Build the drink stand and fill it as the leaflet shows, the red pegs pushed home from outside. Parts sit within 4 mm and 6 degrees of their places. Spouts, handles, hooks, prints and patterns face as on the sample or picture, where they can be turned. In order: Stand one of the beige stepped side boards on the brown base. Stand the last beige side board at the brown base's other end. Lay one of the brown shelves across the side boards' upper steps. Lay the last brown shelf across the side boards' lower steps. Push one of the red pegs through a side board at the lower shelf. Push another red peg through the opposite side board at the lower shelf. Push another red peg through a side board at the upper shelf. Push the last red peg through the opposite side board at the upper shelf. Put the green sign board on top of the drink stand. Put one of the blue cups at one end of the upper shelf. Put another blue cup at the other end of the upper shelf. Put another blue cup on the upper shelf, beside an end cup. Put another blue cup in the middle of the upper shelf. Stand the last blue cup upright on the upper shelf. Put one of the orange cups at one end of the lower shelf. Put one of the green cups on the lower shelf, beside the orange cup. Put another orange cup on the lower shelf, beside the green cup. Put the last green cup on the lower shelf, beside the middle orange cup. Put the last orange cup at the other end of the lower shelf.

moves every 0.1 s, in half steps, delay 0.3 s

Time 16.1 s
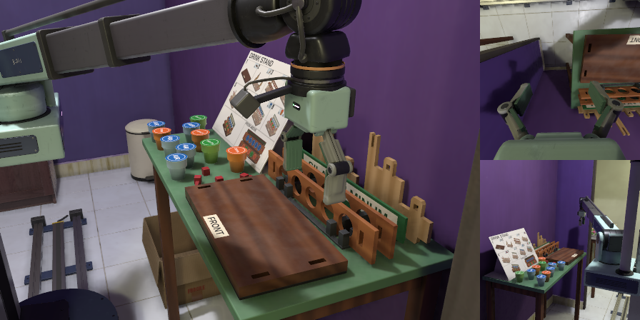C522 R517561380500600500465500594096e498509396

hold
R502486502500496500500
R503466506500492500500
R512444519500484500500
R527434539500476500460
R551448572500464500460
R573476604500450500460
R588506628500438500500
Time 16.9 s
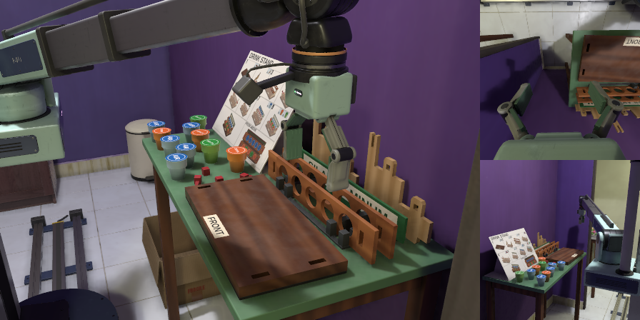C522 R517556381500600500460500592096e498505396

R598524643500428500460
R600532649500420500500
R602534649500416500500
R602534647500414500500
R600534647502414500500
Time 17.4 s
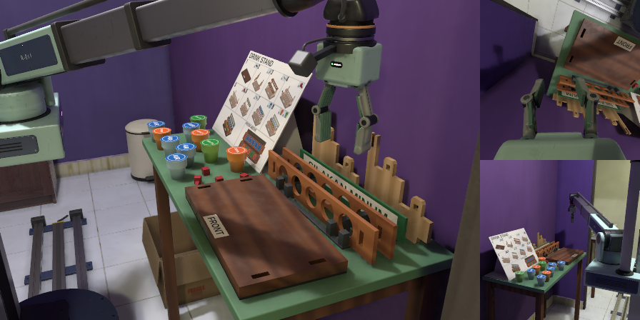C522 R532553403500600500429500571056e510501414

R600534647502414500500
R602534649502414500500
R602538649500418498500
R600544647500424498500
R586560629500434498500
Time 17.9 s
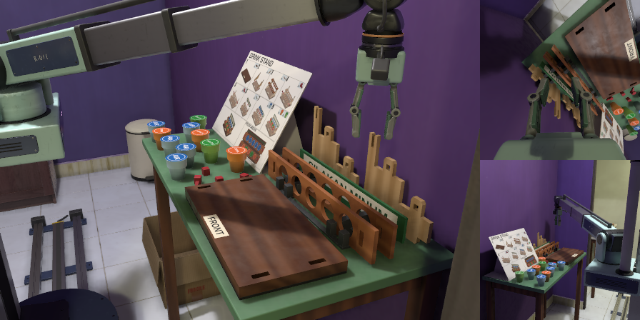C522 R553560432500600500402500519040e529507440

R568578601500446500500
R546586565502460500500
R524580535502472500500
R512556517
R503532506500492500500
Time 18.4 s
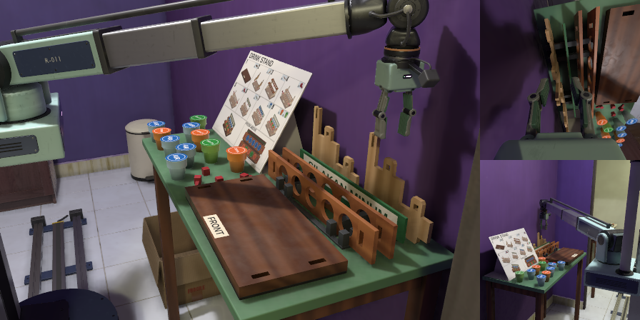C522 R570571457500600499404500472040e545516464

hold
R500504500
hold
hold
R498514500
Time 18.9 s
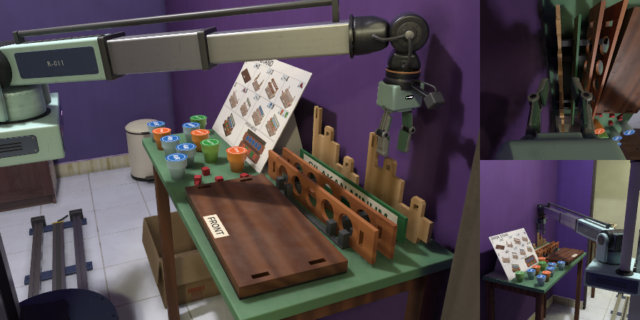C522 R572580461500600500407500463040e548525468

R496528500
R496548500
R498556500
R498554500
R500544500
R500528500
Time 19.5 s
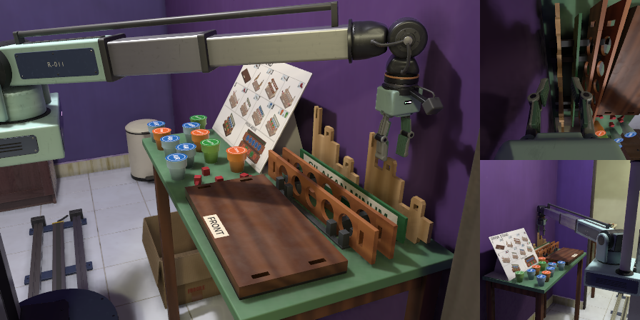C522 R572583461500600500407500463040e548529468

R500516500
hold
R500500500502500500460
R500500500
hold
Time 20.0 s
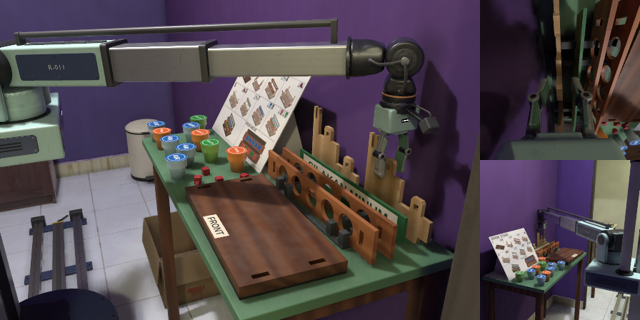C522 R572591461500600500407500463040e548536468

hold
hold
hold
hold
hold
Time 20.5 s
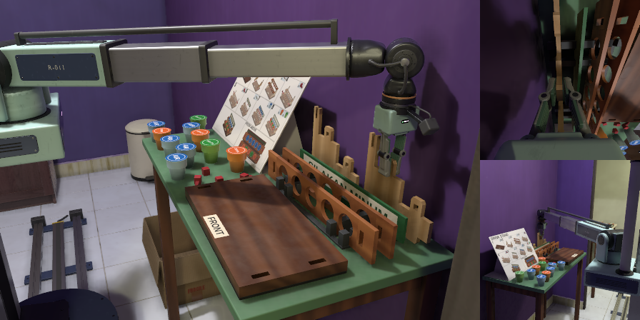C522 R572592461500600501407500463008e548536467

R500478500
R500452500
R500418500
R498396498498504500500
R489384489498516500500
R475384477498532502500
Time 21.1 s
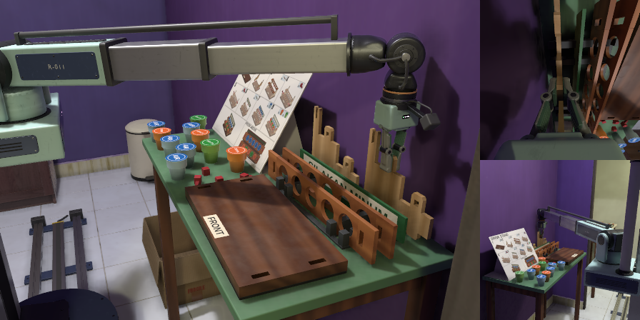C522 R572588461500600501407500463008e548534467

R454408453500548502500
R436438433500558502500
R424468420500564504500
R420488417500568504500
R420500417500570504500
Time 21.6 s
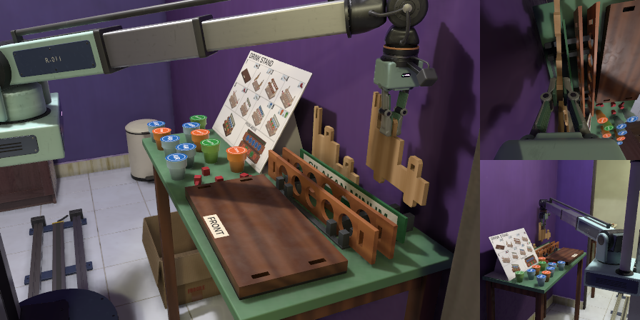C522 R568567456499600500402499480008e545515465

R422504419500572504500
R424504420500572504500
R426504422502572504500
R426504422502570504500
R424504422502570504500
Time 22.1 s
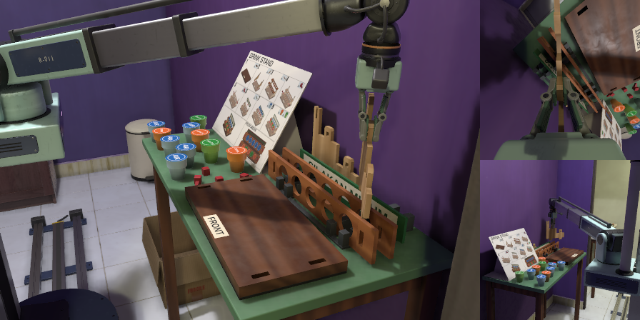C522 R552565440497600501404497526008e532512450

R422506419502570504500
R420508417502570504500
R419520415502570504500
R422536419504566503500
R438562433504560502500
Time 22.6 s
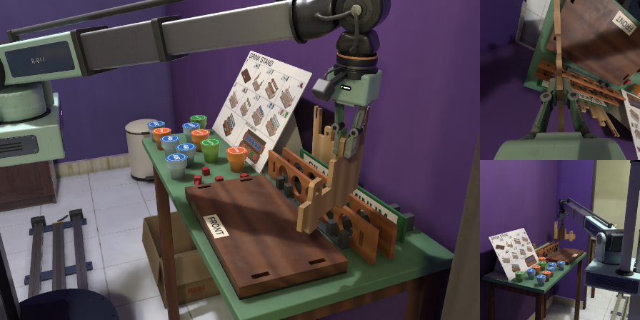C522 R537566425496600505427494568008e519513435

R454582451502550502500
R475584473500534502500
R488570487500520500500
R496544497
R498522498500504500500
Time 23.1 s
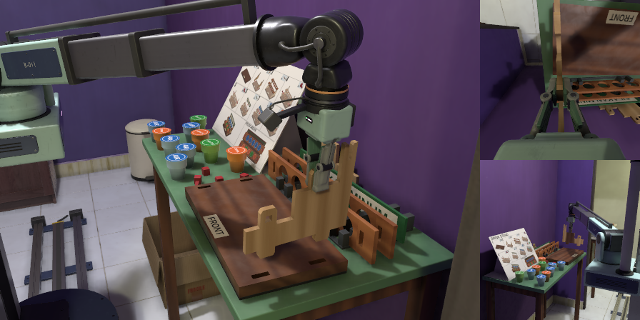C522 R524576411498600509462491592008e505521420

hold
hold
hold
hold
hold
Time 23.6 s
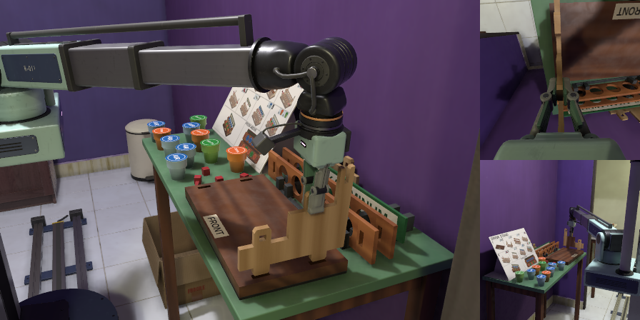C522 R523584410498600509467491594008e504529419

R500502500
R500506502
R500510502502500500500
hold
R500506500498500500500
R500504500494500499500
R500504498492500497500
R500502498489500495500
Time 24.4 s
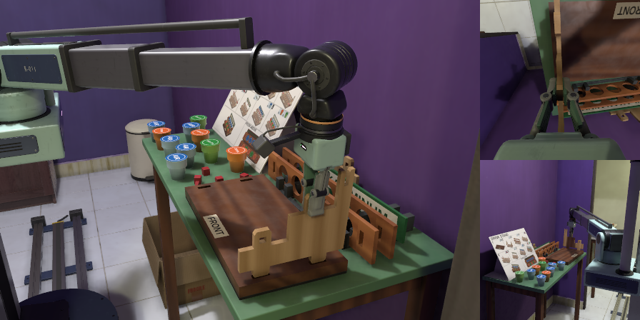C522 R523585410498600509467491594008e504530419

R500504496489500495500
hold
R500506500
R500508502494500499500
R500512504
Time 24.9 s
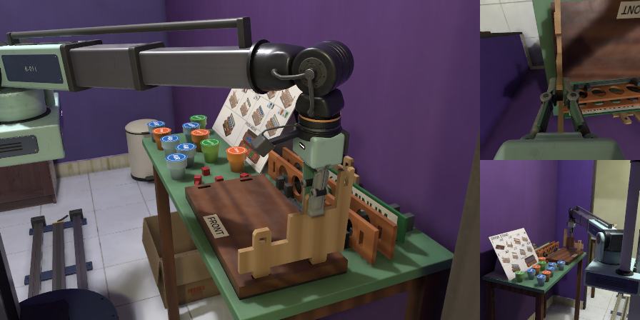C522 R523585410499600505467495594008e503530421

R501514506
R499514506494500499500
R499512506
R499510506
R498510504
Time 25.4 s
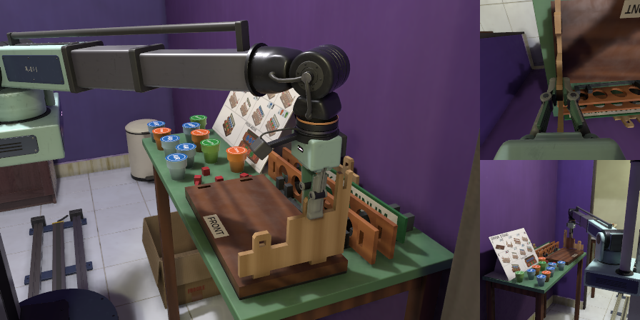C522 R523587411500600502467498594008e502532423

R498510504498500500523
hold
hold
hold
hold
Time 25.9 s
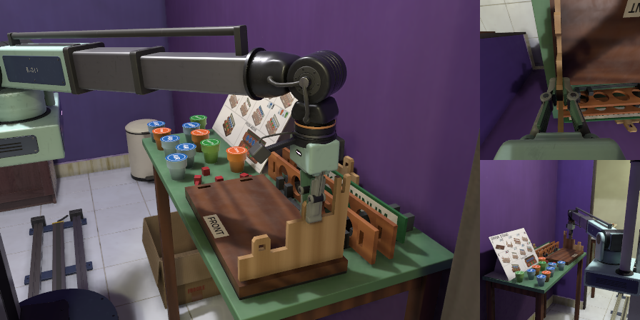C522 R523589412500600500467500594011e502534425

hold
hold
hold
hold
R500476500
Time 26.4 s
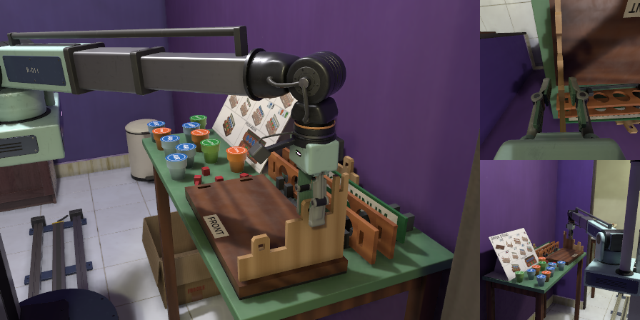C522 R523589412500600500467500594031e501534426

R502450500500498500500
R503410508500490500500
R507386521500480500509
R514384553500470500500
R523400588500460500500
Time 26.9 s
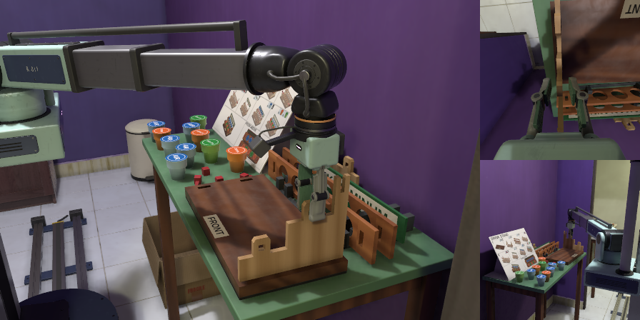C522 R523585412500600500467500594031e502532426

R533434627500448500500
R541462656500436500500
R547482674500428500500
R548492680502422500500
R550496681502418500500
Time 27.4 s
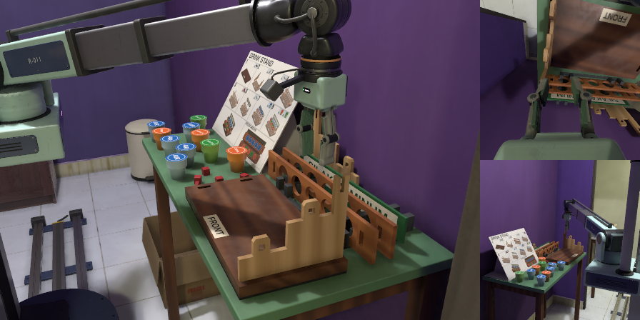C522 R527566426501600500445500583040e504514436

R550498681502416500500
R550496683500414500500
R550496683500414500500
R548496684500418500500
R548498682502422500500
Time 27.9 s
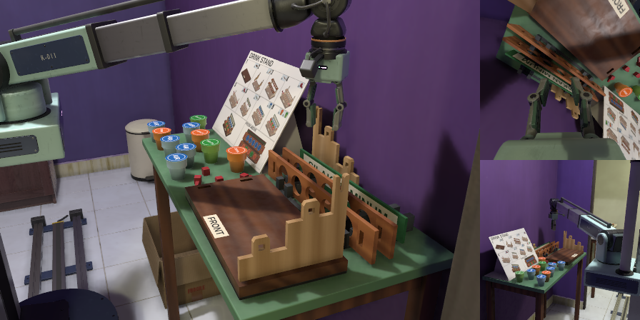C522 R536564462500600500410500543040e512512466

R547508674502428500500
R544524662502436500500
R536554631500446500500
R526578598500456500500
R515584559500468500500
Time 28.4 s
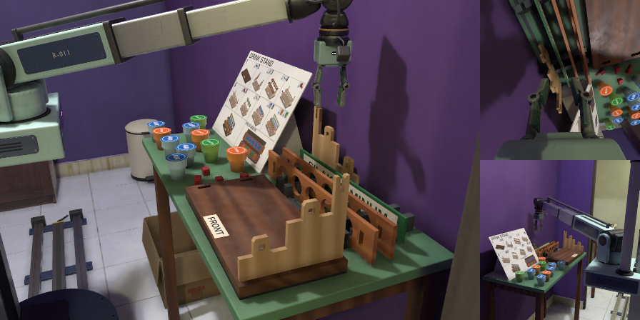C522 R546564498500600500401500489040e521512498

R508572529502480500500
R503546512
R500524504502496498500
hold
hold
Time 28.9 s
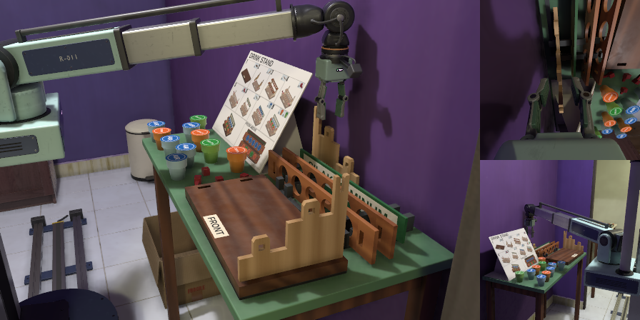C522 R550578513500600500407500464040e526523515

hold
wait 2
R500512498498498502500
R500528498
R500546500
R500556500
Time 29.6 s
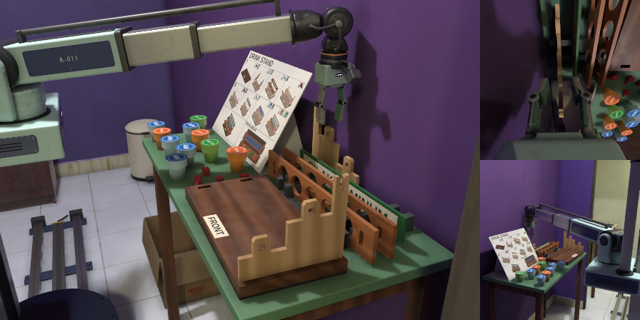C522 R550580514500600501407501463040e525526515

R500554500
R500546500
R500528500
hold
R500506500
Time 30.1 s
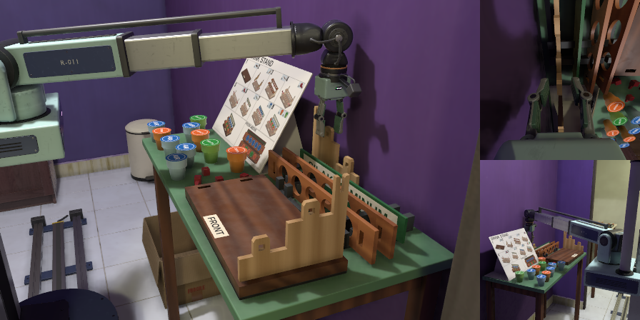C522 R550589514499600500407499462040e526533515

R500502500500500500460
hold
hold
hold
hold
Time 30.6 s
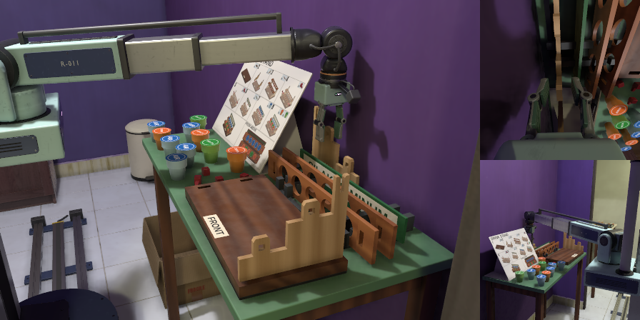C522 R550591514499600500407499462038e526536515

hold
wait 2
R500478500
R500454500
R500422500
R498400500500504500500
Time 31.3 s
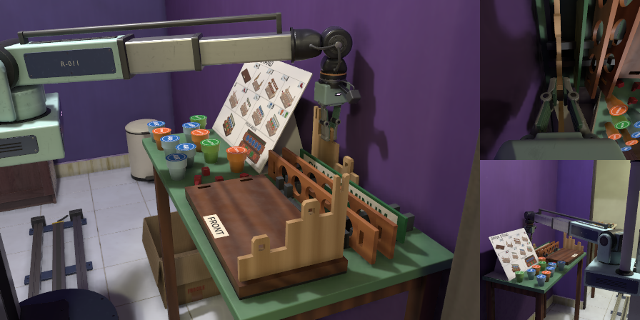C522 R550591514500600500407500462008e526536515

R487386495500518500500
R471386491500534502500
R446406482500550502500
R425434477500558504500
R410466473500564504500
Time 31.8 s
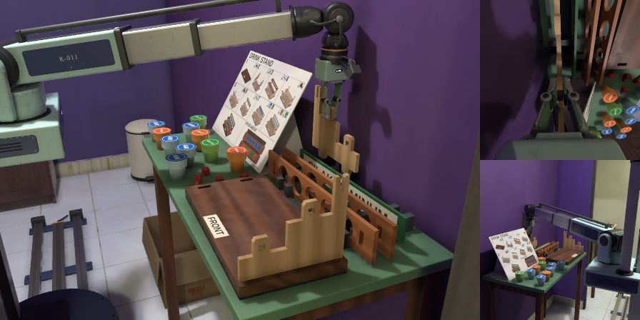C522 R550575513500600500406499466008e525524515

R406486471501568506500
R406500471501570506500
R408504473501570506500
R410504473500570504500
R410504473500568504500
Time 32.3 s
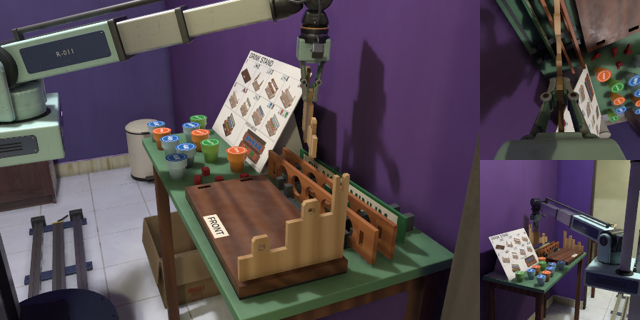C522 R534565509497600501400497507008e513513511

R410504473500568504500
R410506473502568504500
R408506473502570504500
R406510473502570504500
R406522471502570504500
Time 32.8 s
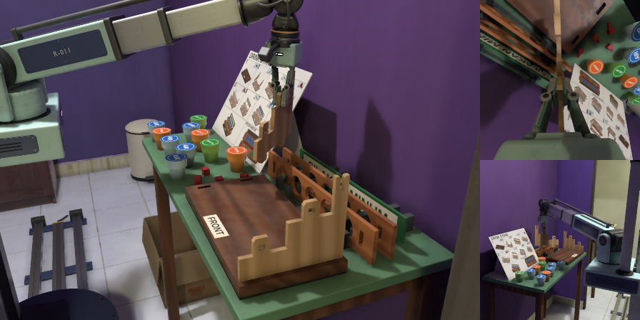C522 R516565503496600503415494552008e496514505

R408540471504566503500
R425564477504560503500
R446582484504552502500
R471580491502538502500
R485568496
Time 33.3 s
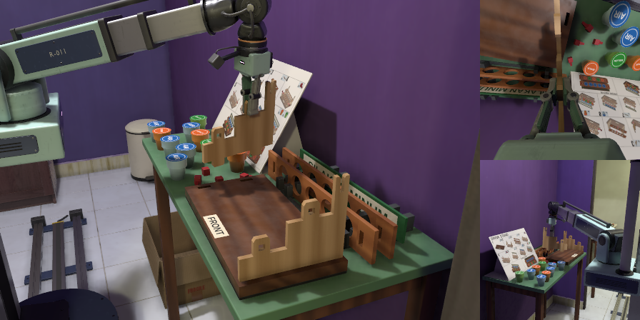C522 R498570498496600508448491585008e478517499

R496542498500510500500
hold
R500506500
hold
hold
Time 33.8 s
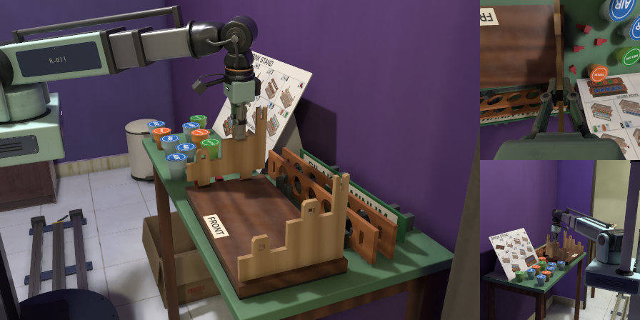C522 R493583496497599510467490594008e470530496

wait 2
R500502500
R500506502
R500508502
R500508502498500500500
R500504500496500500500
R500504500494500499500
R500502498490500497500
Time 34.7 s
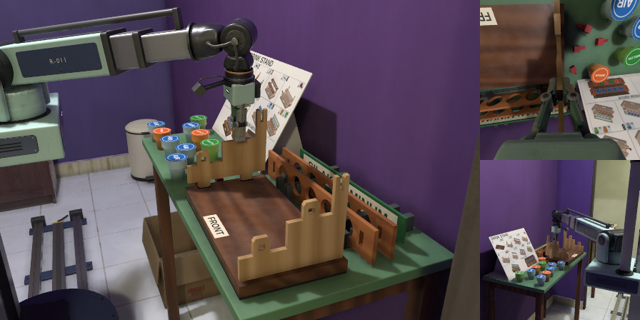C522 R493584496498599510467490594008e470531496

R500502498487500495500
hold
R500504498492500497500
R500506500
R500510502
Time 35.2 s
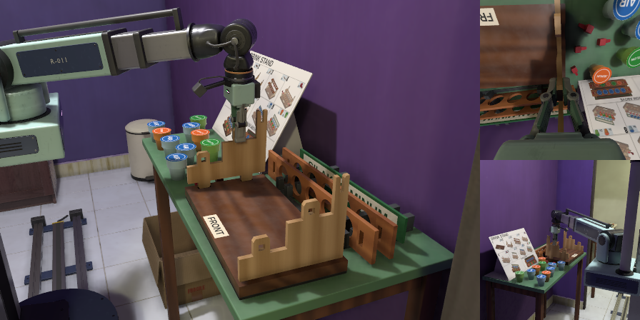C522 R493585496498600506467494594008e470531498

R500512504496500498500
R501512506496500498500
R499512506496500498500
R499512506
R497512504496500500500
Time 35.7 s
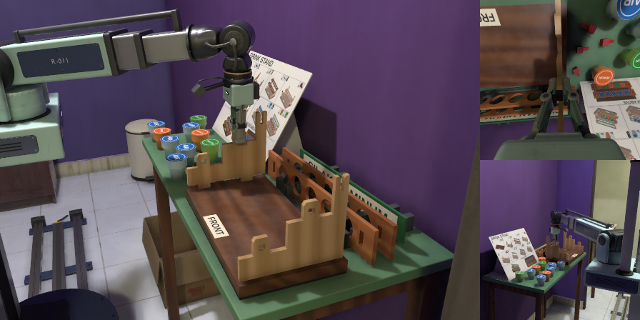C522 R493586497499600503467497594008e469532500

R498510504
R498508504498500500523
hold
hold
R500502500
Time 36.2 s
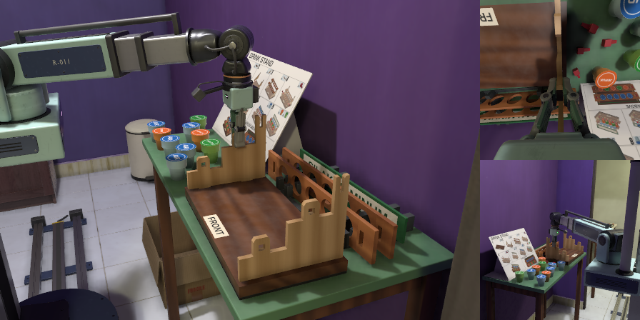C522 R492588498499600500467499594008e468534502

hold
hold
hold
hold
hold
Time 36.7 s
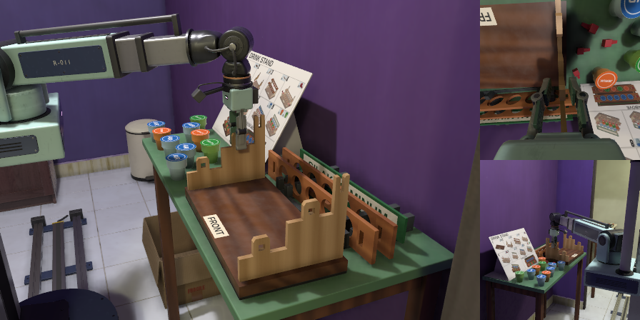C522 R492589498500600500467500594031e468535503

R500476500
R502450498500504500500
R509410493500520500500
R522384483500538500503
R548382466500556500500
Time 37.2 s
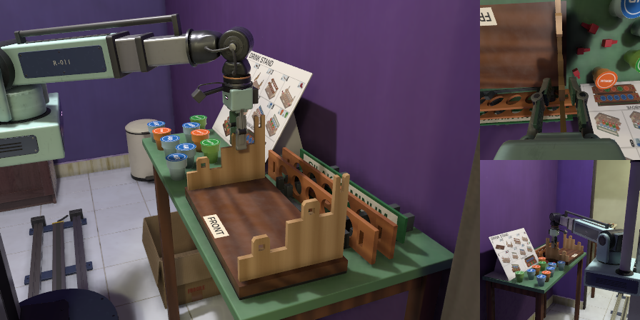C522 R492589498499600500467500594031e468534503

R572400449500568500500
R595432434500578500500
R608462425500584500500
R611484420500586500500
R611500420500586500500
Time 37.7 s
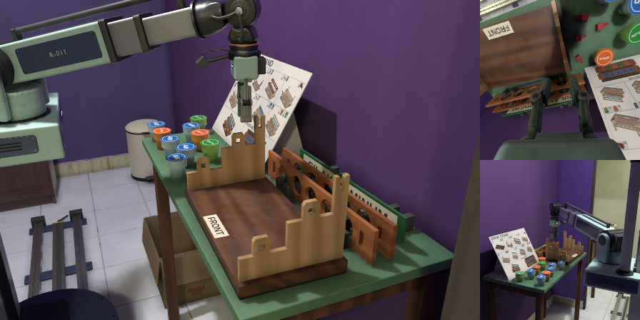C522 R498569494500600500491500600034e474518499

R608520423500586500500
R604542425500588500500
R591576435498588500500
R574604449498586500500
R548626466498578500500
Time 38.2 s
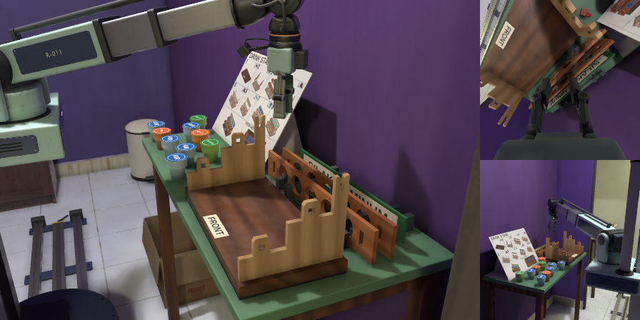C522 R519565479500600501547500588034e496513485

R526630481500566498500
R509612493500546498500
R502584498500530498500
R500550500
hold
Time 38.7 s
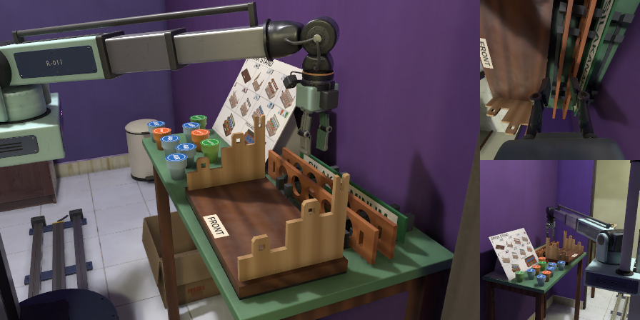C522 R533584469499600500587500549034e510530476

hold
hold
hold
hold
hold
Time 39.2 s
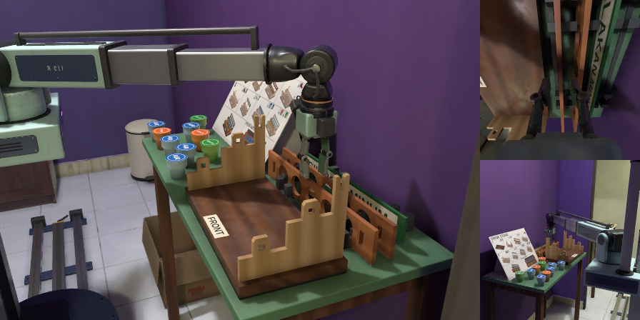C522 R534595469500600500593500537034e509540476

R500522500
R502542502
R502558502
R500558502
R500542500
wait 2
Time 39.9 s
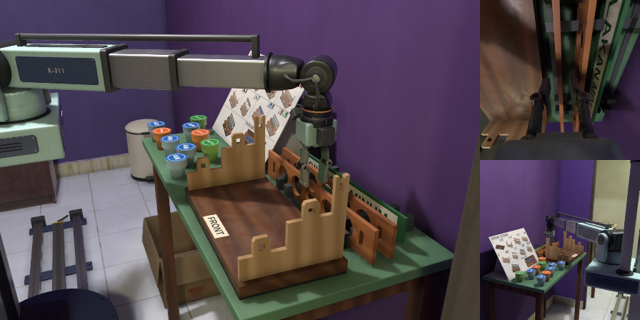C522 R534602469500600500593500538034e510544476

R500502500500500500466
hold
hold
hold
hold
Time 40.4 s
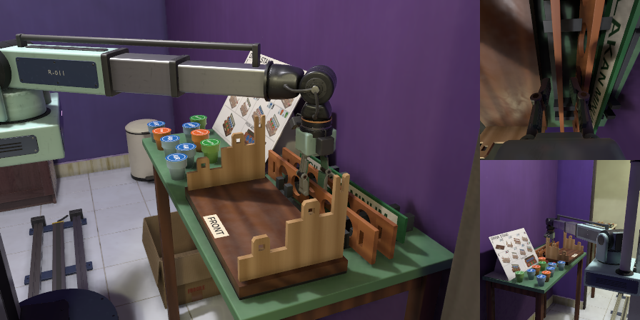C522 R534606469500600500593500537028e510549476

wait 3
R500478500
R500456500
R500424500
R500402500
R502384500501500494500
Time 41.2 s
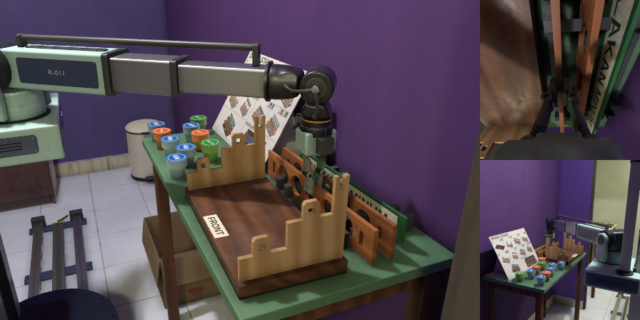C522 R534605469500600500593500538007e510548476

R502374500506500485500
R502362500513500470500
R500352500517502456500
R492350497521502443500
R481358490524502435500
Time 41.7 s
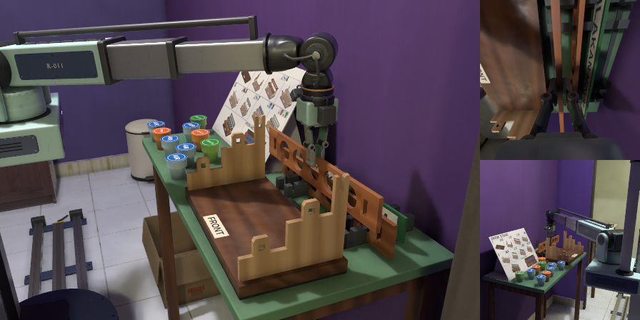C522 R534587469503600501593497537007e509532476

R459376481526502430500
R440398471526502428500
R421426461526502428500
R408452455526502428500
R399480450526502430500
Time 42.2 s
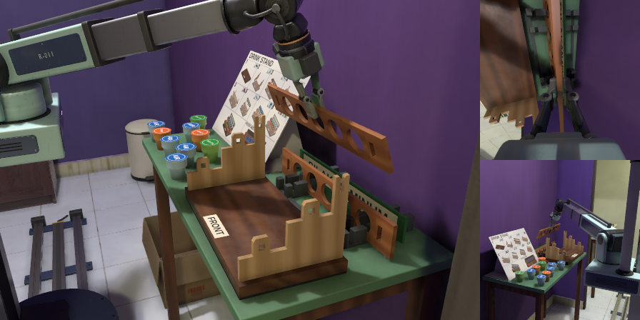C522 R532559468538591514585459534007e488512469

R397504450528504430500
R402534453528502430500
R415562460526504430500
R434588470524502435500
R455604477523504439500
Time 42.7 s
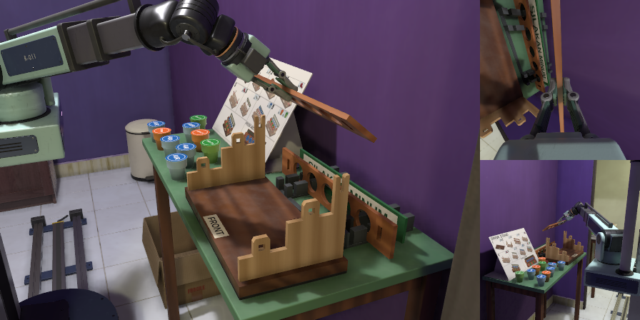C522 R514550460575559528555420522007e451521457

R474612485520504447500
R487612491517504456500
R494598497512502468500
R498578498
R500550500503500492500
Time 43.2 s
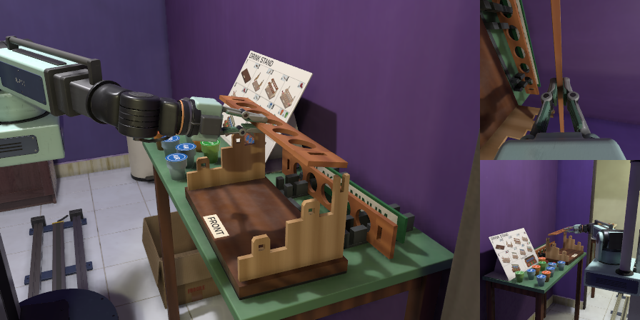C522 R502566454593516533515401506007e430555451

hold
hold
hold
hold
hold
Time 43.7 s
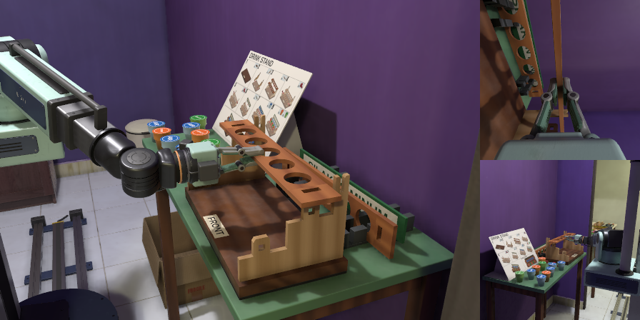C522 R501581453594501533501400500007e429574451

hold
R500500500
R498504500502500498500
R498510500
R498512498
R498514498
R500512500
R500514500
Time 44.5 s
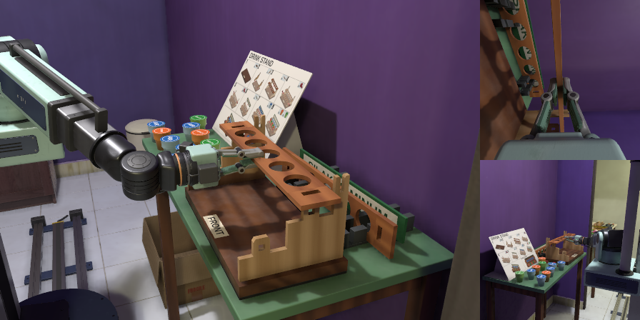C522 R501582453594500533500400500007e429575451

R500514500
R500514500
R500512500
R500512500
R500512500
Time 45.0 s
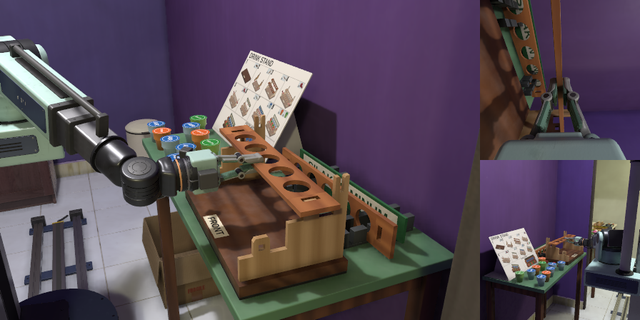C522 R501585453594500533500400499007e429578451

R500514500
R500514500
R500514500
R500512500
R500512500
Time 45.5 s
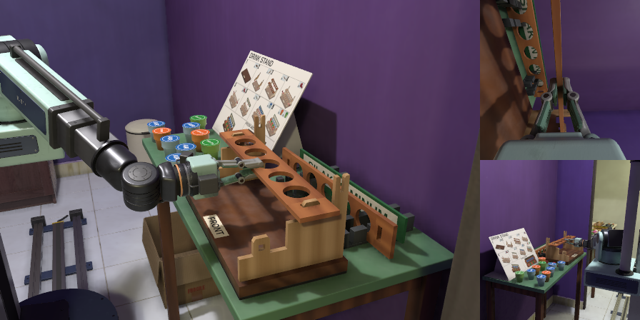C522 R501588453594500533500400499007e429580451

R500512500
R500514500
R500512500
R500510500500500500518
hold
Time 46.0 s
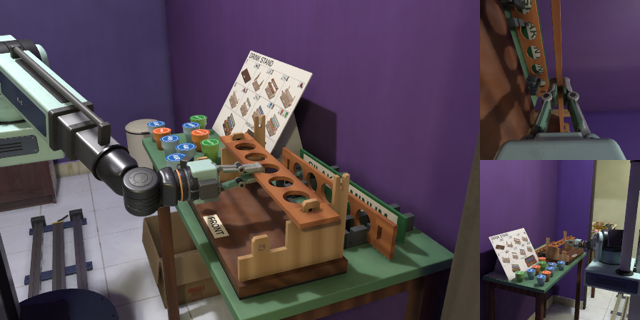C522 R501590453594500533500400499007e430582451

hold
hold
hold
hold
hold
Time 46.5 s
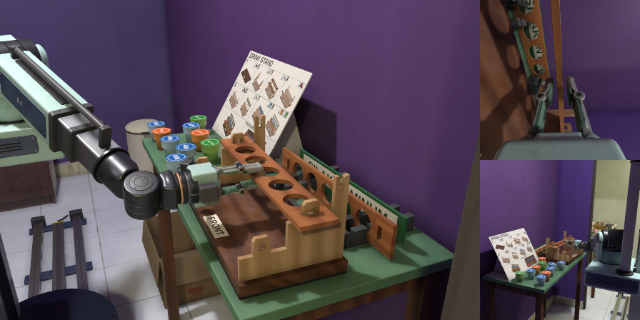C522 R501592453594500533500400500026e430584451

hold
R481500494
R460498487
R439494479498500504500
R435482478495500511500
R452458486490500521500
R479436496488498532500
R520426512485498542500
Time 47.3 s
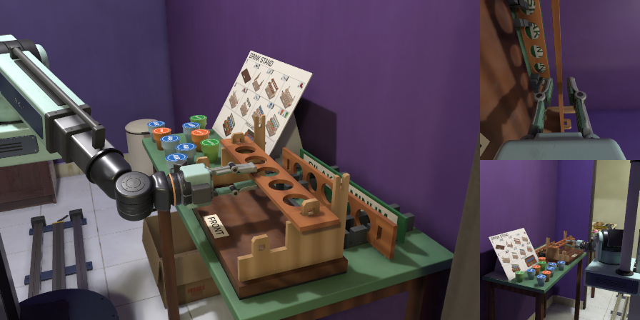C522 R496591451594500533500400500026e426583450

R553430524482498553508
R583450536477498561500
R602470544474498568500
R610488547470500572500
R612498547471500574500
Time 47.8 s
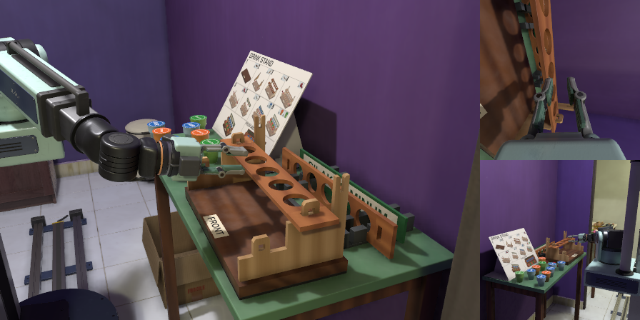C522 R493581451591523533522403508028e424564450

R610502547471500576500
R608504545471500576500
R610504547469500576500
R610508547469498574500
R608524547470498572500
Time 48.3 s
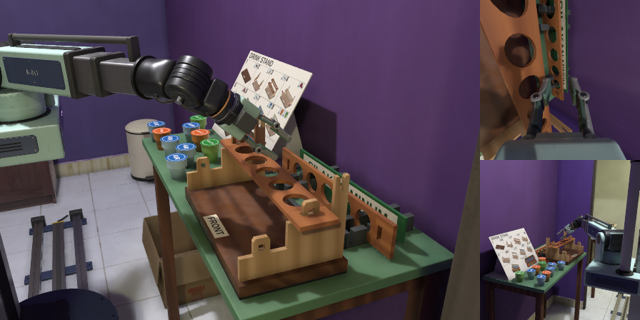C522 R514577461568568526564427525033e454540459

R602542542474498568500
R581568535477500559500
R557584525482500551500
R532584514486500536500
R515570506491498523500
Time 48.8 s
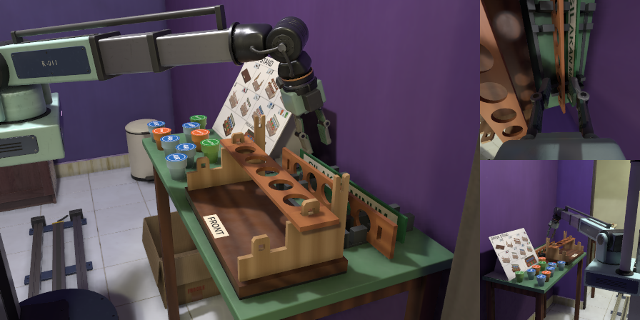C522 R536580470525596509589473536033e498529473

R504544502
hold
hold
hold
hold
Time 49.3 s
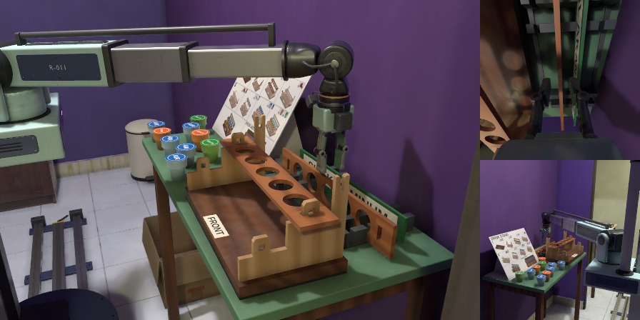C522 R543595473501600500593499538034e519539480

R500520500502502500500
R500542500
R500558500
R500558500
R500540500
hold
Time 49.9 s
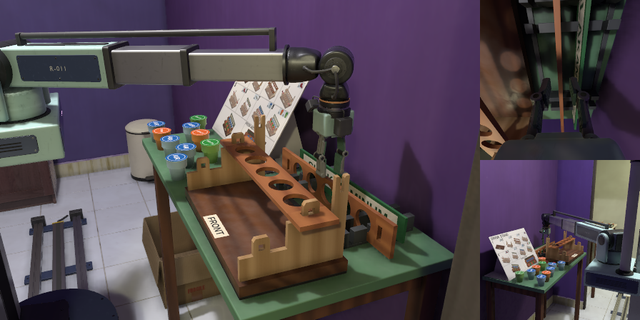C522 R543598473500600500593500537033e519542480

hold
R500502500500500500466
hold
hold
hold
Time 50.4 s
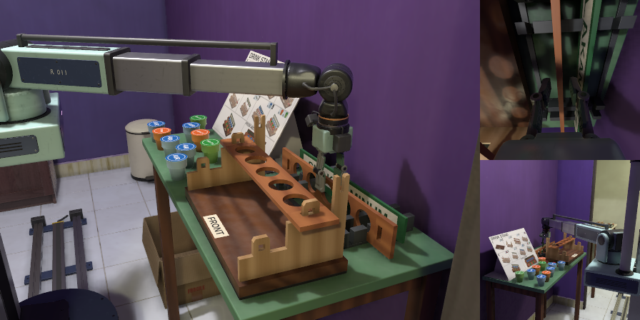C522 R543606473500600500593500537034e519549479

hold
hold
hold
hold
R500476500
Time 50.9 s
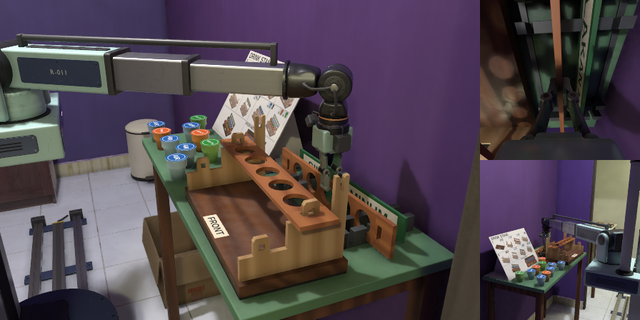C522 R543606473500600500593500537007e519549479

R500450500
R500416500
R500392500
R502372500503500494500
R500358500506500483500
R489344495512500468500
R473340489517502456500
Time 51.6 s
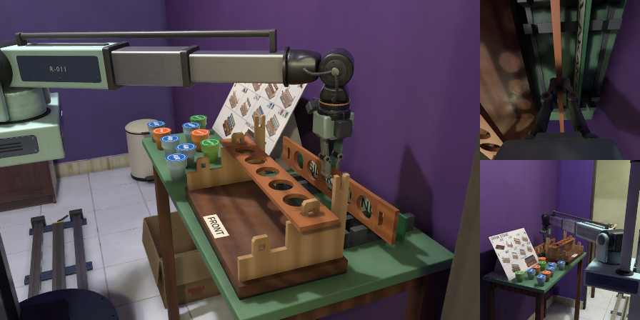C522 R543596473500600500593499537007e519540479

R443358475520502447500
R411388462521502441500
R381432450524502435500
R360466442526502430500
R349492435527502426500
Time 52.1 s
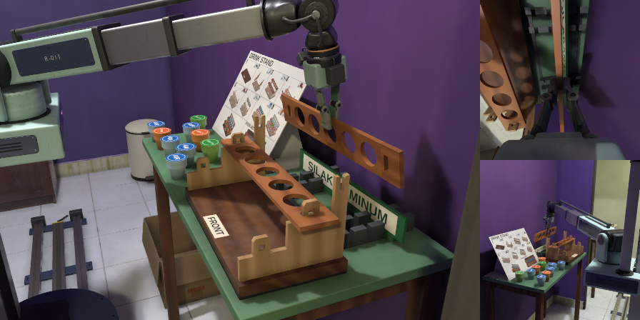C522 R540566472521597508591478536007e505515475

R347504436527502424500
R347510434529504424500
R347514436529504424500
R351534437527504426500
R362556440526504428500
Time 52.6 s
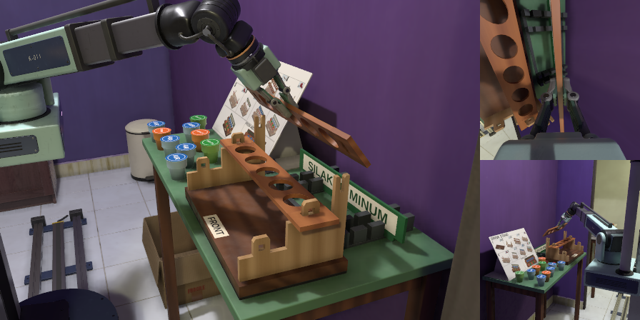C522 R514558460562575524570433527007e458521460

R392584453523504437500
R423604465521504443500
R451616478519502453500
R475622489515502460500
R487614493511502471500
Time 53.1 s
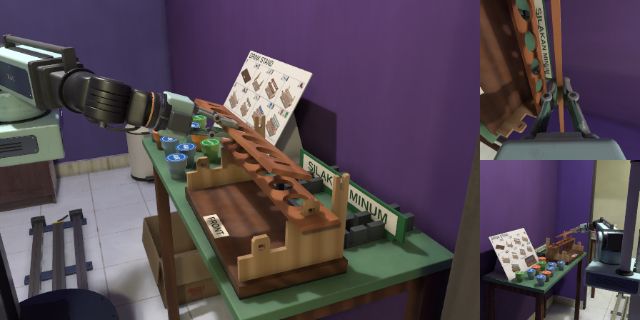C522 R486567448590530533528405510007e418549449

R496596498506500481500
R498568500503500490500
R498538500
hold
R500504500
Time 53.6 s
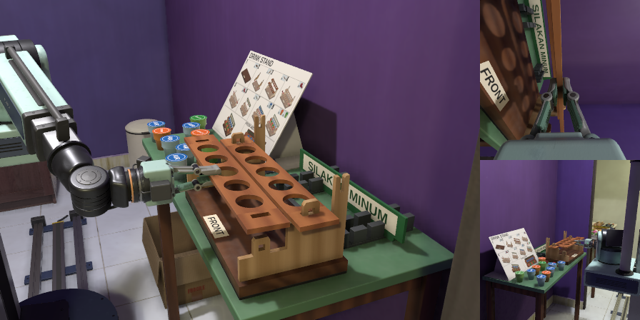C522 R480589446594502533502400500007e411580446

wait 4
R500502500
R500506502
R500510502
R500512502
R500512500
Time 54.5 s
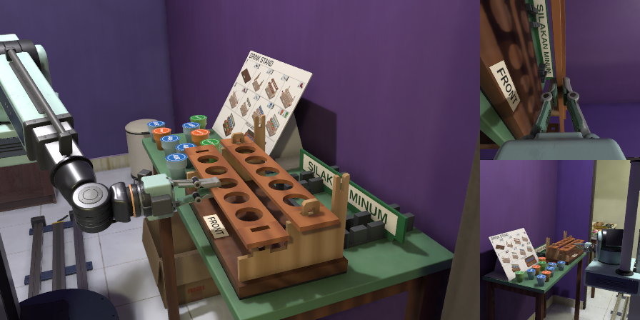C522 R480594446594500533500400500007e411585445

R500514500
R500514500
R500514500
R500512500
R500512500
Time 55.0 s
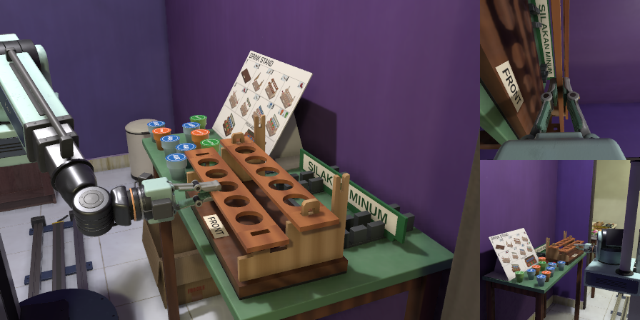C522 R480596446594500533500400500007e412587445

R500512500
R500512500
R500514500
R500514500
R500514500
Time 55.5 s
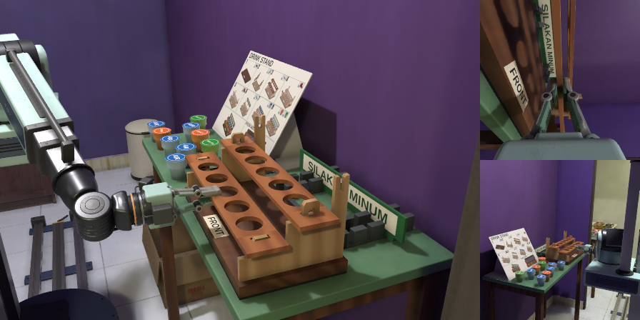C522 R480599446594500533500400500007e412589445

R500514500
R500512500
R500512500
R500512500
hold
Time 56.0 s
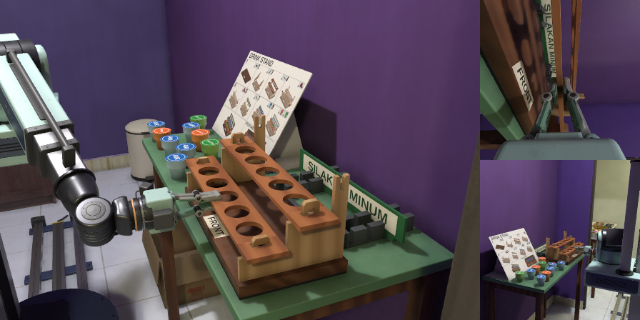C522 R480602446594500533500400500007e412592445

R500506500500500500518
hold
R500502500
hold
hold
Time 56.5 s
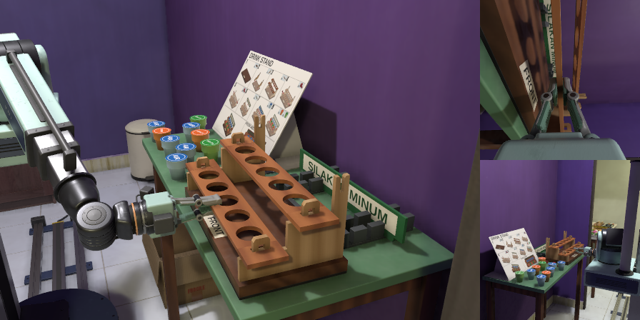C522 R480604446594500533500400500007e412593445

hold
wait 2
R479500492
R458498485
R439492477501500508500
R437480477502500518500
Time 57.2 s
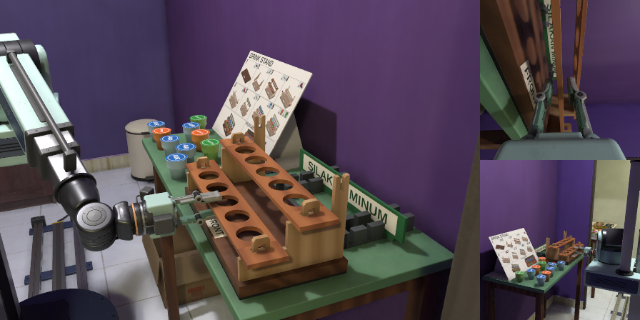C522 R480604446594500533500400500025e412594445

R452452488502500536500
R472426501502500550500
R487414524502500564500
R493414543501500572500
R496430565502502580500
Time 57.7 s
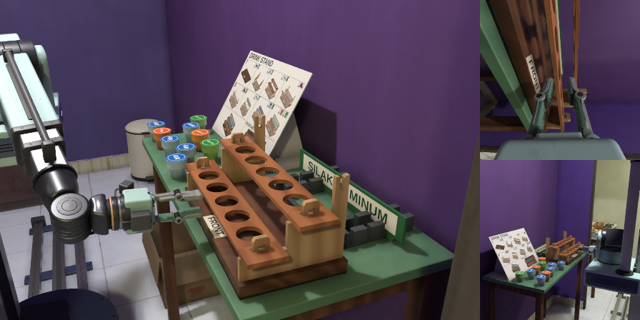C522 R469600442594510533511401499025e404588443

R496446581502502584500
R493466595502504586500
R492482602503504588500
R491494606501504589500
R491500610501502589500
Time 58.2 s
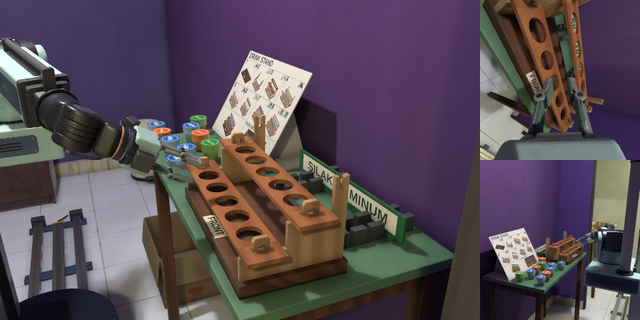C522 R468585453576555534559419498025e408555452

R490502620503502588500
R487502630503502588500
R488504636503502576500
R490512638501500558500
R494544632502500536500
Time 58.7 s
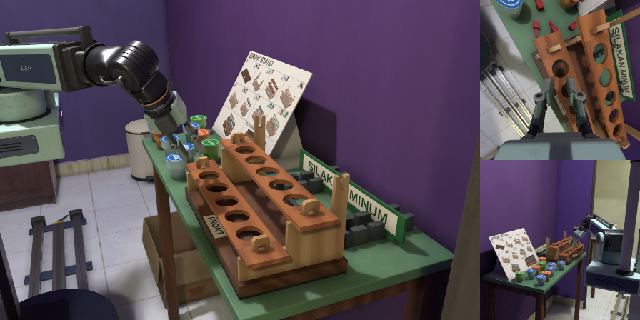C522 R467584475532588534594467496025e425537469

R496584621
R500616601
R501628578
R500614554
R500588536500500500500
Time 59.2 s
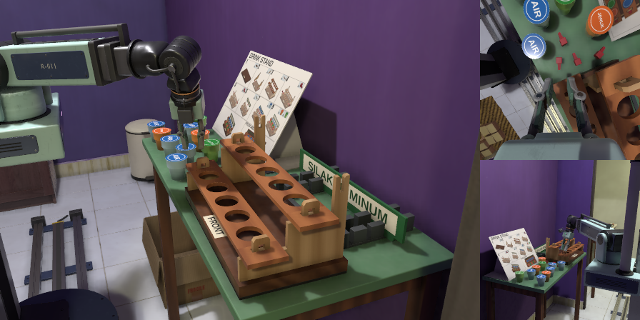C522 R465592501502594534600499496025e441538489

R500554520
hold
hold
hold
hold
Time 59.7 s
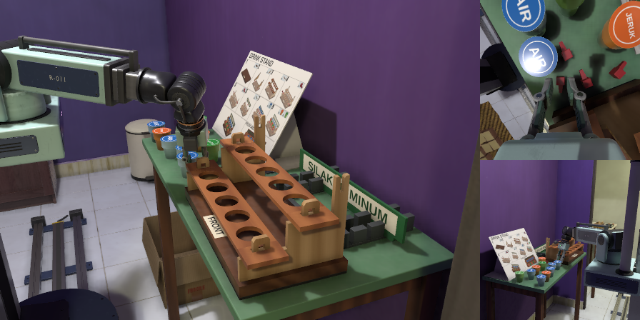C522 R465611511501594534600500496025e441555498

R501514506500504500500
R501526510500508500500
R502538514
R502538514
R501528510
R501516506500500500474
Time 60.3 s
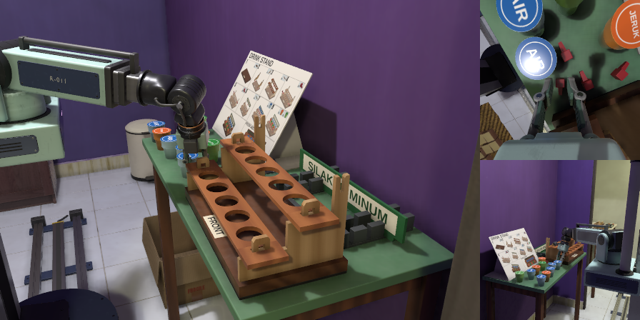C522 R465613512502594534600500494025e440557499

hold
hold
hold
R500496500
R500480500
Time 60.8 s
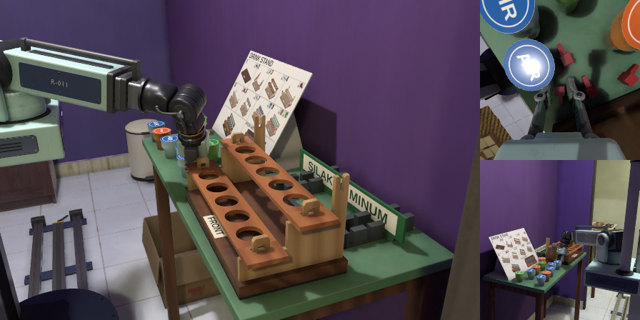C522 R466618513503594534600500492017e440561500

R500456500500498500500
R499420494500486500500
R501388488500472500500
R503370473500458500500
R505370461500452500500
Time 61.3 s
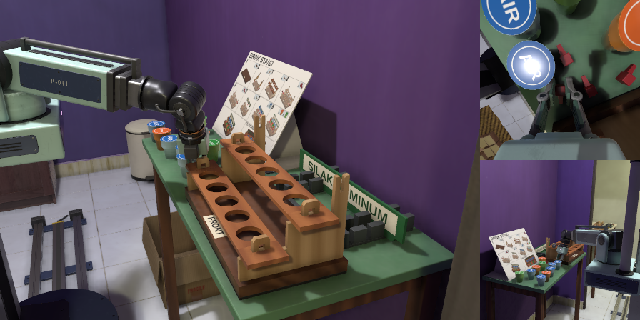C522 R466616513503594534600500493017e440559501

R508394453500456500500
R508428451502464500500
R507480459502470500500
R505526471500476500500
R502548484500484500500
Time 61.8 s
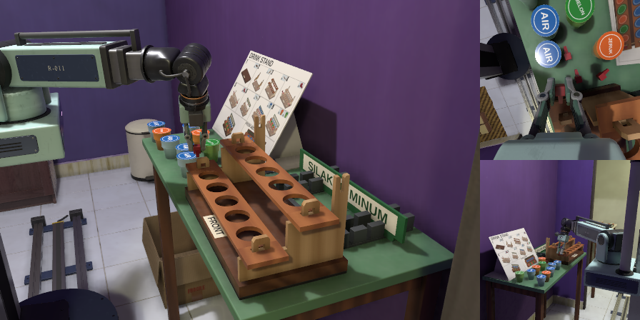C522 R466593508495594533599500517017e445541497

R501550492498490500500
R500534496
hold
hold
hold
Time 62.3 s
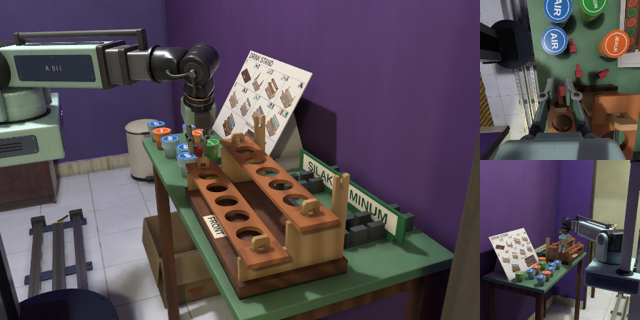C522 R467595503490594533595499532017e449542492

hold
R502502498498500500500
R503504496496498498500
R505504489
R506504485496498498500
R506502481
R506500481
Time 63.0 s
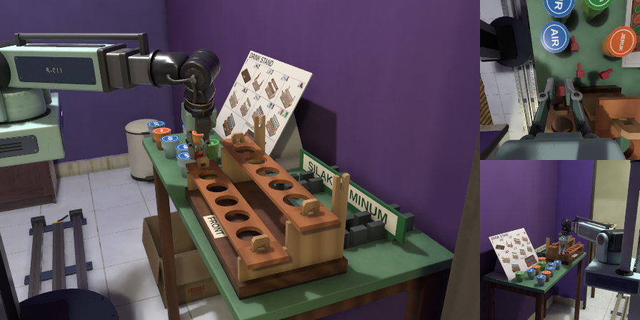C522 R467597502489594531594500533017e450544492

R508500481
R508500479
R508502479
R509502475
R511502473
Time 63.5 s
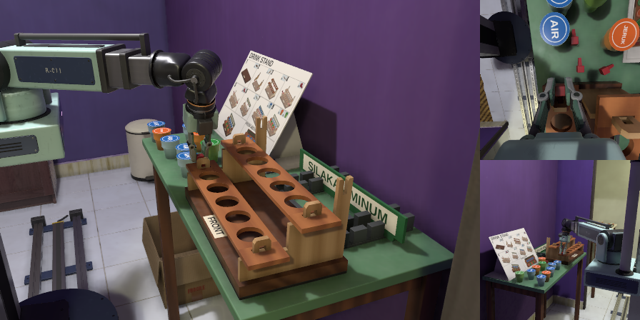C522 R468597499490595530594500534017e451544490

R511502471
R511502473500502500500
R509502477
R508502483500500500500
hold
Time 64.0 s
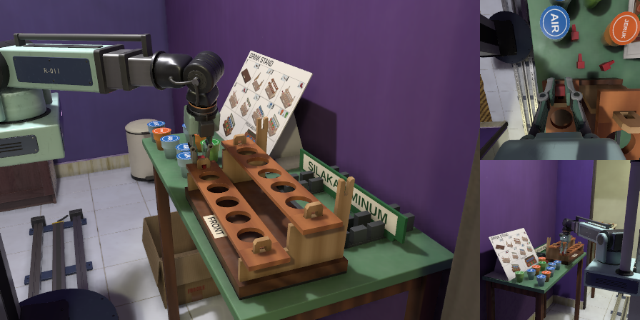C522 R469597496489594531594500534017e452544487

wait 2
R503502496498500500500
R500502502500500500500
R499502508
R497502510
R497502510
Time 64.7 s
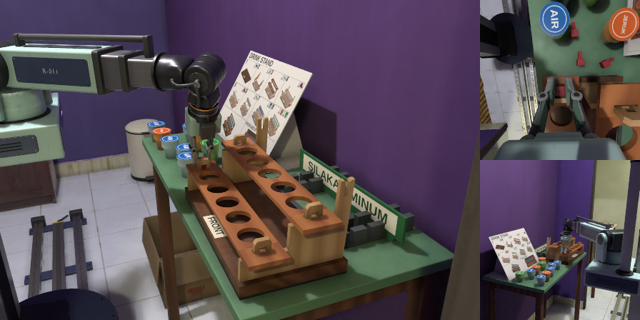C522 R470597494489594533594500533017e453545485

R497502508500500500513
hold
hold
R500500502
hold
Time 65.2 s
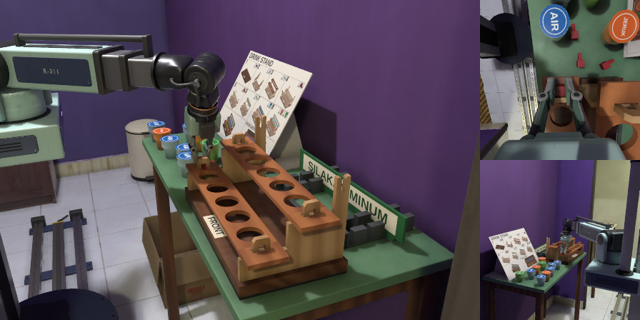C522 R470597496489594532594500533018e453544486

hold
R500476500
R500452502
R501426510496500498500
R501420526490500497504
R500446554483498494500
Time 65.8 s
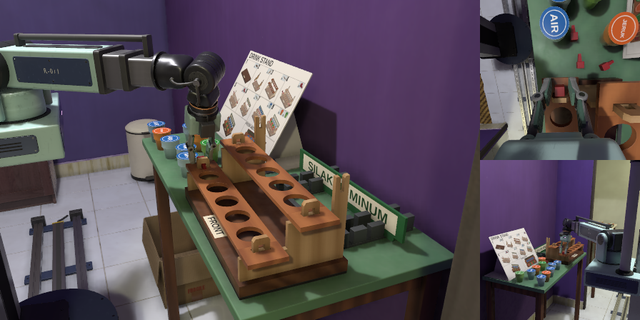C522 R470596496489594532594500533030e453544487

R502488582477498493500
R503544610471496489500
R505584624464496486500
R503612608464496486500
R502622582468498488500
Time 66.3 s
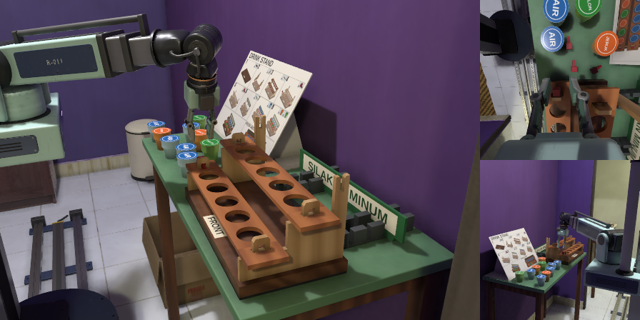C522 R470586505491597523594500534034e451534496

R502608548479498490500
R501584524487500493500
R499552510
hold
hold
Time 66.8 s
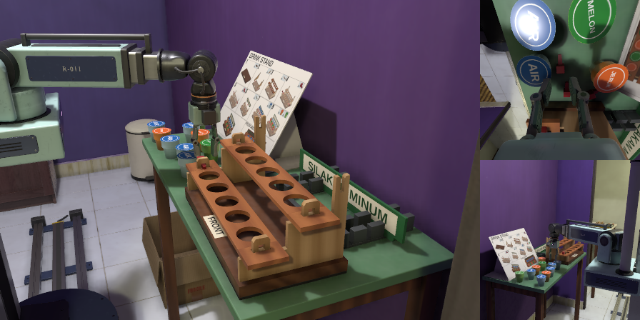C522 R471606522498600502593501536033e447548522

hold
hold
R500514500500498500500
R500528498500496498500
R500540498
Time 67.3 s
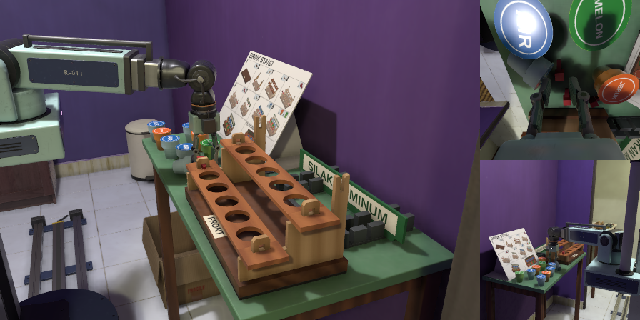C522 R471612523500600500593500536034e446553524

R500542498
R500530500500498500500
R500518500500498500466
hold
R500502500
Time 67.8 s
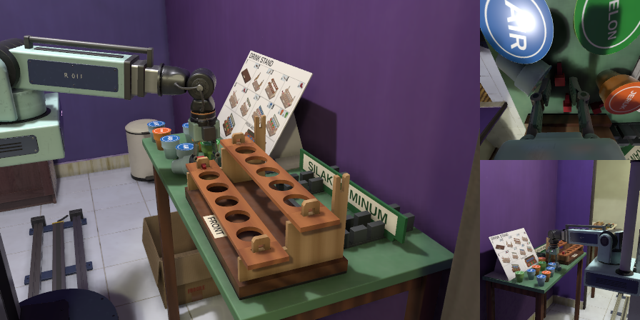C522 R470617523500600500593500537034e445557523

hold
hold
hold
R500496500
R500478500
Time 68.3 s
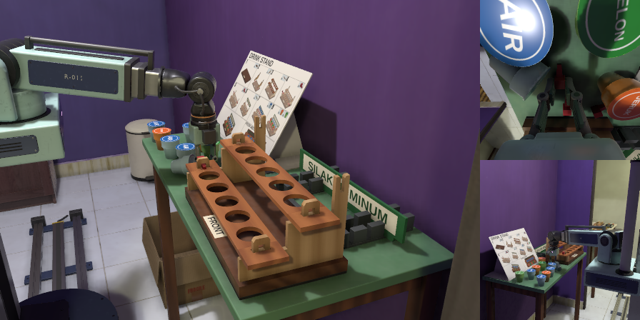C522 R471619523500600500592500538017e445559523

R500452500
R500412500
R500378500500502500500
R500356500
R500348498
R501360490
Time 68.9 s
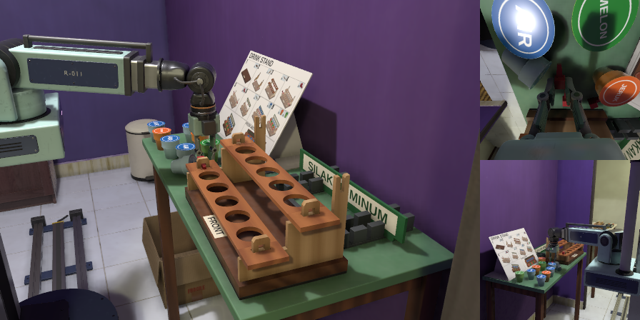C522 R471610523500600500592499538017e445554523

R505382475
R515422440
R526456400
R538482363500502500500
R545494339
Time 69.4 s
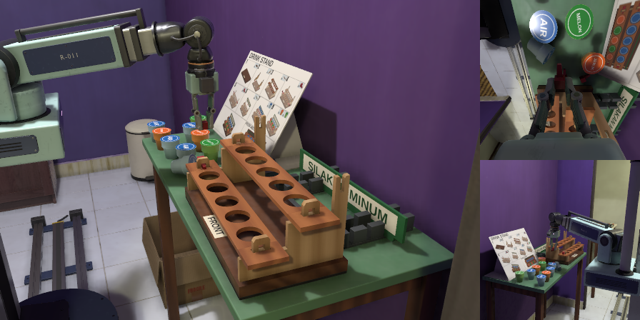C522 R471583521501600500593499537017e446532522

R548498329498502500500
R547500323
R547500321498502500500
R547500321
R549500321498502500500
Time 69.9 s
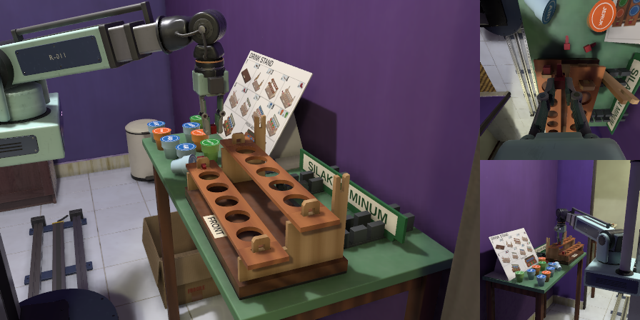C522 R479580494500600501593499536017e453527502

R549500321
R549500321498502500500
R547500321
R547500323
R547500323498502500500
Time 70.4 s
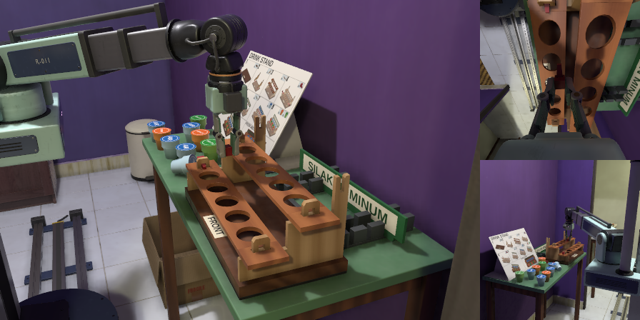C522 R488580459500600501594500535017e465527472

R547500323
R547500323
R546502329500502498500
R543504342
R535522371
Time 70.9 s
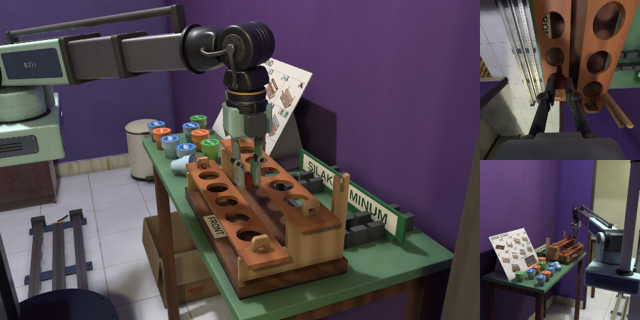C522 R498580423500600501594500534017e476526440

R525542404
R515570444
R507588473498500500500
R503586490
R500568498
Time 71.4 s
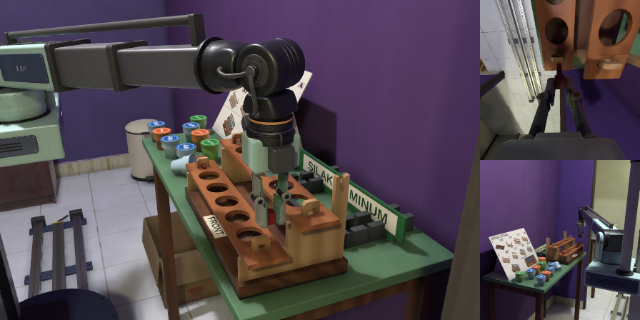C522 R505583396501600501594499533017e485528413

R500540500
hold
hold
hold
hold
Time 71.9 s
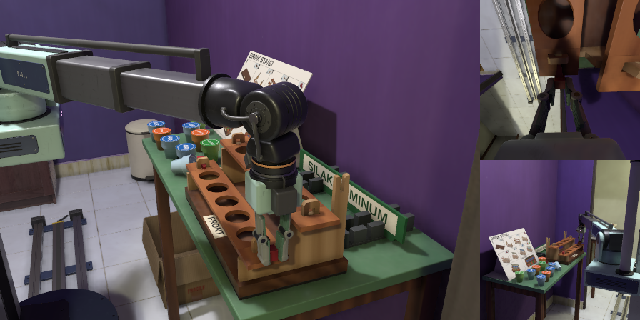C522 R505597394500600500594500533017e486541410

R498504502504502502500
R495506505506502503500
R493506509506502503500
R493502513
R494500517
R494500519
R492500521
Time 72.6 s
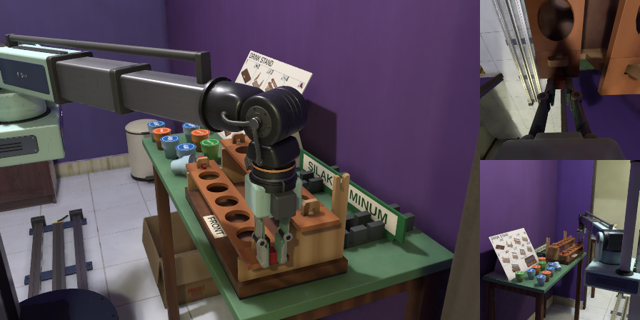C522 R505598395499600503595500533017e486542409

R492500521
R492502521
R491502523
R491502527
R489502529
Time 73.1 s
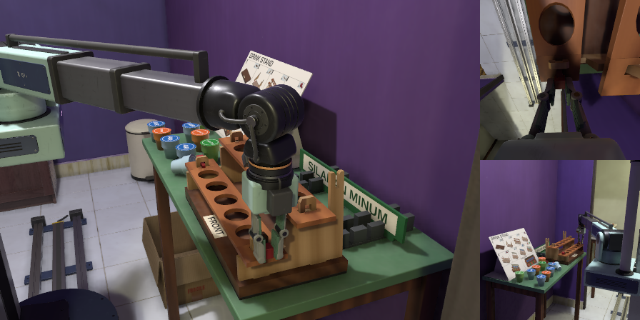C522 R504598398499600503595500532017e485542412

R491500527500500502500
R493500523500500500500
R494500519
hold
hold
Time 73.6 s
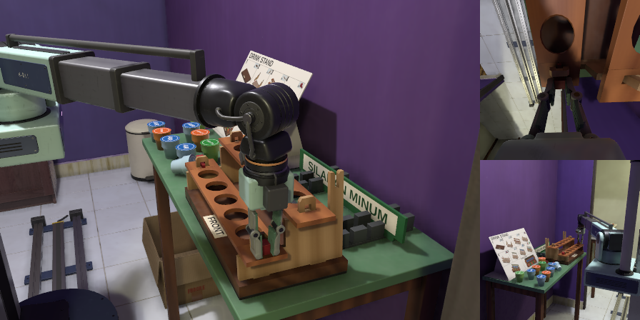C522 R503598401499600502595500532017e484542416

hold
R498500504500500500500
R502500496
R503500492498500500500
R505500487
R505500487
R505500491500500500513
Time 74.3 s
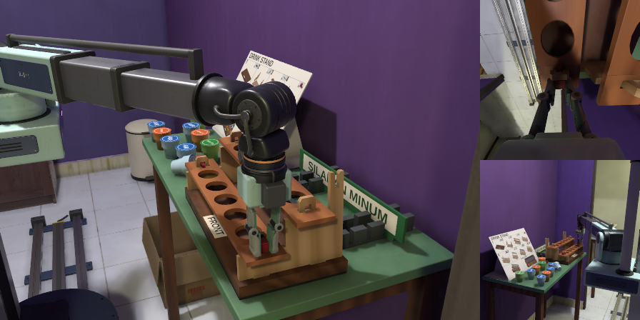C522 R502598402500600500595500532017e483542417

hold
R502500498
hold
hold
hold
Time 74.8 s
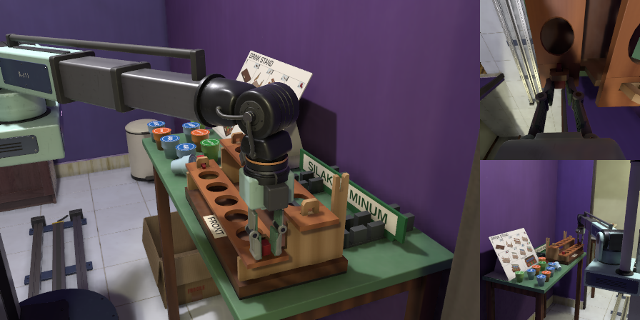C522 R503598400500600500595500532029e484542416

R500478500
R500452500500496500500
R500412502500486500500
R499388506502474502500
R497388523504464502500
R493408545504460502494
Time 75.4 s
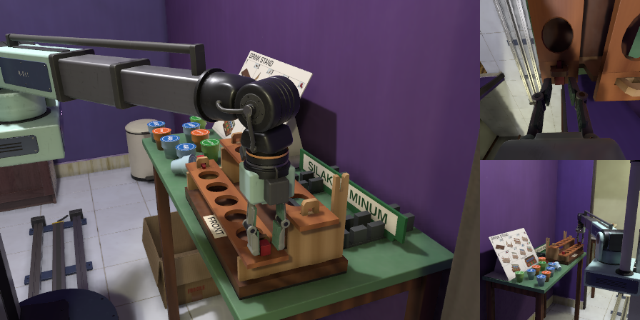C522 R503594400500600500594500533030e484540415

R486444586506450503500
R481470623507438505500
R476490652507426507500
R475498662507418507500
R475500664507414509500
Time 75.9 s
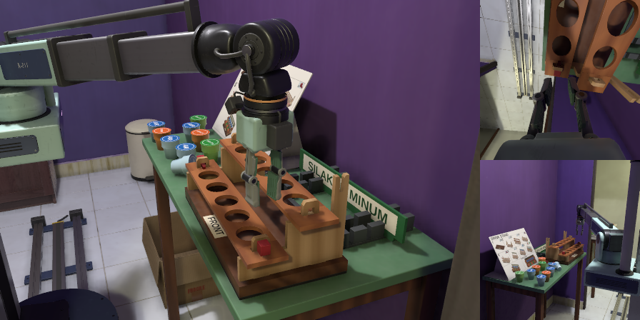C522 R502576408498600503583500556024e484523420

R475502660505412509500
R477502658505410511500
R476502654503410512500
R476502654503410512500
R476502656501410512500
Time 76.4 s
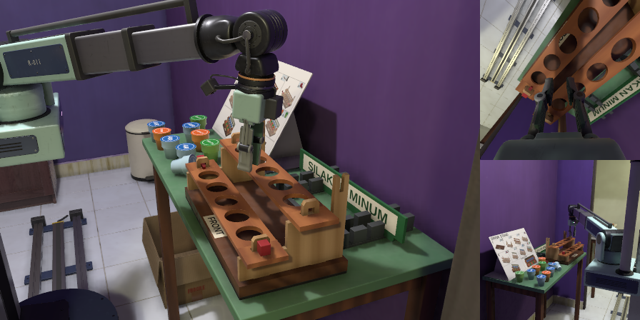C522 R497575439491599503539501592024e481523447

R475502660499410512500
R476502666499412510500
R474502672497414510500
R475502676497418508500
R475502680497426508500
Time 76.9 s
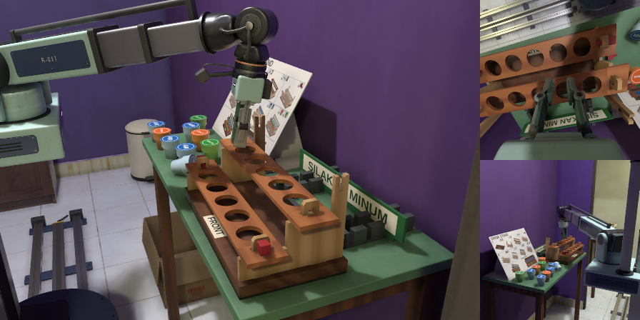C522 R493576470482598495479501598024e479524478

R479508678497436508500
R491524660495456509500
R510548634491476511500
R535578590488490514500
R556600550486498516500
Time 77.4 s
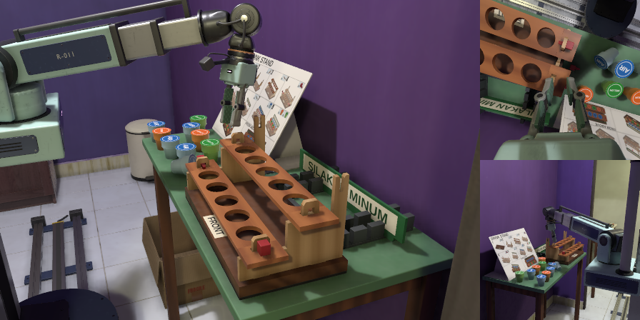C522 R488577505482597483432501574024e474525514

R566608516484500516500
R564608496486502516500
R542606485486500514500
R517602478487500512500
R497586476491500507500
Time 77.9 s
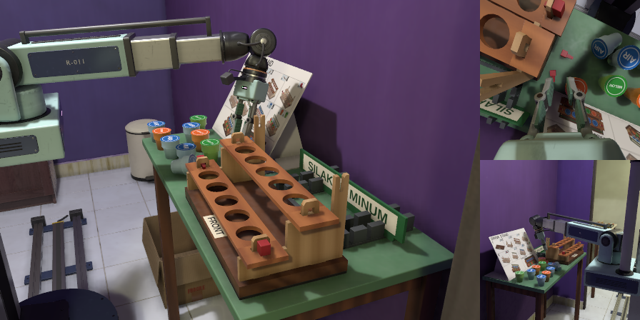C522 R496593520474593472427500569024e484539534

R487566477495500505500
R490540485
R493522491
hold
hold
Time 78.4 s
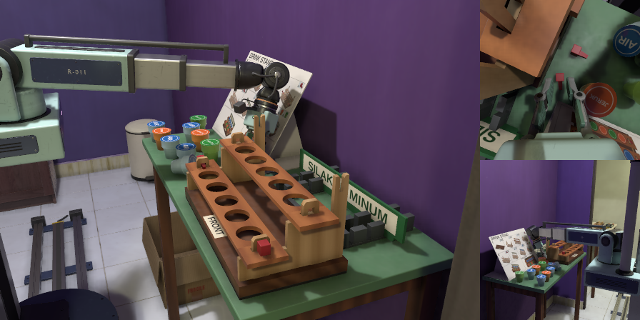C522 R499610516468588466427500569024e492557534

R500500500
hold
R498506498
R493516493500498500500
R489526489
R486532488
R489528489
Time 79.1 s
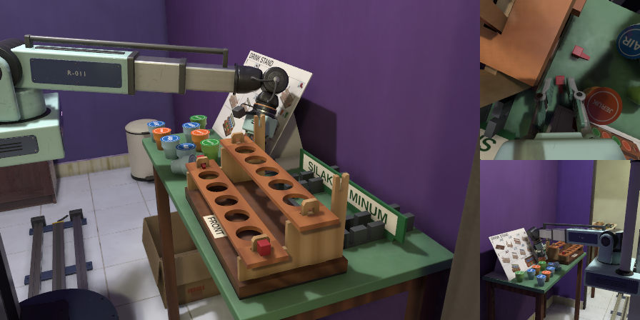C522 R498612515468588466427500569024e491560533

hold
R498508496500500500476
hold
hold
hold
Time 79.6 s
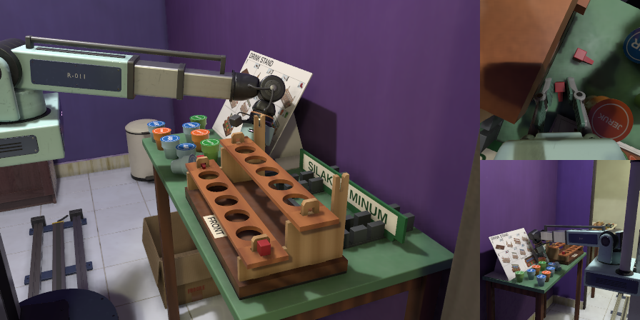C522 R496617513468588466427500568024e489564532

hold
hold
R502492504
R507474509
R510448517
R513418525
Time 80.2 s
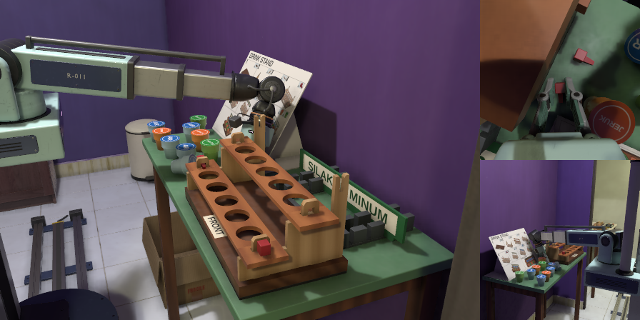C522 R496618513468588466427500568017e489564531

R509406525502512496500
R503412522507536491500
R496430515510558487500
R491446511512574482500
R491458509512580480500
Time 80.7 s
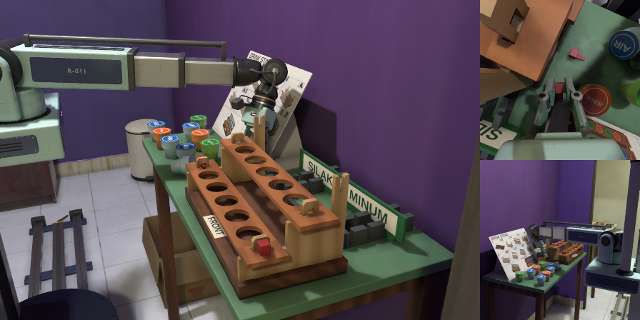C522 R498605517468589467429501570017e491555534

R491462509510582479500
R493464507509584477500
R493464507505584477500
R490460503503584477500
R488456499499582478500
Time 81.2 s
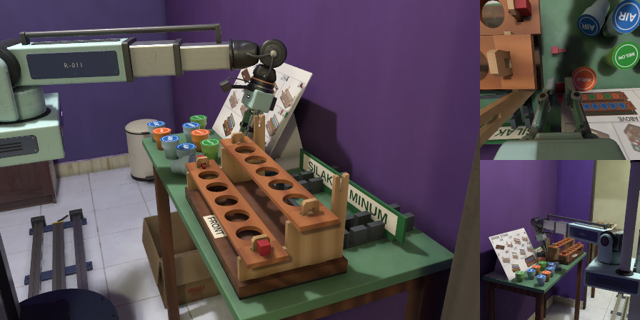C522 R496595519469595490471501596017e489543526

R483452494498582486500
R476452487502582500500
R474460481508582513500
R473470475513582521500
R475480473515580522500
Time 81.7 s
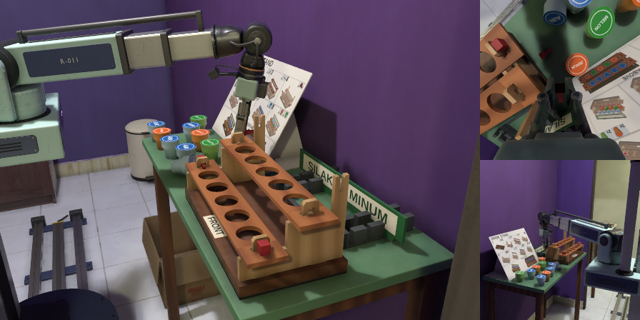C522 R494586519482598505527500596017e480534518

R479488472517576522500
R485496472518572518500
R490506471520570516500
R498512470520564512500
R505518471517554510500
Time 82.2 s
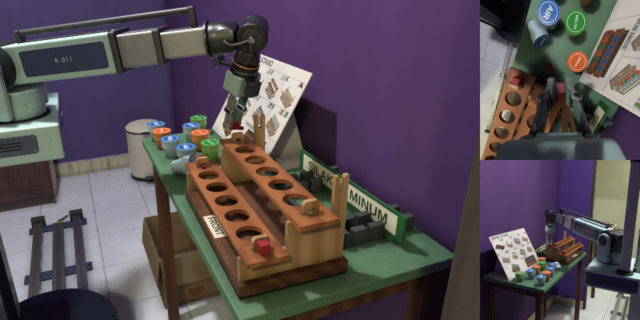C522 R489581514478594525573500568017e477531506

R507516477513540507500
hold
hold
hold
hold
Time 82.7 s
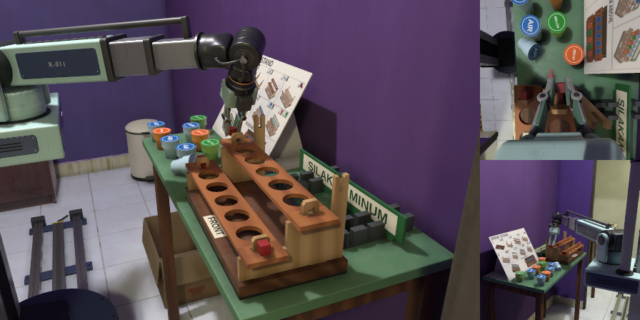C522 R489584509484589543594500535017e474535492

R500502496496500498500
R499504494492502497500
R501504490
R503502488
R505502487502500500500
R503500492504500502510
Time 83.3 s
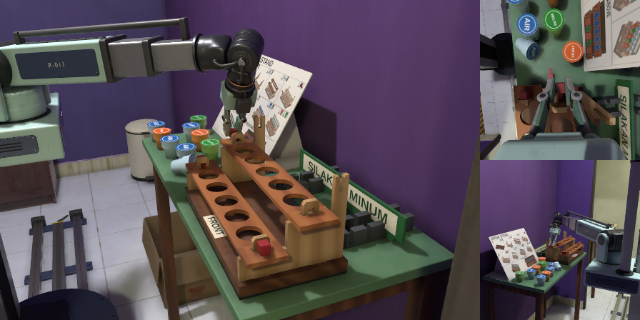C522 R489584508486589542595500532017e473536490

R502500496504500502509
hold
R500500498502500502500
R500500500
R499500506
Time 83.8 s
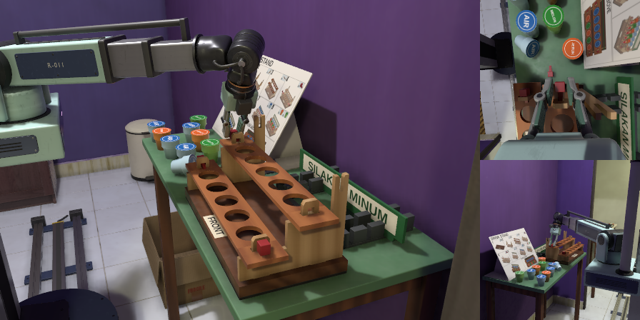C522 R490585506486589543595500532027e474536489

R495500513
R495500513
hold
hold
R500500500500500500474
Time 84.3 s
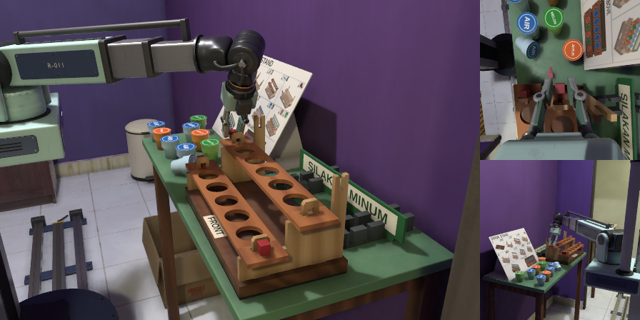C522 R489585507485589544595500532026e474536489

hold
R500500500
hold
hold
hold
hold
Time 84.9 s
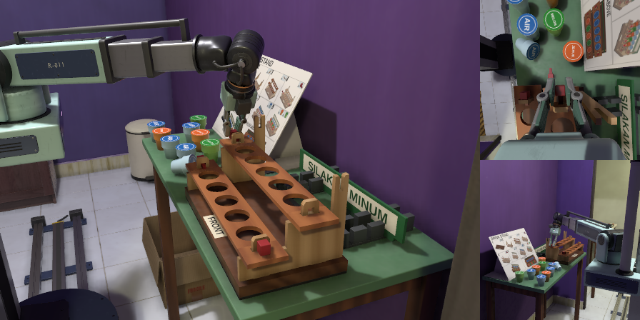C522 R489585508485589544595500532017e473536490

R502500498498500498500
R503500494496500498500
R505500487
R508500479496500498500
R509500473
R511500471
R511500471
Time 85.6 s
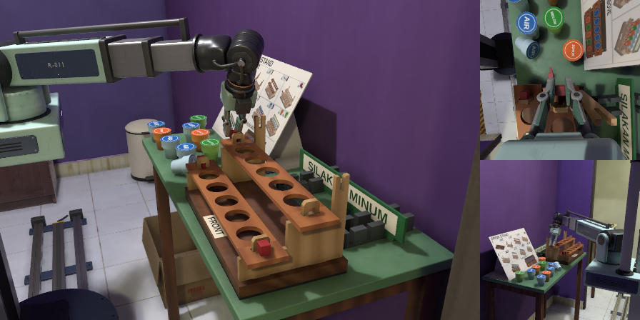C522 R489585507486589543595500532017e473536490

R512500466
R512500468500500500500
R511500473
R508500479500500500500
R504500485
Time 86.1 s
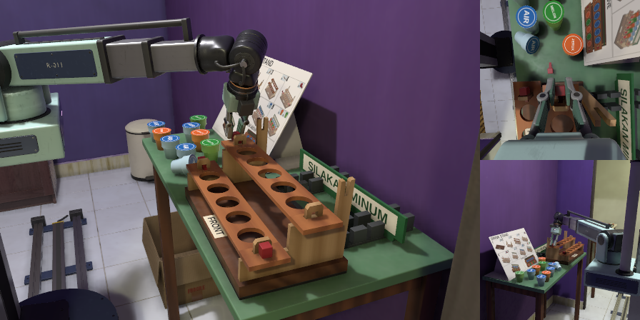C522 R491585503486589543595500532017e475536486

hold
hold
hold
R505500487
R506500485
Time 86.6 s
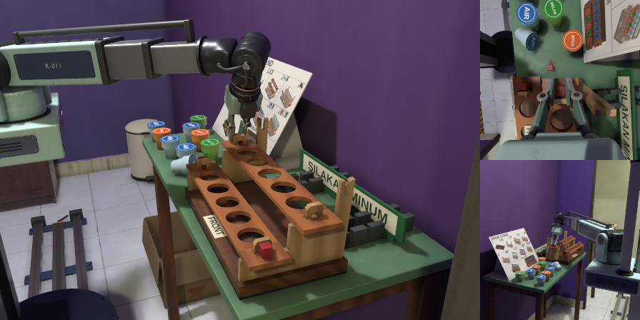C522 R492585501485588544595500533017e476536483

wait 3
R502500498498500500500
R497500508
R494500517500500500500
R492502521
R492502519
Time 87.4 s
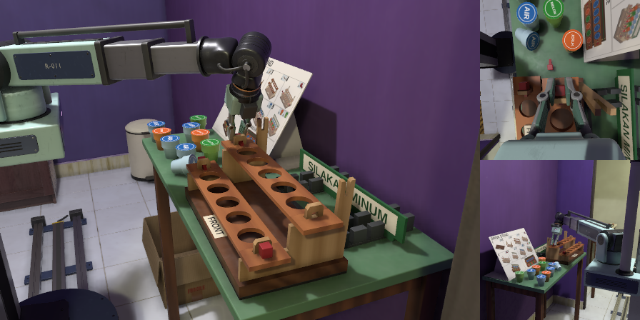C522 R492585500485588545595500532017e477536483

R496502515500500500513
hold
hold
R500500502
hold
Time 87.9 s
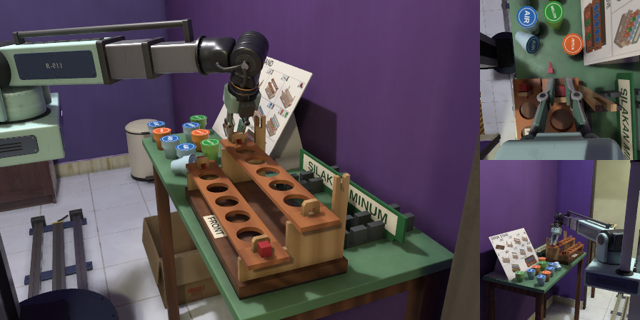C522 R491585503485588544595500532017e475536485

hold
R500478500
R498456500
R496432502492500497500
R489428507483500494504
R480458519473500491500
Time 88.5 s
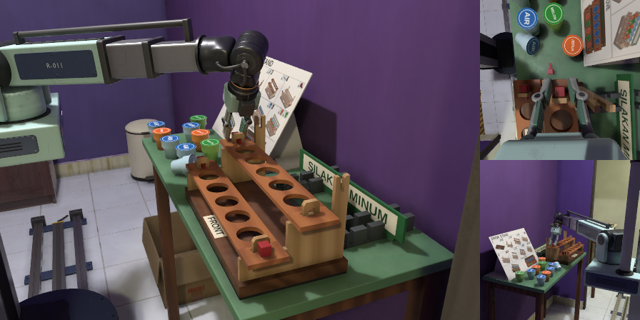C522 R491583504485588544595500532030e475536486

R467502530464500488500
R458556539450500484500
R451596544437498479500
R452622540426498475500
R457632529424496473500
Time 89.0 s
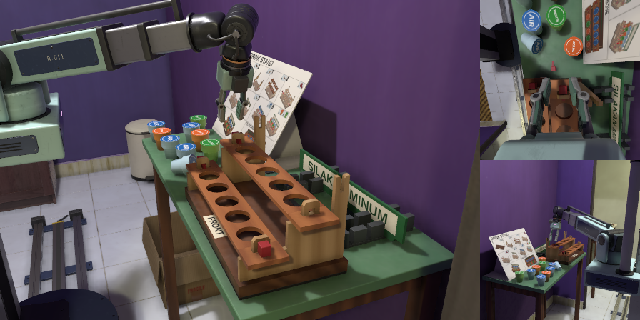C522 R487575507489595530595500532034e471525493

R471630512430496474500
R483622496441496477500
R494598487458498483500
R502572484475498489500
R503542490487500493500
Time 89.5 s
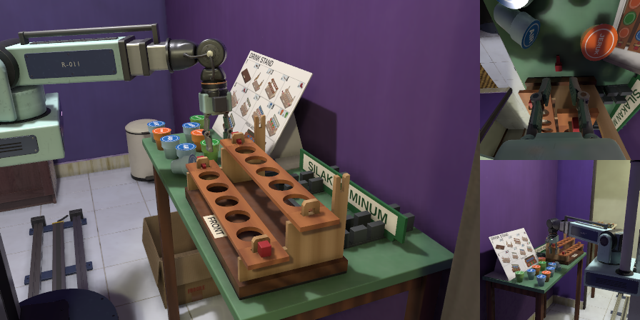C522 R479599513505598483594501534034e453542521

hold
hold
hold
hold
R501514492500498502500
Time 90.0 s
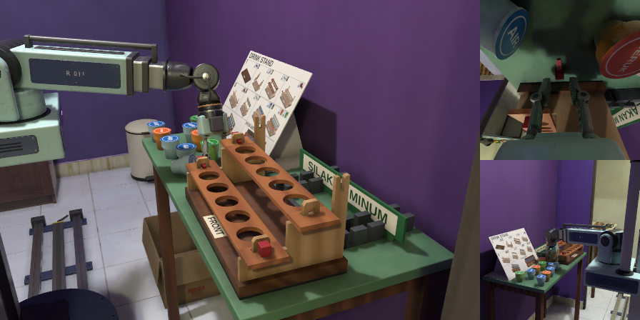C522 R479611511512594468594500534034e448555528

R505528487500496502500
R506540483
R506540485
R505530489
R501516494500500500466
hold
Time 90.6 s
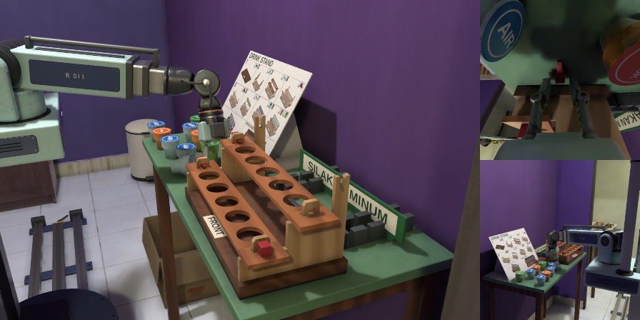C522 R480615509512594469593500536034e448558527

hold
hold
hold
hold
R500498502
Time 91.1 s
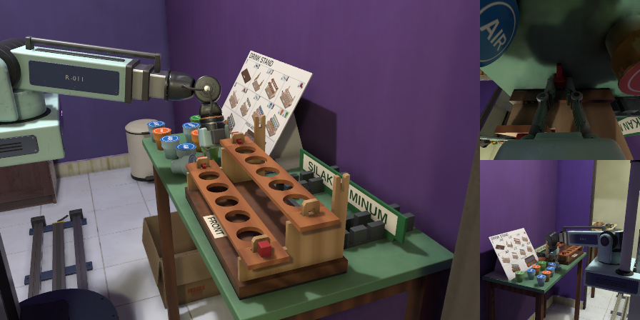C522 R480618508512594469593500536017e449561526

R499480506
R496456515
R489418527
R484388538
R483364546
R482354551
R480350551
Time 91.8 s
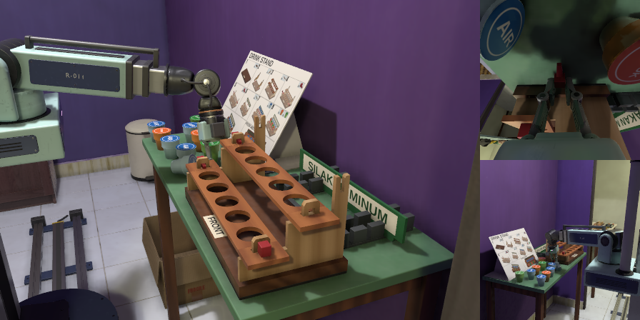C522 R480613509512594469593500536017e448557527

R482354549
R486370538
R494392519498502500500
R510426479
R527456436
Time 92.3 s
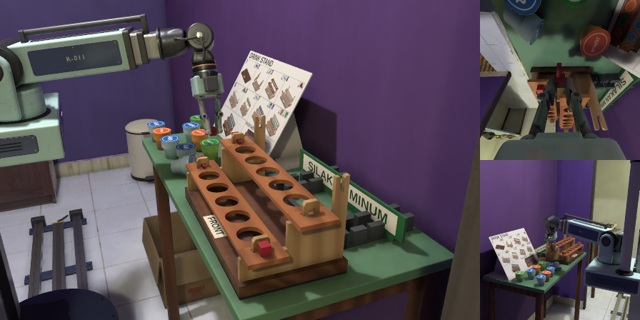C522 R476585519512594469593500536017e445534535

R547480392
R562492362
R568498343
R571500334
R571500332
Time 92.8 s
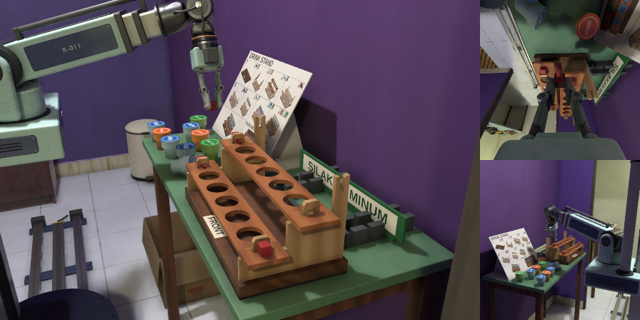C522 R478570514511594468594500535017e447522531

R573500332
R572502330498502500500
R572502330
R573502332
R573500332
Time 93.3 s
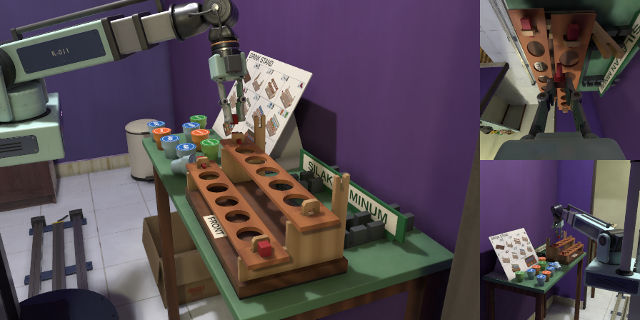C522 R492570482511594468594500535017e462521505

R571500332
R570500330500502498500
R571500332
R573500332
R571500336
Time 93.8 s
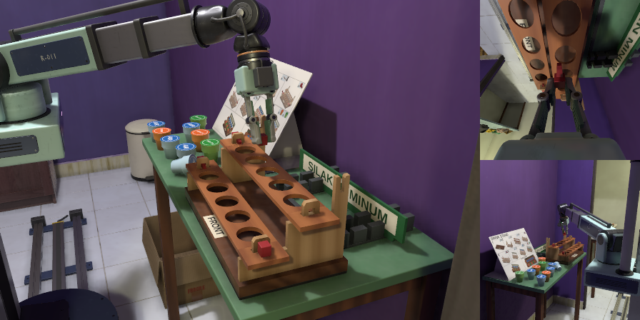C522 R506570449511594468594501534017e477521476

R568502341
R558512362
R545526390
R530552430
R516572462
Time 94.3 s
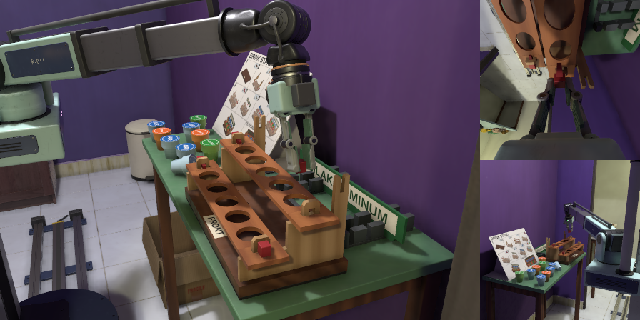C522 R520570416511594468594500533017e492520446

R506576485
R502564496
R500538500
hold
R500506500
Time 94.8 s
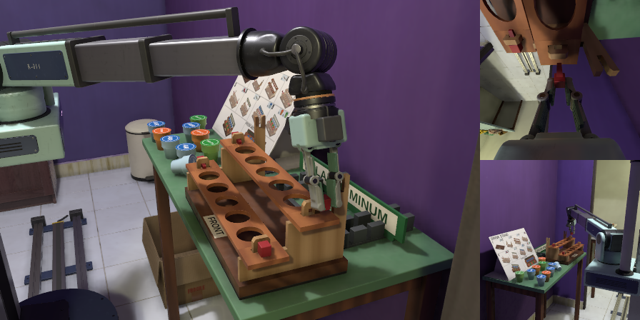C522 R527580402511594468594500533017e499529433

hold
hold
R498502502502500502500
R497502506506500503500
R495502511
R495502513
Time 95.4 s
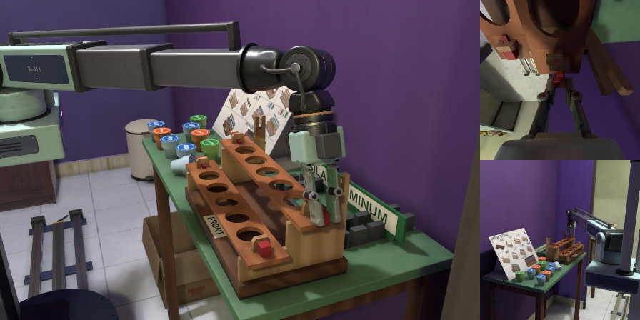C522 R527585401511594468594500533017e499533433

R494500517
R492500521
R491500525
R491500525
R491500525
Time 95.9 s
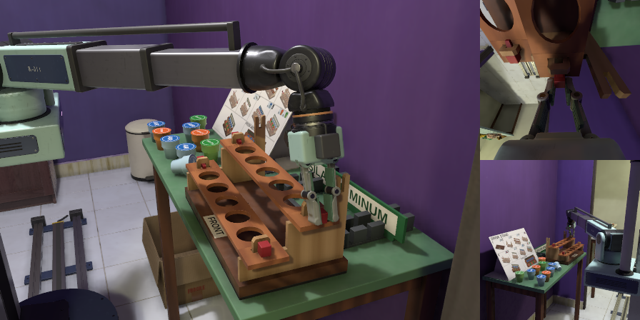C522 R526585403510595470594500533017e499533433

R491502525
R489500529
R488500532
R489500529500500500500
R491500525
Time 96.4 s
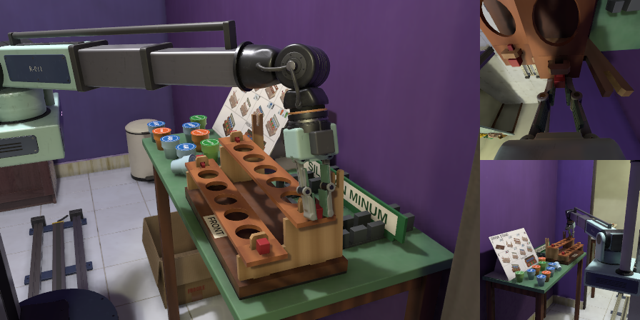C522 R524585407510595470594500533017e497533437

R492500521500500500500
hold
hold
hold
R500500500500500500500
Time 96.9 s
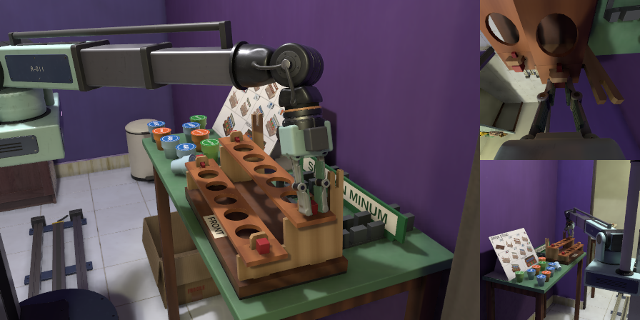C522 R523585411511594468594500533017e495533441

R503500492
R506500483
R508500479
R508500481
R505500487498500500513
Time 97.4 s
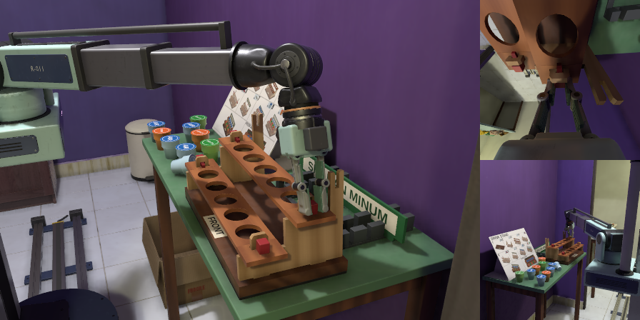C522 R523585410511594468594500533017e495534441

hold
hold
hold
hold
hold
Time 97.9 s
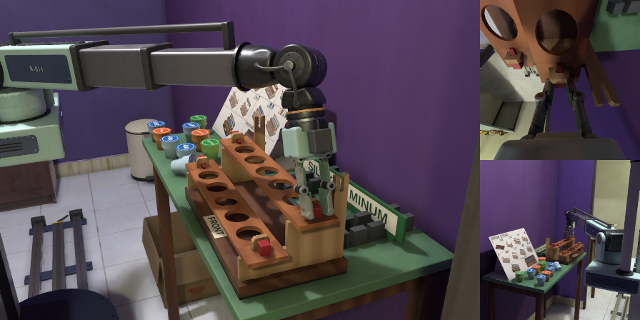C522 R524585408511594467594501533030e497534439

R500480500
R500456500
R503416508504500500500
R508390519506500501500
R517384544508500503500
R531398573510498503504
R545436605513498505500
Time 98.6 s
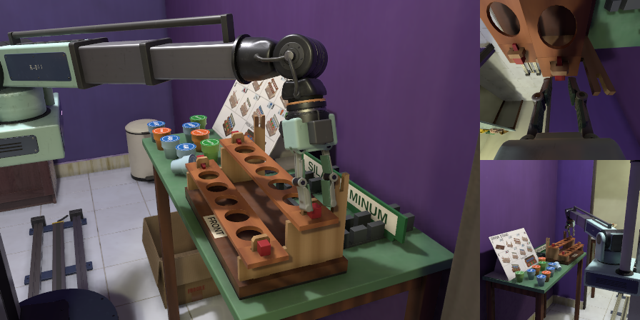C522 R524580408511594467594501533030e497529439

R556472632515498506500
R562506648519498506500
R565524655519498508500
R565532657521498508500
R567536659521498508500
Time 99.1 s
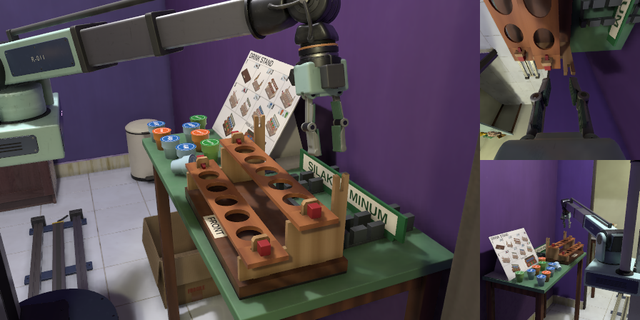C522 R530562422509596474594500534034e503512448

R567544657521498506500
R564554651519496506500
R557578636517496506500
R548602617517496506500
R537618586515498504500
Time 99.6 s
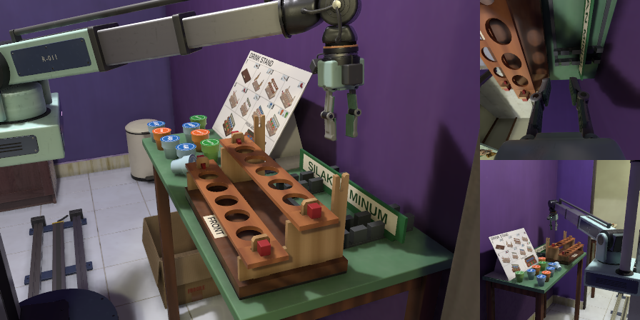C522 R544568453504599487594500535034e518516468

R523618556512500503500
R512600529508500501500
R506576513
R501546506
hold
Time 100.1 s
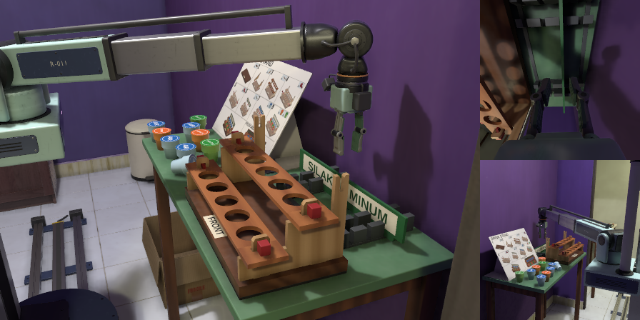C522 R553587475501600498593500537034e528532482

hold
hold
hold
R500520500500498502500
R498542500
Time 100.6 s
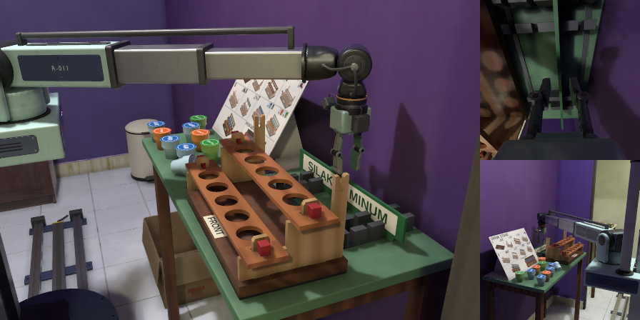C522 R553597477501600500593499537034e529541483

R498558500
R498558500502500502466
R500540500
R500524500
R500508500500500500500
hold
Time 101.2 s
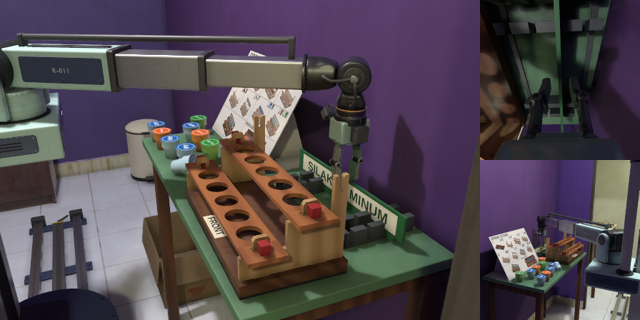C522 R553604477500600500593500538034e529547483

hold
R500498500
R500478500
R500452500
R500418500
R498390498
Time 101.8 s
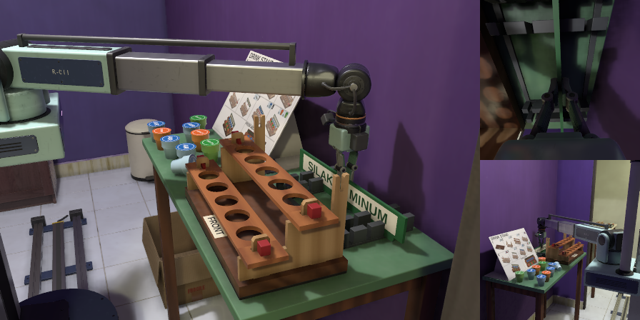C522 R553607477500600501593500538005e529549482

R487364493
R472346483500502500500
R444340468500504500500
R418344455
R397354446500504500500
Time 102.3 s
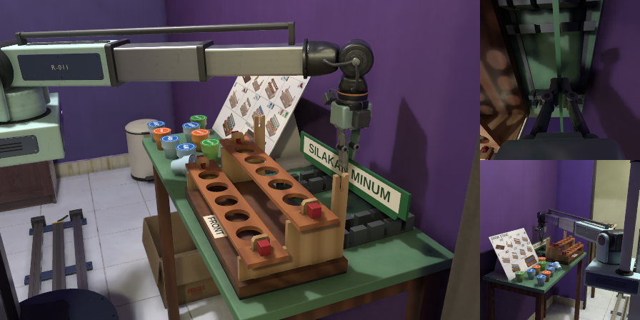C522 R553591477500600500593500538005e529536482

R386364441500504500500
R388382443500506502500
R399408446
R418460455
R440512467
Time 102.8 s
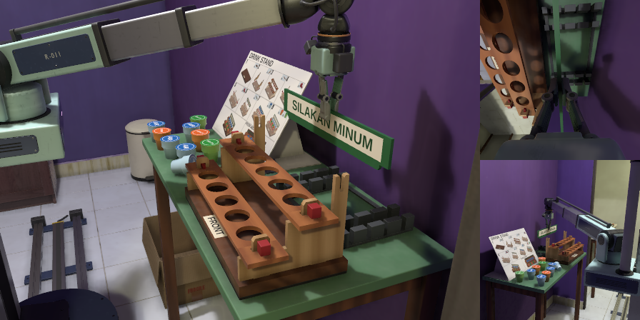C522 R538561468500600501593500535005e514509475

R463546480
R483556490500502500500
R494540499
R498524500
hold
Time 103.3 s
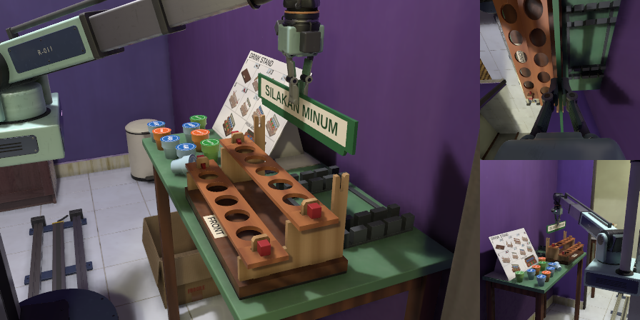C522 R522553460499600501594500534005e500503468

hold
hold
hold
hold
R500502502
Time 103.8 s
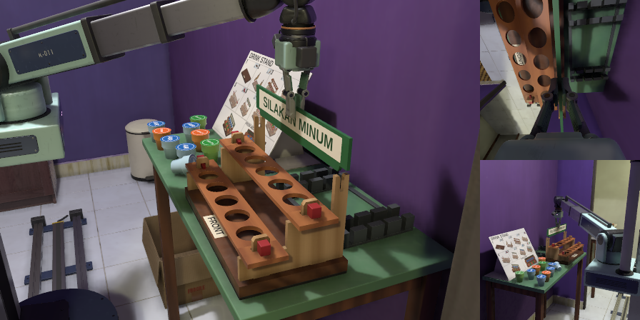C522 R521559460499600501594500533005e499508468

R498506502498500498500
R498516502
R498524502
R500530500
R500532500
R500534500
R500534500
R500532500
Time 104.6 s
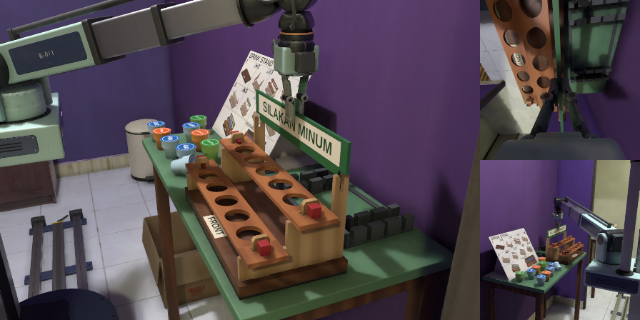C522 R521562460500600500594500533005e498511469

R500530500
R500524500
R500516500
hold
R500502500498500500520
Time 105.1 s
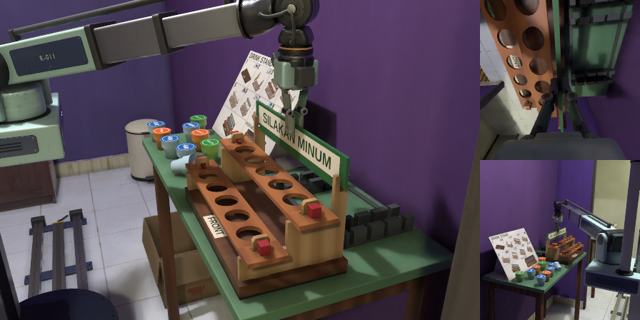C522 R521568460500600500594500533005e498516469

R500502500
hold
hold
hold
hold
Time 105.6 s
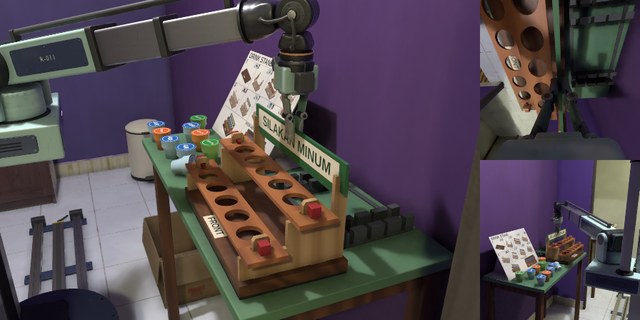C522 R521570460500600500594500533006e498518469

hold
hold
R500478500
R500454502
R495418511500502500500
R487400526500504500540
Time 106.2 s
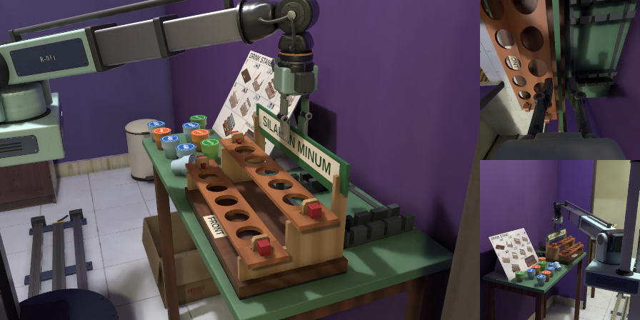C522 R521571460500600500594500533026e498518469

R470408556500506500540
R454438588500508500540
R438480620500510500531
R426514642502512500500
R420534653502514500500
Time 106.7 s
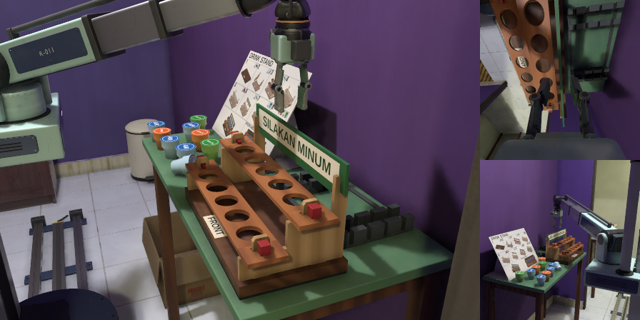C522 R518555465500600500595500531048e496506472

R418544657502516500500
R418546657500516500500
R418546659500518500500
R416546659502518502500
R416546659502520502500
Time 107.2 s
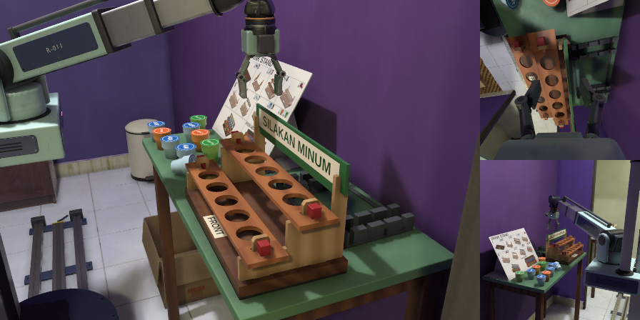C522 R504558493500600500598500522068e482507495

R418546657502520500500
R418544657502520500500
R418544659502518500500
R416546659502518500500
R418546659502518500500
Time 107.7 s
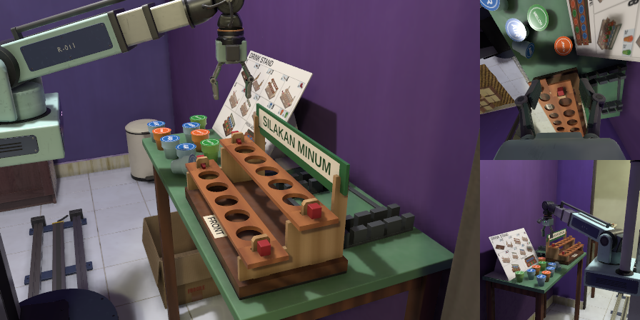C522 R488567524500600500600500509068e465516522

R418546657502518500500
R418544657502518502500
R418548657502516502500
R420556655502514502500
R427570646502514500500
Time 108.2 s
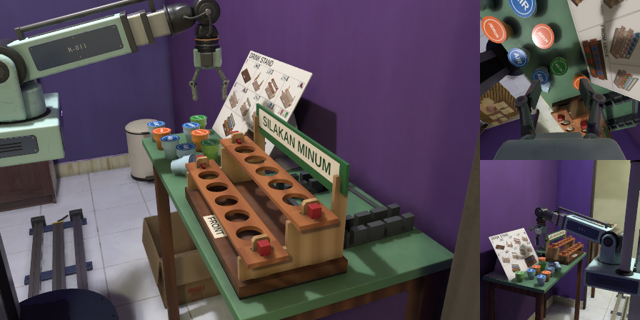C522 R471576556501600500600499497068e449524548

R440590618502512500500
R458604586502510500500
R476598549
R489578525502504500500
R495548511
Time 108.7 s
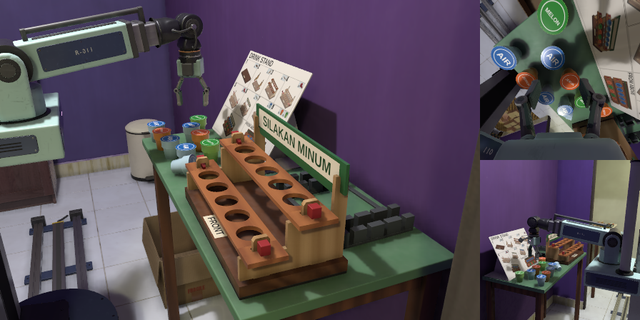C522 R457590584500600500599499487068e435534571

hold
hold
hold
hold
R502514500500500502500
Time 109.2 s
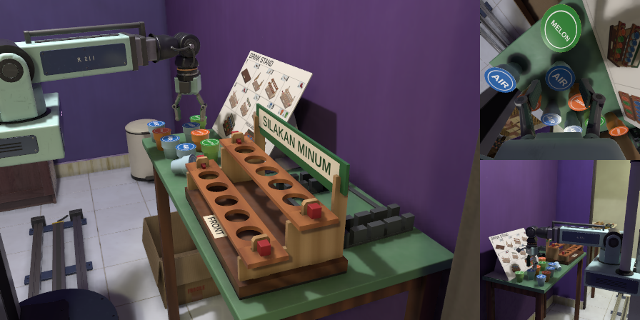C522 R454602588500600500599500484068e433545575

R502528500
R502540500
R502540500
R502528500
hold
hold
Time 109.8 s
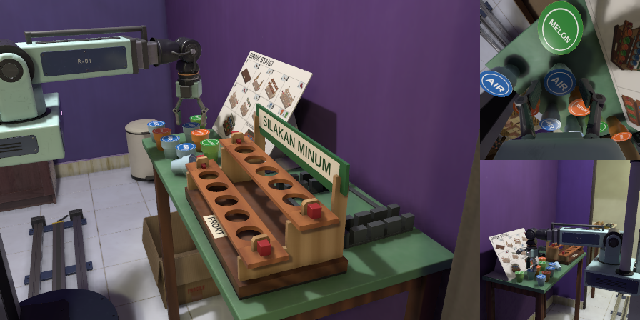C522 R455606588500600500599500484068e433548575

hold
R500500500500502500488
hold
hold
hold
R500498500500500500497
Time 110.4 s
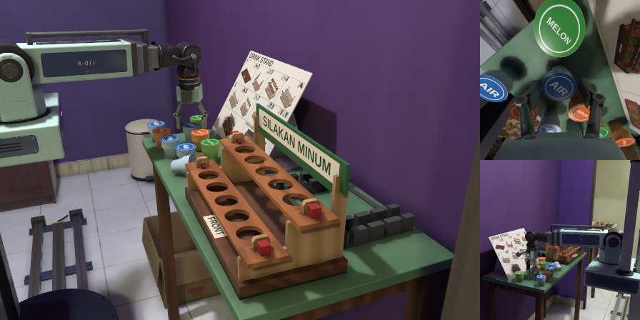C522 R455609588500600501599500484068e433551575

R500484500
R500466500
R500438498500500500496
R500412498498500500509
R500390500
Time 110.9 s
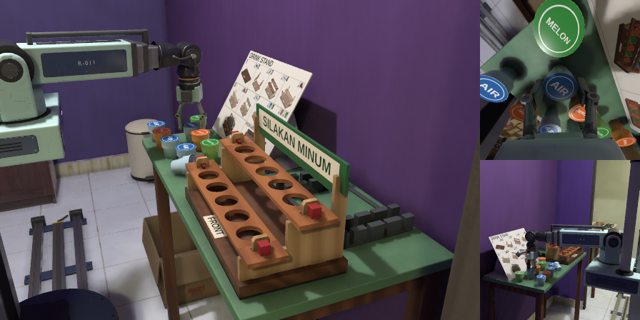C522 R455609588500600501599500484056e433551575

R500378500
R500372500
R500372500
R500382500
R500396500
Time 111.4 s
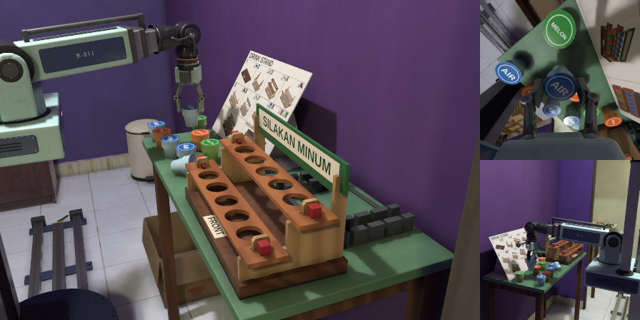C522 R455592588500600500599500484057e434537576

R500420500
R500442500
R500468500
hold
hold
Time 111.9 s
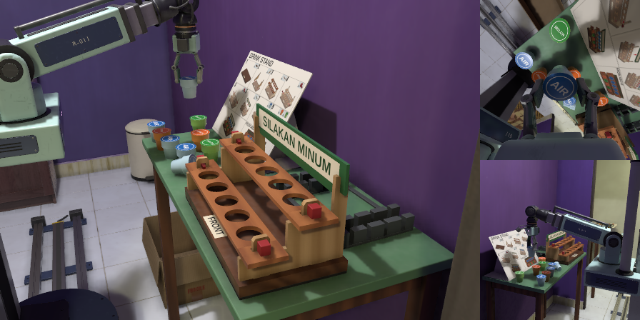C522 R455569588500600500599500484057e434519576

R500498500
hold
hold
B500497500
B500490500
B500479500
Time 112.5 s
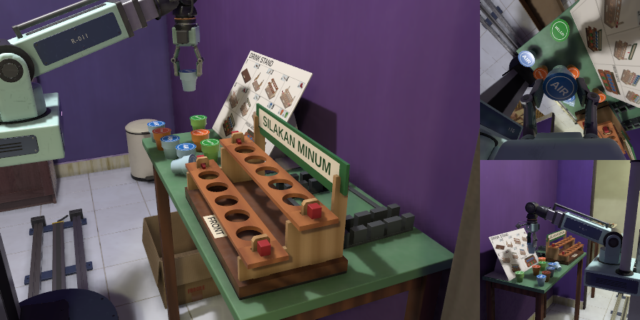C522 R455565588500600500599500484057e435516576

B500467500
B500456500
B500447500
B500439499
B500434499
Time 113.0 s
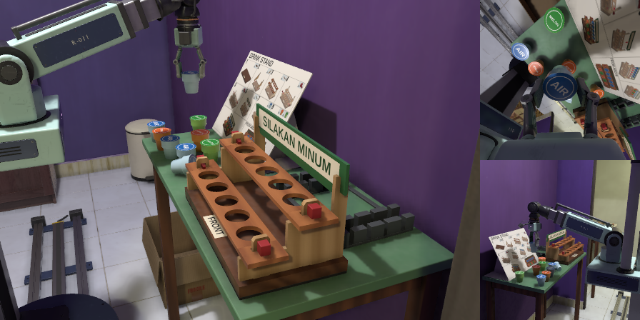C522 R458565579500600499599500484057e437516569

B501431500
B501430500
B500430500
B500433499
B500437500
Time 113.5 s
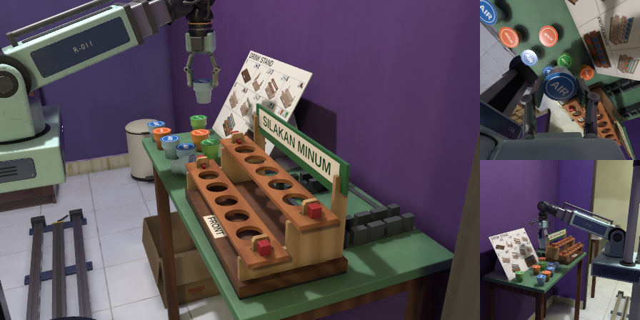C522 R470565549500600500599500483057e448516540

B500444500
B501453500
B501463499
B500473500
B500484500
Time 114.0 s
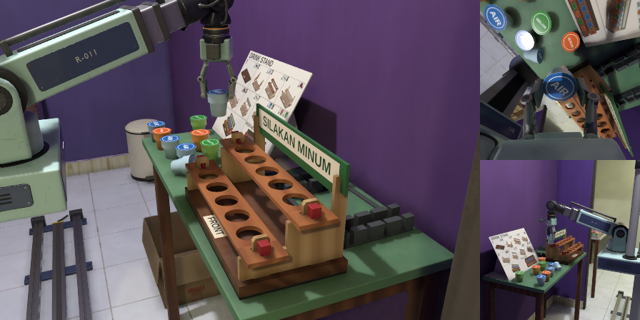C522 R481565518500600500599500483057e460516509

hold
hold
hold
hold
hold
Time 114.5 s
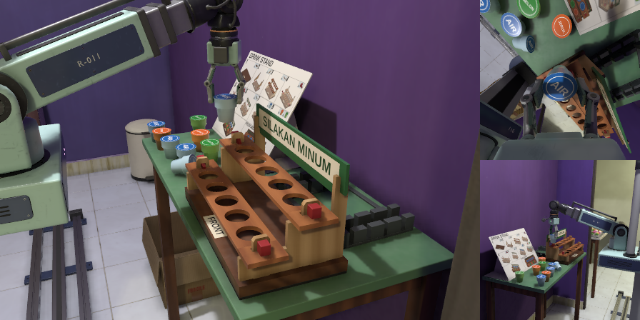C522 R485565509499600500599500483057e465516497

hold
R507500479
R518500453500502500500
R533500411500506500500
R547500377500508500500
R558502352500510500500
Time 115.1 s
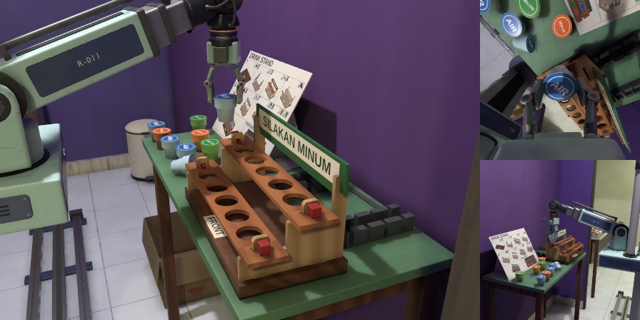C522 R485565508500600500599500483057e465516497

R565502337500512498500
R566502331498516498500
R567502326498516498500
R567502325498516500500
R569502324498516500500
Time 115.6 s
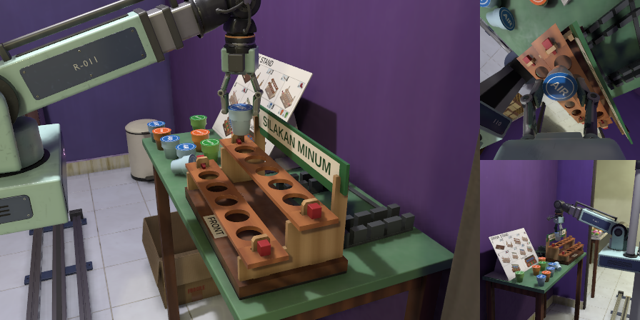C522 R496566483499600501597501477057e472516478

R567504326498516498500
R568510328498516498500
R561524341498514498500
R553538360498510500500
R541544394498506500500
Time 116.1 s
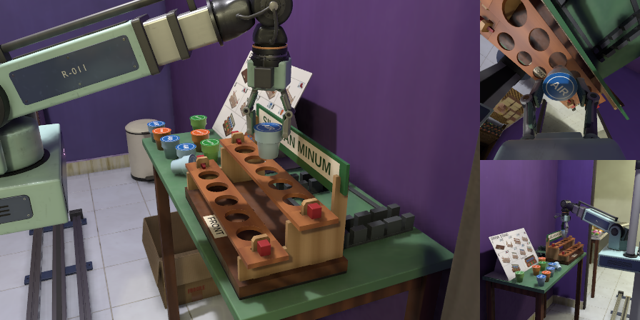C522 R509566449500600501594501467057e484516451

R529542428498504500500
R517528462
R508514483
hold
R500500498
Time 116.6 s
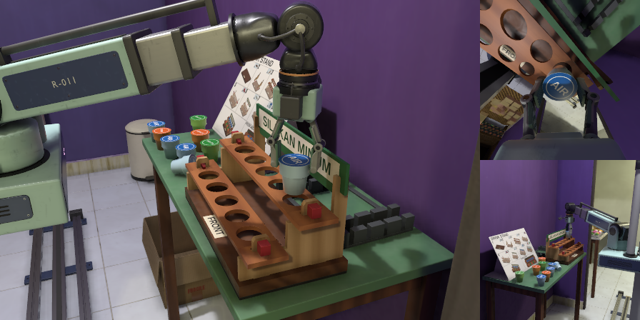C522 R518573425500600500592501461057e493521430

hold
hold
R498512502
R499524504502500498500
R499538506
R499544504
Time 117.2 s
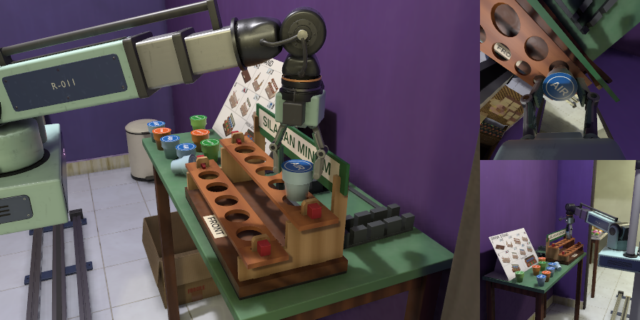C522 R518574424500600500592500461057e494523428

R498544502500500500500
R500538500
R500528500
R500518500
R500510500
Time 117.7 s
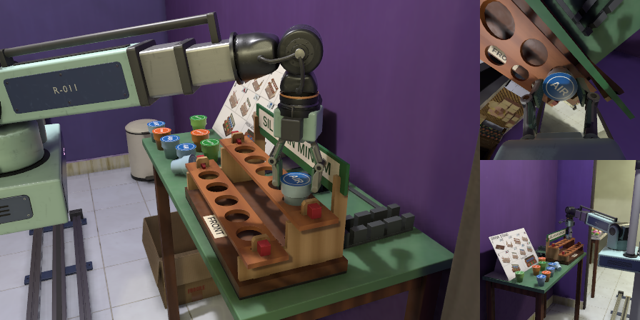C522 R518582425500600500592500461057e493528428

R500506500500500500510
R500504500500500500507
hold
hold
R500500500
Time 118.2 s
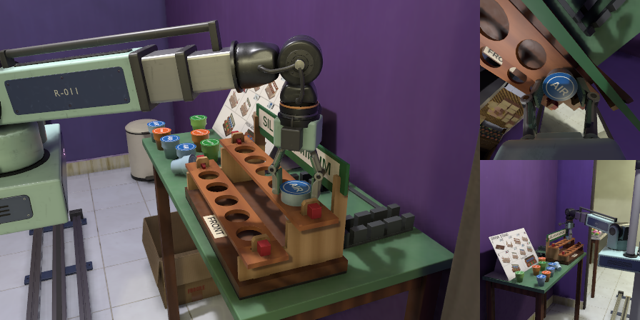C522 R518585425500600500592500461057e493531429

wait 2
R500478500
R498452502
R493416511
R485396526500502500504
R471404558
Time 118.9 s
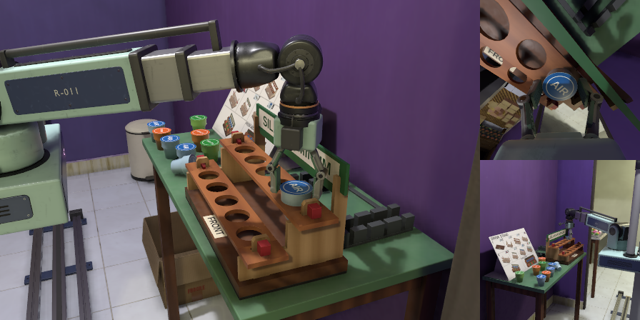C522 R518584425500600500592500461064e493531429

R453430590
R436470623500502500500
R425500644500504500500
R420520655
R419528661500504502500
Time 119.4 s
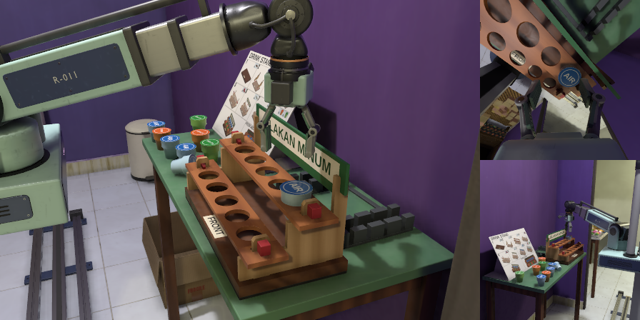C522 R513567434501600500592500460068e490517434

R421532663502504502500
R424532665502504502500
R426532666502504500500
R428532666502504500500
R426532666502504500500
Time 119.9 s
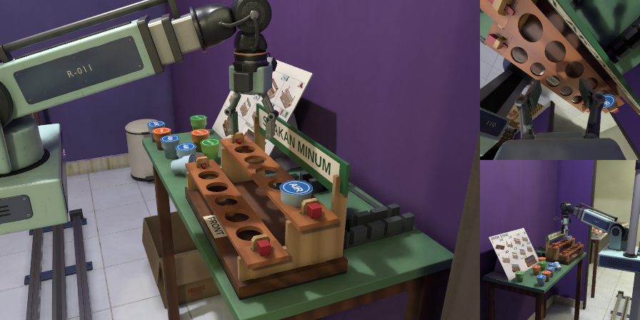C522 R498571465500600499591500457068e475520459

R424532665502504502500
R419530663502504502500
R415530662502506502500
R411530658
R406532657502504500500
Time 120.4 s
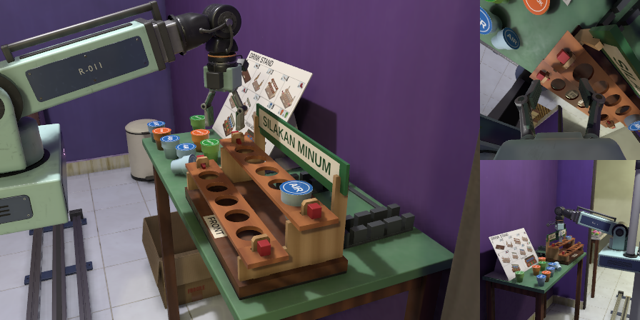C522 R483577497500600499589499455068e462525484

R405544649502504500500
R408558638
R425582608
R445598577502502502500
R465594543
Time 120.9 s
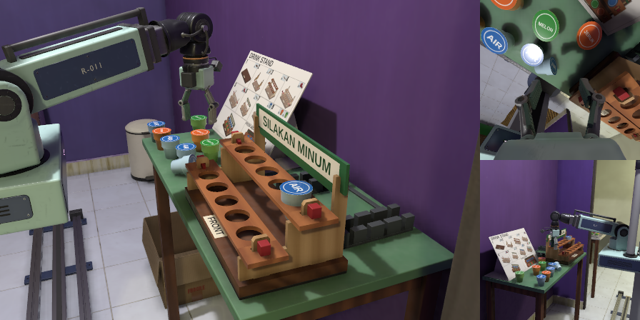C522 R465584528501600499588499452068e449530509

R480576519
R491548505
hold
hold
hold
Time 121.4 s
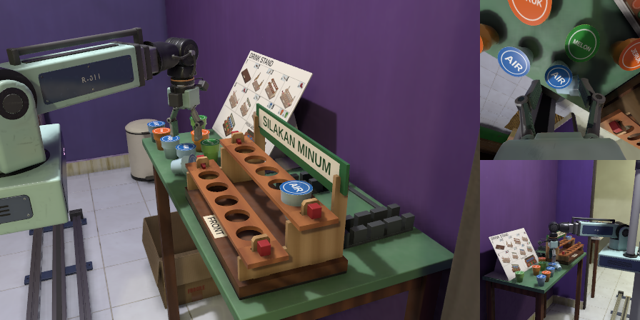C522 R456600540500600500587500451068e440543521

hold
R498514500
R498526498
R498536498498502500500
R498536498
R500526500
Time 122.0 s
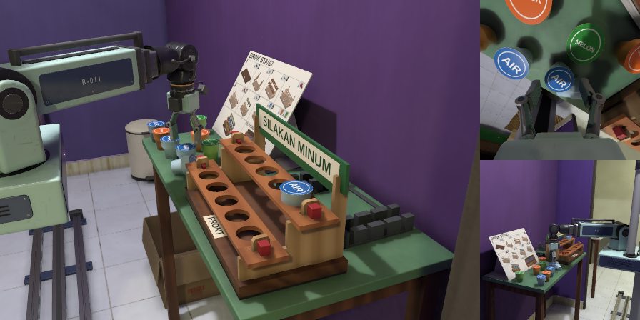C522 R456603540500600500587500451068e440546520

R500516500500500500487
hold
hold
hold
R500496500
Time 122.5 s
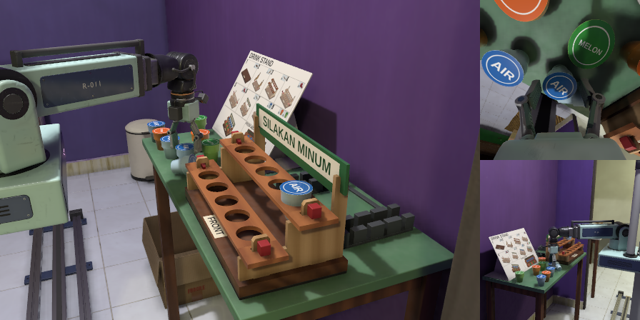C522 R455609540500600500587500451067e440551521

R500480500
R502454498
R509416489500498500500
R521386473500496500500
R542374447500494500500
R561378420500492500500
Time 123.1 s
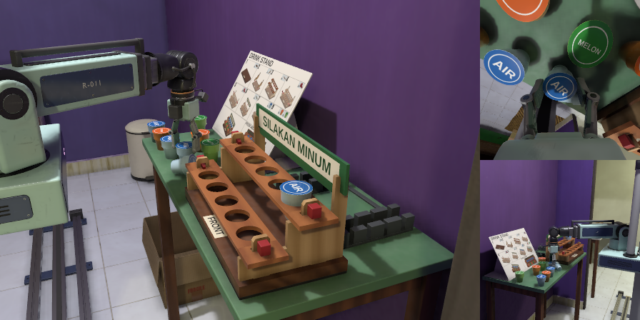C522 R455606540500600500587500451056e440549521

R578394398500490500500
R591408384500490500500
R595418375500488500500
R599424373498488500500
R599424371498488498500
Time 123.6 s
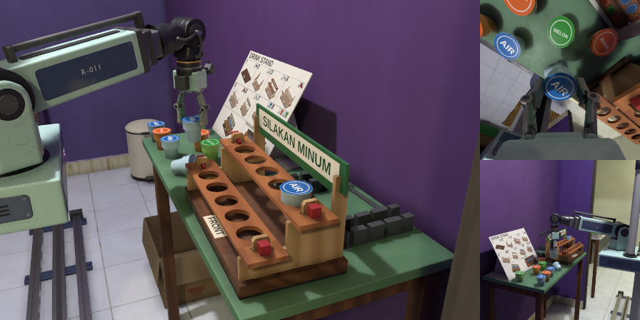C522 R464584529500600500589500454056e446531512

R599428371498490498500
R594442378498492498500
R585466389498492500500
R568508411
R550544433498494500500
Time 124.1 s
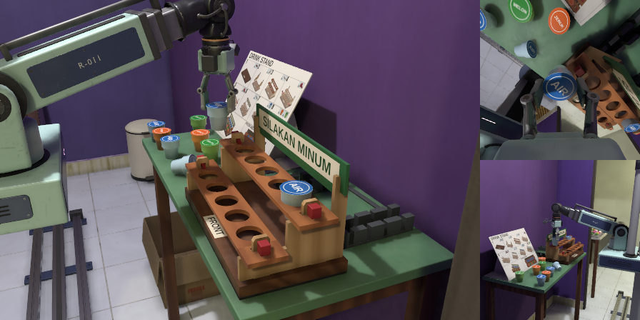C522 R483568505500600500592500461056e462518493

R531562460
R516558480
R507540491
hold
hold
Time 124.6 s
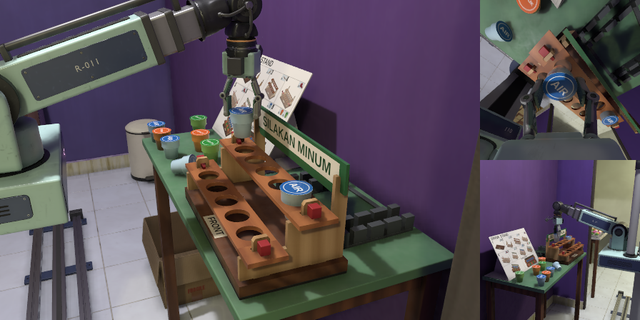C522 R496569488499600500594501465056e473519480

hold
hold
R498510502
R498522502502500498500
R498536502
R500542500
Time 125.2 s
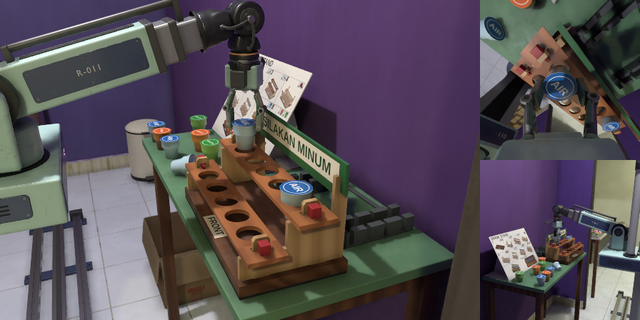C522 R496574487500600499594500466056e473523479

R500542500
R500538500
R500528500
R500518500
R500510500
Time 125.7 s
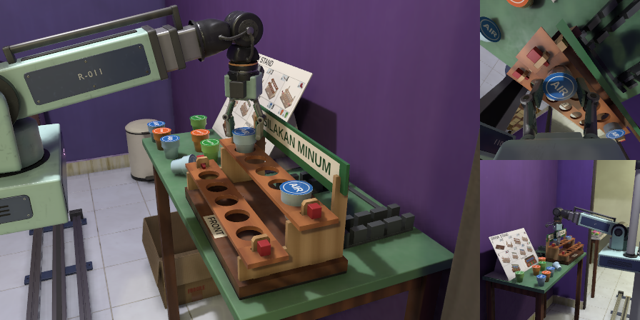C522 R496581487501600500594499466056e473528479

R500506500500500500508
hold
hold
hold
hold
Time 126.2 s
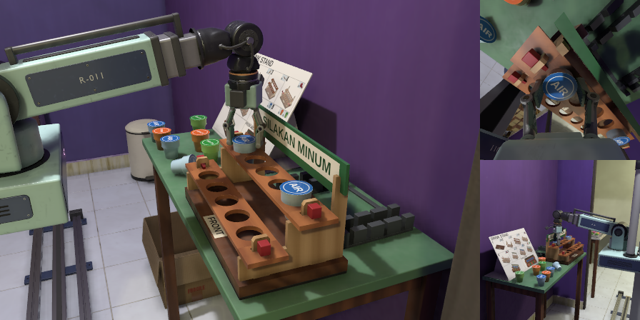C522 R496585487501600500594499466056e472532479

hold
R500478500
R498454500500498500500
R493424509500492500500
R483410522500484502503
R462424551500476502500
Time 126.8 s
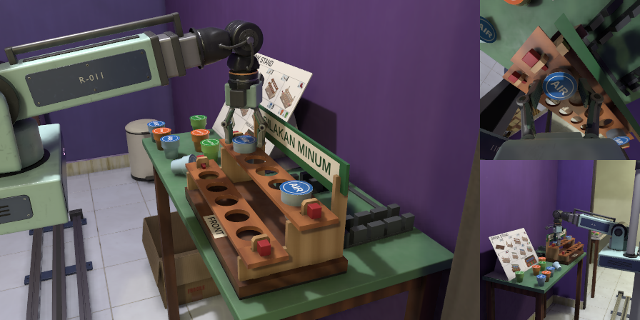C522 R496584487501600500594499466064e472531479

R439454578500468502500
R416494607500458500500
R403522625500448500500
R394538634500440500500
R390544638500436502500
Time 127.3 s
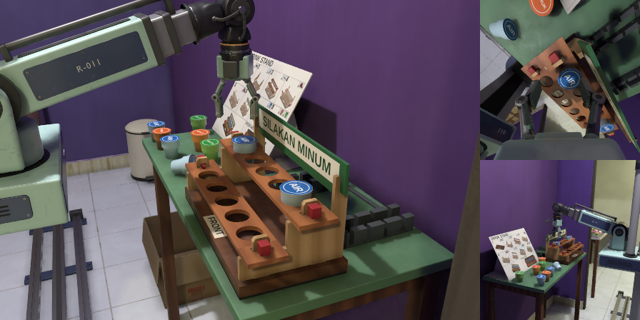C522 R490570495500600500598500479067e469520484

R388546641500432502500
R388546641502432502500
R391546642502432502500
R390546640502432502500
R392552640502436502500
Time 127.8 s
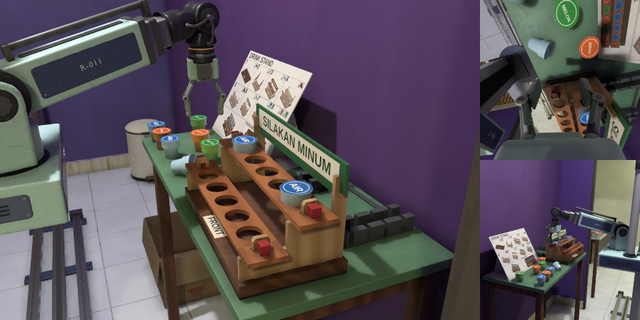C522 R469577522500600499598500520067e452525504

R397560632502442502500
R415576609502452502500
R436590582502460502500
R460588549502472502500
R479574527500482500500
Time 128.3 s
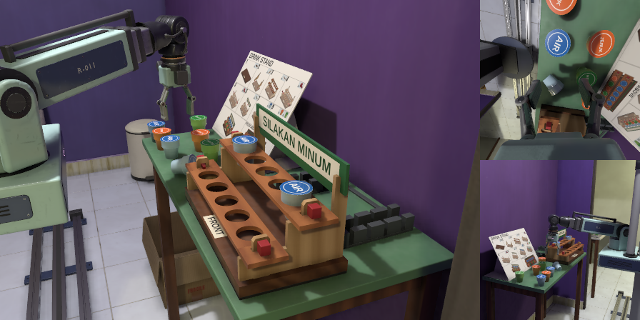C522 R448587549500600500581500559067e436533526

R491546511500490500500
hold
R500508500
hold
hold
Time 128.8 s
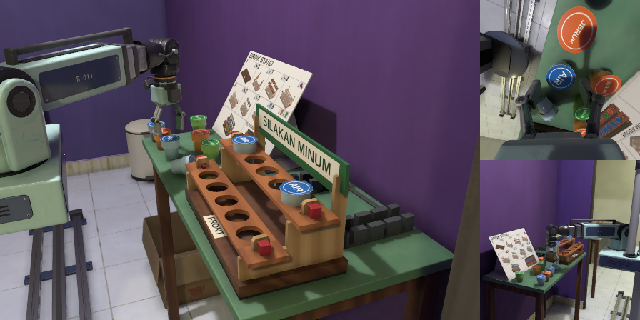C522 R442602557500600499570500572067e429545536

hold
R500514502
R502528502
R502538502502502500500
R502538500
R500528500
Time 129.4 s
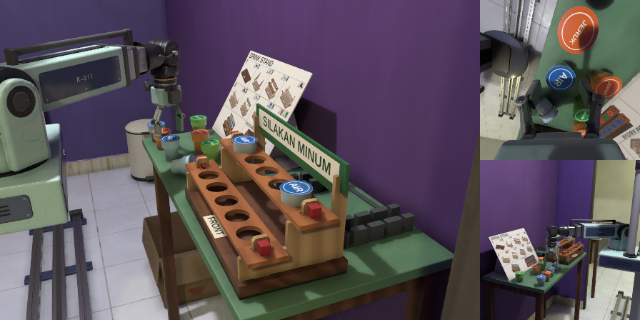C522 R442602557500600500569500572067e429546536

R500516500500500500488
hold
hold
hold
hold
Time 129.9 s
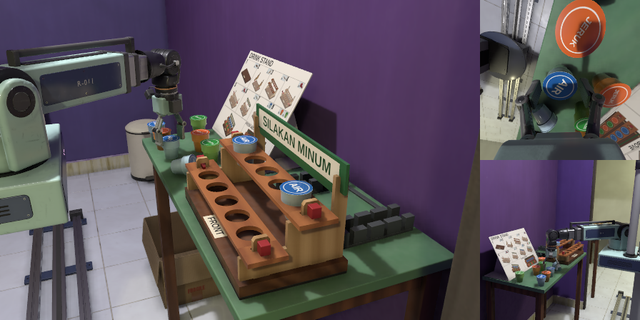C522 R442609557500600501570500571067e430551535

R500500500500500500497
hold
hold
R500496500
R500476500
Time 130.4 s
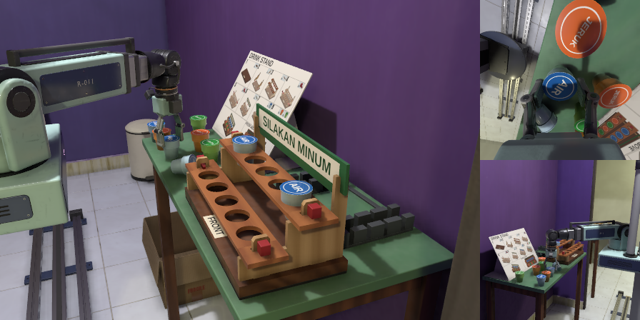C522 R442609557500600500570500571056e430551535

R500448500
R500406500500498500500
R500372500500496500500
R500346498
R503336494500494500500
R515350476
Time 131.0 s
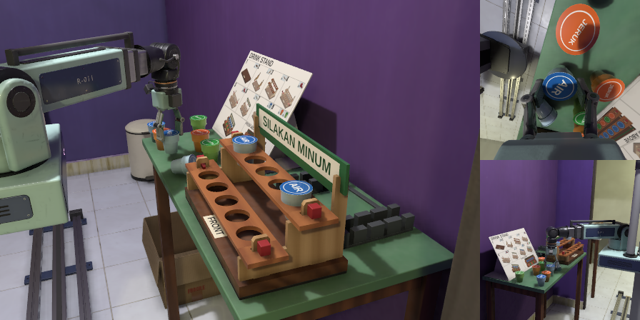C522 R442603557500600500570500572056e430546535

R532374450500494500500
R556416413500494500500
R578452378500492500500
R593480356500492500500
R600494343498492500500
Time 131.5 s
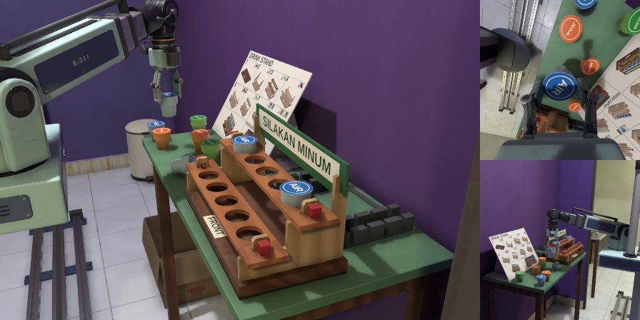C522 R444573555500600501567500574056e431522533

R603500340498492500500
R605502338498492498500
R603502336498492498500
R601502334498490498500
R598500333498490498500
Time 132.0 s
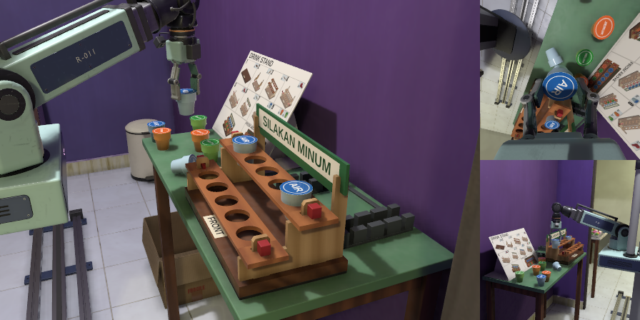C522 R461567528499600501563500577056e444518511

R598500333498490498500
R596500331498492498500
R594502331498492498500
R594502329498492498500
R594502329498492500500
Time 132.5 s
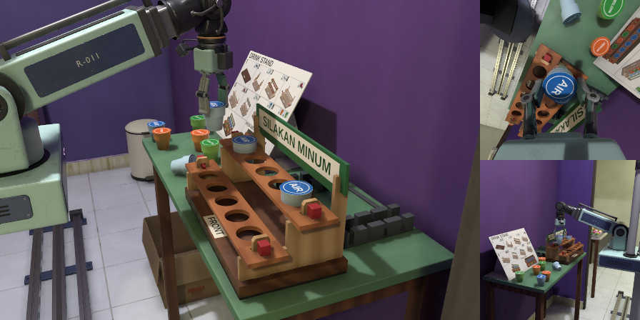C522 R481567496499600501558500581056e459518485

R594500331498492500500
R595502337
R585512355498496498500
R570526381498496498500
R548540417
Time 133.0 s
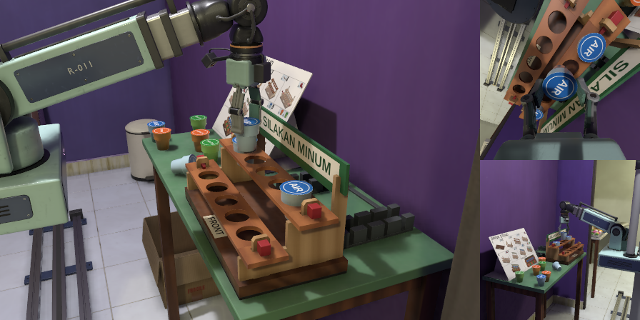C522 R499567463499600501554500584056e476518459

R528546452
R513536478
R505520493
R502508498
hold
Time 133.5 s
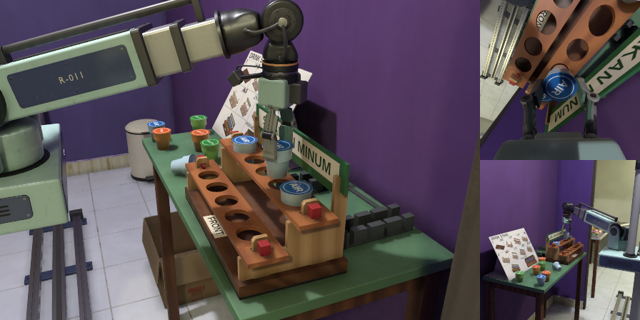C522 R512572441499600501552500586056e488521442

hold
hold
R502508502
R502518504
R502532504
R502540502
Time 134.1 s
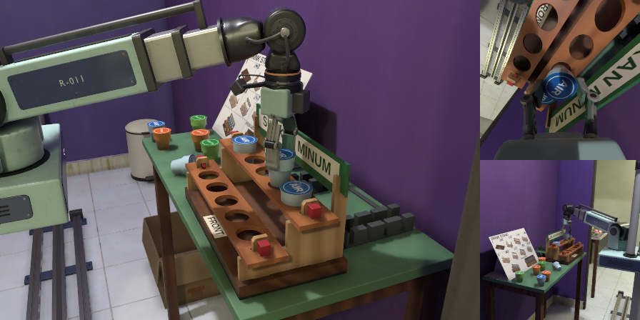C522 R512575440500600500552500586056e488523441

R500542500
R500538500
R500528500
R500520500
hold
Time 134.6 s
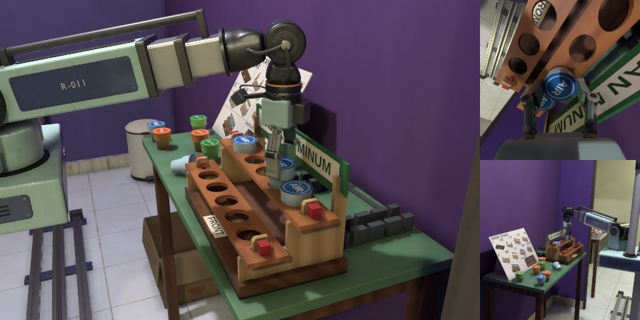C522 R513581440500600500552500586056e488528442

R500504500502500500508
R500502500
hold
hold
hold
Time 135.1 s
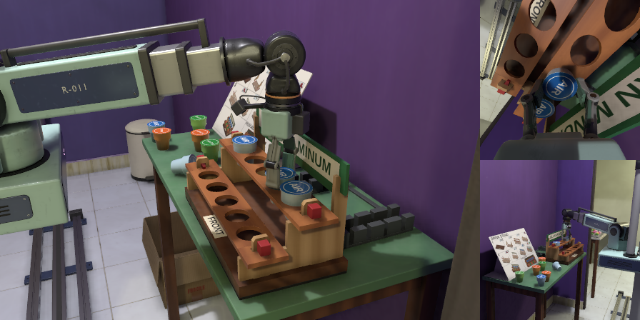C522 R513585440500600500552500586056e488532441

hold
R500476500
R498452502500498500500
R492432515500494500500
R480432535500488500504
R462454571498482500500
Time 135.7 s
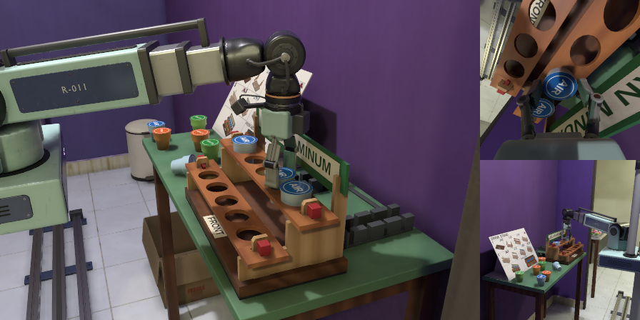C522 R513584440500600501552499586064e488531441

R442482606498474500500
R426506638500468500500
R418520655500460500500
R415524664502456500500
R416526668500450500500
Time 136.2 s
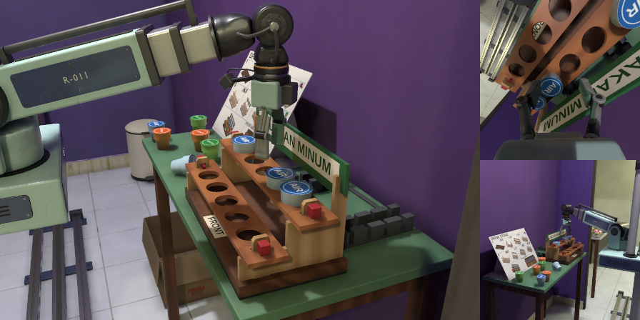C522 R507574452500600500542500591068e484523449

R416526670502448502500
R416526671502446502500
R414526670502444502500
R410524668502442500500
R406524667502440500500
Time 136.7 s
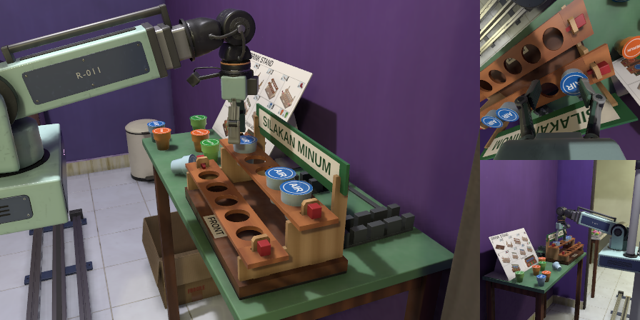C522 R490579484500600499512501599068e468527474

R403524663502440502500
R399526662500440502500
R397526660500438502500
R395526660502438502500
R395526660502438502500
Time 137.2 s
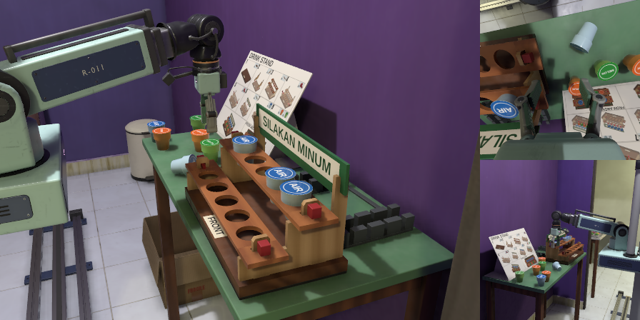C522 R472584517500600499473501596068e454531500

R397526660502442502500
R397526662502444502500
R399526664502446502500
R401526665502448502500
R403526665502452502500
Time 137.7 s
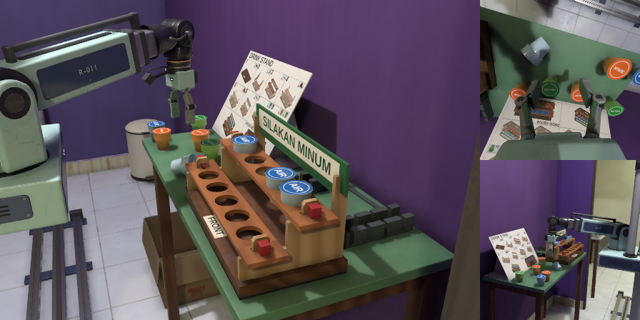C522 R452589548500600499436501577068e439534526

R409528662502456500500
R419534643502464500500
R432542619500472500500
R453552580500480502500
R474552548500486502500
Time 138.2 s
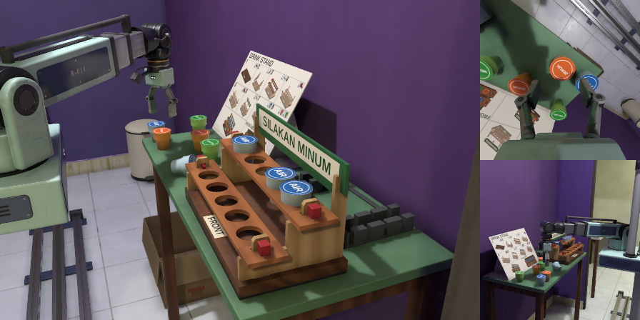C522 R433594580501600499414501552068e425538554

R491540521
hold
hold
hold
hold
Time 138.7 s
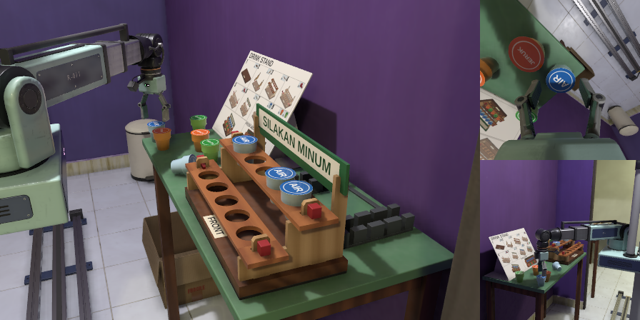C522 R425603593500600499409501541068e418545569

R500512502502500500500
R500524504
R500532504
R500532502
R500522502
R500514500502500500487
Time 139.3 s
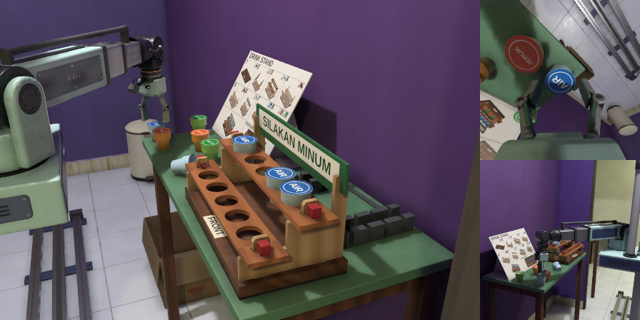C522 R425604593500600500409500541068e418547569

hold
hold
hold
hold
R500500500500500502497
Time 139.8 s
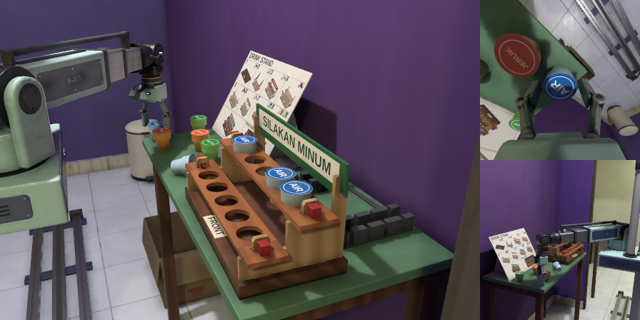C522 R425609594500600501409500541068e418551569

hold
hold
R500496500
R500478500
R502454498
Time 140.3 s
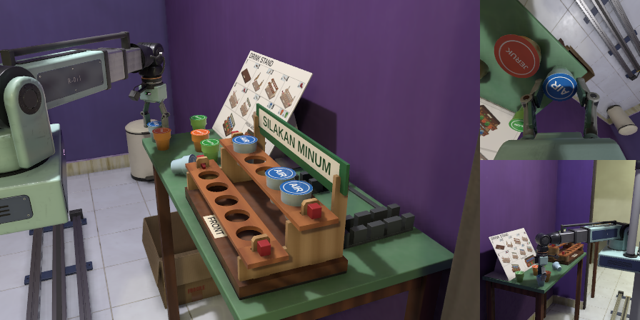C522 R425609593500600501409499541056e418551569

R510418485
R520390465
R542388430
R560402398
R577430372
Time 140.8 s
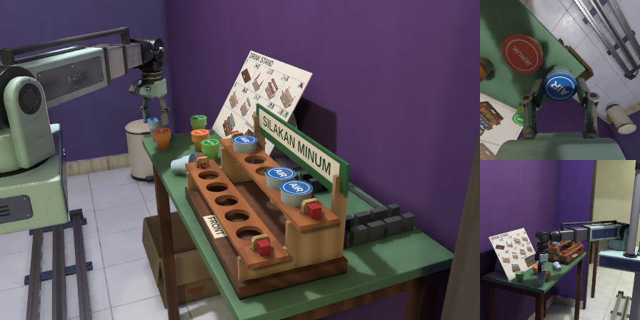C522 R426603593499600501409499541056e418546569

R585448357
R588460350498502498500
R590466348
R590466348
R590468346
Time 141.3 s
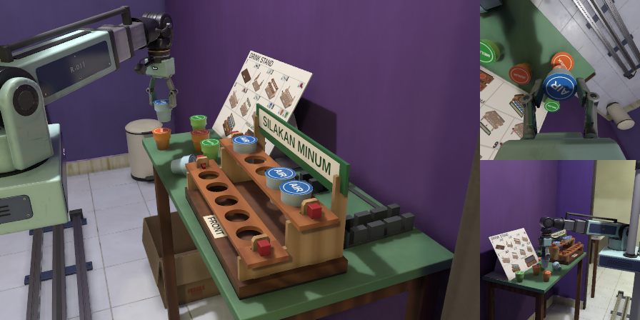C522 R437585574499600501409499541056e427531551

R590466346
R590468346
R590466348
R592466348
R592466348
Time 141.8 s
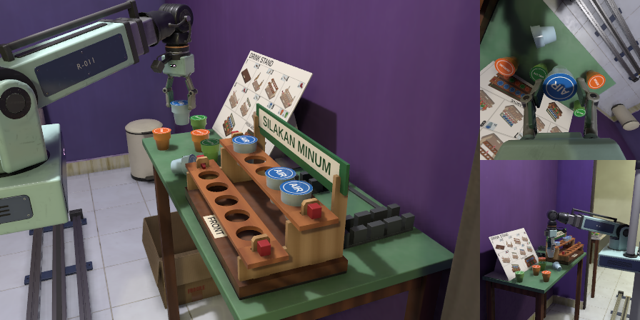C522 R455578544499600501409499542056e440526524

R592466346
R592468346
R592466346
R592466346500502500500
R594466347
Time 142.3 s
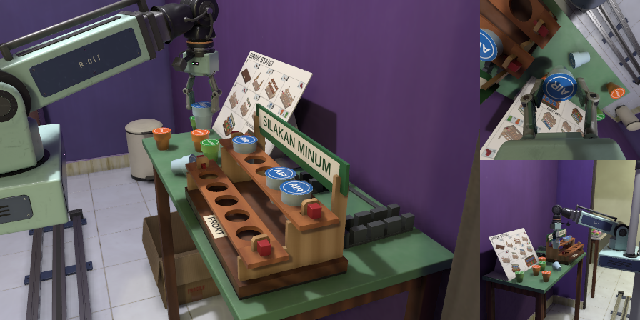C522 R473572514499600501409499542056e453521499

R594466345
R592470348498500498500
R589482352
R582498363
R567532389
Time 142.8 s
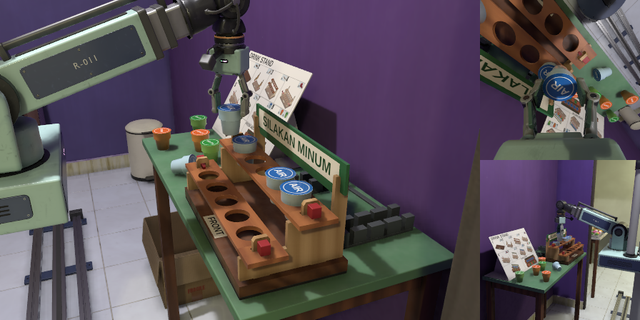C522 R490565484499600502409498542056e468516475

R551562419
R530574452
R517568476
R509544491
R504522498
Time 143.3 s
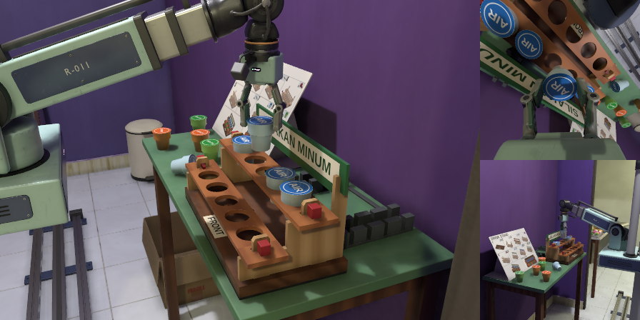C522 R505566459499600501409499542056e481517456

hold
hold
hold
R500508500498502500500
R500516502
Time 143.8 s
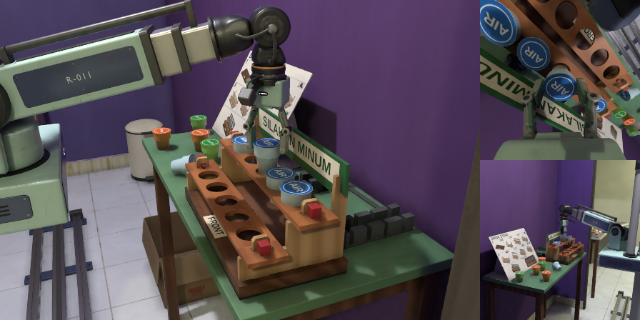C522 R507575456500600501409500542056e483524454

R500530502
R500538502
R500540500
R500538500
R500528500
R500520500
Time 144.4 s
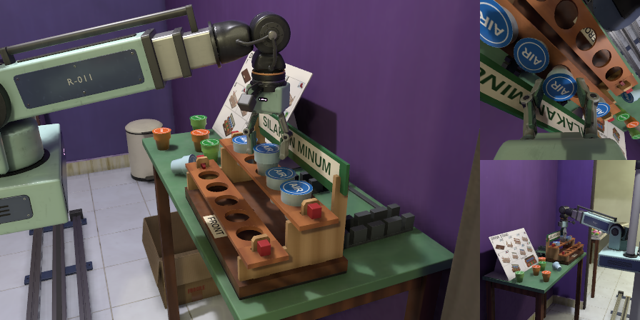C522 R507579456500600500410500543056e483527454

hold
R500506500500500500507
hold
hold
hold
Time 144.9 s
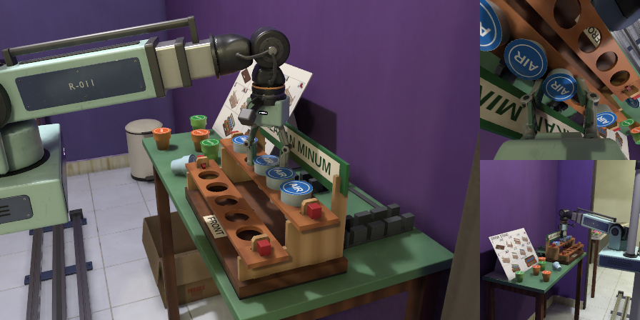C522 R507585456500600500410500543056e483532454

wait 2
R500478500
R498454502
R495420509496510500500
R489404522494522503510
R475412545491532505500
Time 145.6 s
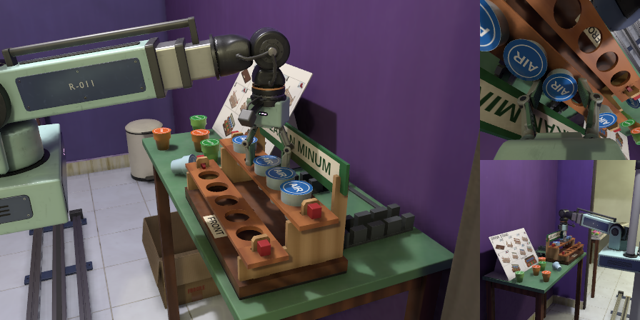C522 R507585456500600500410500543063e483532454

R462440571489540507500
R446482601487552510500
R437516625486564514500
R430538636486572516500
R428548638486578520500
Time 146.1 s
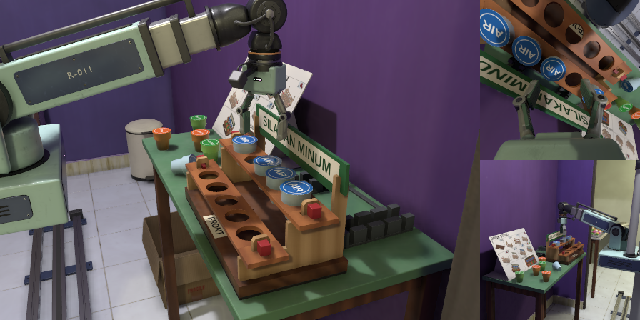C522 R504569461498600496416500555074e482519461

R428550638489580522500
R430550636491580523500
R428552638493580523500
R428556638495580525500
R424570634499578524500
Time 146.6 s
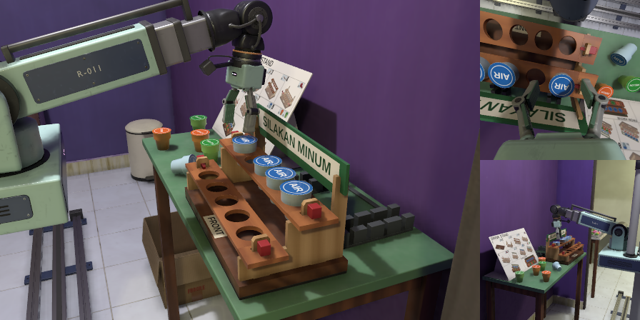C522 R491575487484598490451500587073e478524484

R420588623501576524500
R423600598502566520500
R432604571504552518500
R449590543503536512500
R464570523503522508500
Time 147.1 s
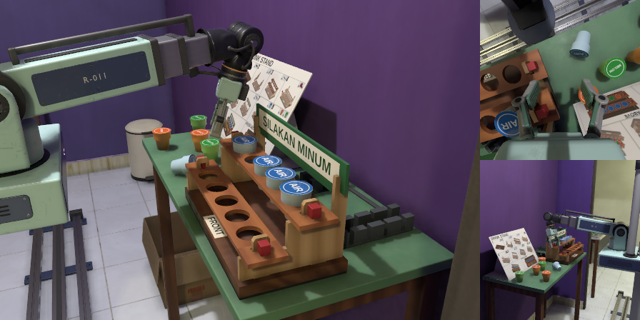C522 R477587513466594500502501600073e475536501

R481542510502512504500
R490522503
hold
hold
hold
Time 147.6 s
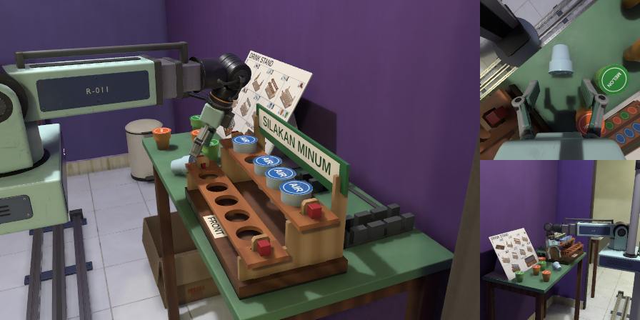C522 R467604523460591511527501596073e469551503

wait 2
R494514503
R487530506
R481546506
R477552507500502500500
R479548507
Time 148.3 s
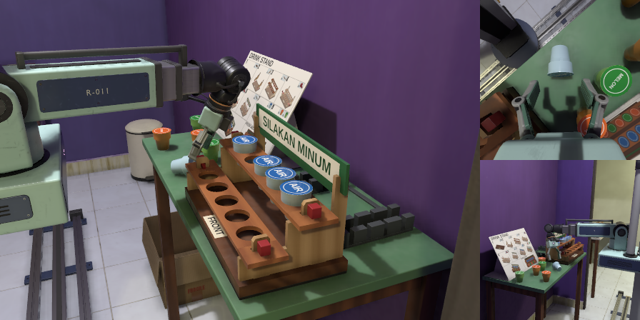C522 R466605523460591512528500596073e468552503

R481542506
R487528506
R492516503500500500481
hold
hold
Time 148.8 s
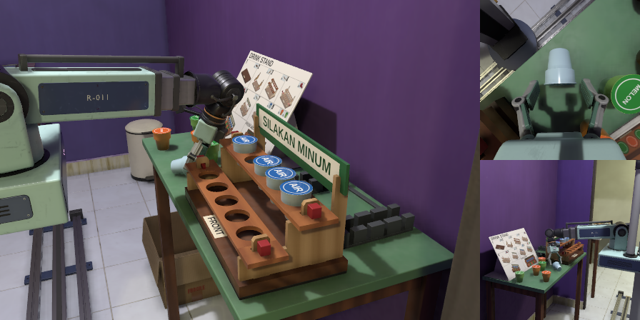C522 R462614524460591512529500596073e465559504

hold
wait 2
R500498500
R502486500500500496500
R502474500497504492500
R506470499490510481500
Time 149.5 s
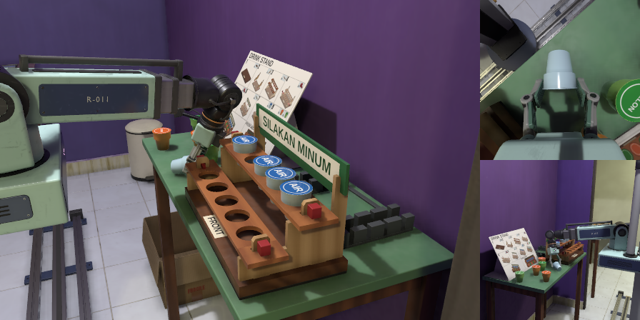C522 R461616525460591512529500596056e464561504

R508474501480516470500
R510478503473522461500
R510480503468524456500
R512480503466524456500
R514480502466524456500
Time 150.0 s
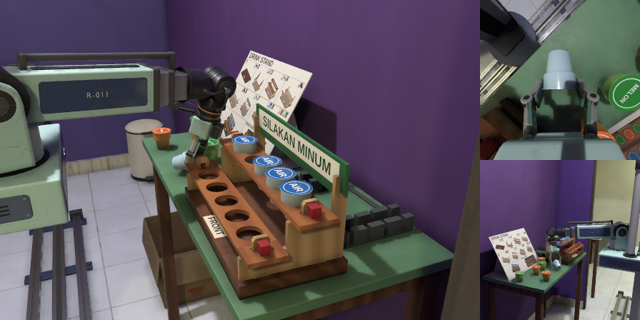C522 R462612525470595508534503594056e460556505

R515484504468524456500
R515488504472526453500
R512492503474526451500
R512494503474526451500
R512496501472526451500
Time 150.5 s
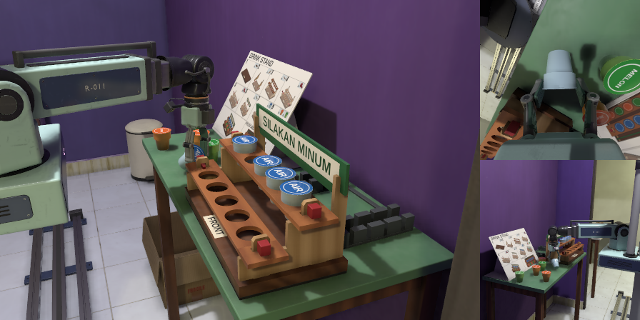C522 R465608525500599488551511585056e448551513

R512496501470526453500
R510496501468526456500
R510496501466526456500
R510498501465526458500
R508498501463524460500
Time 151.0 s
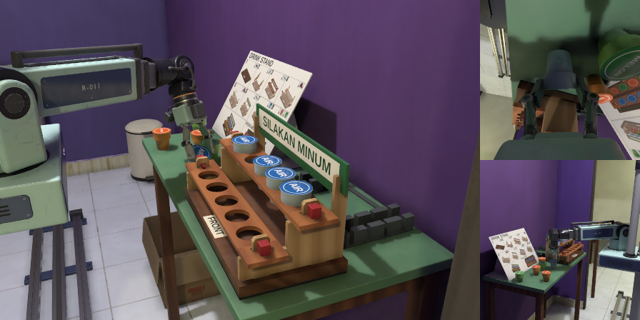C522 R467607525528590467568506573056e437553523

R508498503463522464500
R508498503468520470500
R506498501477514479500
hold
R500500500
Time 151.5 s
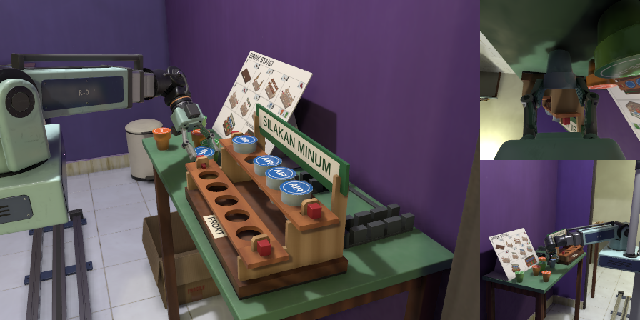C522 R469607526542569441580501559056e433562536

R500500500
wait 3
R500508500
R500514498500502502500
R500516498
R500512500
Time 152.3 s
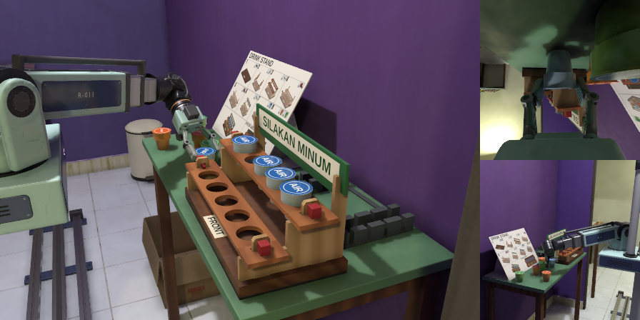C522 R470607526544561434583500556056e433567542

hold
R500506502500500500516
R500504500
hold
hold
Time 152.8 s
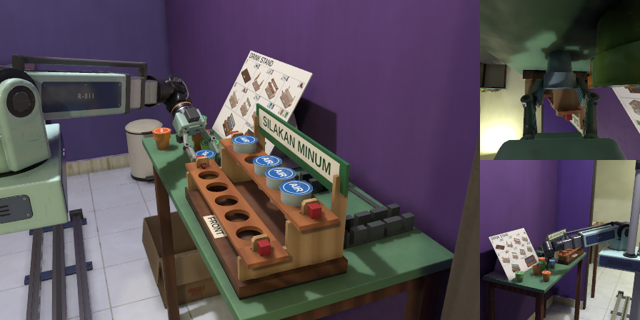C522 R470609526543562434584500555056e433569542

hold
hold
hold
hold
R500494500515506510500
R500490500530512518500
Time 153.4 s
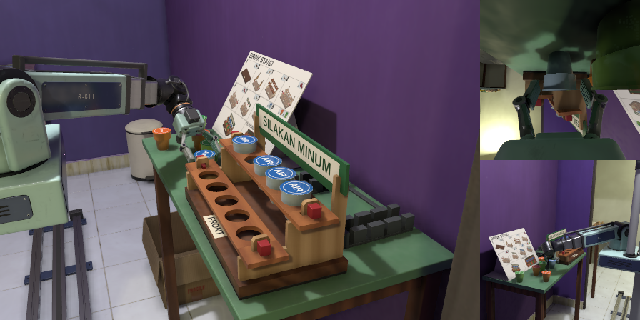C522 R470609526543562434584500555072e433569542

R500484498548518528500
R500484498558522531500
R498484500564524532500
R498484502568524532500
R499484504570524530500
R499482504570524528496
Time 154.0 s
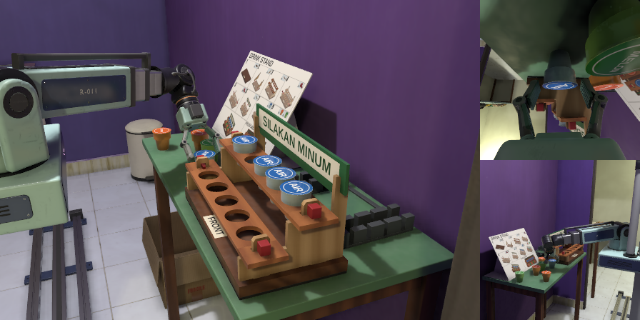C522 R470607525530579446588500548072e439560536

R500480502563522522500
R500480502553518518500
R500486502536512512500
hold
R500498500
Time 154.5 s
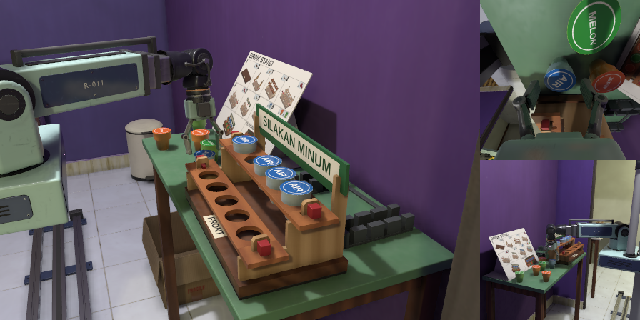C522 R469604526505599485595500533072e449548517

hold
hold
hold
hold
R500514498
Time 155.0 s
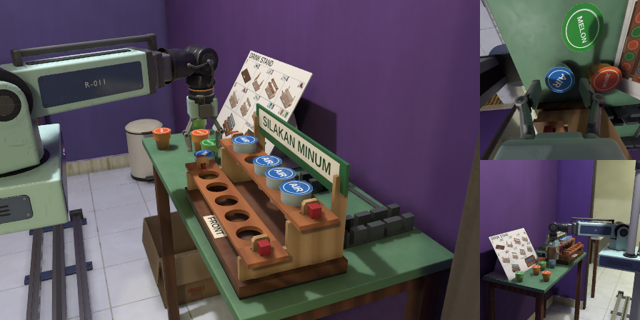C522 R469602526500600501596500528068e451546509

R501526496498502500500
R501536496
R502536498
R500526500
R500516500500500500487
hold
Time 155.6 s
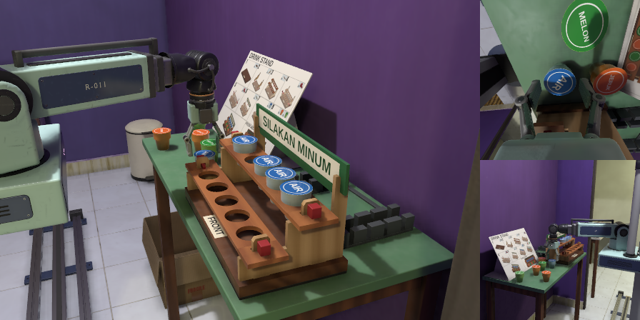C522 R470606525500600500596500527068e451548509

hold
hold
hold
hold
R500496500
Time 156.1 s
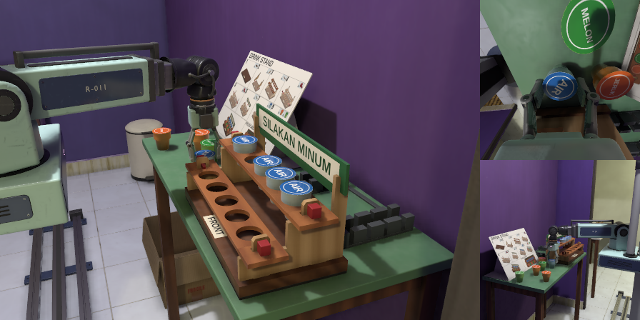C522 R470609525500600500596500527056e451551509

R500478500
R500454500500496500500
R500418500500492500500
R500386500500486500500
R500360500500480500500
R503346496500474500500
R512342480500468500500
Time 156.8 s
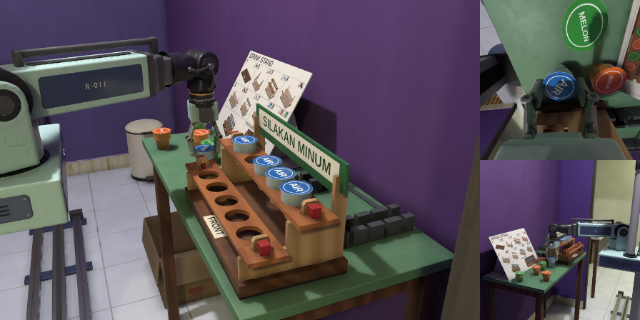C522 R470603525500600500596500528056e451546509

R523348461500464500500
R542372428500462500500
R560402398500460500500
R575440372500460500500
R583468357500458500500
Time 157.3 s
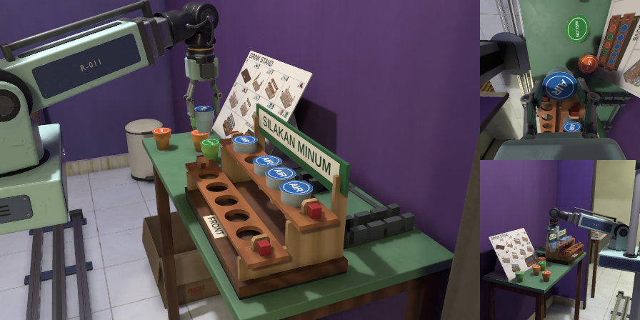C522 R471574523500600500590500544056e452523508

R588488350498458500500
R590498348498460500500
R589508352498462500500
R582518361498466500500
R566542385498472498500
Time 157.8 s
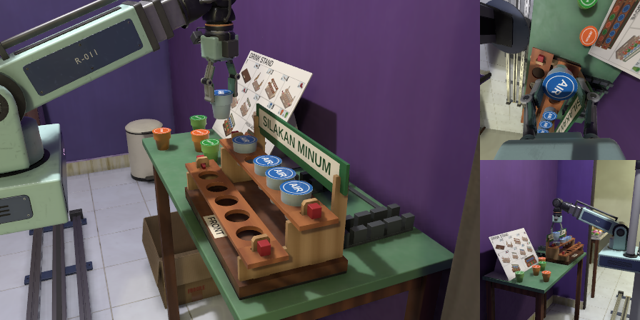C522 R485561500500600501574500567056e464513489

R550564413498478498500
R530572448498484498500
R515564472
R507542489
R501522496500498500500
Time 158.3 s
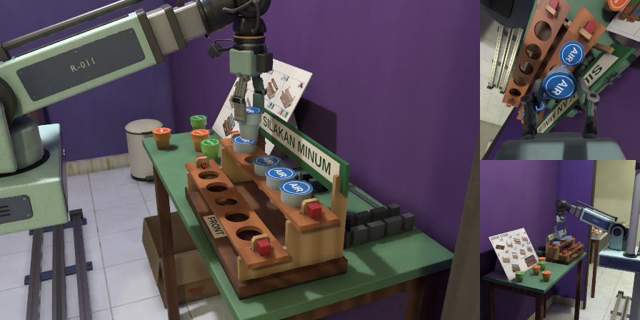C522 R500566475499600500558500582056e477516469

hold
R500502500
hold
hold
hold
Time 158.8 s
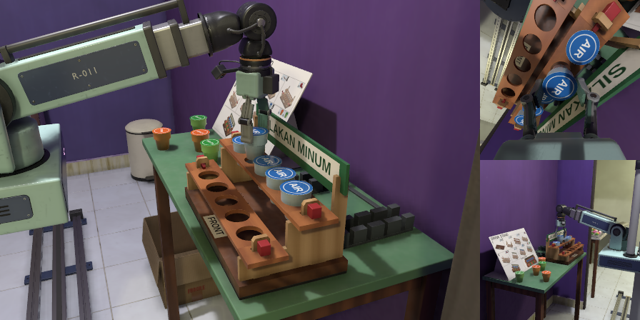C522 R502575471500600500554500584056e478523467

R500510500
R502522502500500498500
R502534502
R502542502
R500542500
R500538500
R500528500
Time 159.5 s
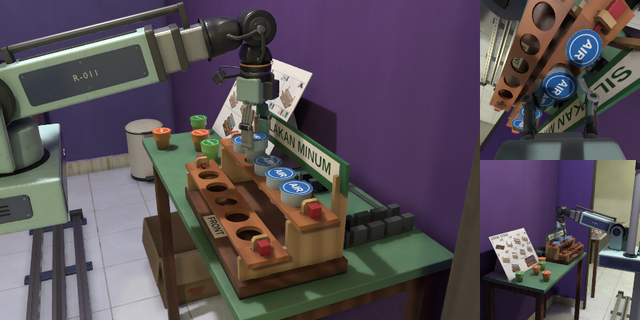C522 R502578471500600500554500584056e478526467

R500518500
R500510500
R500506500500500500508
hold
hold
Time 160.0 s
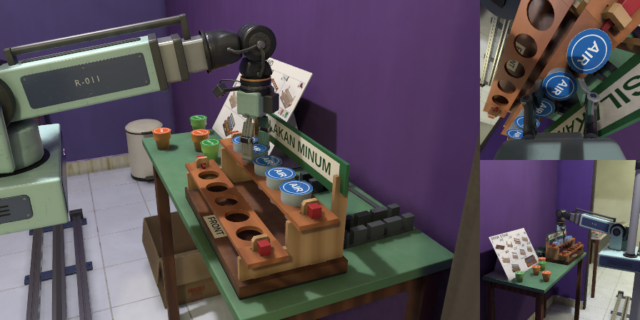C522 R502585471500600500554500584056e478531467

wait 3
R500476500
R498450502500498500500
R491420511500492500500
R479406529500484500504
R459422559500476500500
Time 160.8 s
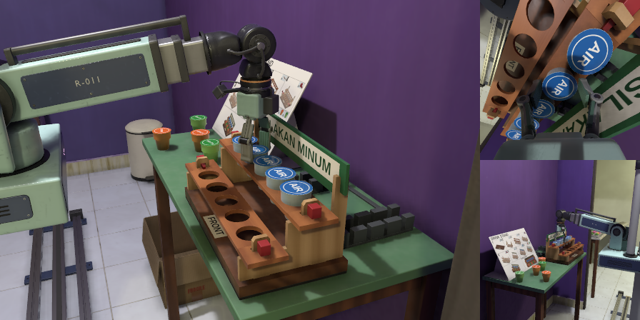C522 R502585471500600500554500584064e478532467

R437452592500468502500
R418490623500460502500
R405514643500452502500
R398528652502444500500
R394532656502440500500
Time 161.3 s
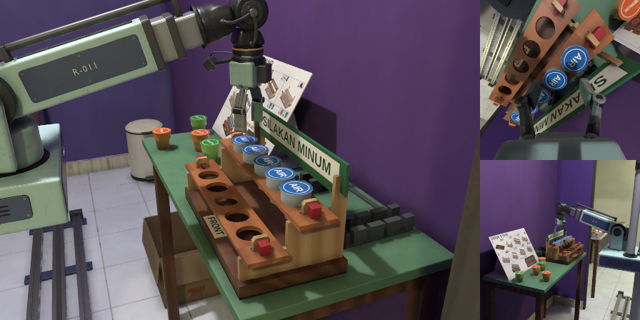C522 R497570479501600500544500590068e474520473

R394534656502436500500
R394534656502434502500
R394534656502432502500
R395534658502432502500
R395534658502432502500
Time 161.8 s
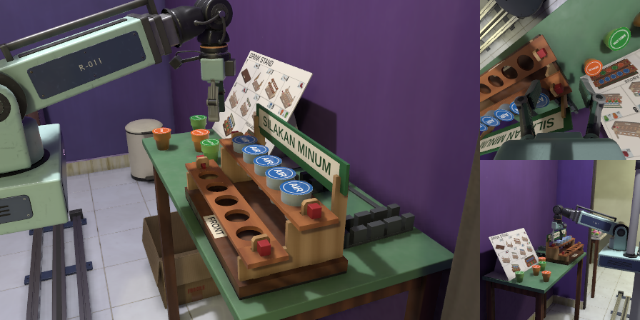C522 R478574508501600500509500600068e457523495

R395534658500432502500
R395534658502434502500
R395536658502436500500
R396540656502442502500
R401546649502448502500
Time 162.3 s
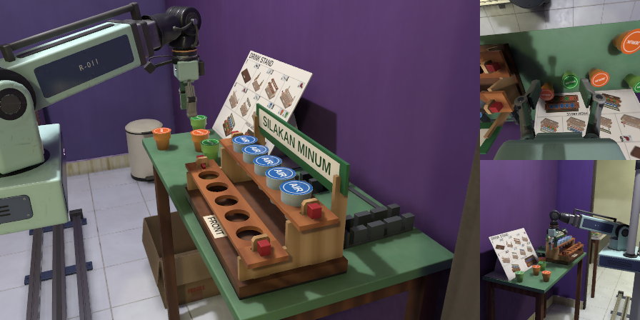C522 R457580539500600500464500593068e441528520

R417566625500456502500
R435584597502464502500
R459586559502474500500
R480576533502482502500
R492548513
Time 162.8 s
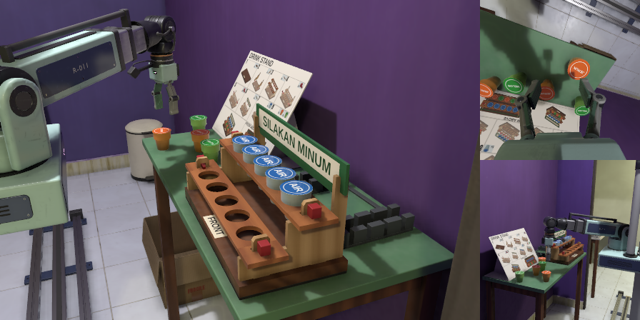C522 R438589568500600500431500573068e427535546

hold
hold
R500502500
hold
hold
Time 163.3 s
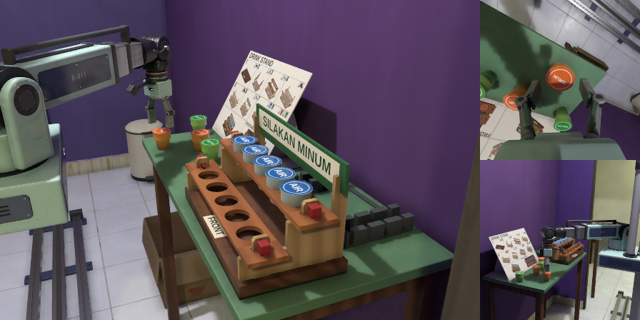C522 R432602576500600500423499563068e423545552

R502514500500500498500
R502528500
R500538500
R500540500
R500528500
R500516500500500500487
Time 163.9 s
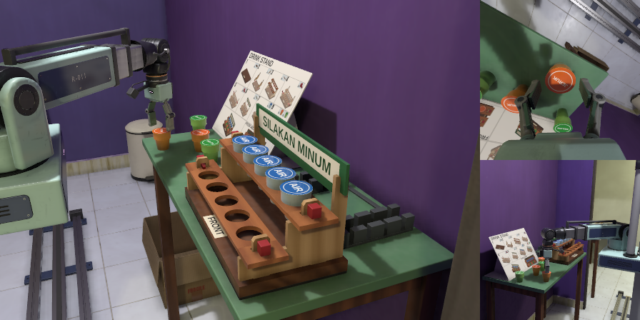C522 R433604576500600500423500563068e423547552

hold
hold
hold
R500500500500500500497
hold
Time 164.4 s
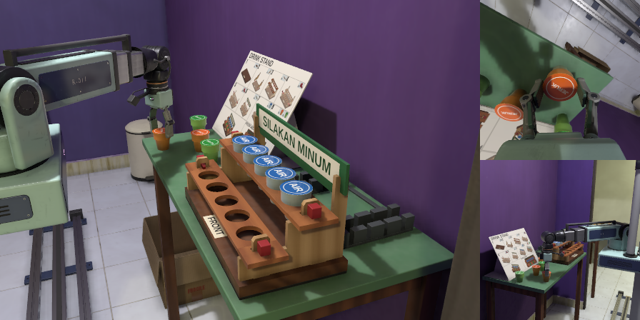C522 R433609576500600500423500563057e423551552

R500496500
R500478500
R500450500500500500496
R500410500500498500508
R502374500
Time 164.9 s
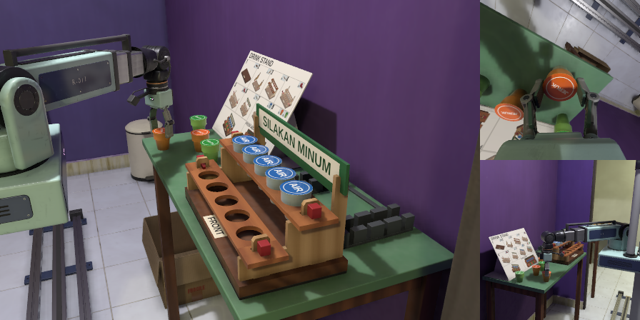C522 R433609576500600500423500563056e423551552

R505348489
R511336474498498500500
R527350442498496500500
R543374408
R563416375500496500500
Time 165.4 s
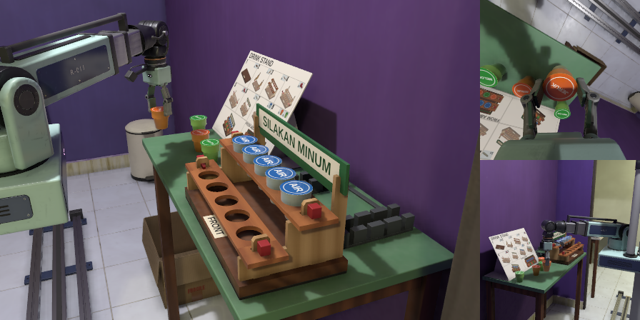C522 R433588575500600500422500563056e423537552

R577452354500496500500
R590480344500494500500
R598494343
R604500344498494498500
R608502346
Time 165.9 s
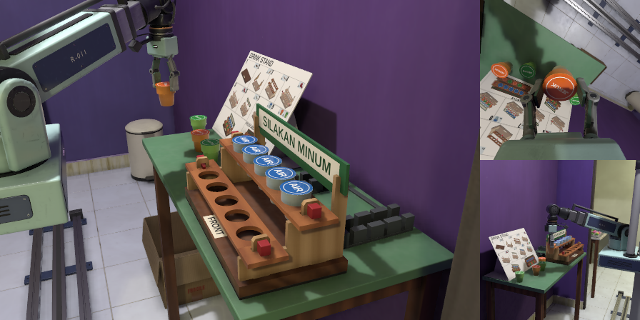C522 R443568555500600501420500560056e430518537

R608500346498494498500
R608500344
R603500340498494498500
R599500339
R590500334498496498500
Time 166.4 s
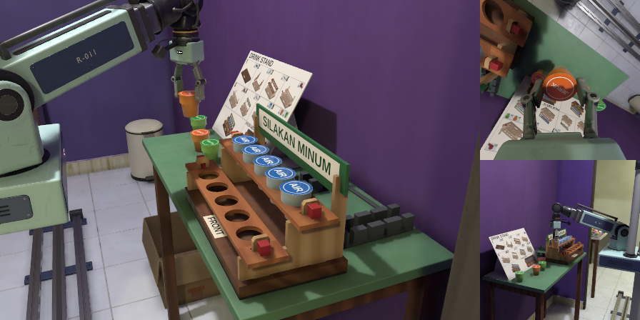C522 R464567525500600501418499557056e445518511

R584500330498496498500
R573500326498496498500
R567500323498494498500
R556500320
R550500319498496500500
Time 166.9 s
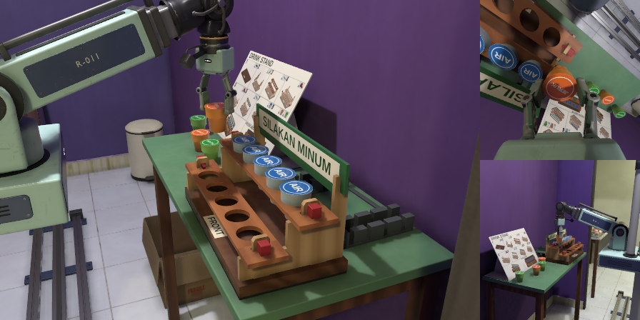C522 R482567493500600501416500555056e459518486

R542502316498496500500
R536502314498496500500
R531502313498496500500
R528506315498496498500
R525526328498496498500
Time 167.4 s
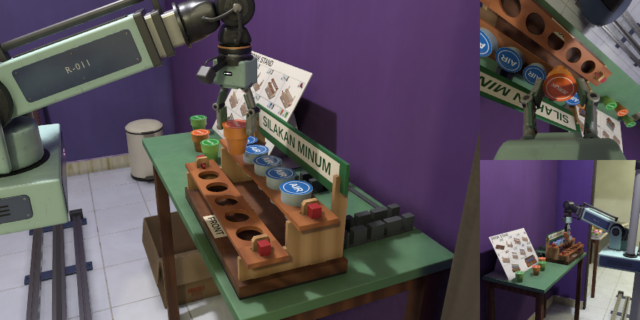C522 R493567458500600501415500552056e468518458

R522552348
R516582387498496500500
R509596424
R499590460
R492570483
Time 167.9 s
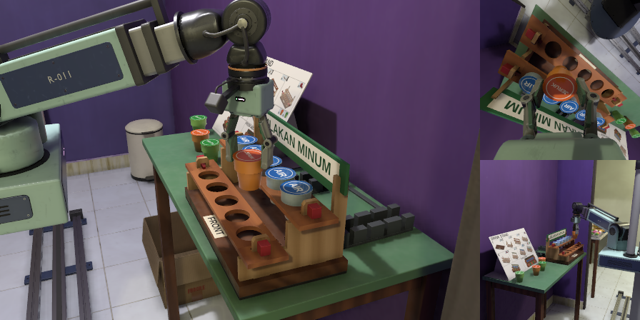C522 R498572424500600501414500550056e473520431

R491542495
hold
hold
hold
R500500500
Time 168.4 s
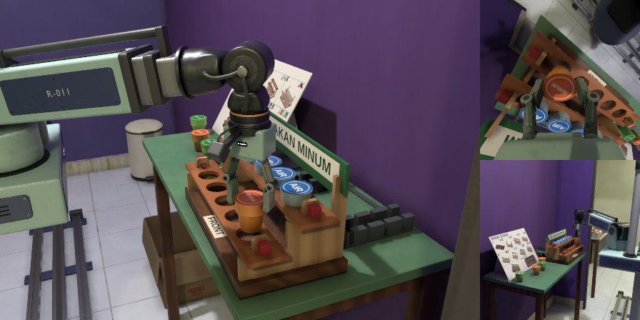C522 R497586417500600500413500549056e473532423

hold
R498508500
R498518498
R498532498
R498542498
R498544498
R500542498
R500534500
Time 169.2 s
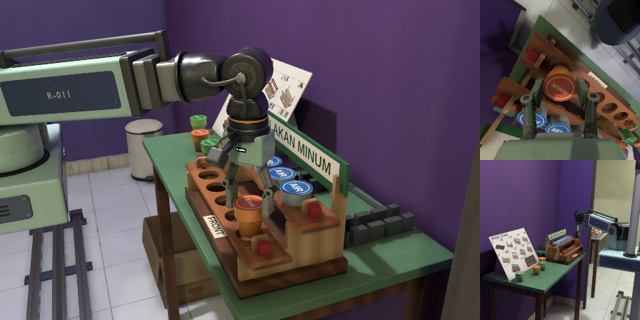C522 R497589417500600500413500549056e473535423

R500524500
R500514500
hold
R500502500500500500510
R500502500500500500507
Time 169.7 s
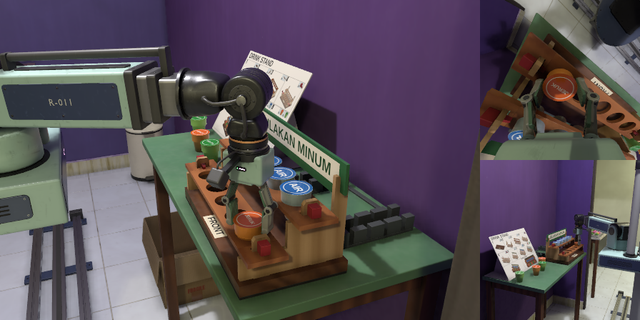C522 R497597417500600500413500549056e473541423

hold
hold
hold
hold
hold
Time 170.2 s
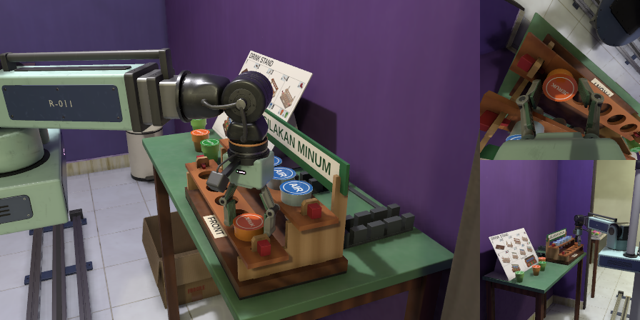C522 R497598417500600500413500549063e473542423

hold
R500486500
R500470500
R500450500
R500438500
R500442500
R500452500
R500470500
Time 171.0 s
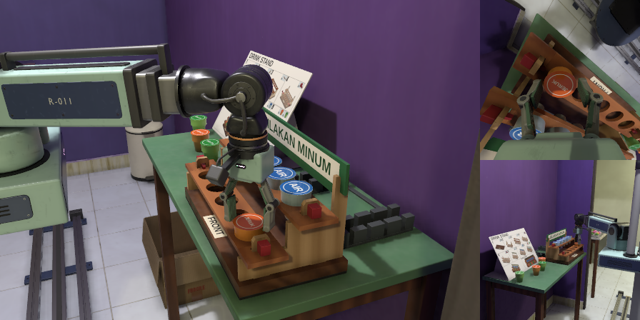C522 R497594417500600500413500549063e472539423

R500486500
hold
hold
hold
B499504500
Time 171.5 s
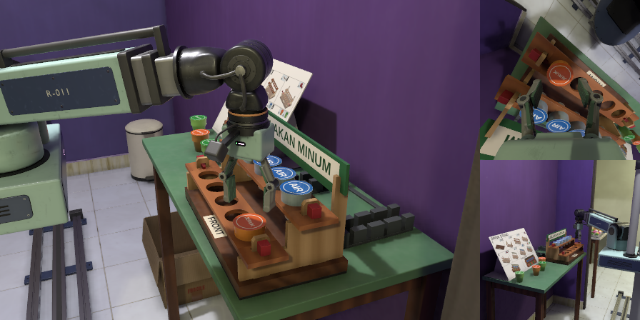C522 R497585417500600500413500549063e473532423

B499513500
B500526500
B500539500
B500550500
B500559500
B500565500
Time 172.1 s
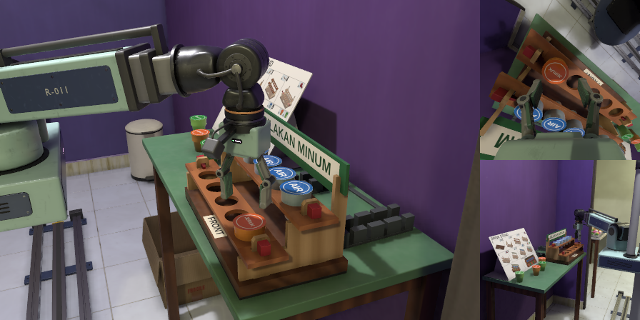C522 R495585421500600500413500549063e471532428

B499567500
B499566500
B500562500
B500556500
B499546500
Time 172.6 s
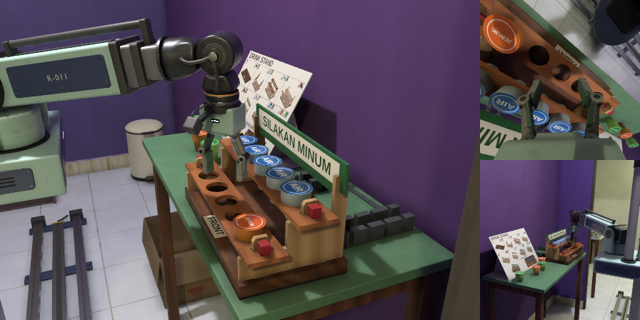C522 R484585449500600500413500549063e460532456

B500534500
B500520500
B500508500
hold
hold
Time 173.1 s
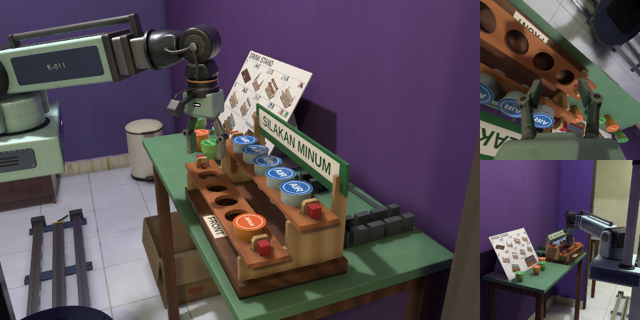C522 R475585475500600500413500549063e451532481

hold
hold
hold
R500478504500498500500
R499454510500496500500
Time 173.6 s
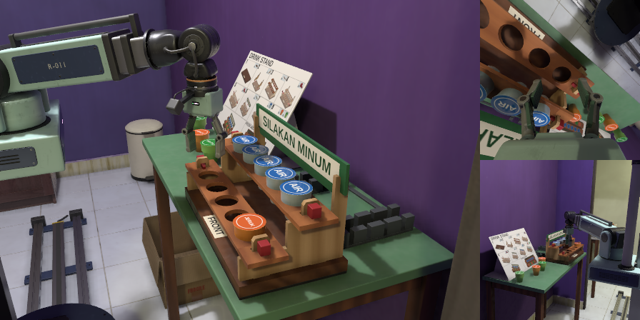C522 R474585476500600500413500549063e450532482

R498438536500494500500
R498440567500492500504
R495466609500486500500
R496498644500482500500
R494524666500478500500
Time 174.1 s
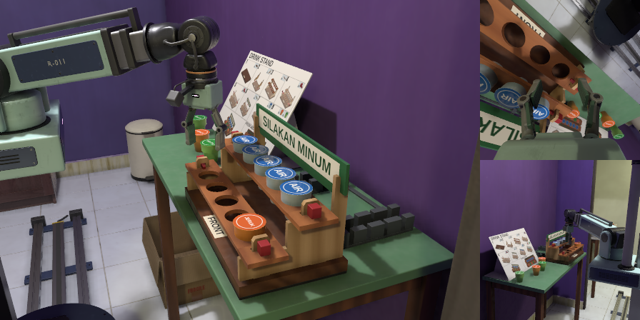C522 R474580478500600500412500548063e450528484

R494538678500476500500
R494542682502476500500
R492544684502474500500
R494548684502476500500
R493556676502476502500
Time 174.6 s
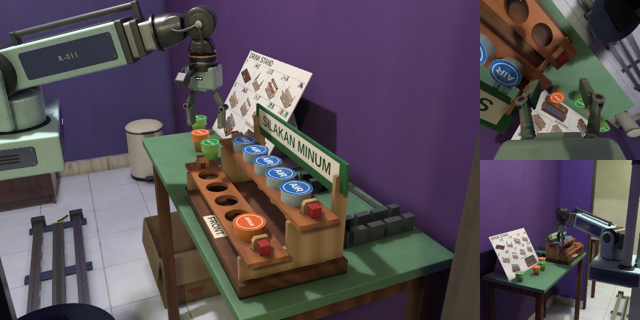C522 R474579504500600499407501537067e449527505

R496576648502480500500
R496592613502484500500
R497592571502488500500
R498576536
R500548514
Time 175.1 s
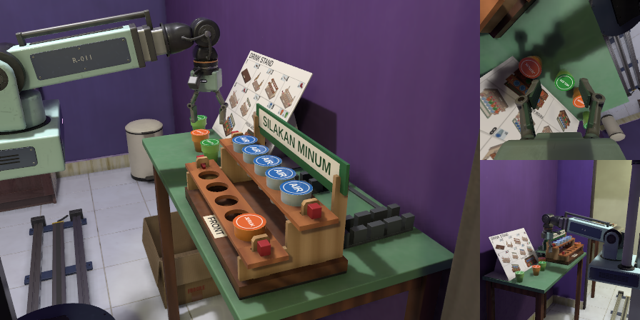C522 R472589539500600499402500521067e448535533

R500524504
hold
hold
hold
hold
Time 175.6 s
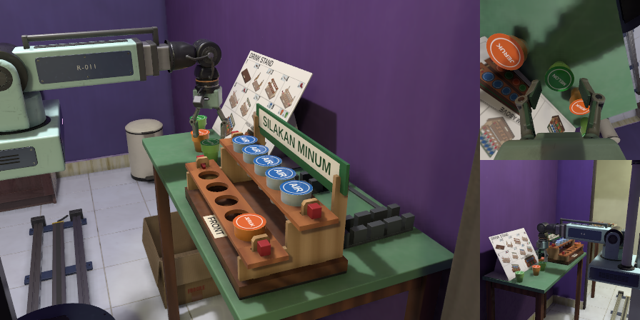C522 R472602548500600500401500516067e448546540

hold
R502514500
R502526498
R502536498
R500536498
R500526500
R500516500500500500488
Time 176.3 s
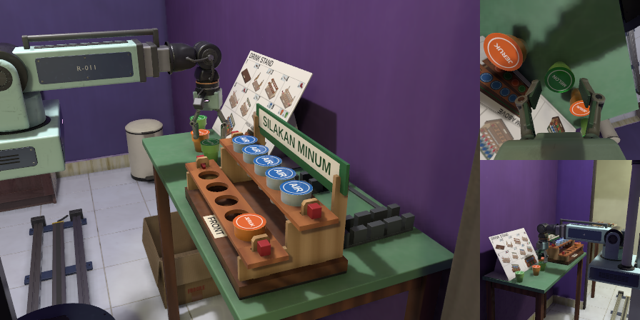C522 R472604548500600500401500516067e448547540

hold
hold
hold
R500496500500500500497
R500478500
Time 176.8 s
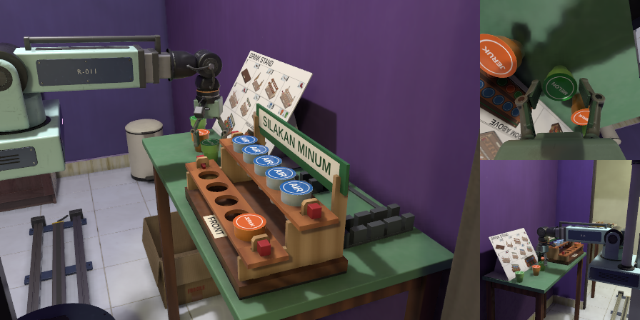C522 R472609548500600500401500516063e449551540

R500452500
R500412500
R500378498500502500500
R503350488500506500500
R505340473
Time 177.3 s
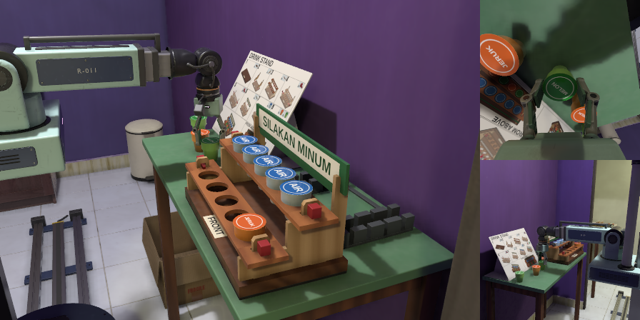C522 R472606548500600500401500516056e449549540

R511350438500508500500
R516374403500508500500
R522414366500510502500
R527450342500510502500
R529478327500510500500
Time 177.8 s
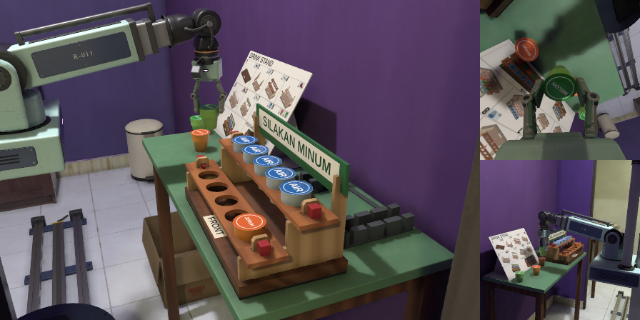C522 R473579545500600500402500519056e449527537

R530492319500510500500
R530498317498510500500
R532500315498512500500
R532502315498512500500
R530502315498512500500
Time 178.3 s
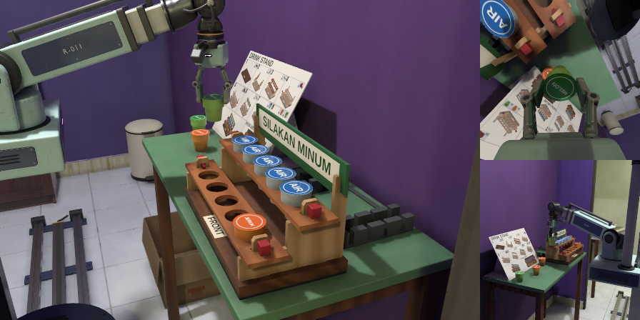C522 R478568515500600501403500525056e454518513

R530502315498510500500
R530500317498510500500
R532500317498510498500
R532506317498510498500
R529524323498510500500
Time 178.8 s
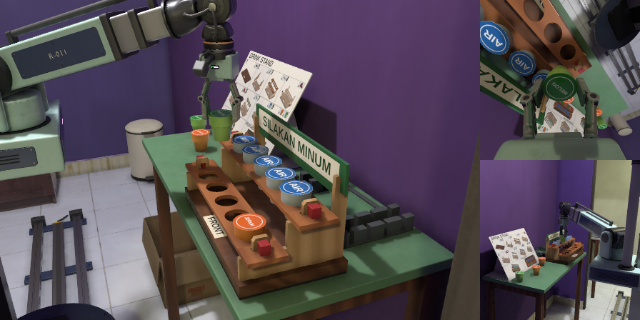C522 R484568480500600501405499533056e460518484

R526546338498508500500
R520576371498506500500
R515596407498506500500
R510594446
R505578473
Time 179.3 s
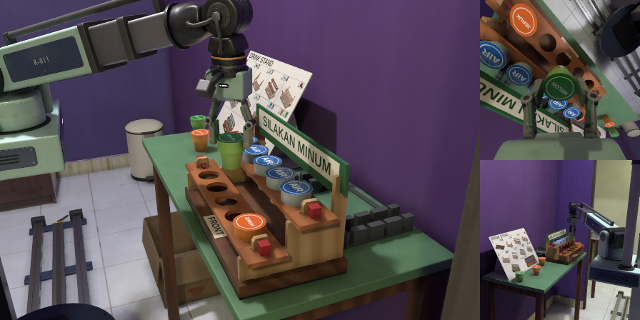C522 R490570445500600501408499539056e468519455

R503548490
hold
hold
hold
hold
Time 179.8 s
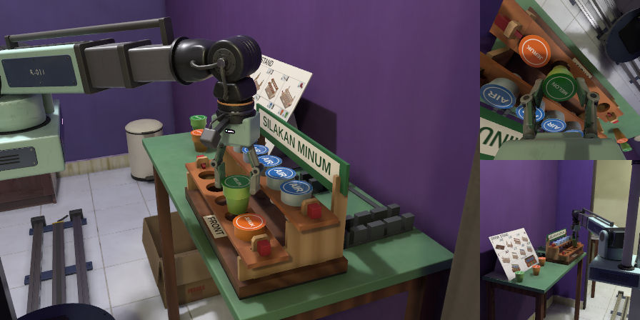C522 R492587433500600501409499541056e470532444

R498510500
R498520500
R498534500498500500500
R498542500
R498542500
R500538500
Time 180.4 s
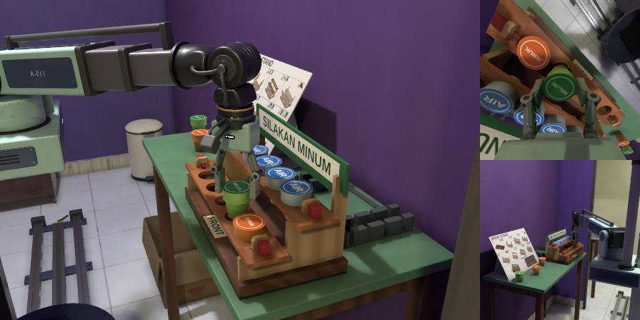C522 R492589433500600500409500541056e470534444

R500528500
R500520500
R500510500
R500506500500500498507
hold
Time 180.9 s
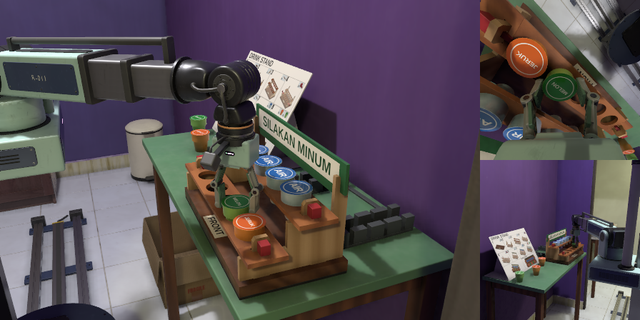C522 R492596433500600500409500541056e470541445

hold
hold
hold
hold
R500478500
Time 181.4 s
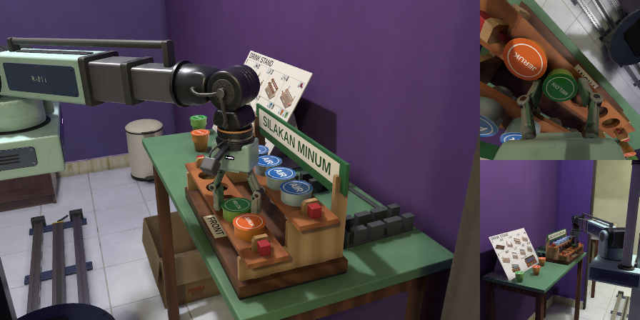C522 R492598433500600499409501541063e469542445

R500452500
R500408500
R500374504
R501352522500502502500
R500346546500502502504
R501368589
R499398625502504500500
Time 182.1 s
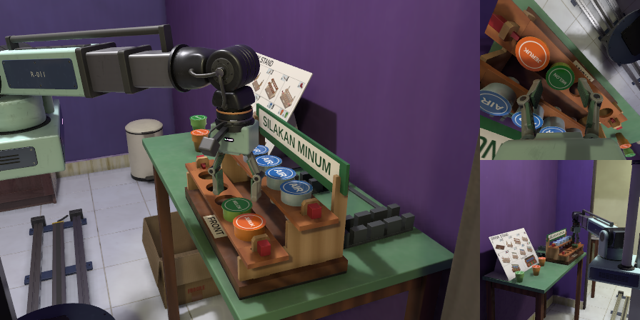C522 R492587433501600499409501541063e469532445

R499438657
R499468673502504500500
R498488682
R499498686500504502500
R499500686
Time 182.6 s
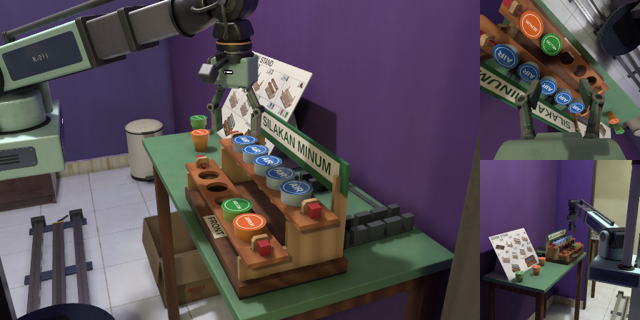C522 R492562450500600500410500543067e469512459

R499500686502504500500
R499500686502504500500
R499502686502504500500
R498514684502504500500
R497534676
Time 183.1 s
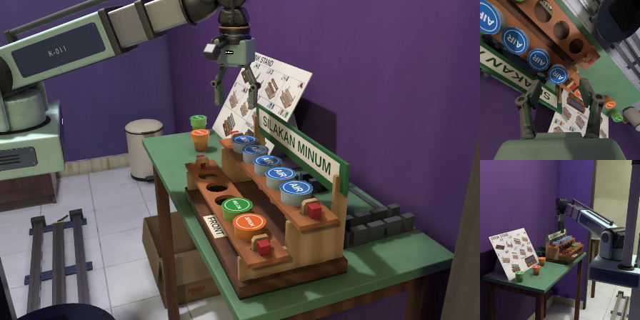C522 R492561486500600499411500545067e468511490

R498572651502504500500
R499606621
R500634581502504502500
R500644546
R498642520
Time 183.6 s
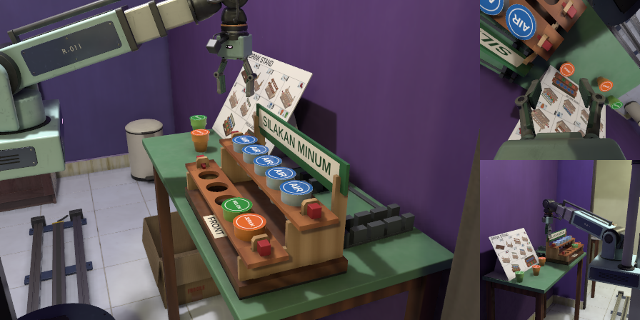C522 R491565521500600499412500547067e467515518

R499632506502502500500
R498608502
R500582500
R500548500
hold
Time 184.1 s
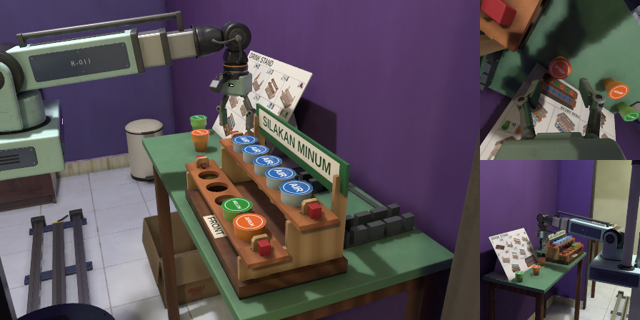C522 R491591531499600500413499548067e467537527

hold
hold
hold
R500514500
R500528500500500498500
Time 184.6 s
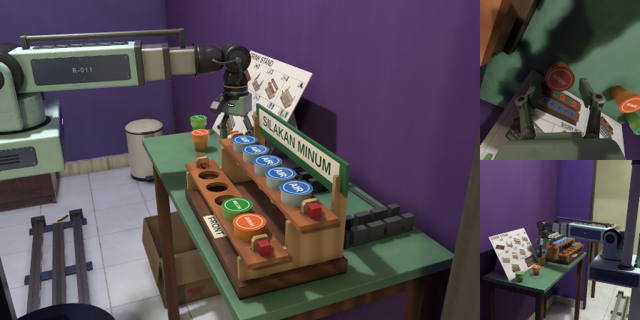C522 R491602531499600500413499549067e467545526

R500540500
R500540500
R500528500
R500516500500500500488
hold
hold
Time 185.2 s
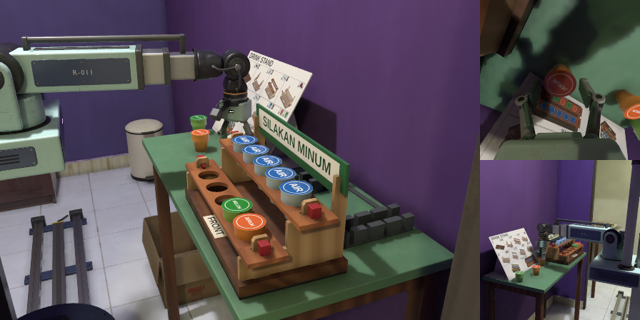C522 R491607531500600500413500549067e466549526

hold
R500500500500500500497
hold
R500496500
R500478500
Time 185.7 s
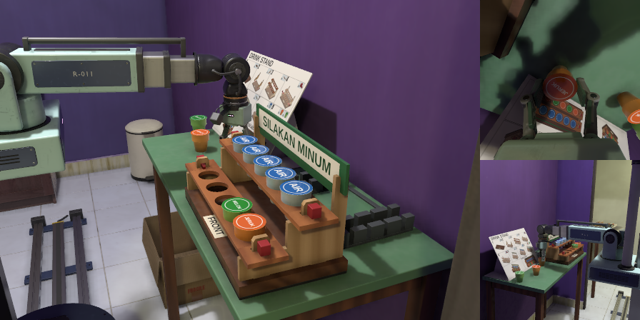C522 R491609531500600500413500549057e466551527

R500452500
R500412500500498500500
R500378498
R499350494
R498338482500498500500
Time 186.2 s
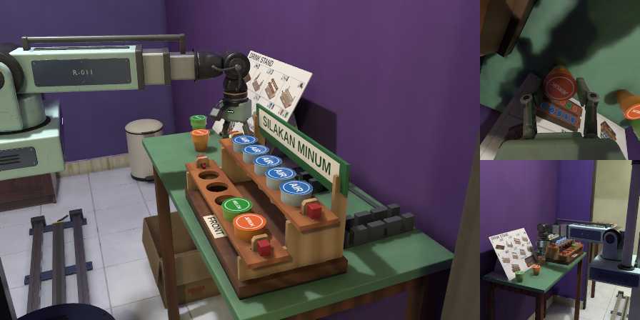C522 R491605531500600500413500549056e466549527

R496344454500496500500
R494360420
R492396382500496500500
R492432350500496500500
R489466330
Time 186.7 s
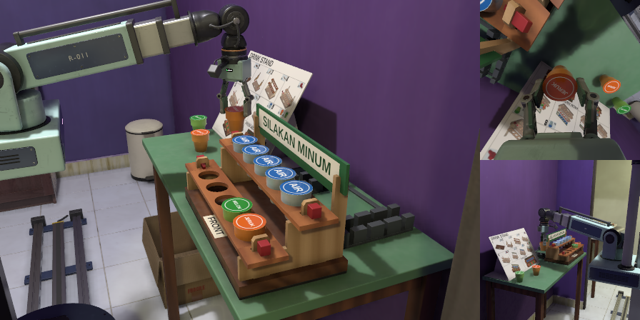C522 R491576527501600500412500547056e466526525

R490486320498496500500
R487496316498496500500
R487500316498496500500
R487504316498496500500
R490512318498496500500
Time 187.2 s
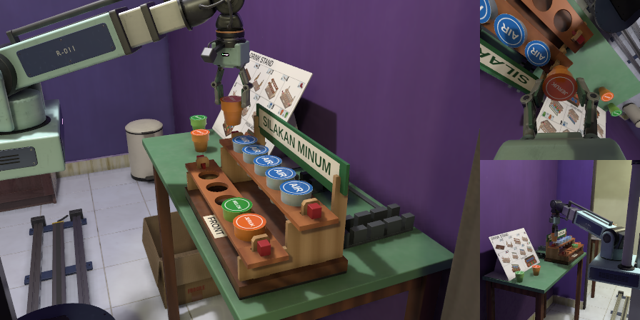C522 R489565498501600501411500545056e465515502

R491534326498496500500
R491562342498496500500
R493592378
R494610416
R498602452498498500500
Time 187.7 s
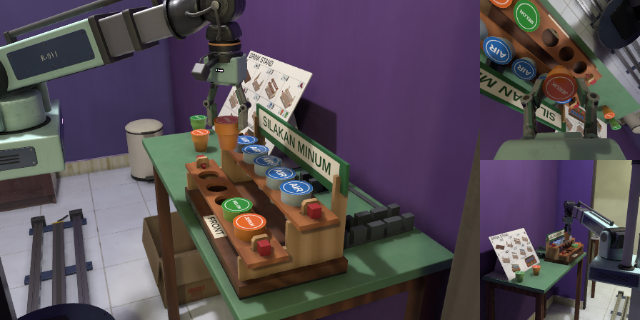C522 R487567462500600501409500542056e464516472

R499580476
R499548490
hold
hold
R500502500
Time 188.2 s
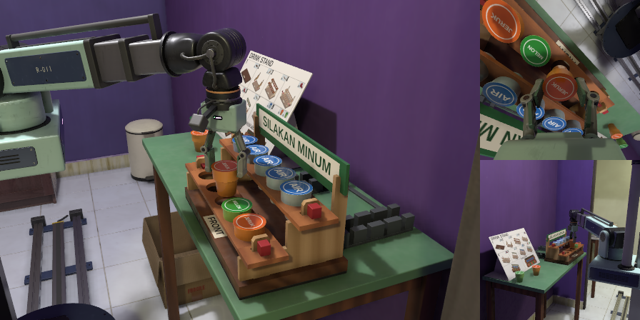C522 R486585448500600500409500541056e463531458

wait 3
R500510502
R500520502
R500534502
R500540502
R500542502
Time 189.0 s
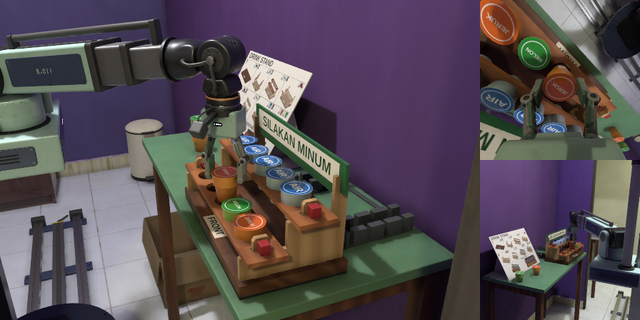C522 R486588448500600500409500541056e463534458

R500538500
R500528500
R500520500
R500510500
R500506500500500500507
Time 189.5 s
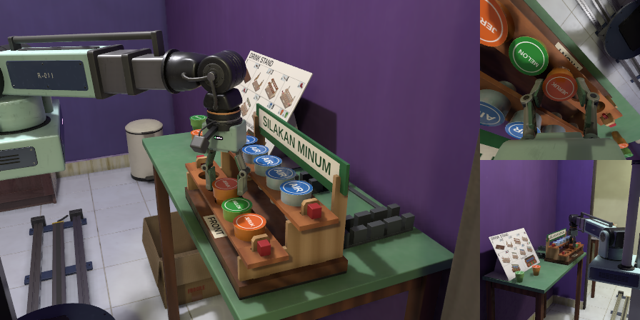C522 R486595448500600500409500541056e463540459

hold
hold
hold
hold
hold
hold
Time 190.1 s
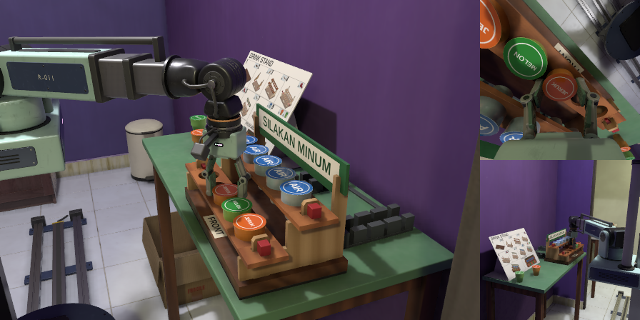C522 R486598448500600500409500541056e463542459

hold
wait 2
R500478500
R500452502
R498418514500492500500
R494398535500486500504
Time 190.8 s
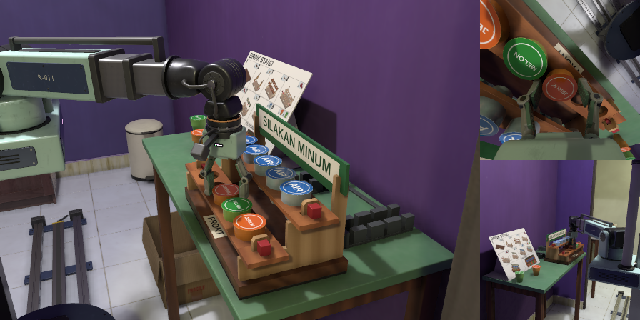C522 R486598448500600500409500541063e463542459

R487408572500478500500
R481432611500472500500
R476462646500464502500
R472482669500458502500
R470494679502454500500
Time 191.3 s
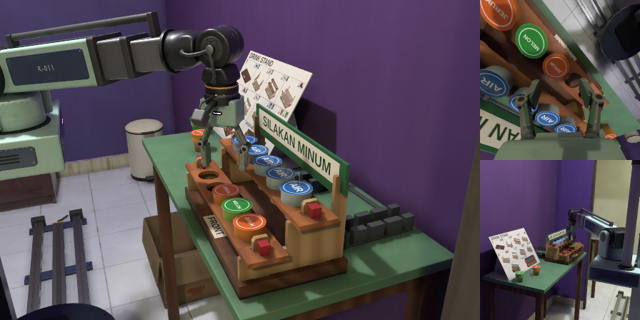C522 R485582455500600500406500534067e462530462

R468498683502450500500
R468500683502446500500
R468500685502442500500
R468500685502440500500
R468500685502440500500
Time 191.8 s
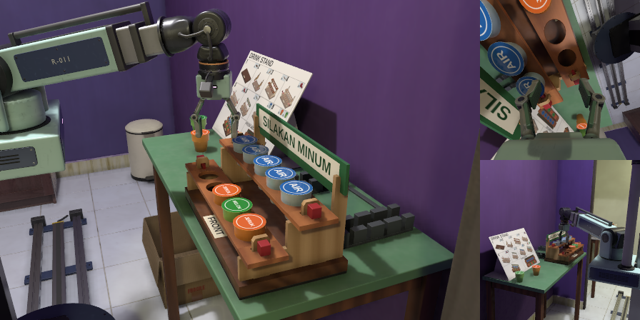C522 R480579488500600500400500505067e456527489

R468500685502438502500
R468500685502438502500
R468500685502438502500
R468500685502438500500
R470500685502438500500
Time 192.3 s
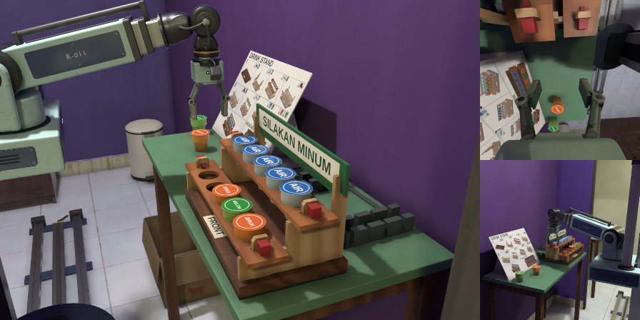C522 R474578524500600499406500465067e450527518

R470500685502438500500
R470500685502440500500
R469502687502444502500
R469504687502446502500
R470512685502450502500
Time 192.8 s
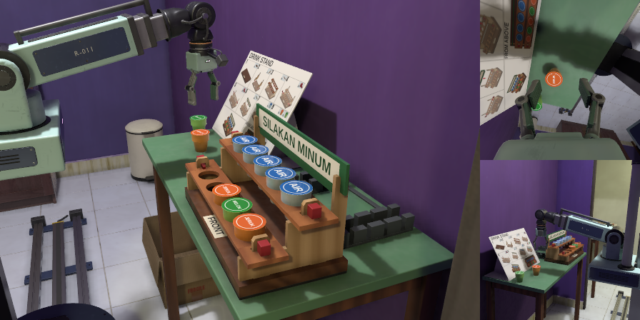C522 R468578560500600499429499430067e446526547

R473538673502452500500
R476566652502458500500
R482598617502464500500
R488614580502470502500
R493606545502478502500
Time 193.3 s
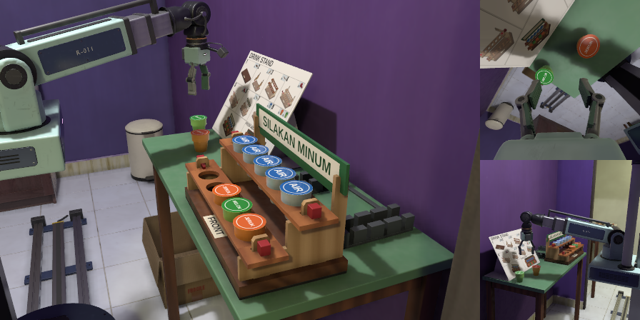C522 R462581596500600499458499409067e443527577

R496584521502484500500
R499550508
hold
R500508500
hold
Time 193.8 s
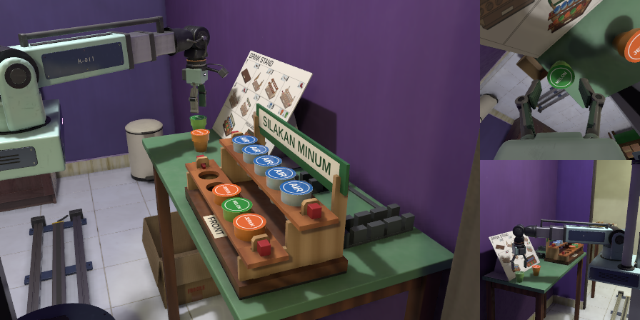C522 R459600609500600500475500403067e442543591

hold
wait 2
R498514496
R495526495
R495538495
R498538496
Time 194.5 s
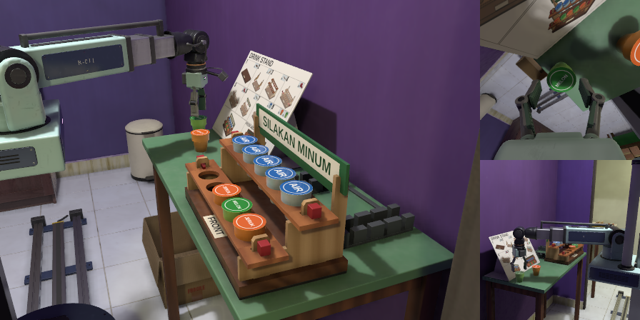C522 R459602609500600500476500403067e442545591

R500528498
R500516500500500500488
hold
hold
hold
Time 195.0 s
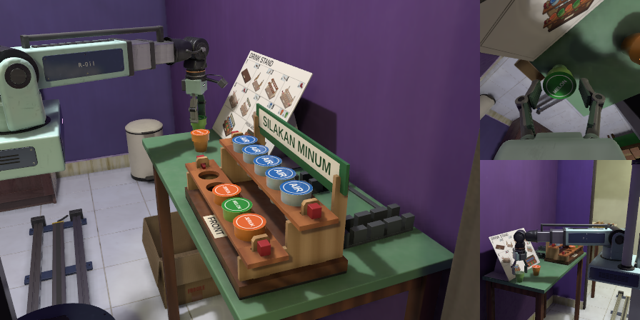C522 R459608608500600500476500403067e441550590

R500500500500500500497
hold
R500496500
R500478500500500500496
R500450500500502500508
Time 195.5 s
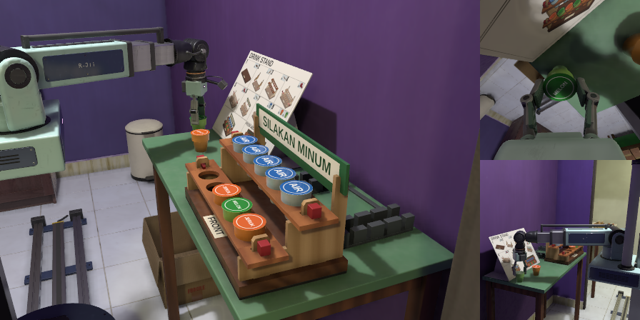C522 R459609608500600500476500403056e441551590

R500408498
R501372492500504500500
R504350467500504500500
R511350438500506500500
R517378395500508502500
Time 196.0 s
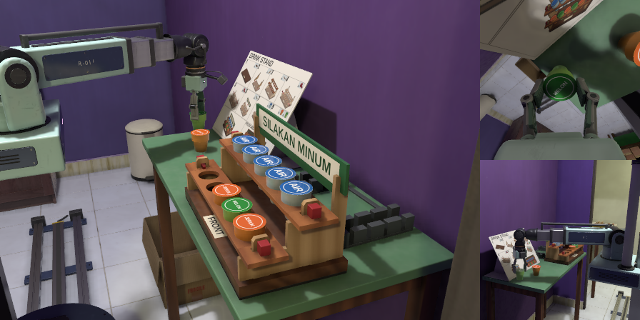C522 R459603608500600500475500403056e441546590

R521412360500508502500
R524452334498508500500
R526478319498508500500
R526494315498510500500
R527500313498510500500
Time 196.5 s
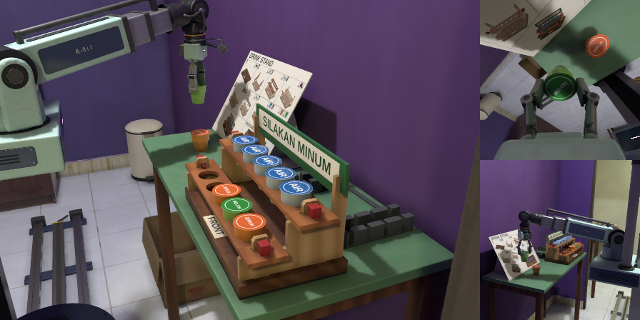C522 R461576595500600501471501404056e442524579

R527500313498510498500
R527500313498510498500
R527500313498512498500
R529502311498512500500
R529502311498510500500
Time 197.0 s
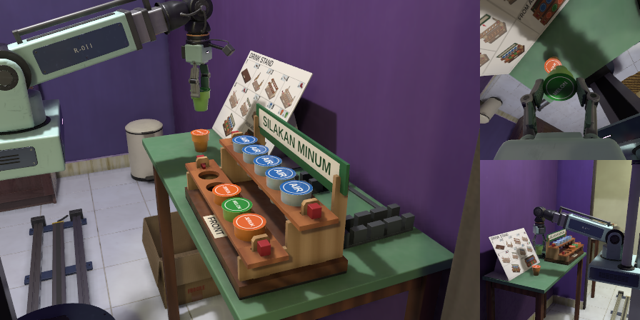C522 R466574559499600501465501406056e445523548

R529502311498510500500
R527500313498510500500
R527500313498510500500
R529500311498510498500
R529502311498508498500
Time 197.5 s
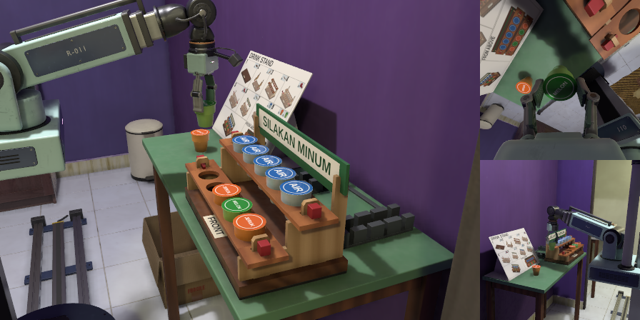C522 R472574523499600501458501409056e448523519

R530506315498508498500
R527514323498506500500
R522540352498506500500
R518564385
R511574428498504500500
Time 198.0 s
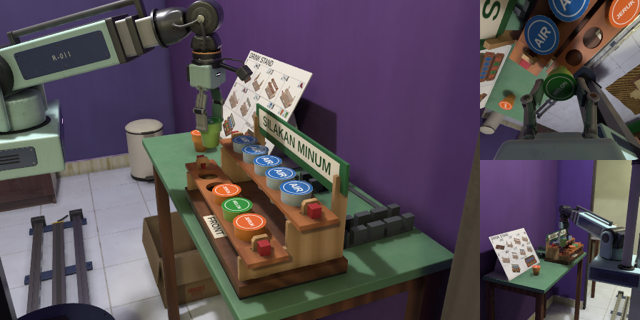C522 R477574486500600501453501412056e453523490

R507568461
R502544484
hold
R500508498
hold
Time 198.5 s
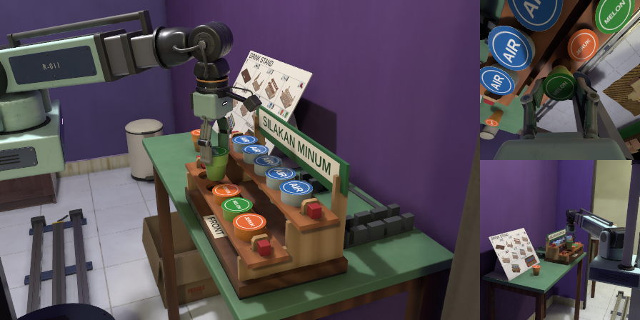C522 R481584465500600501450500414056e457531472

hold
hold
R502510502
R504520501498500500500
R504534501
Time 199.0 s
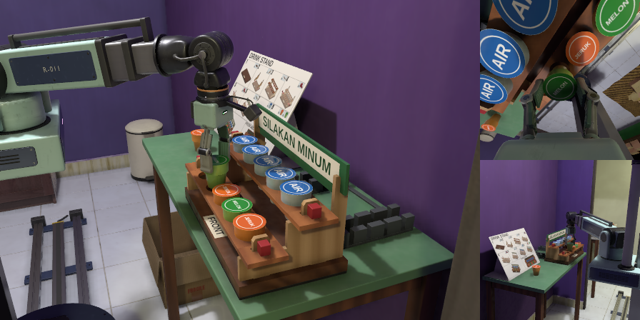C522 R481587464500600500450500414056e457534472

R502540500
R500542500
R500538500
R500528500
R500518500
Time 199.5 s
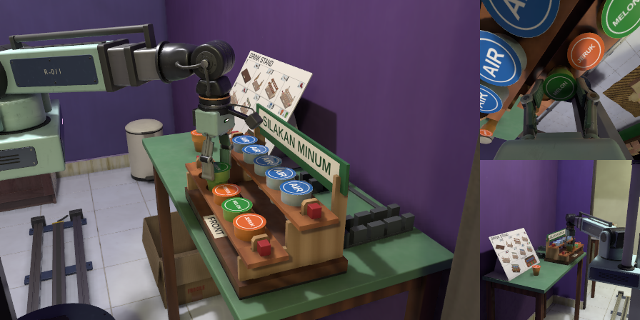C522 R481593464500600500450499414056e458537472

R500510500
R500504500500500498510
R500502500500500498508
hold
hold
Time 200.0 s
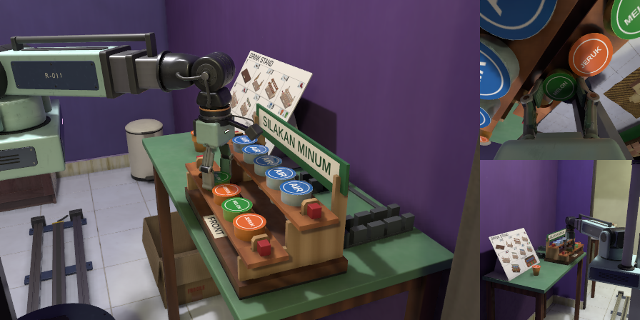C522 R481597464500600500450499414056e458542472

hold
hold
R500478500
R500454502
R498420514500498500500
R494404533500496502503
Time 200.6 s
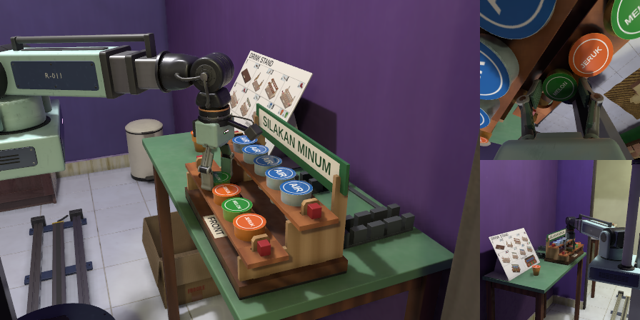C522 R481598464500600499450500414064e457542472

R488414570500492502500
R483440607500490502500
R477474644502488500500
R474498666502486500500
R473512677502484500500
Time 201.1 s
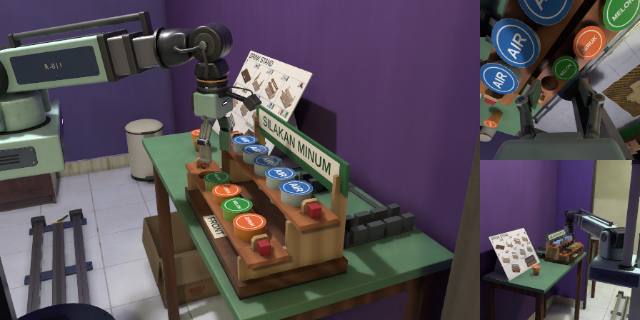C522 R480583470500600499452499412067e457531476

R474516681502482500500
R474518683502482500500
R472518683502480500500
R470518683502480502500
R470518683502480502500
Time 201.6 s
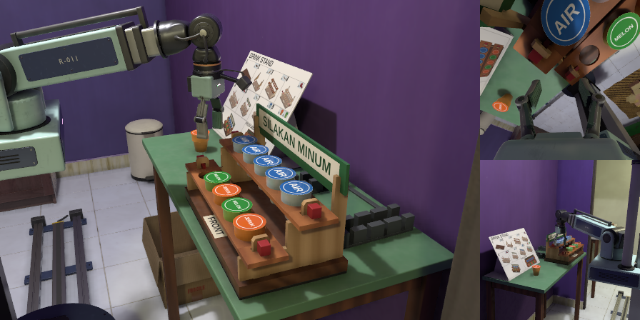C522 R476582503500600499461499408067e451529501

R470518683502482502500
R468518683502482500500
R468522679502484500500
R469532671502486500500
R473554642502488500500
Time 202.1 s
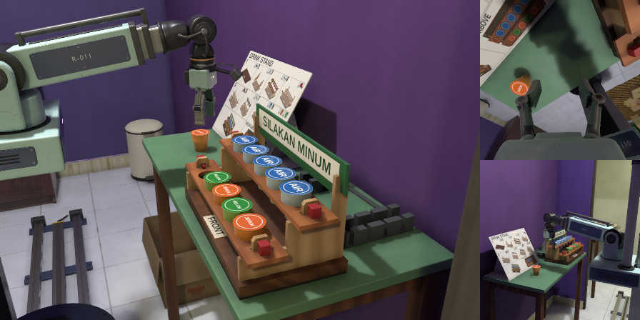C522 R470586538500600499473499404067e447532529

R481576609502490502500
R488580566502492502500
R494570535
R498546514
hold
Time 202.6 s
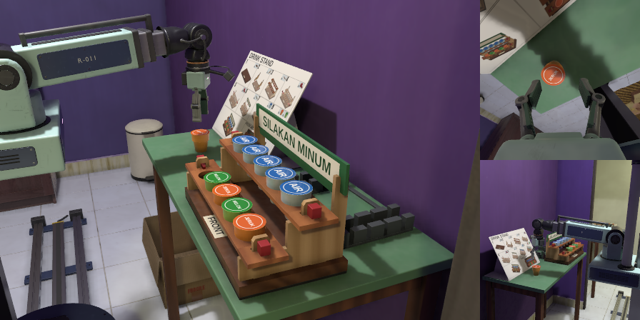C522 R464595567500600499482499402067e443538554

hold
hold
hold
R496514499500500498500
R494526499500498498500
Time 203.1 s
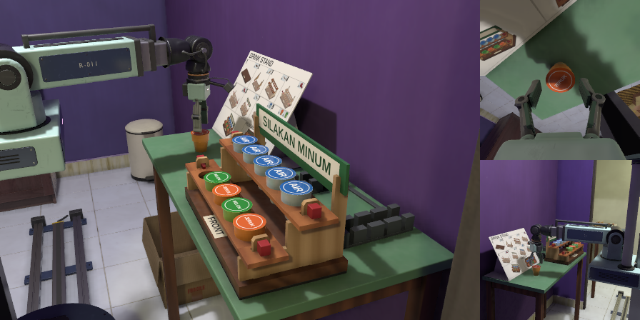C522 R464602570499600500484500401067e443545558

R494538499
R498538498
R500528500
R500516500500500500488
hold
hold
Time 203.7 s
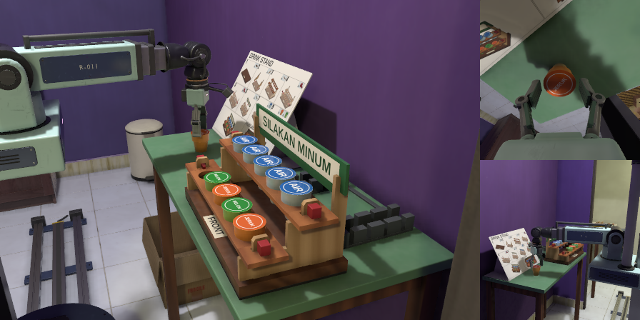C522 R463607570500600500484500401067e441549557

hold
R500496500500500500497
R500478500
R502454498500502500500
R506422481500504500496
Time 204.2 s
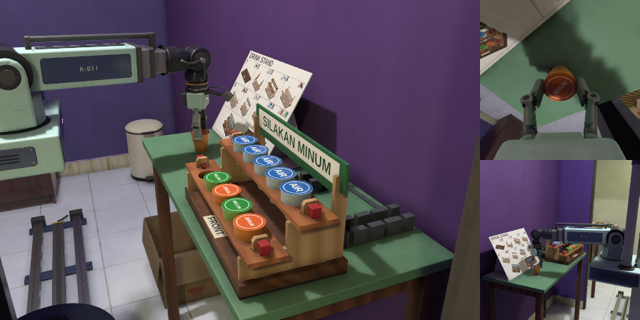C522 R463609570500600500484500401057e442551557

R511402458500508500508
R516404417500510500500
R522418380500514500500
R528440349500516500500
R530454335500518500500
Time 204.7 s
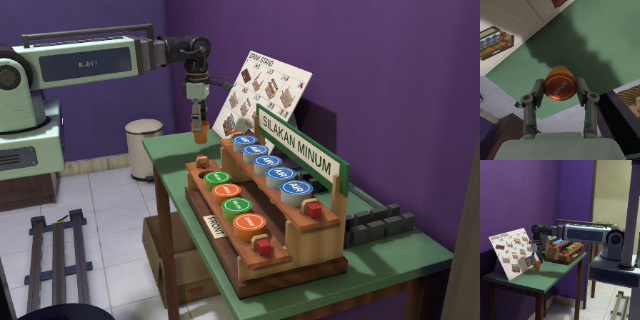C522 R464599568500600500483500402056e442543555

R531462327500518500500
R529466325498520500500
R526466321498520500500
R522466322498520500500
R518466320498520498500
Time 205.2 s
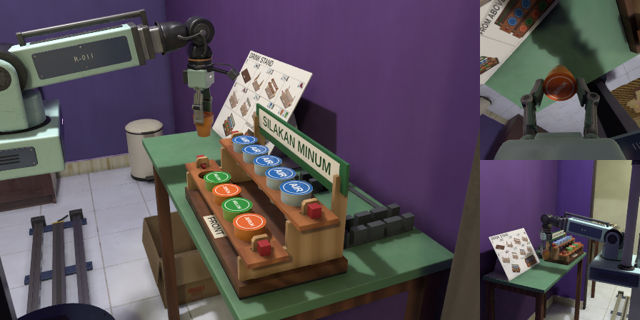C522 R469586541500600501472501404056e445533533

R516466323498520498500
R515472327498518500500
R514484339498516500500
R512514366498512500500
R508544398498510500500
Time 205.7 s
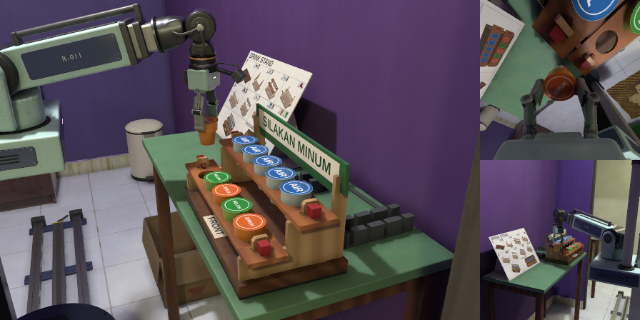C522 R473579506501600502460502409056e448528505

R504560437498508500500
R502560468
R499540488
R498522496
hold
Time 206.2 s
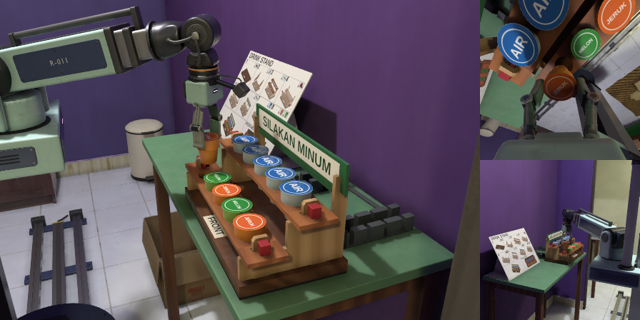C522 R475582481500600501452501413056e451530486

hold
hold
hold
R502510502498500500500
R502520502498500502500
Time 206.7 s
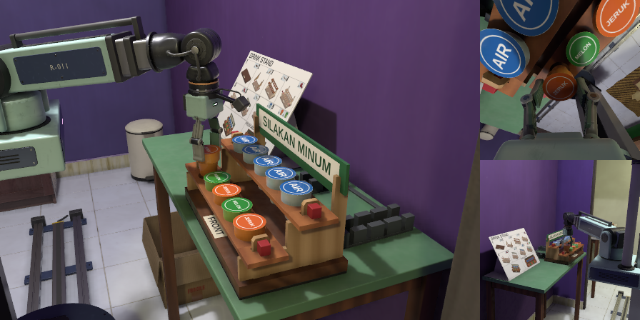C522 R475588479500600501451501413056e451534485

R502534502
R500540502
R500542502
R500538502
R500528500
R500518500
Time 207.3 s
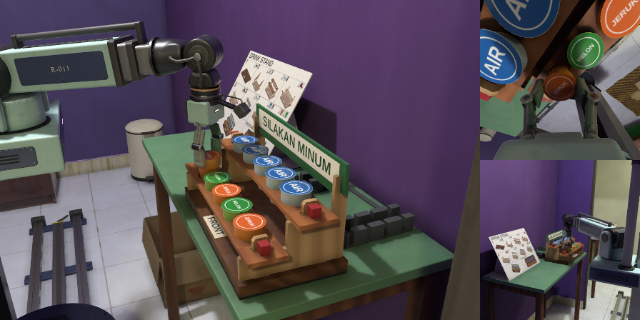C522 R476592480499600500451500413056e451537485

R500510500
R500506500500500500510
R500502500500500500507
hold
hold
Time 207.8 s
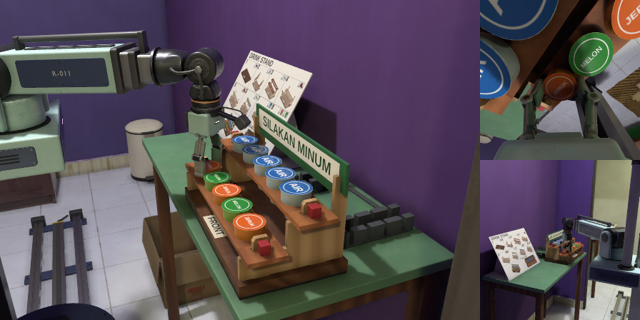C522 R476598480500600500451500413056e451542485

hold
hold
R500484500
R500464500
R500434500
R500410500
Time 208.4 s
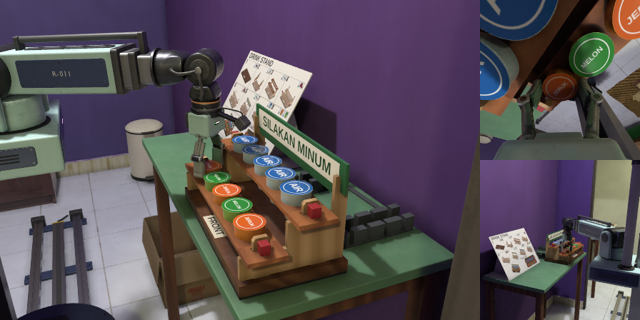C522 R476598480500600500451500413063e451542485

R500398500
R500398500
R500414500
R498436500
R498462500
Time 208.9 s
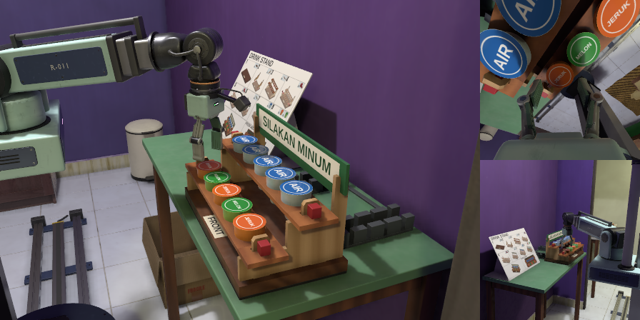C522 R476585480500600500451500413063e452532485

hold
R500494500
hold
hold
hold
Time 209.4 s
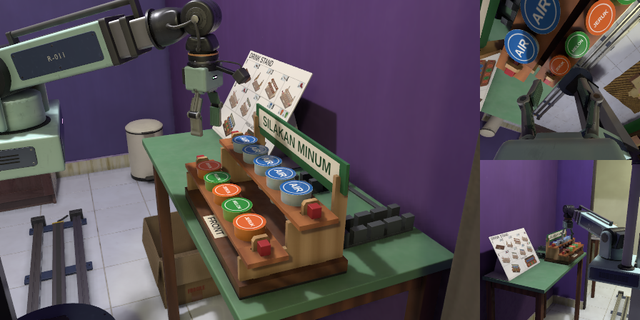C522 R475573480500600500451500413063e452522485

hold
hold
hold
hold
hold
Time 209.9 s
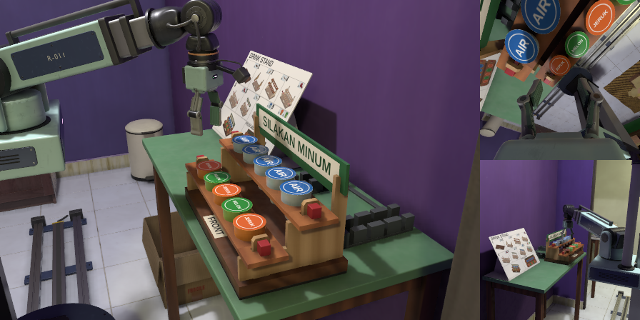C522 R475573480499600500451500413063e452522485

hold
hold
hold
hold
hold
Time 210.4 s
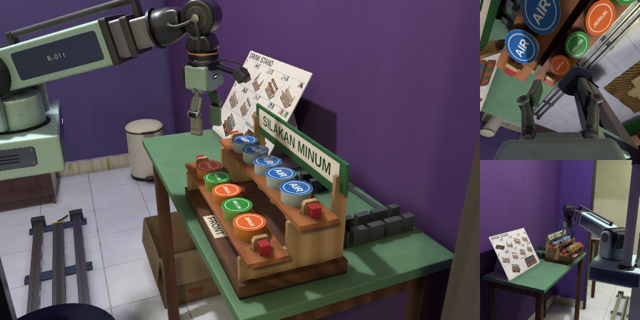C522 R475573480499600500451500413063e452522485

done
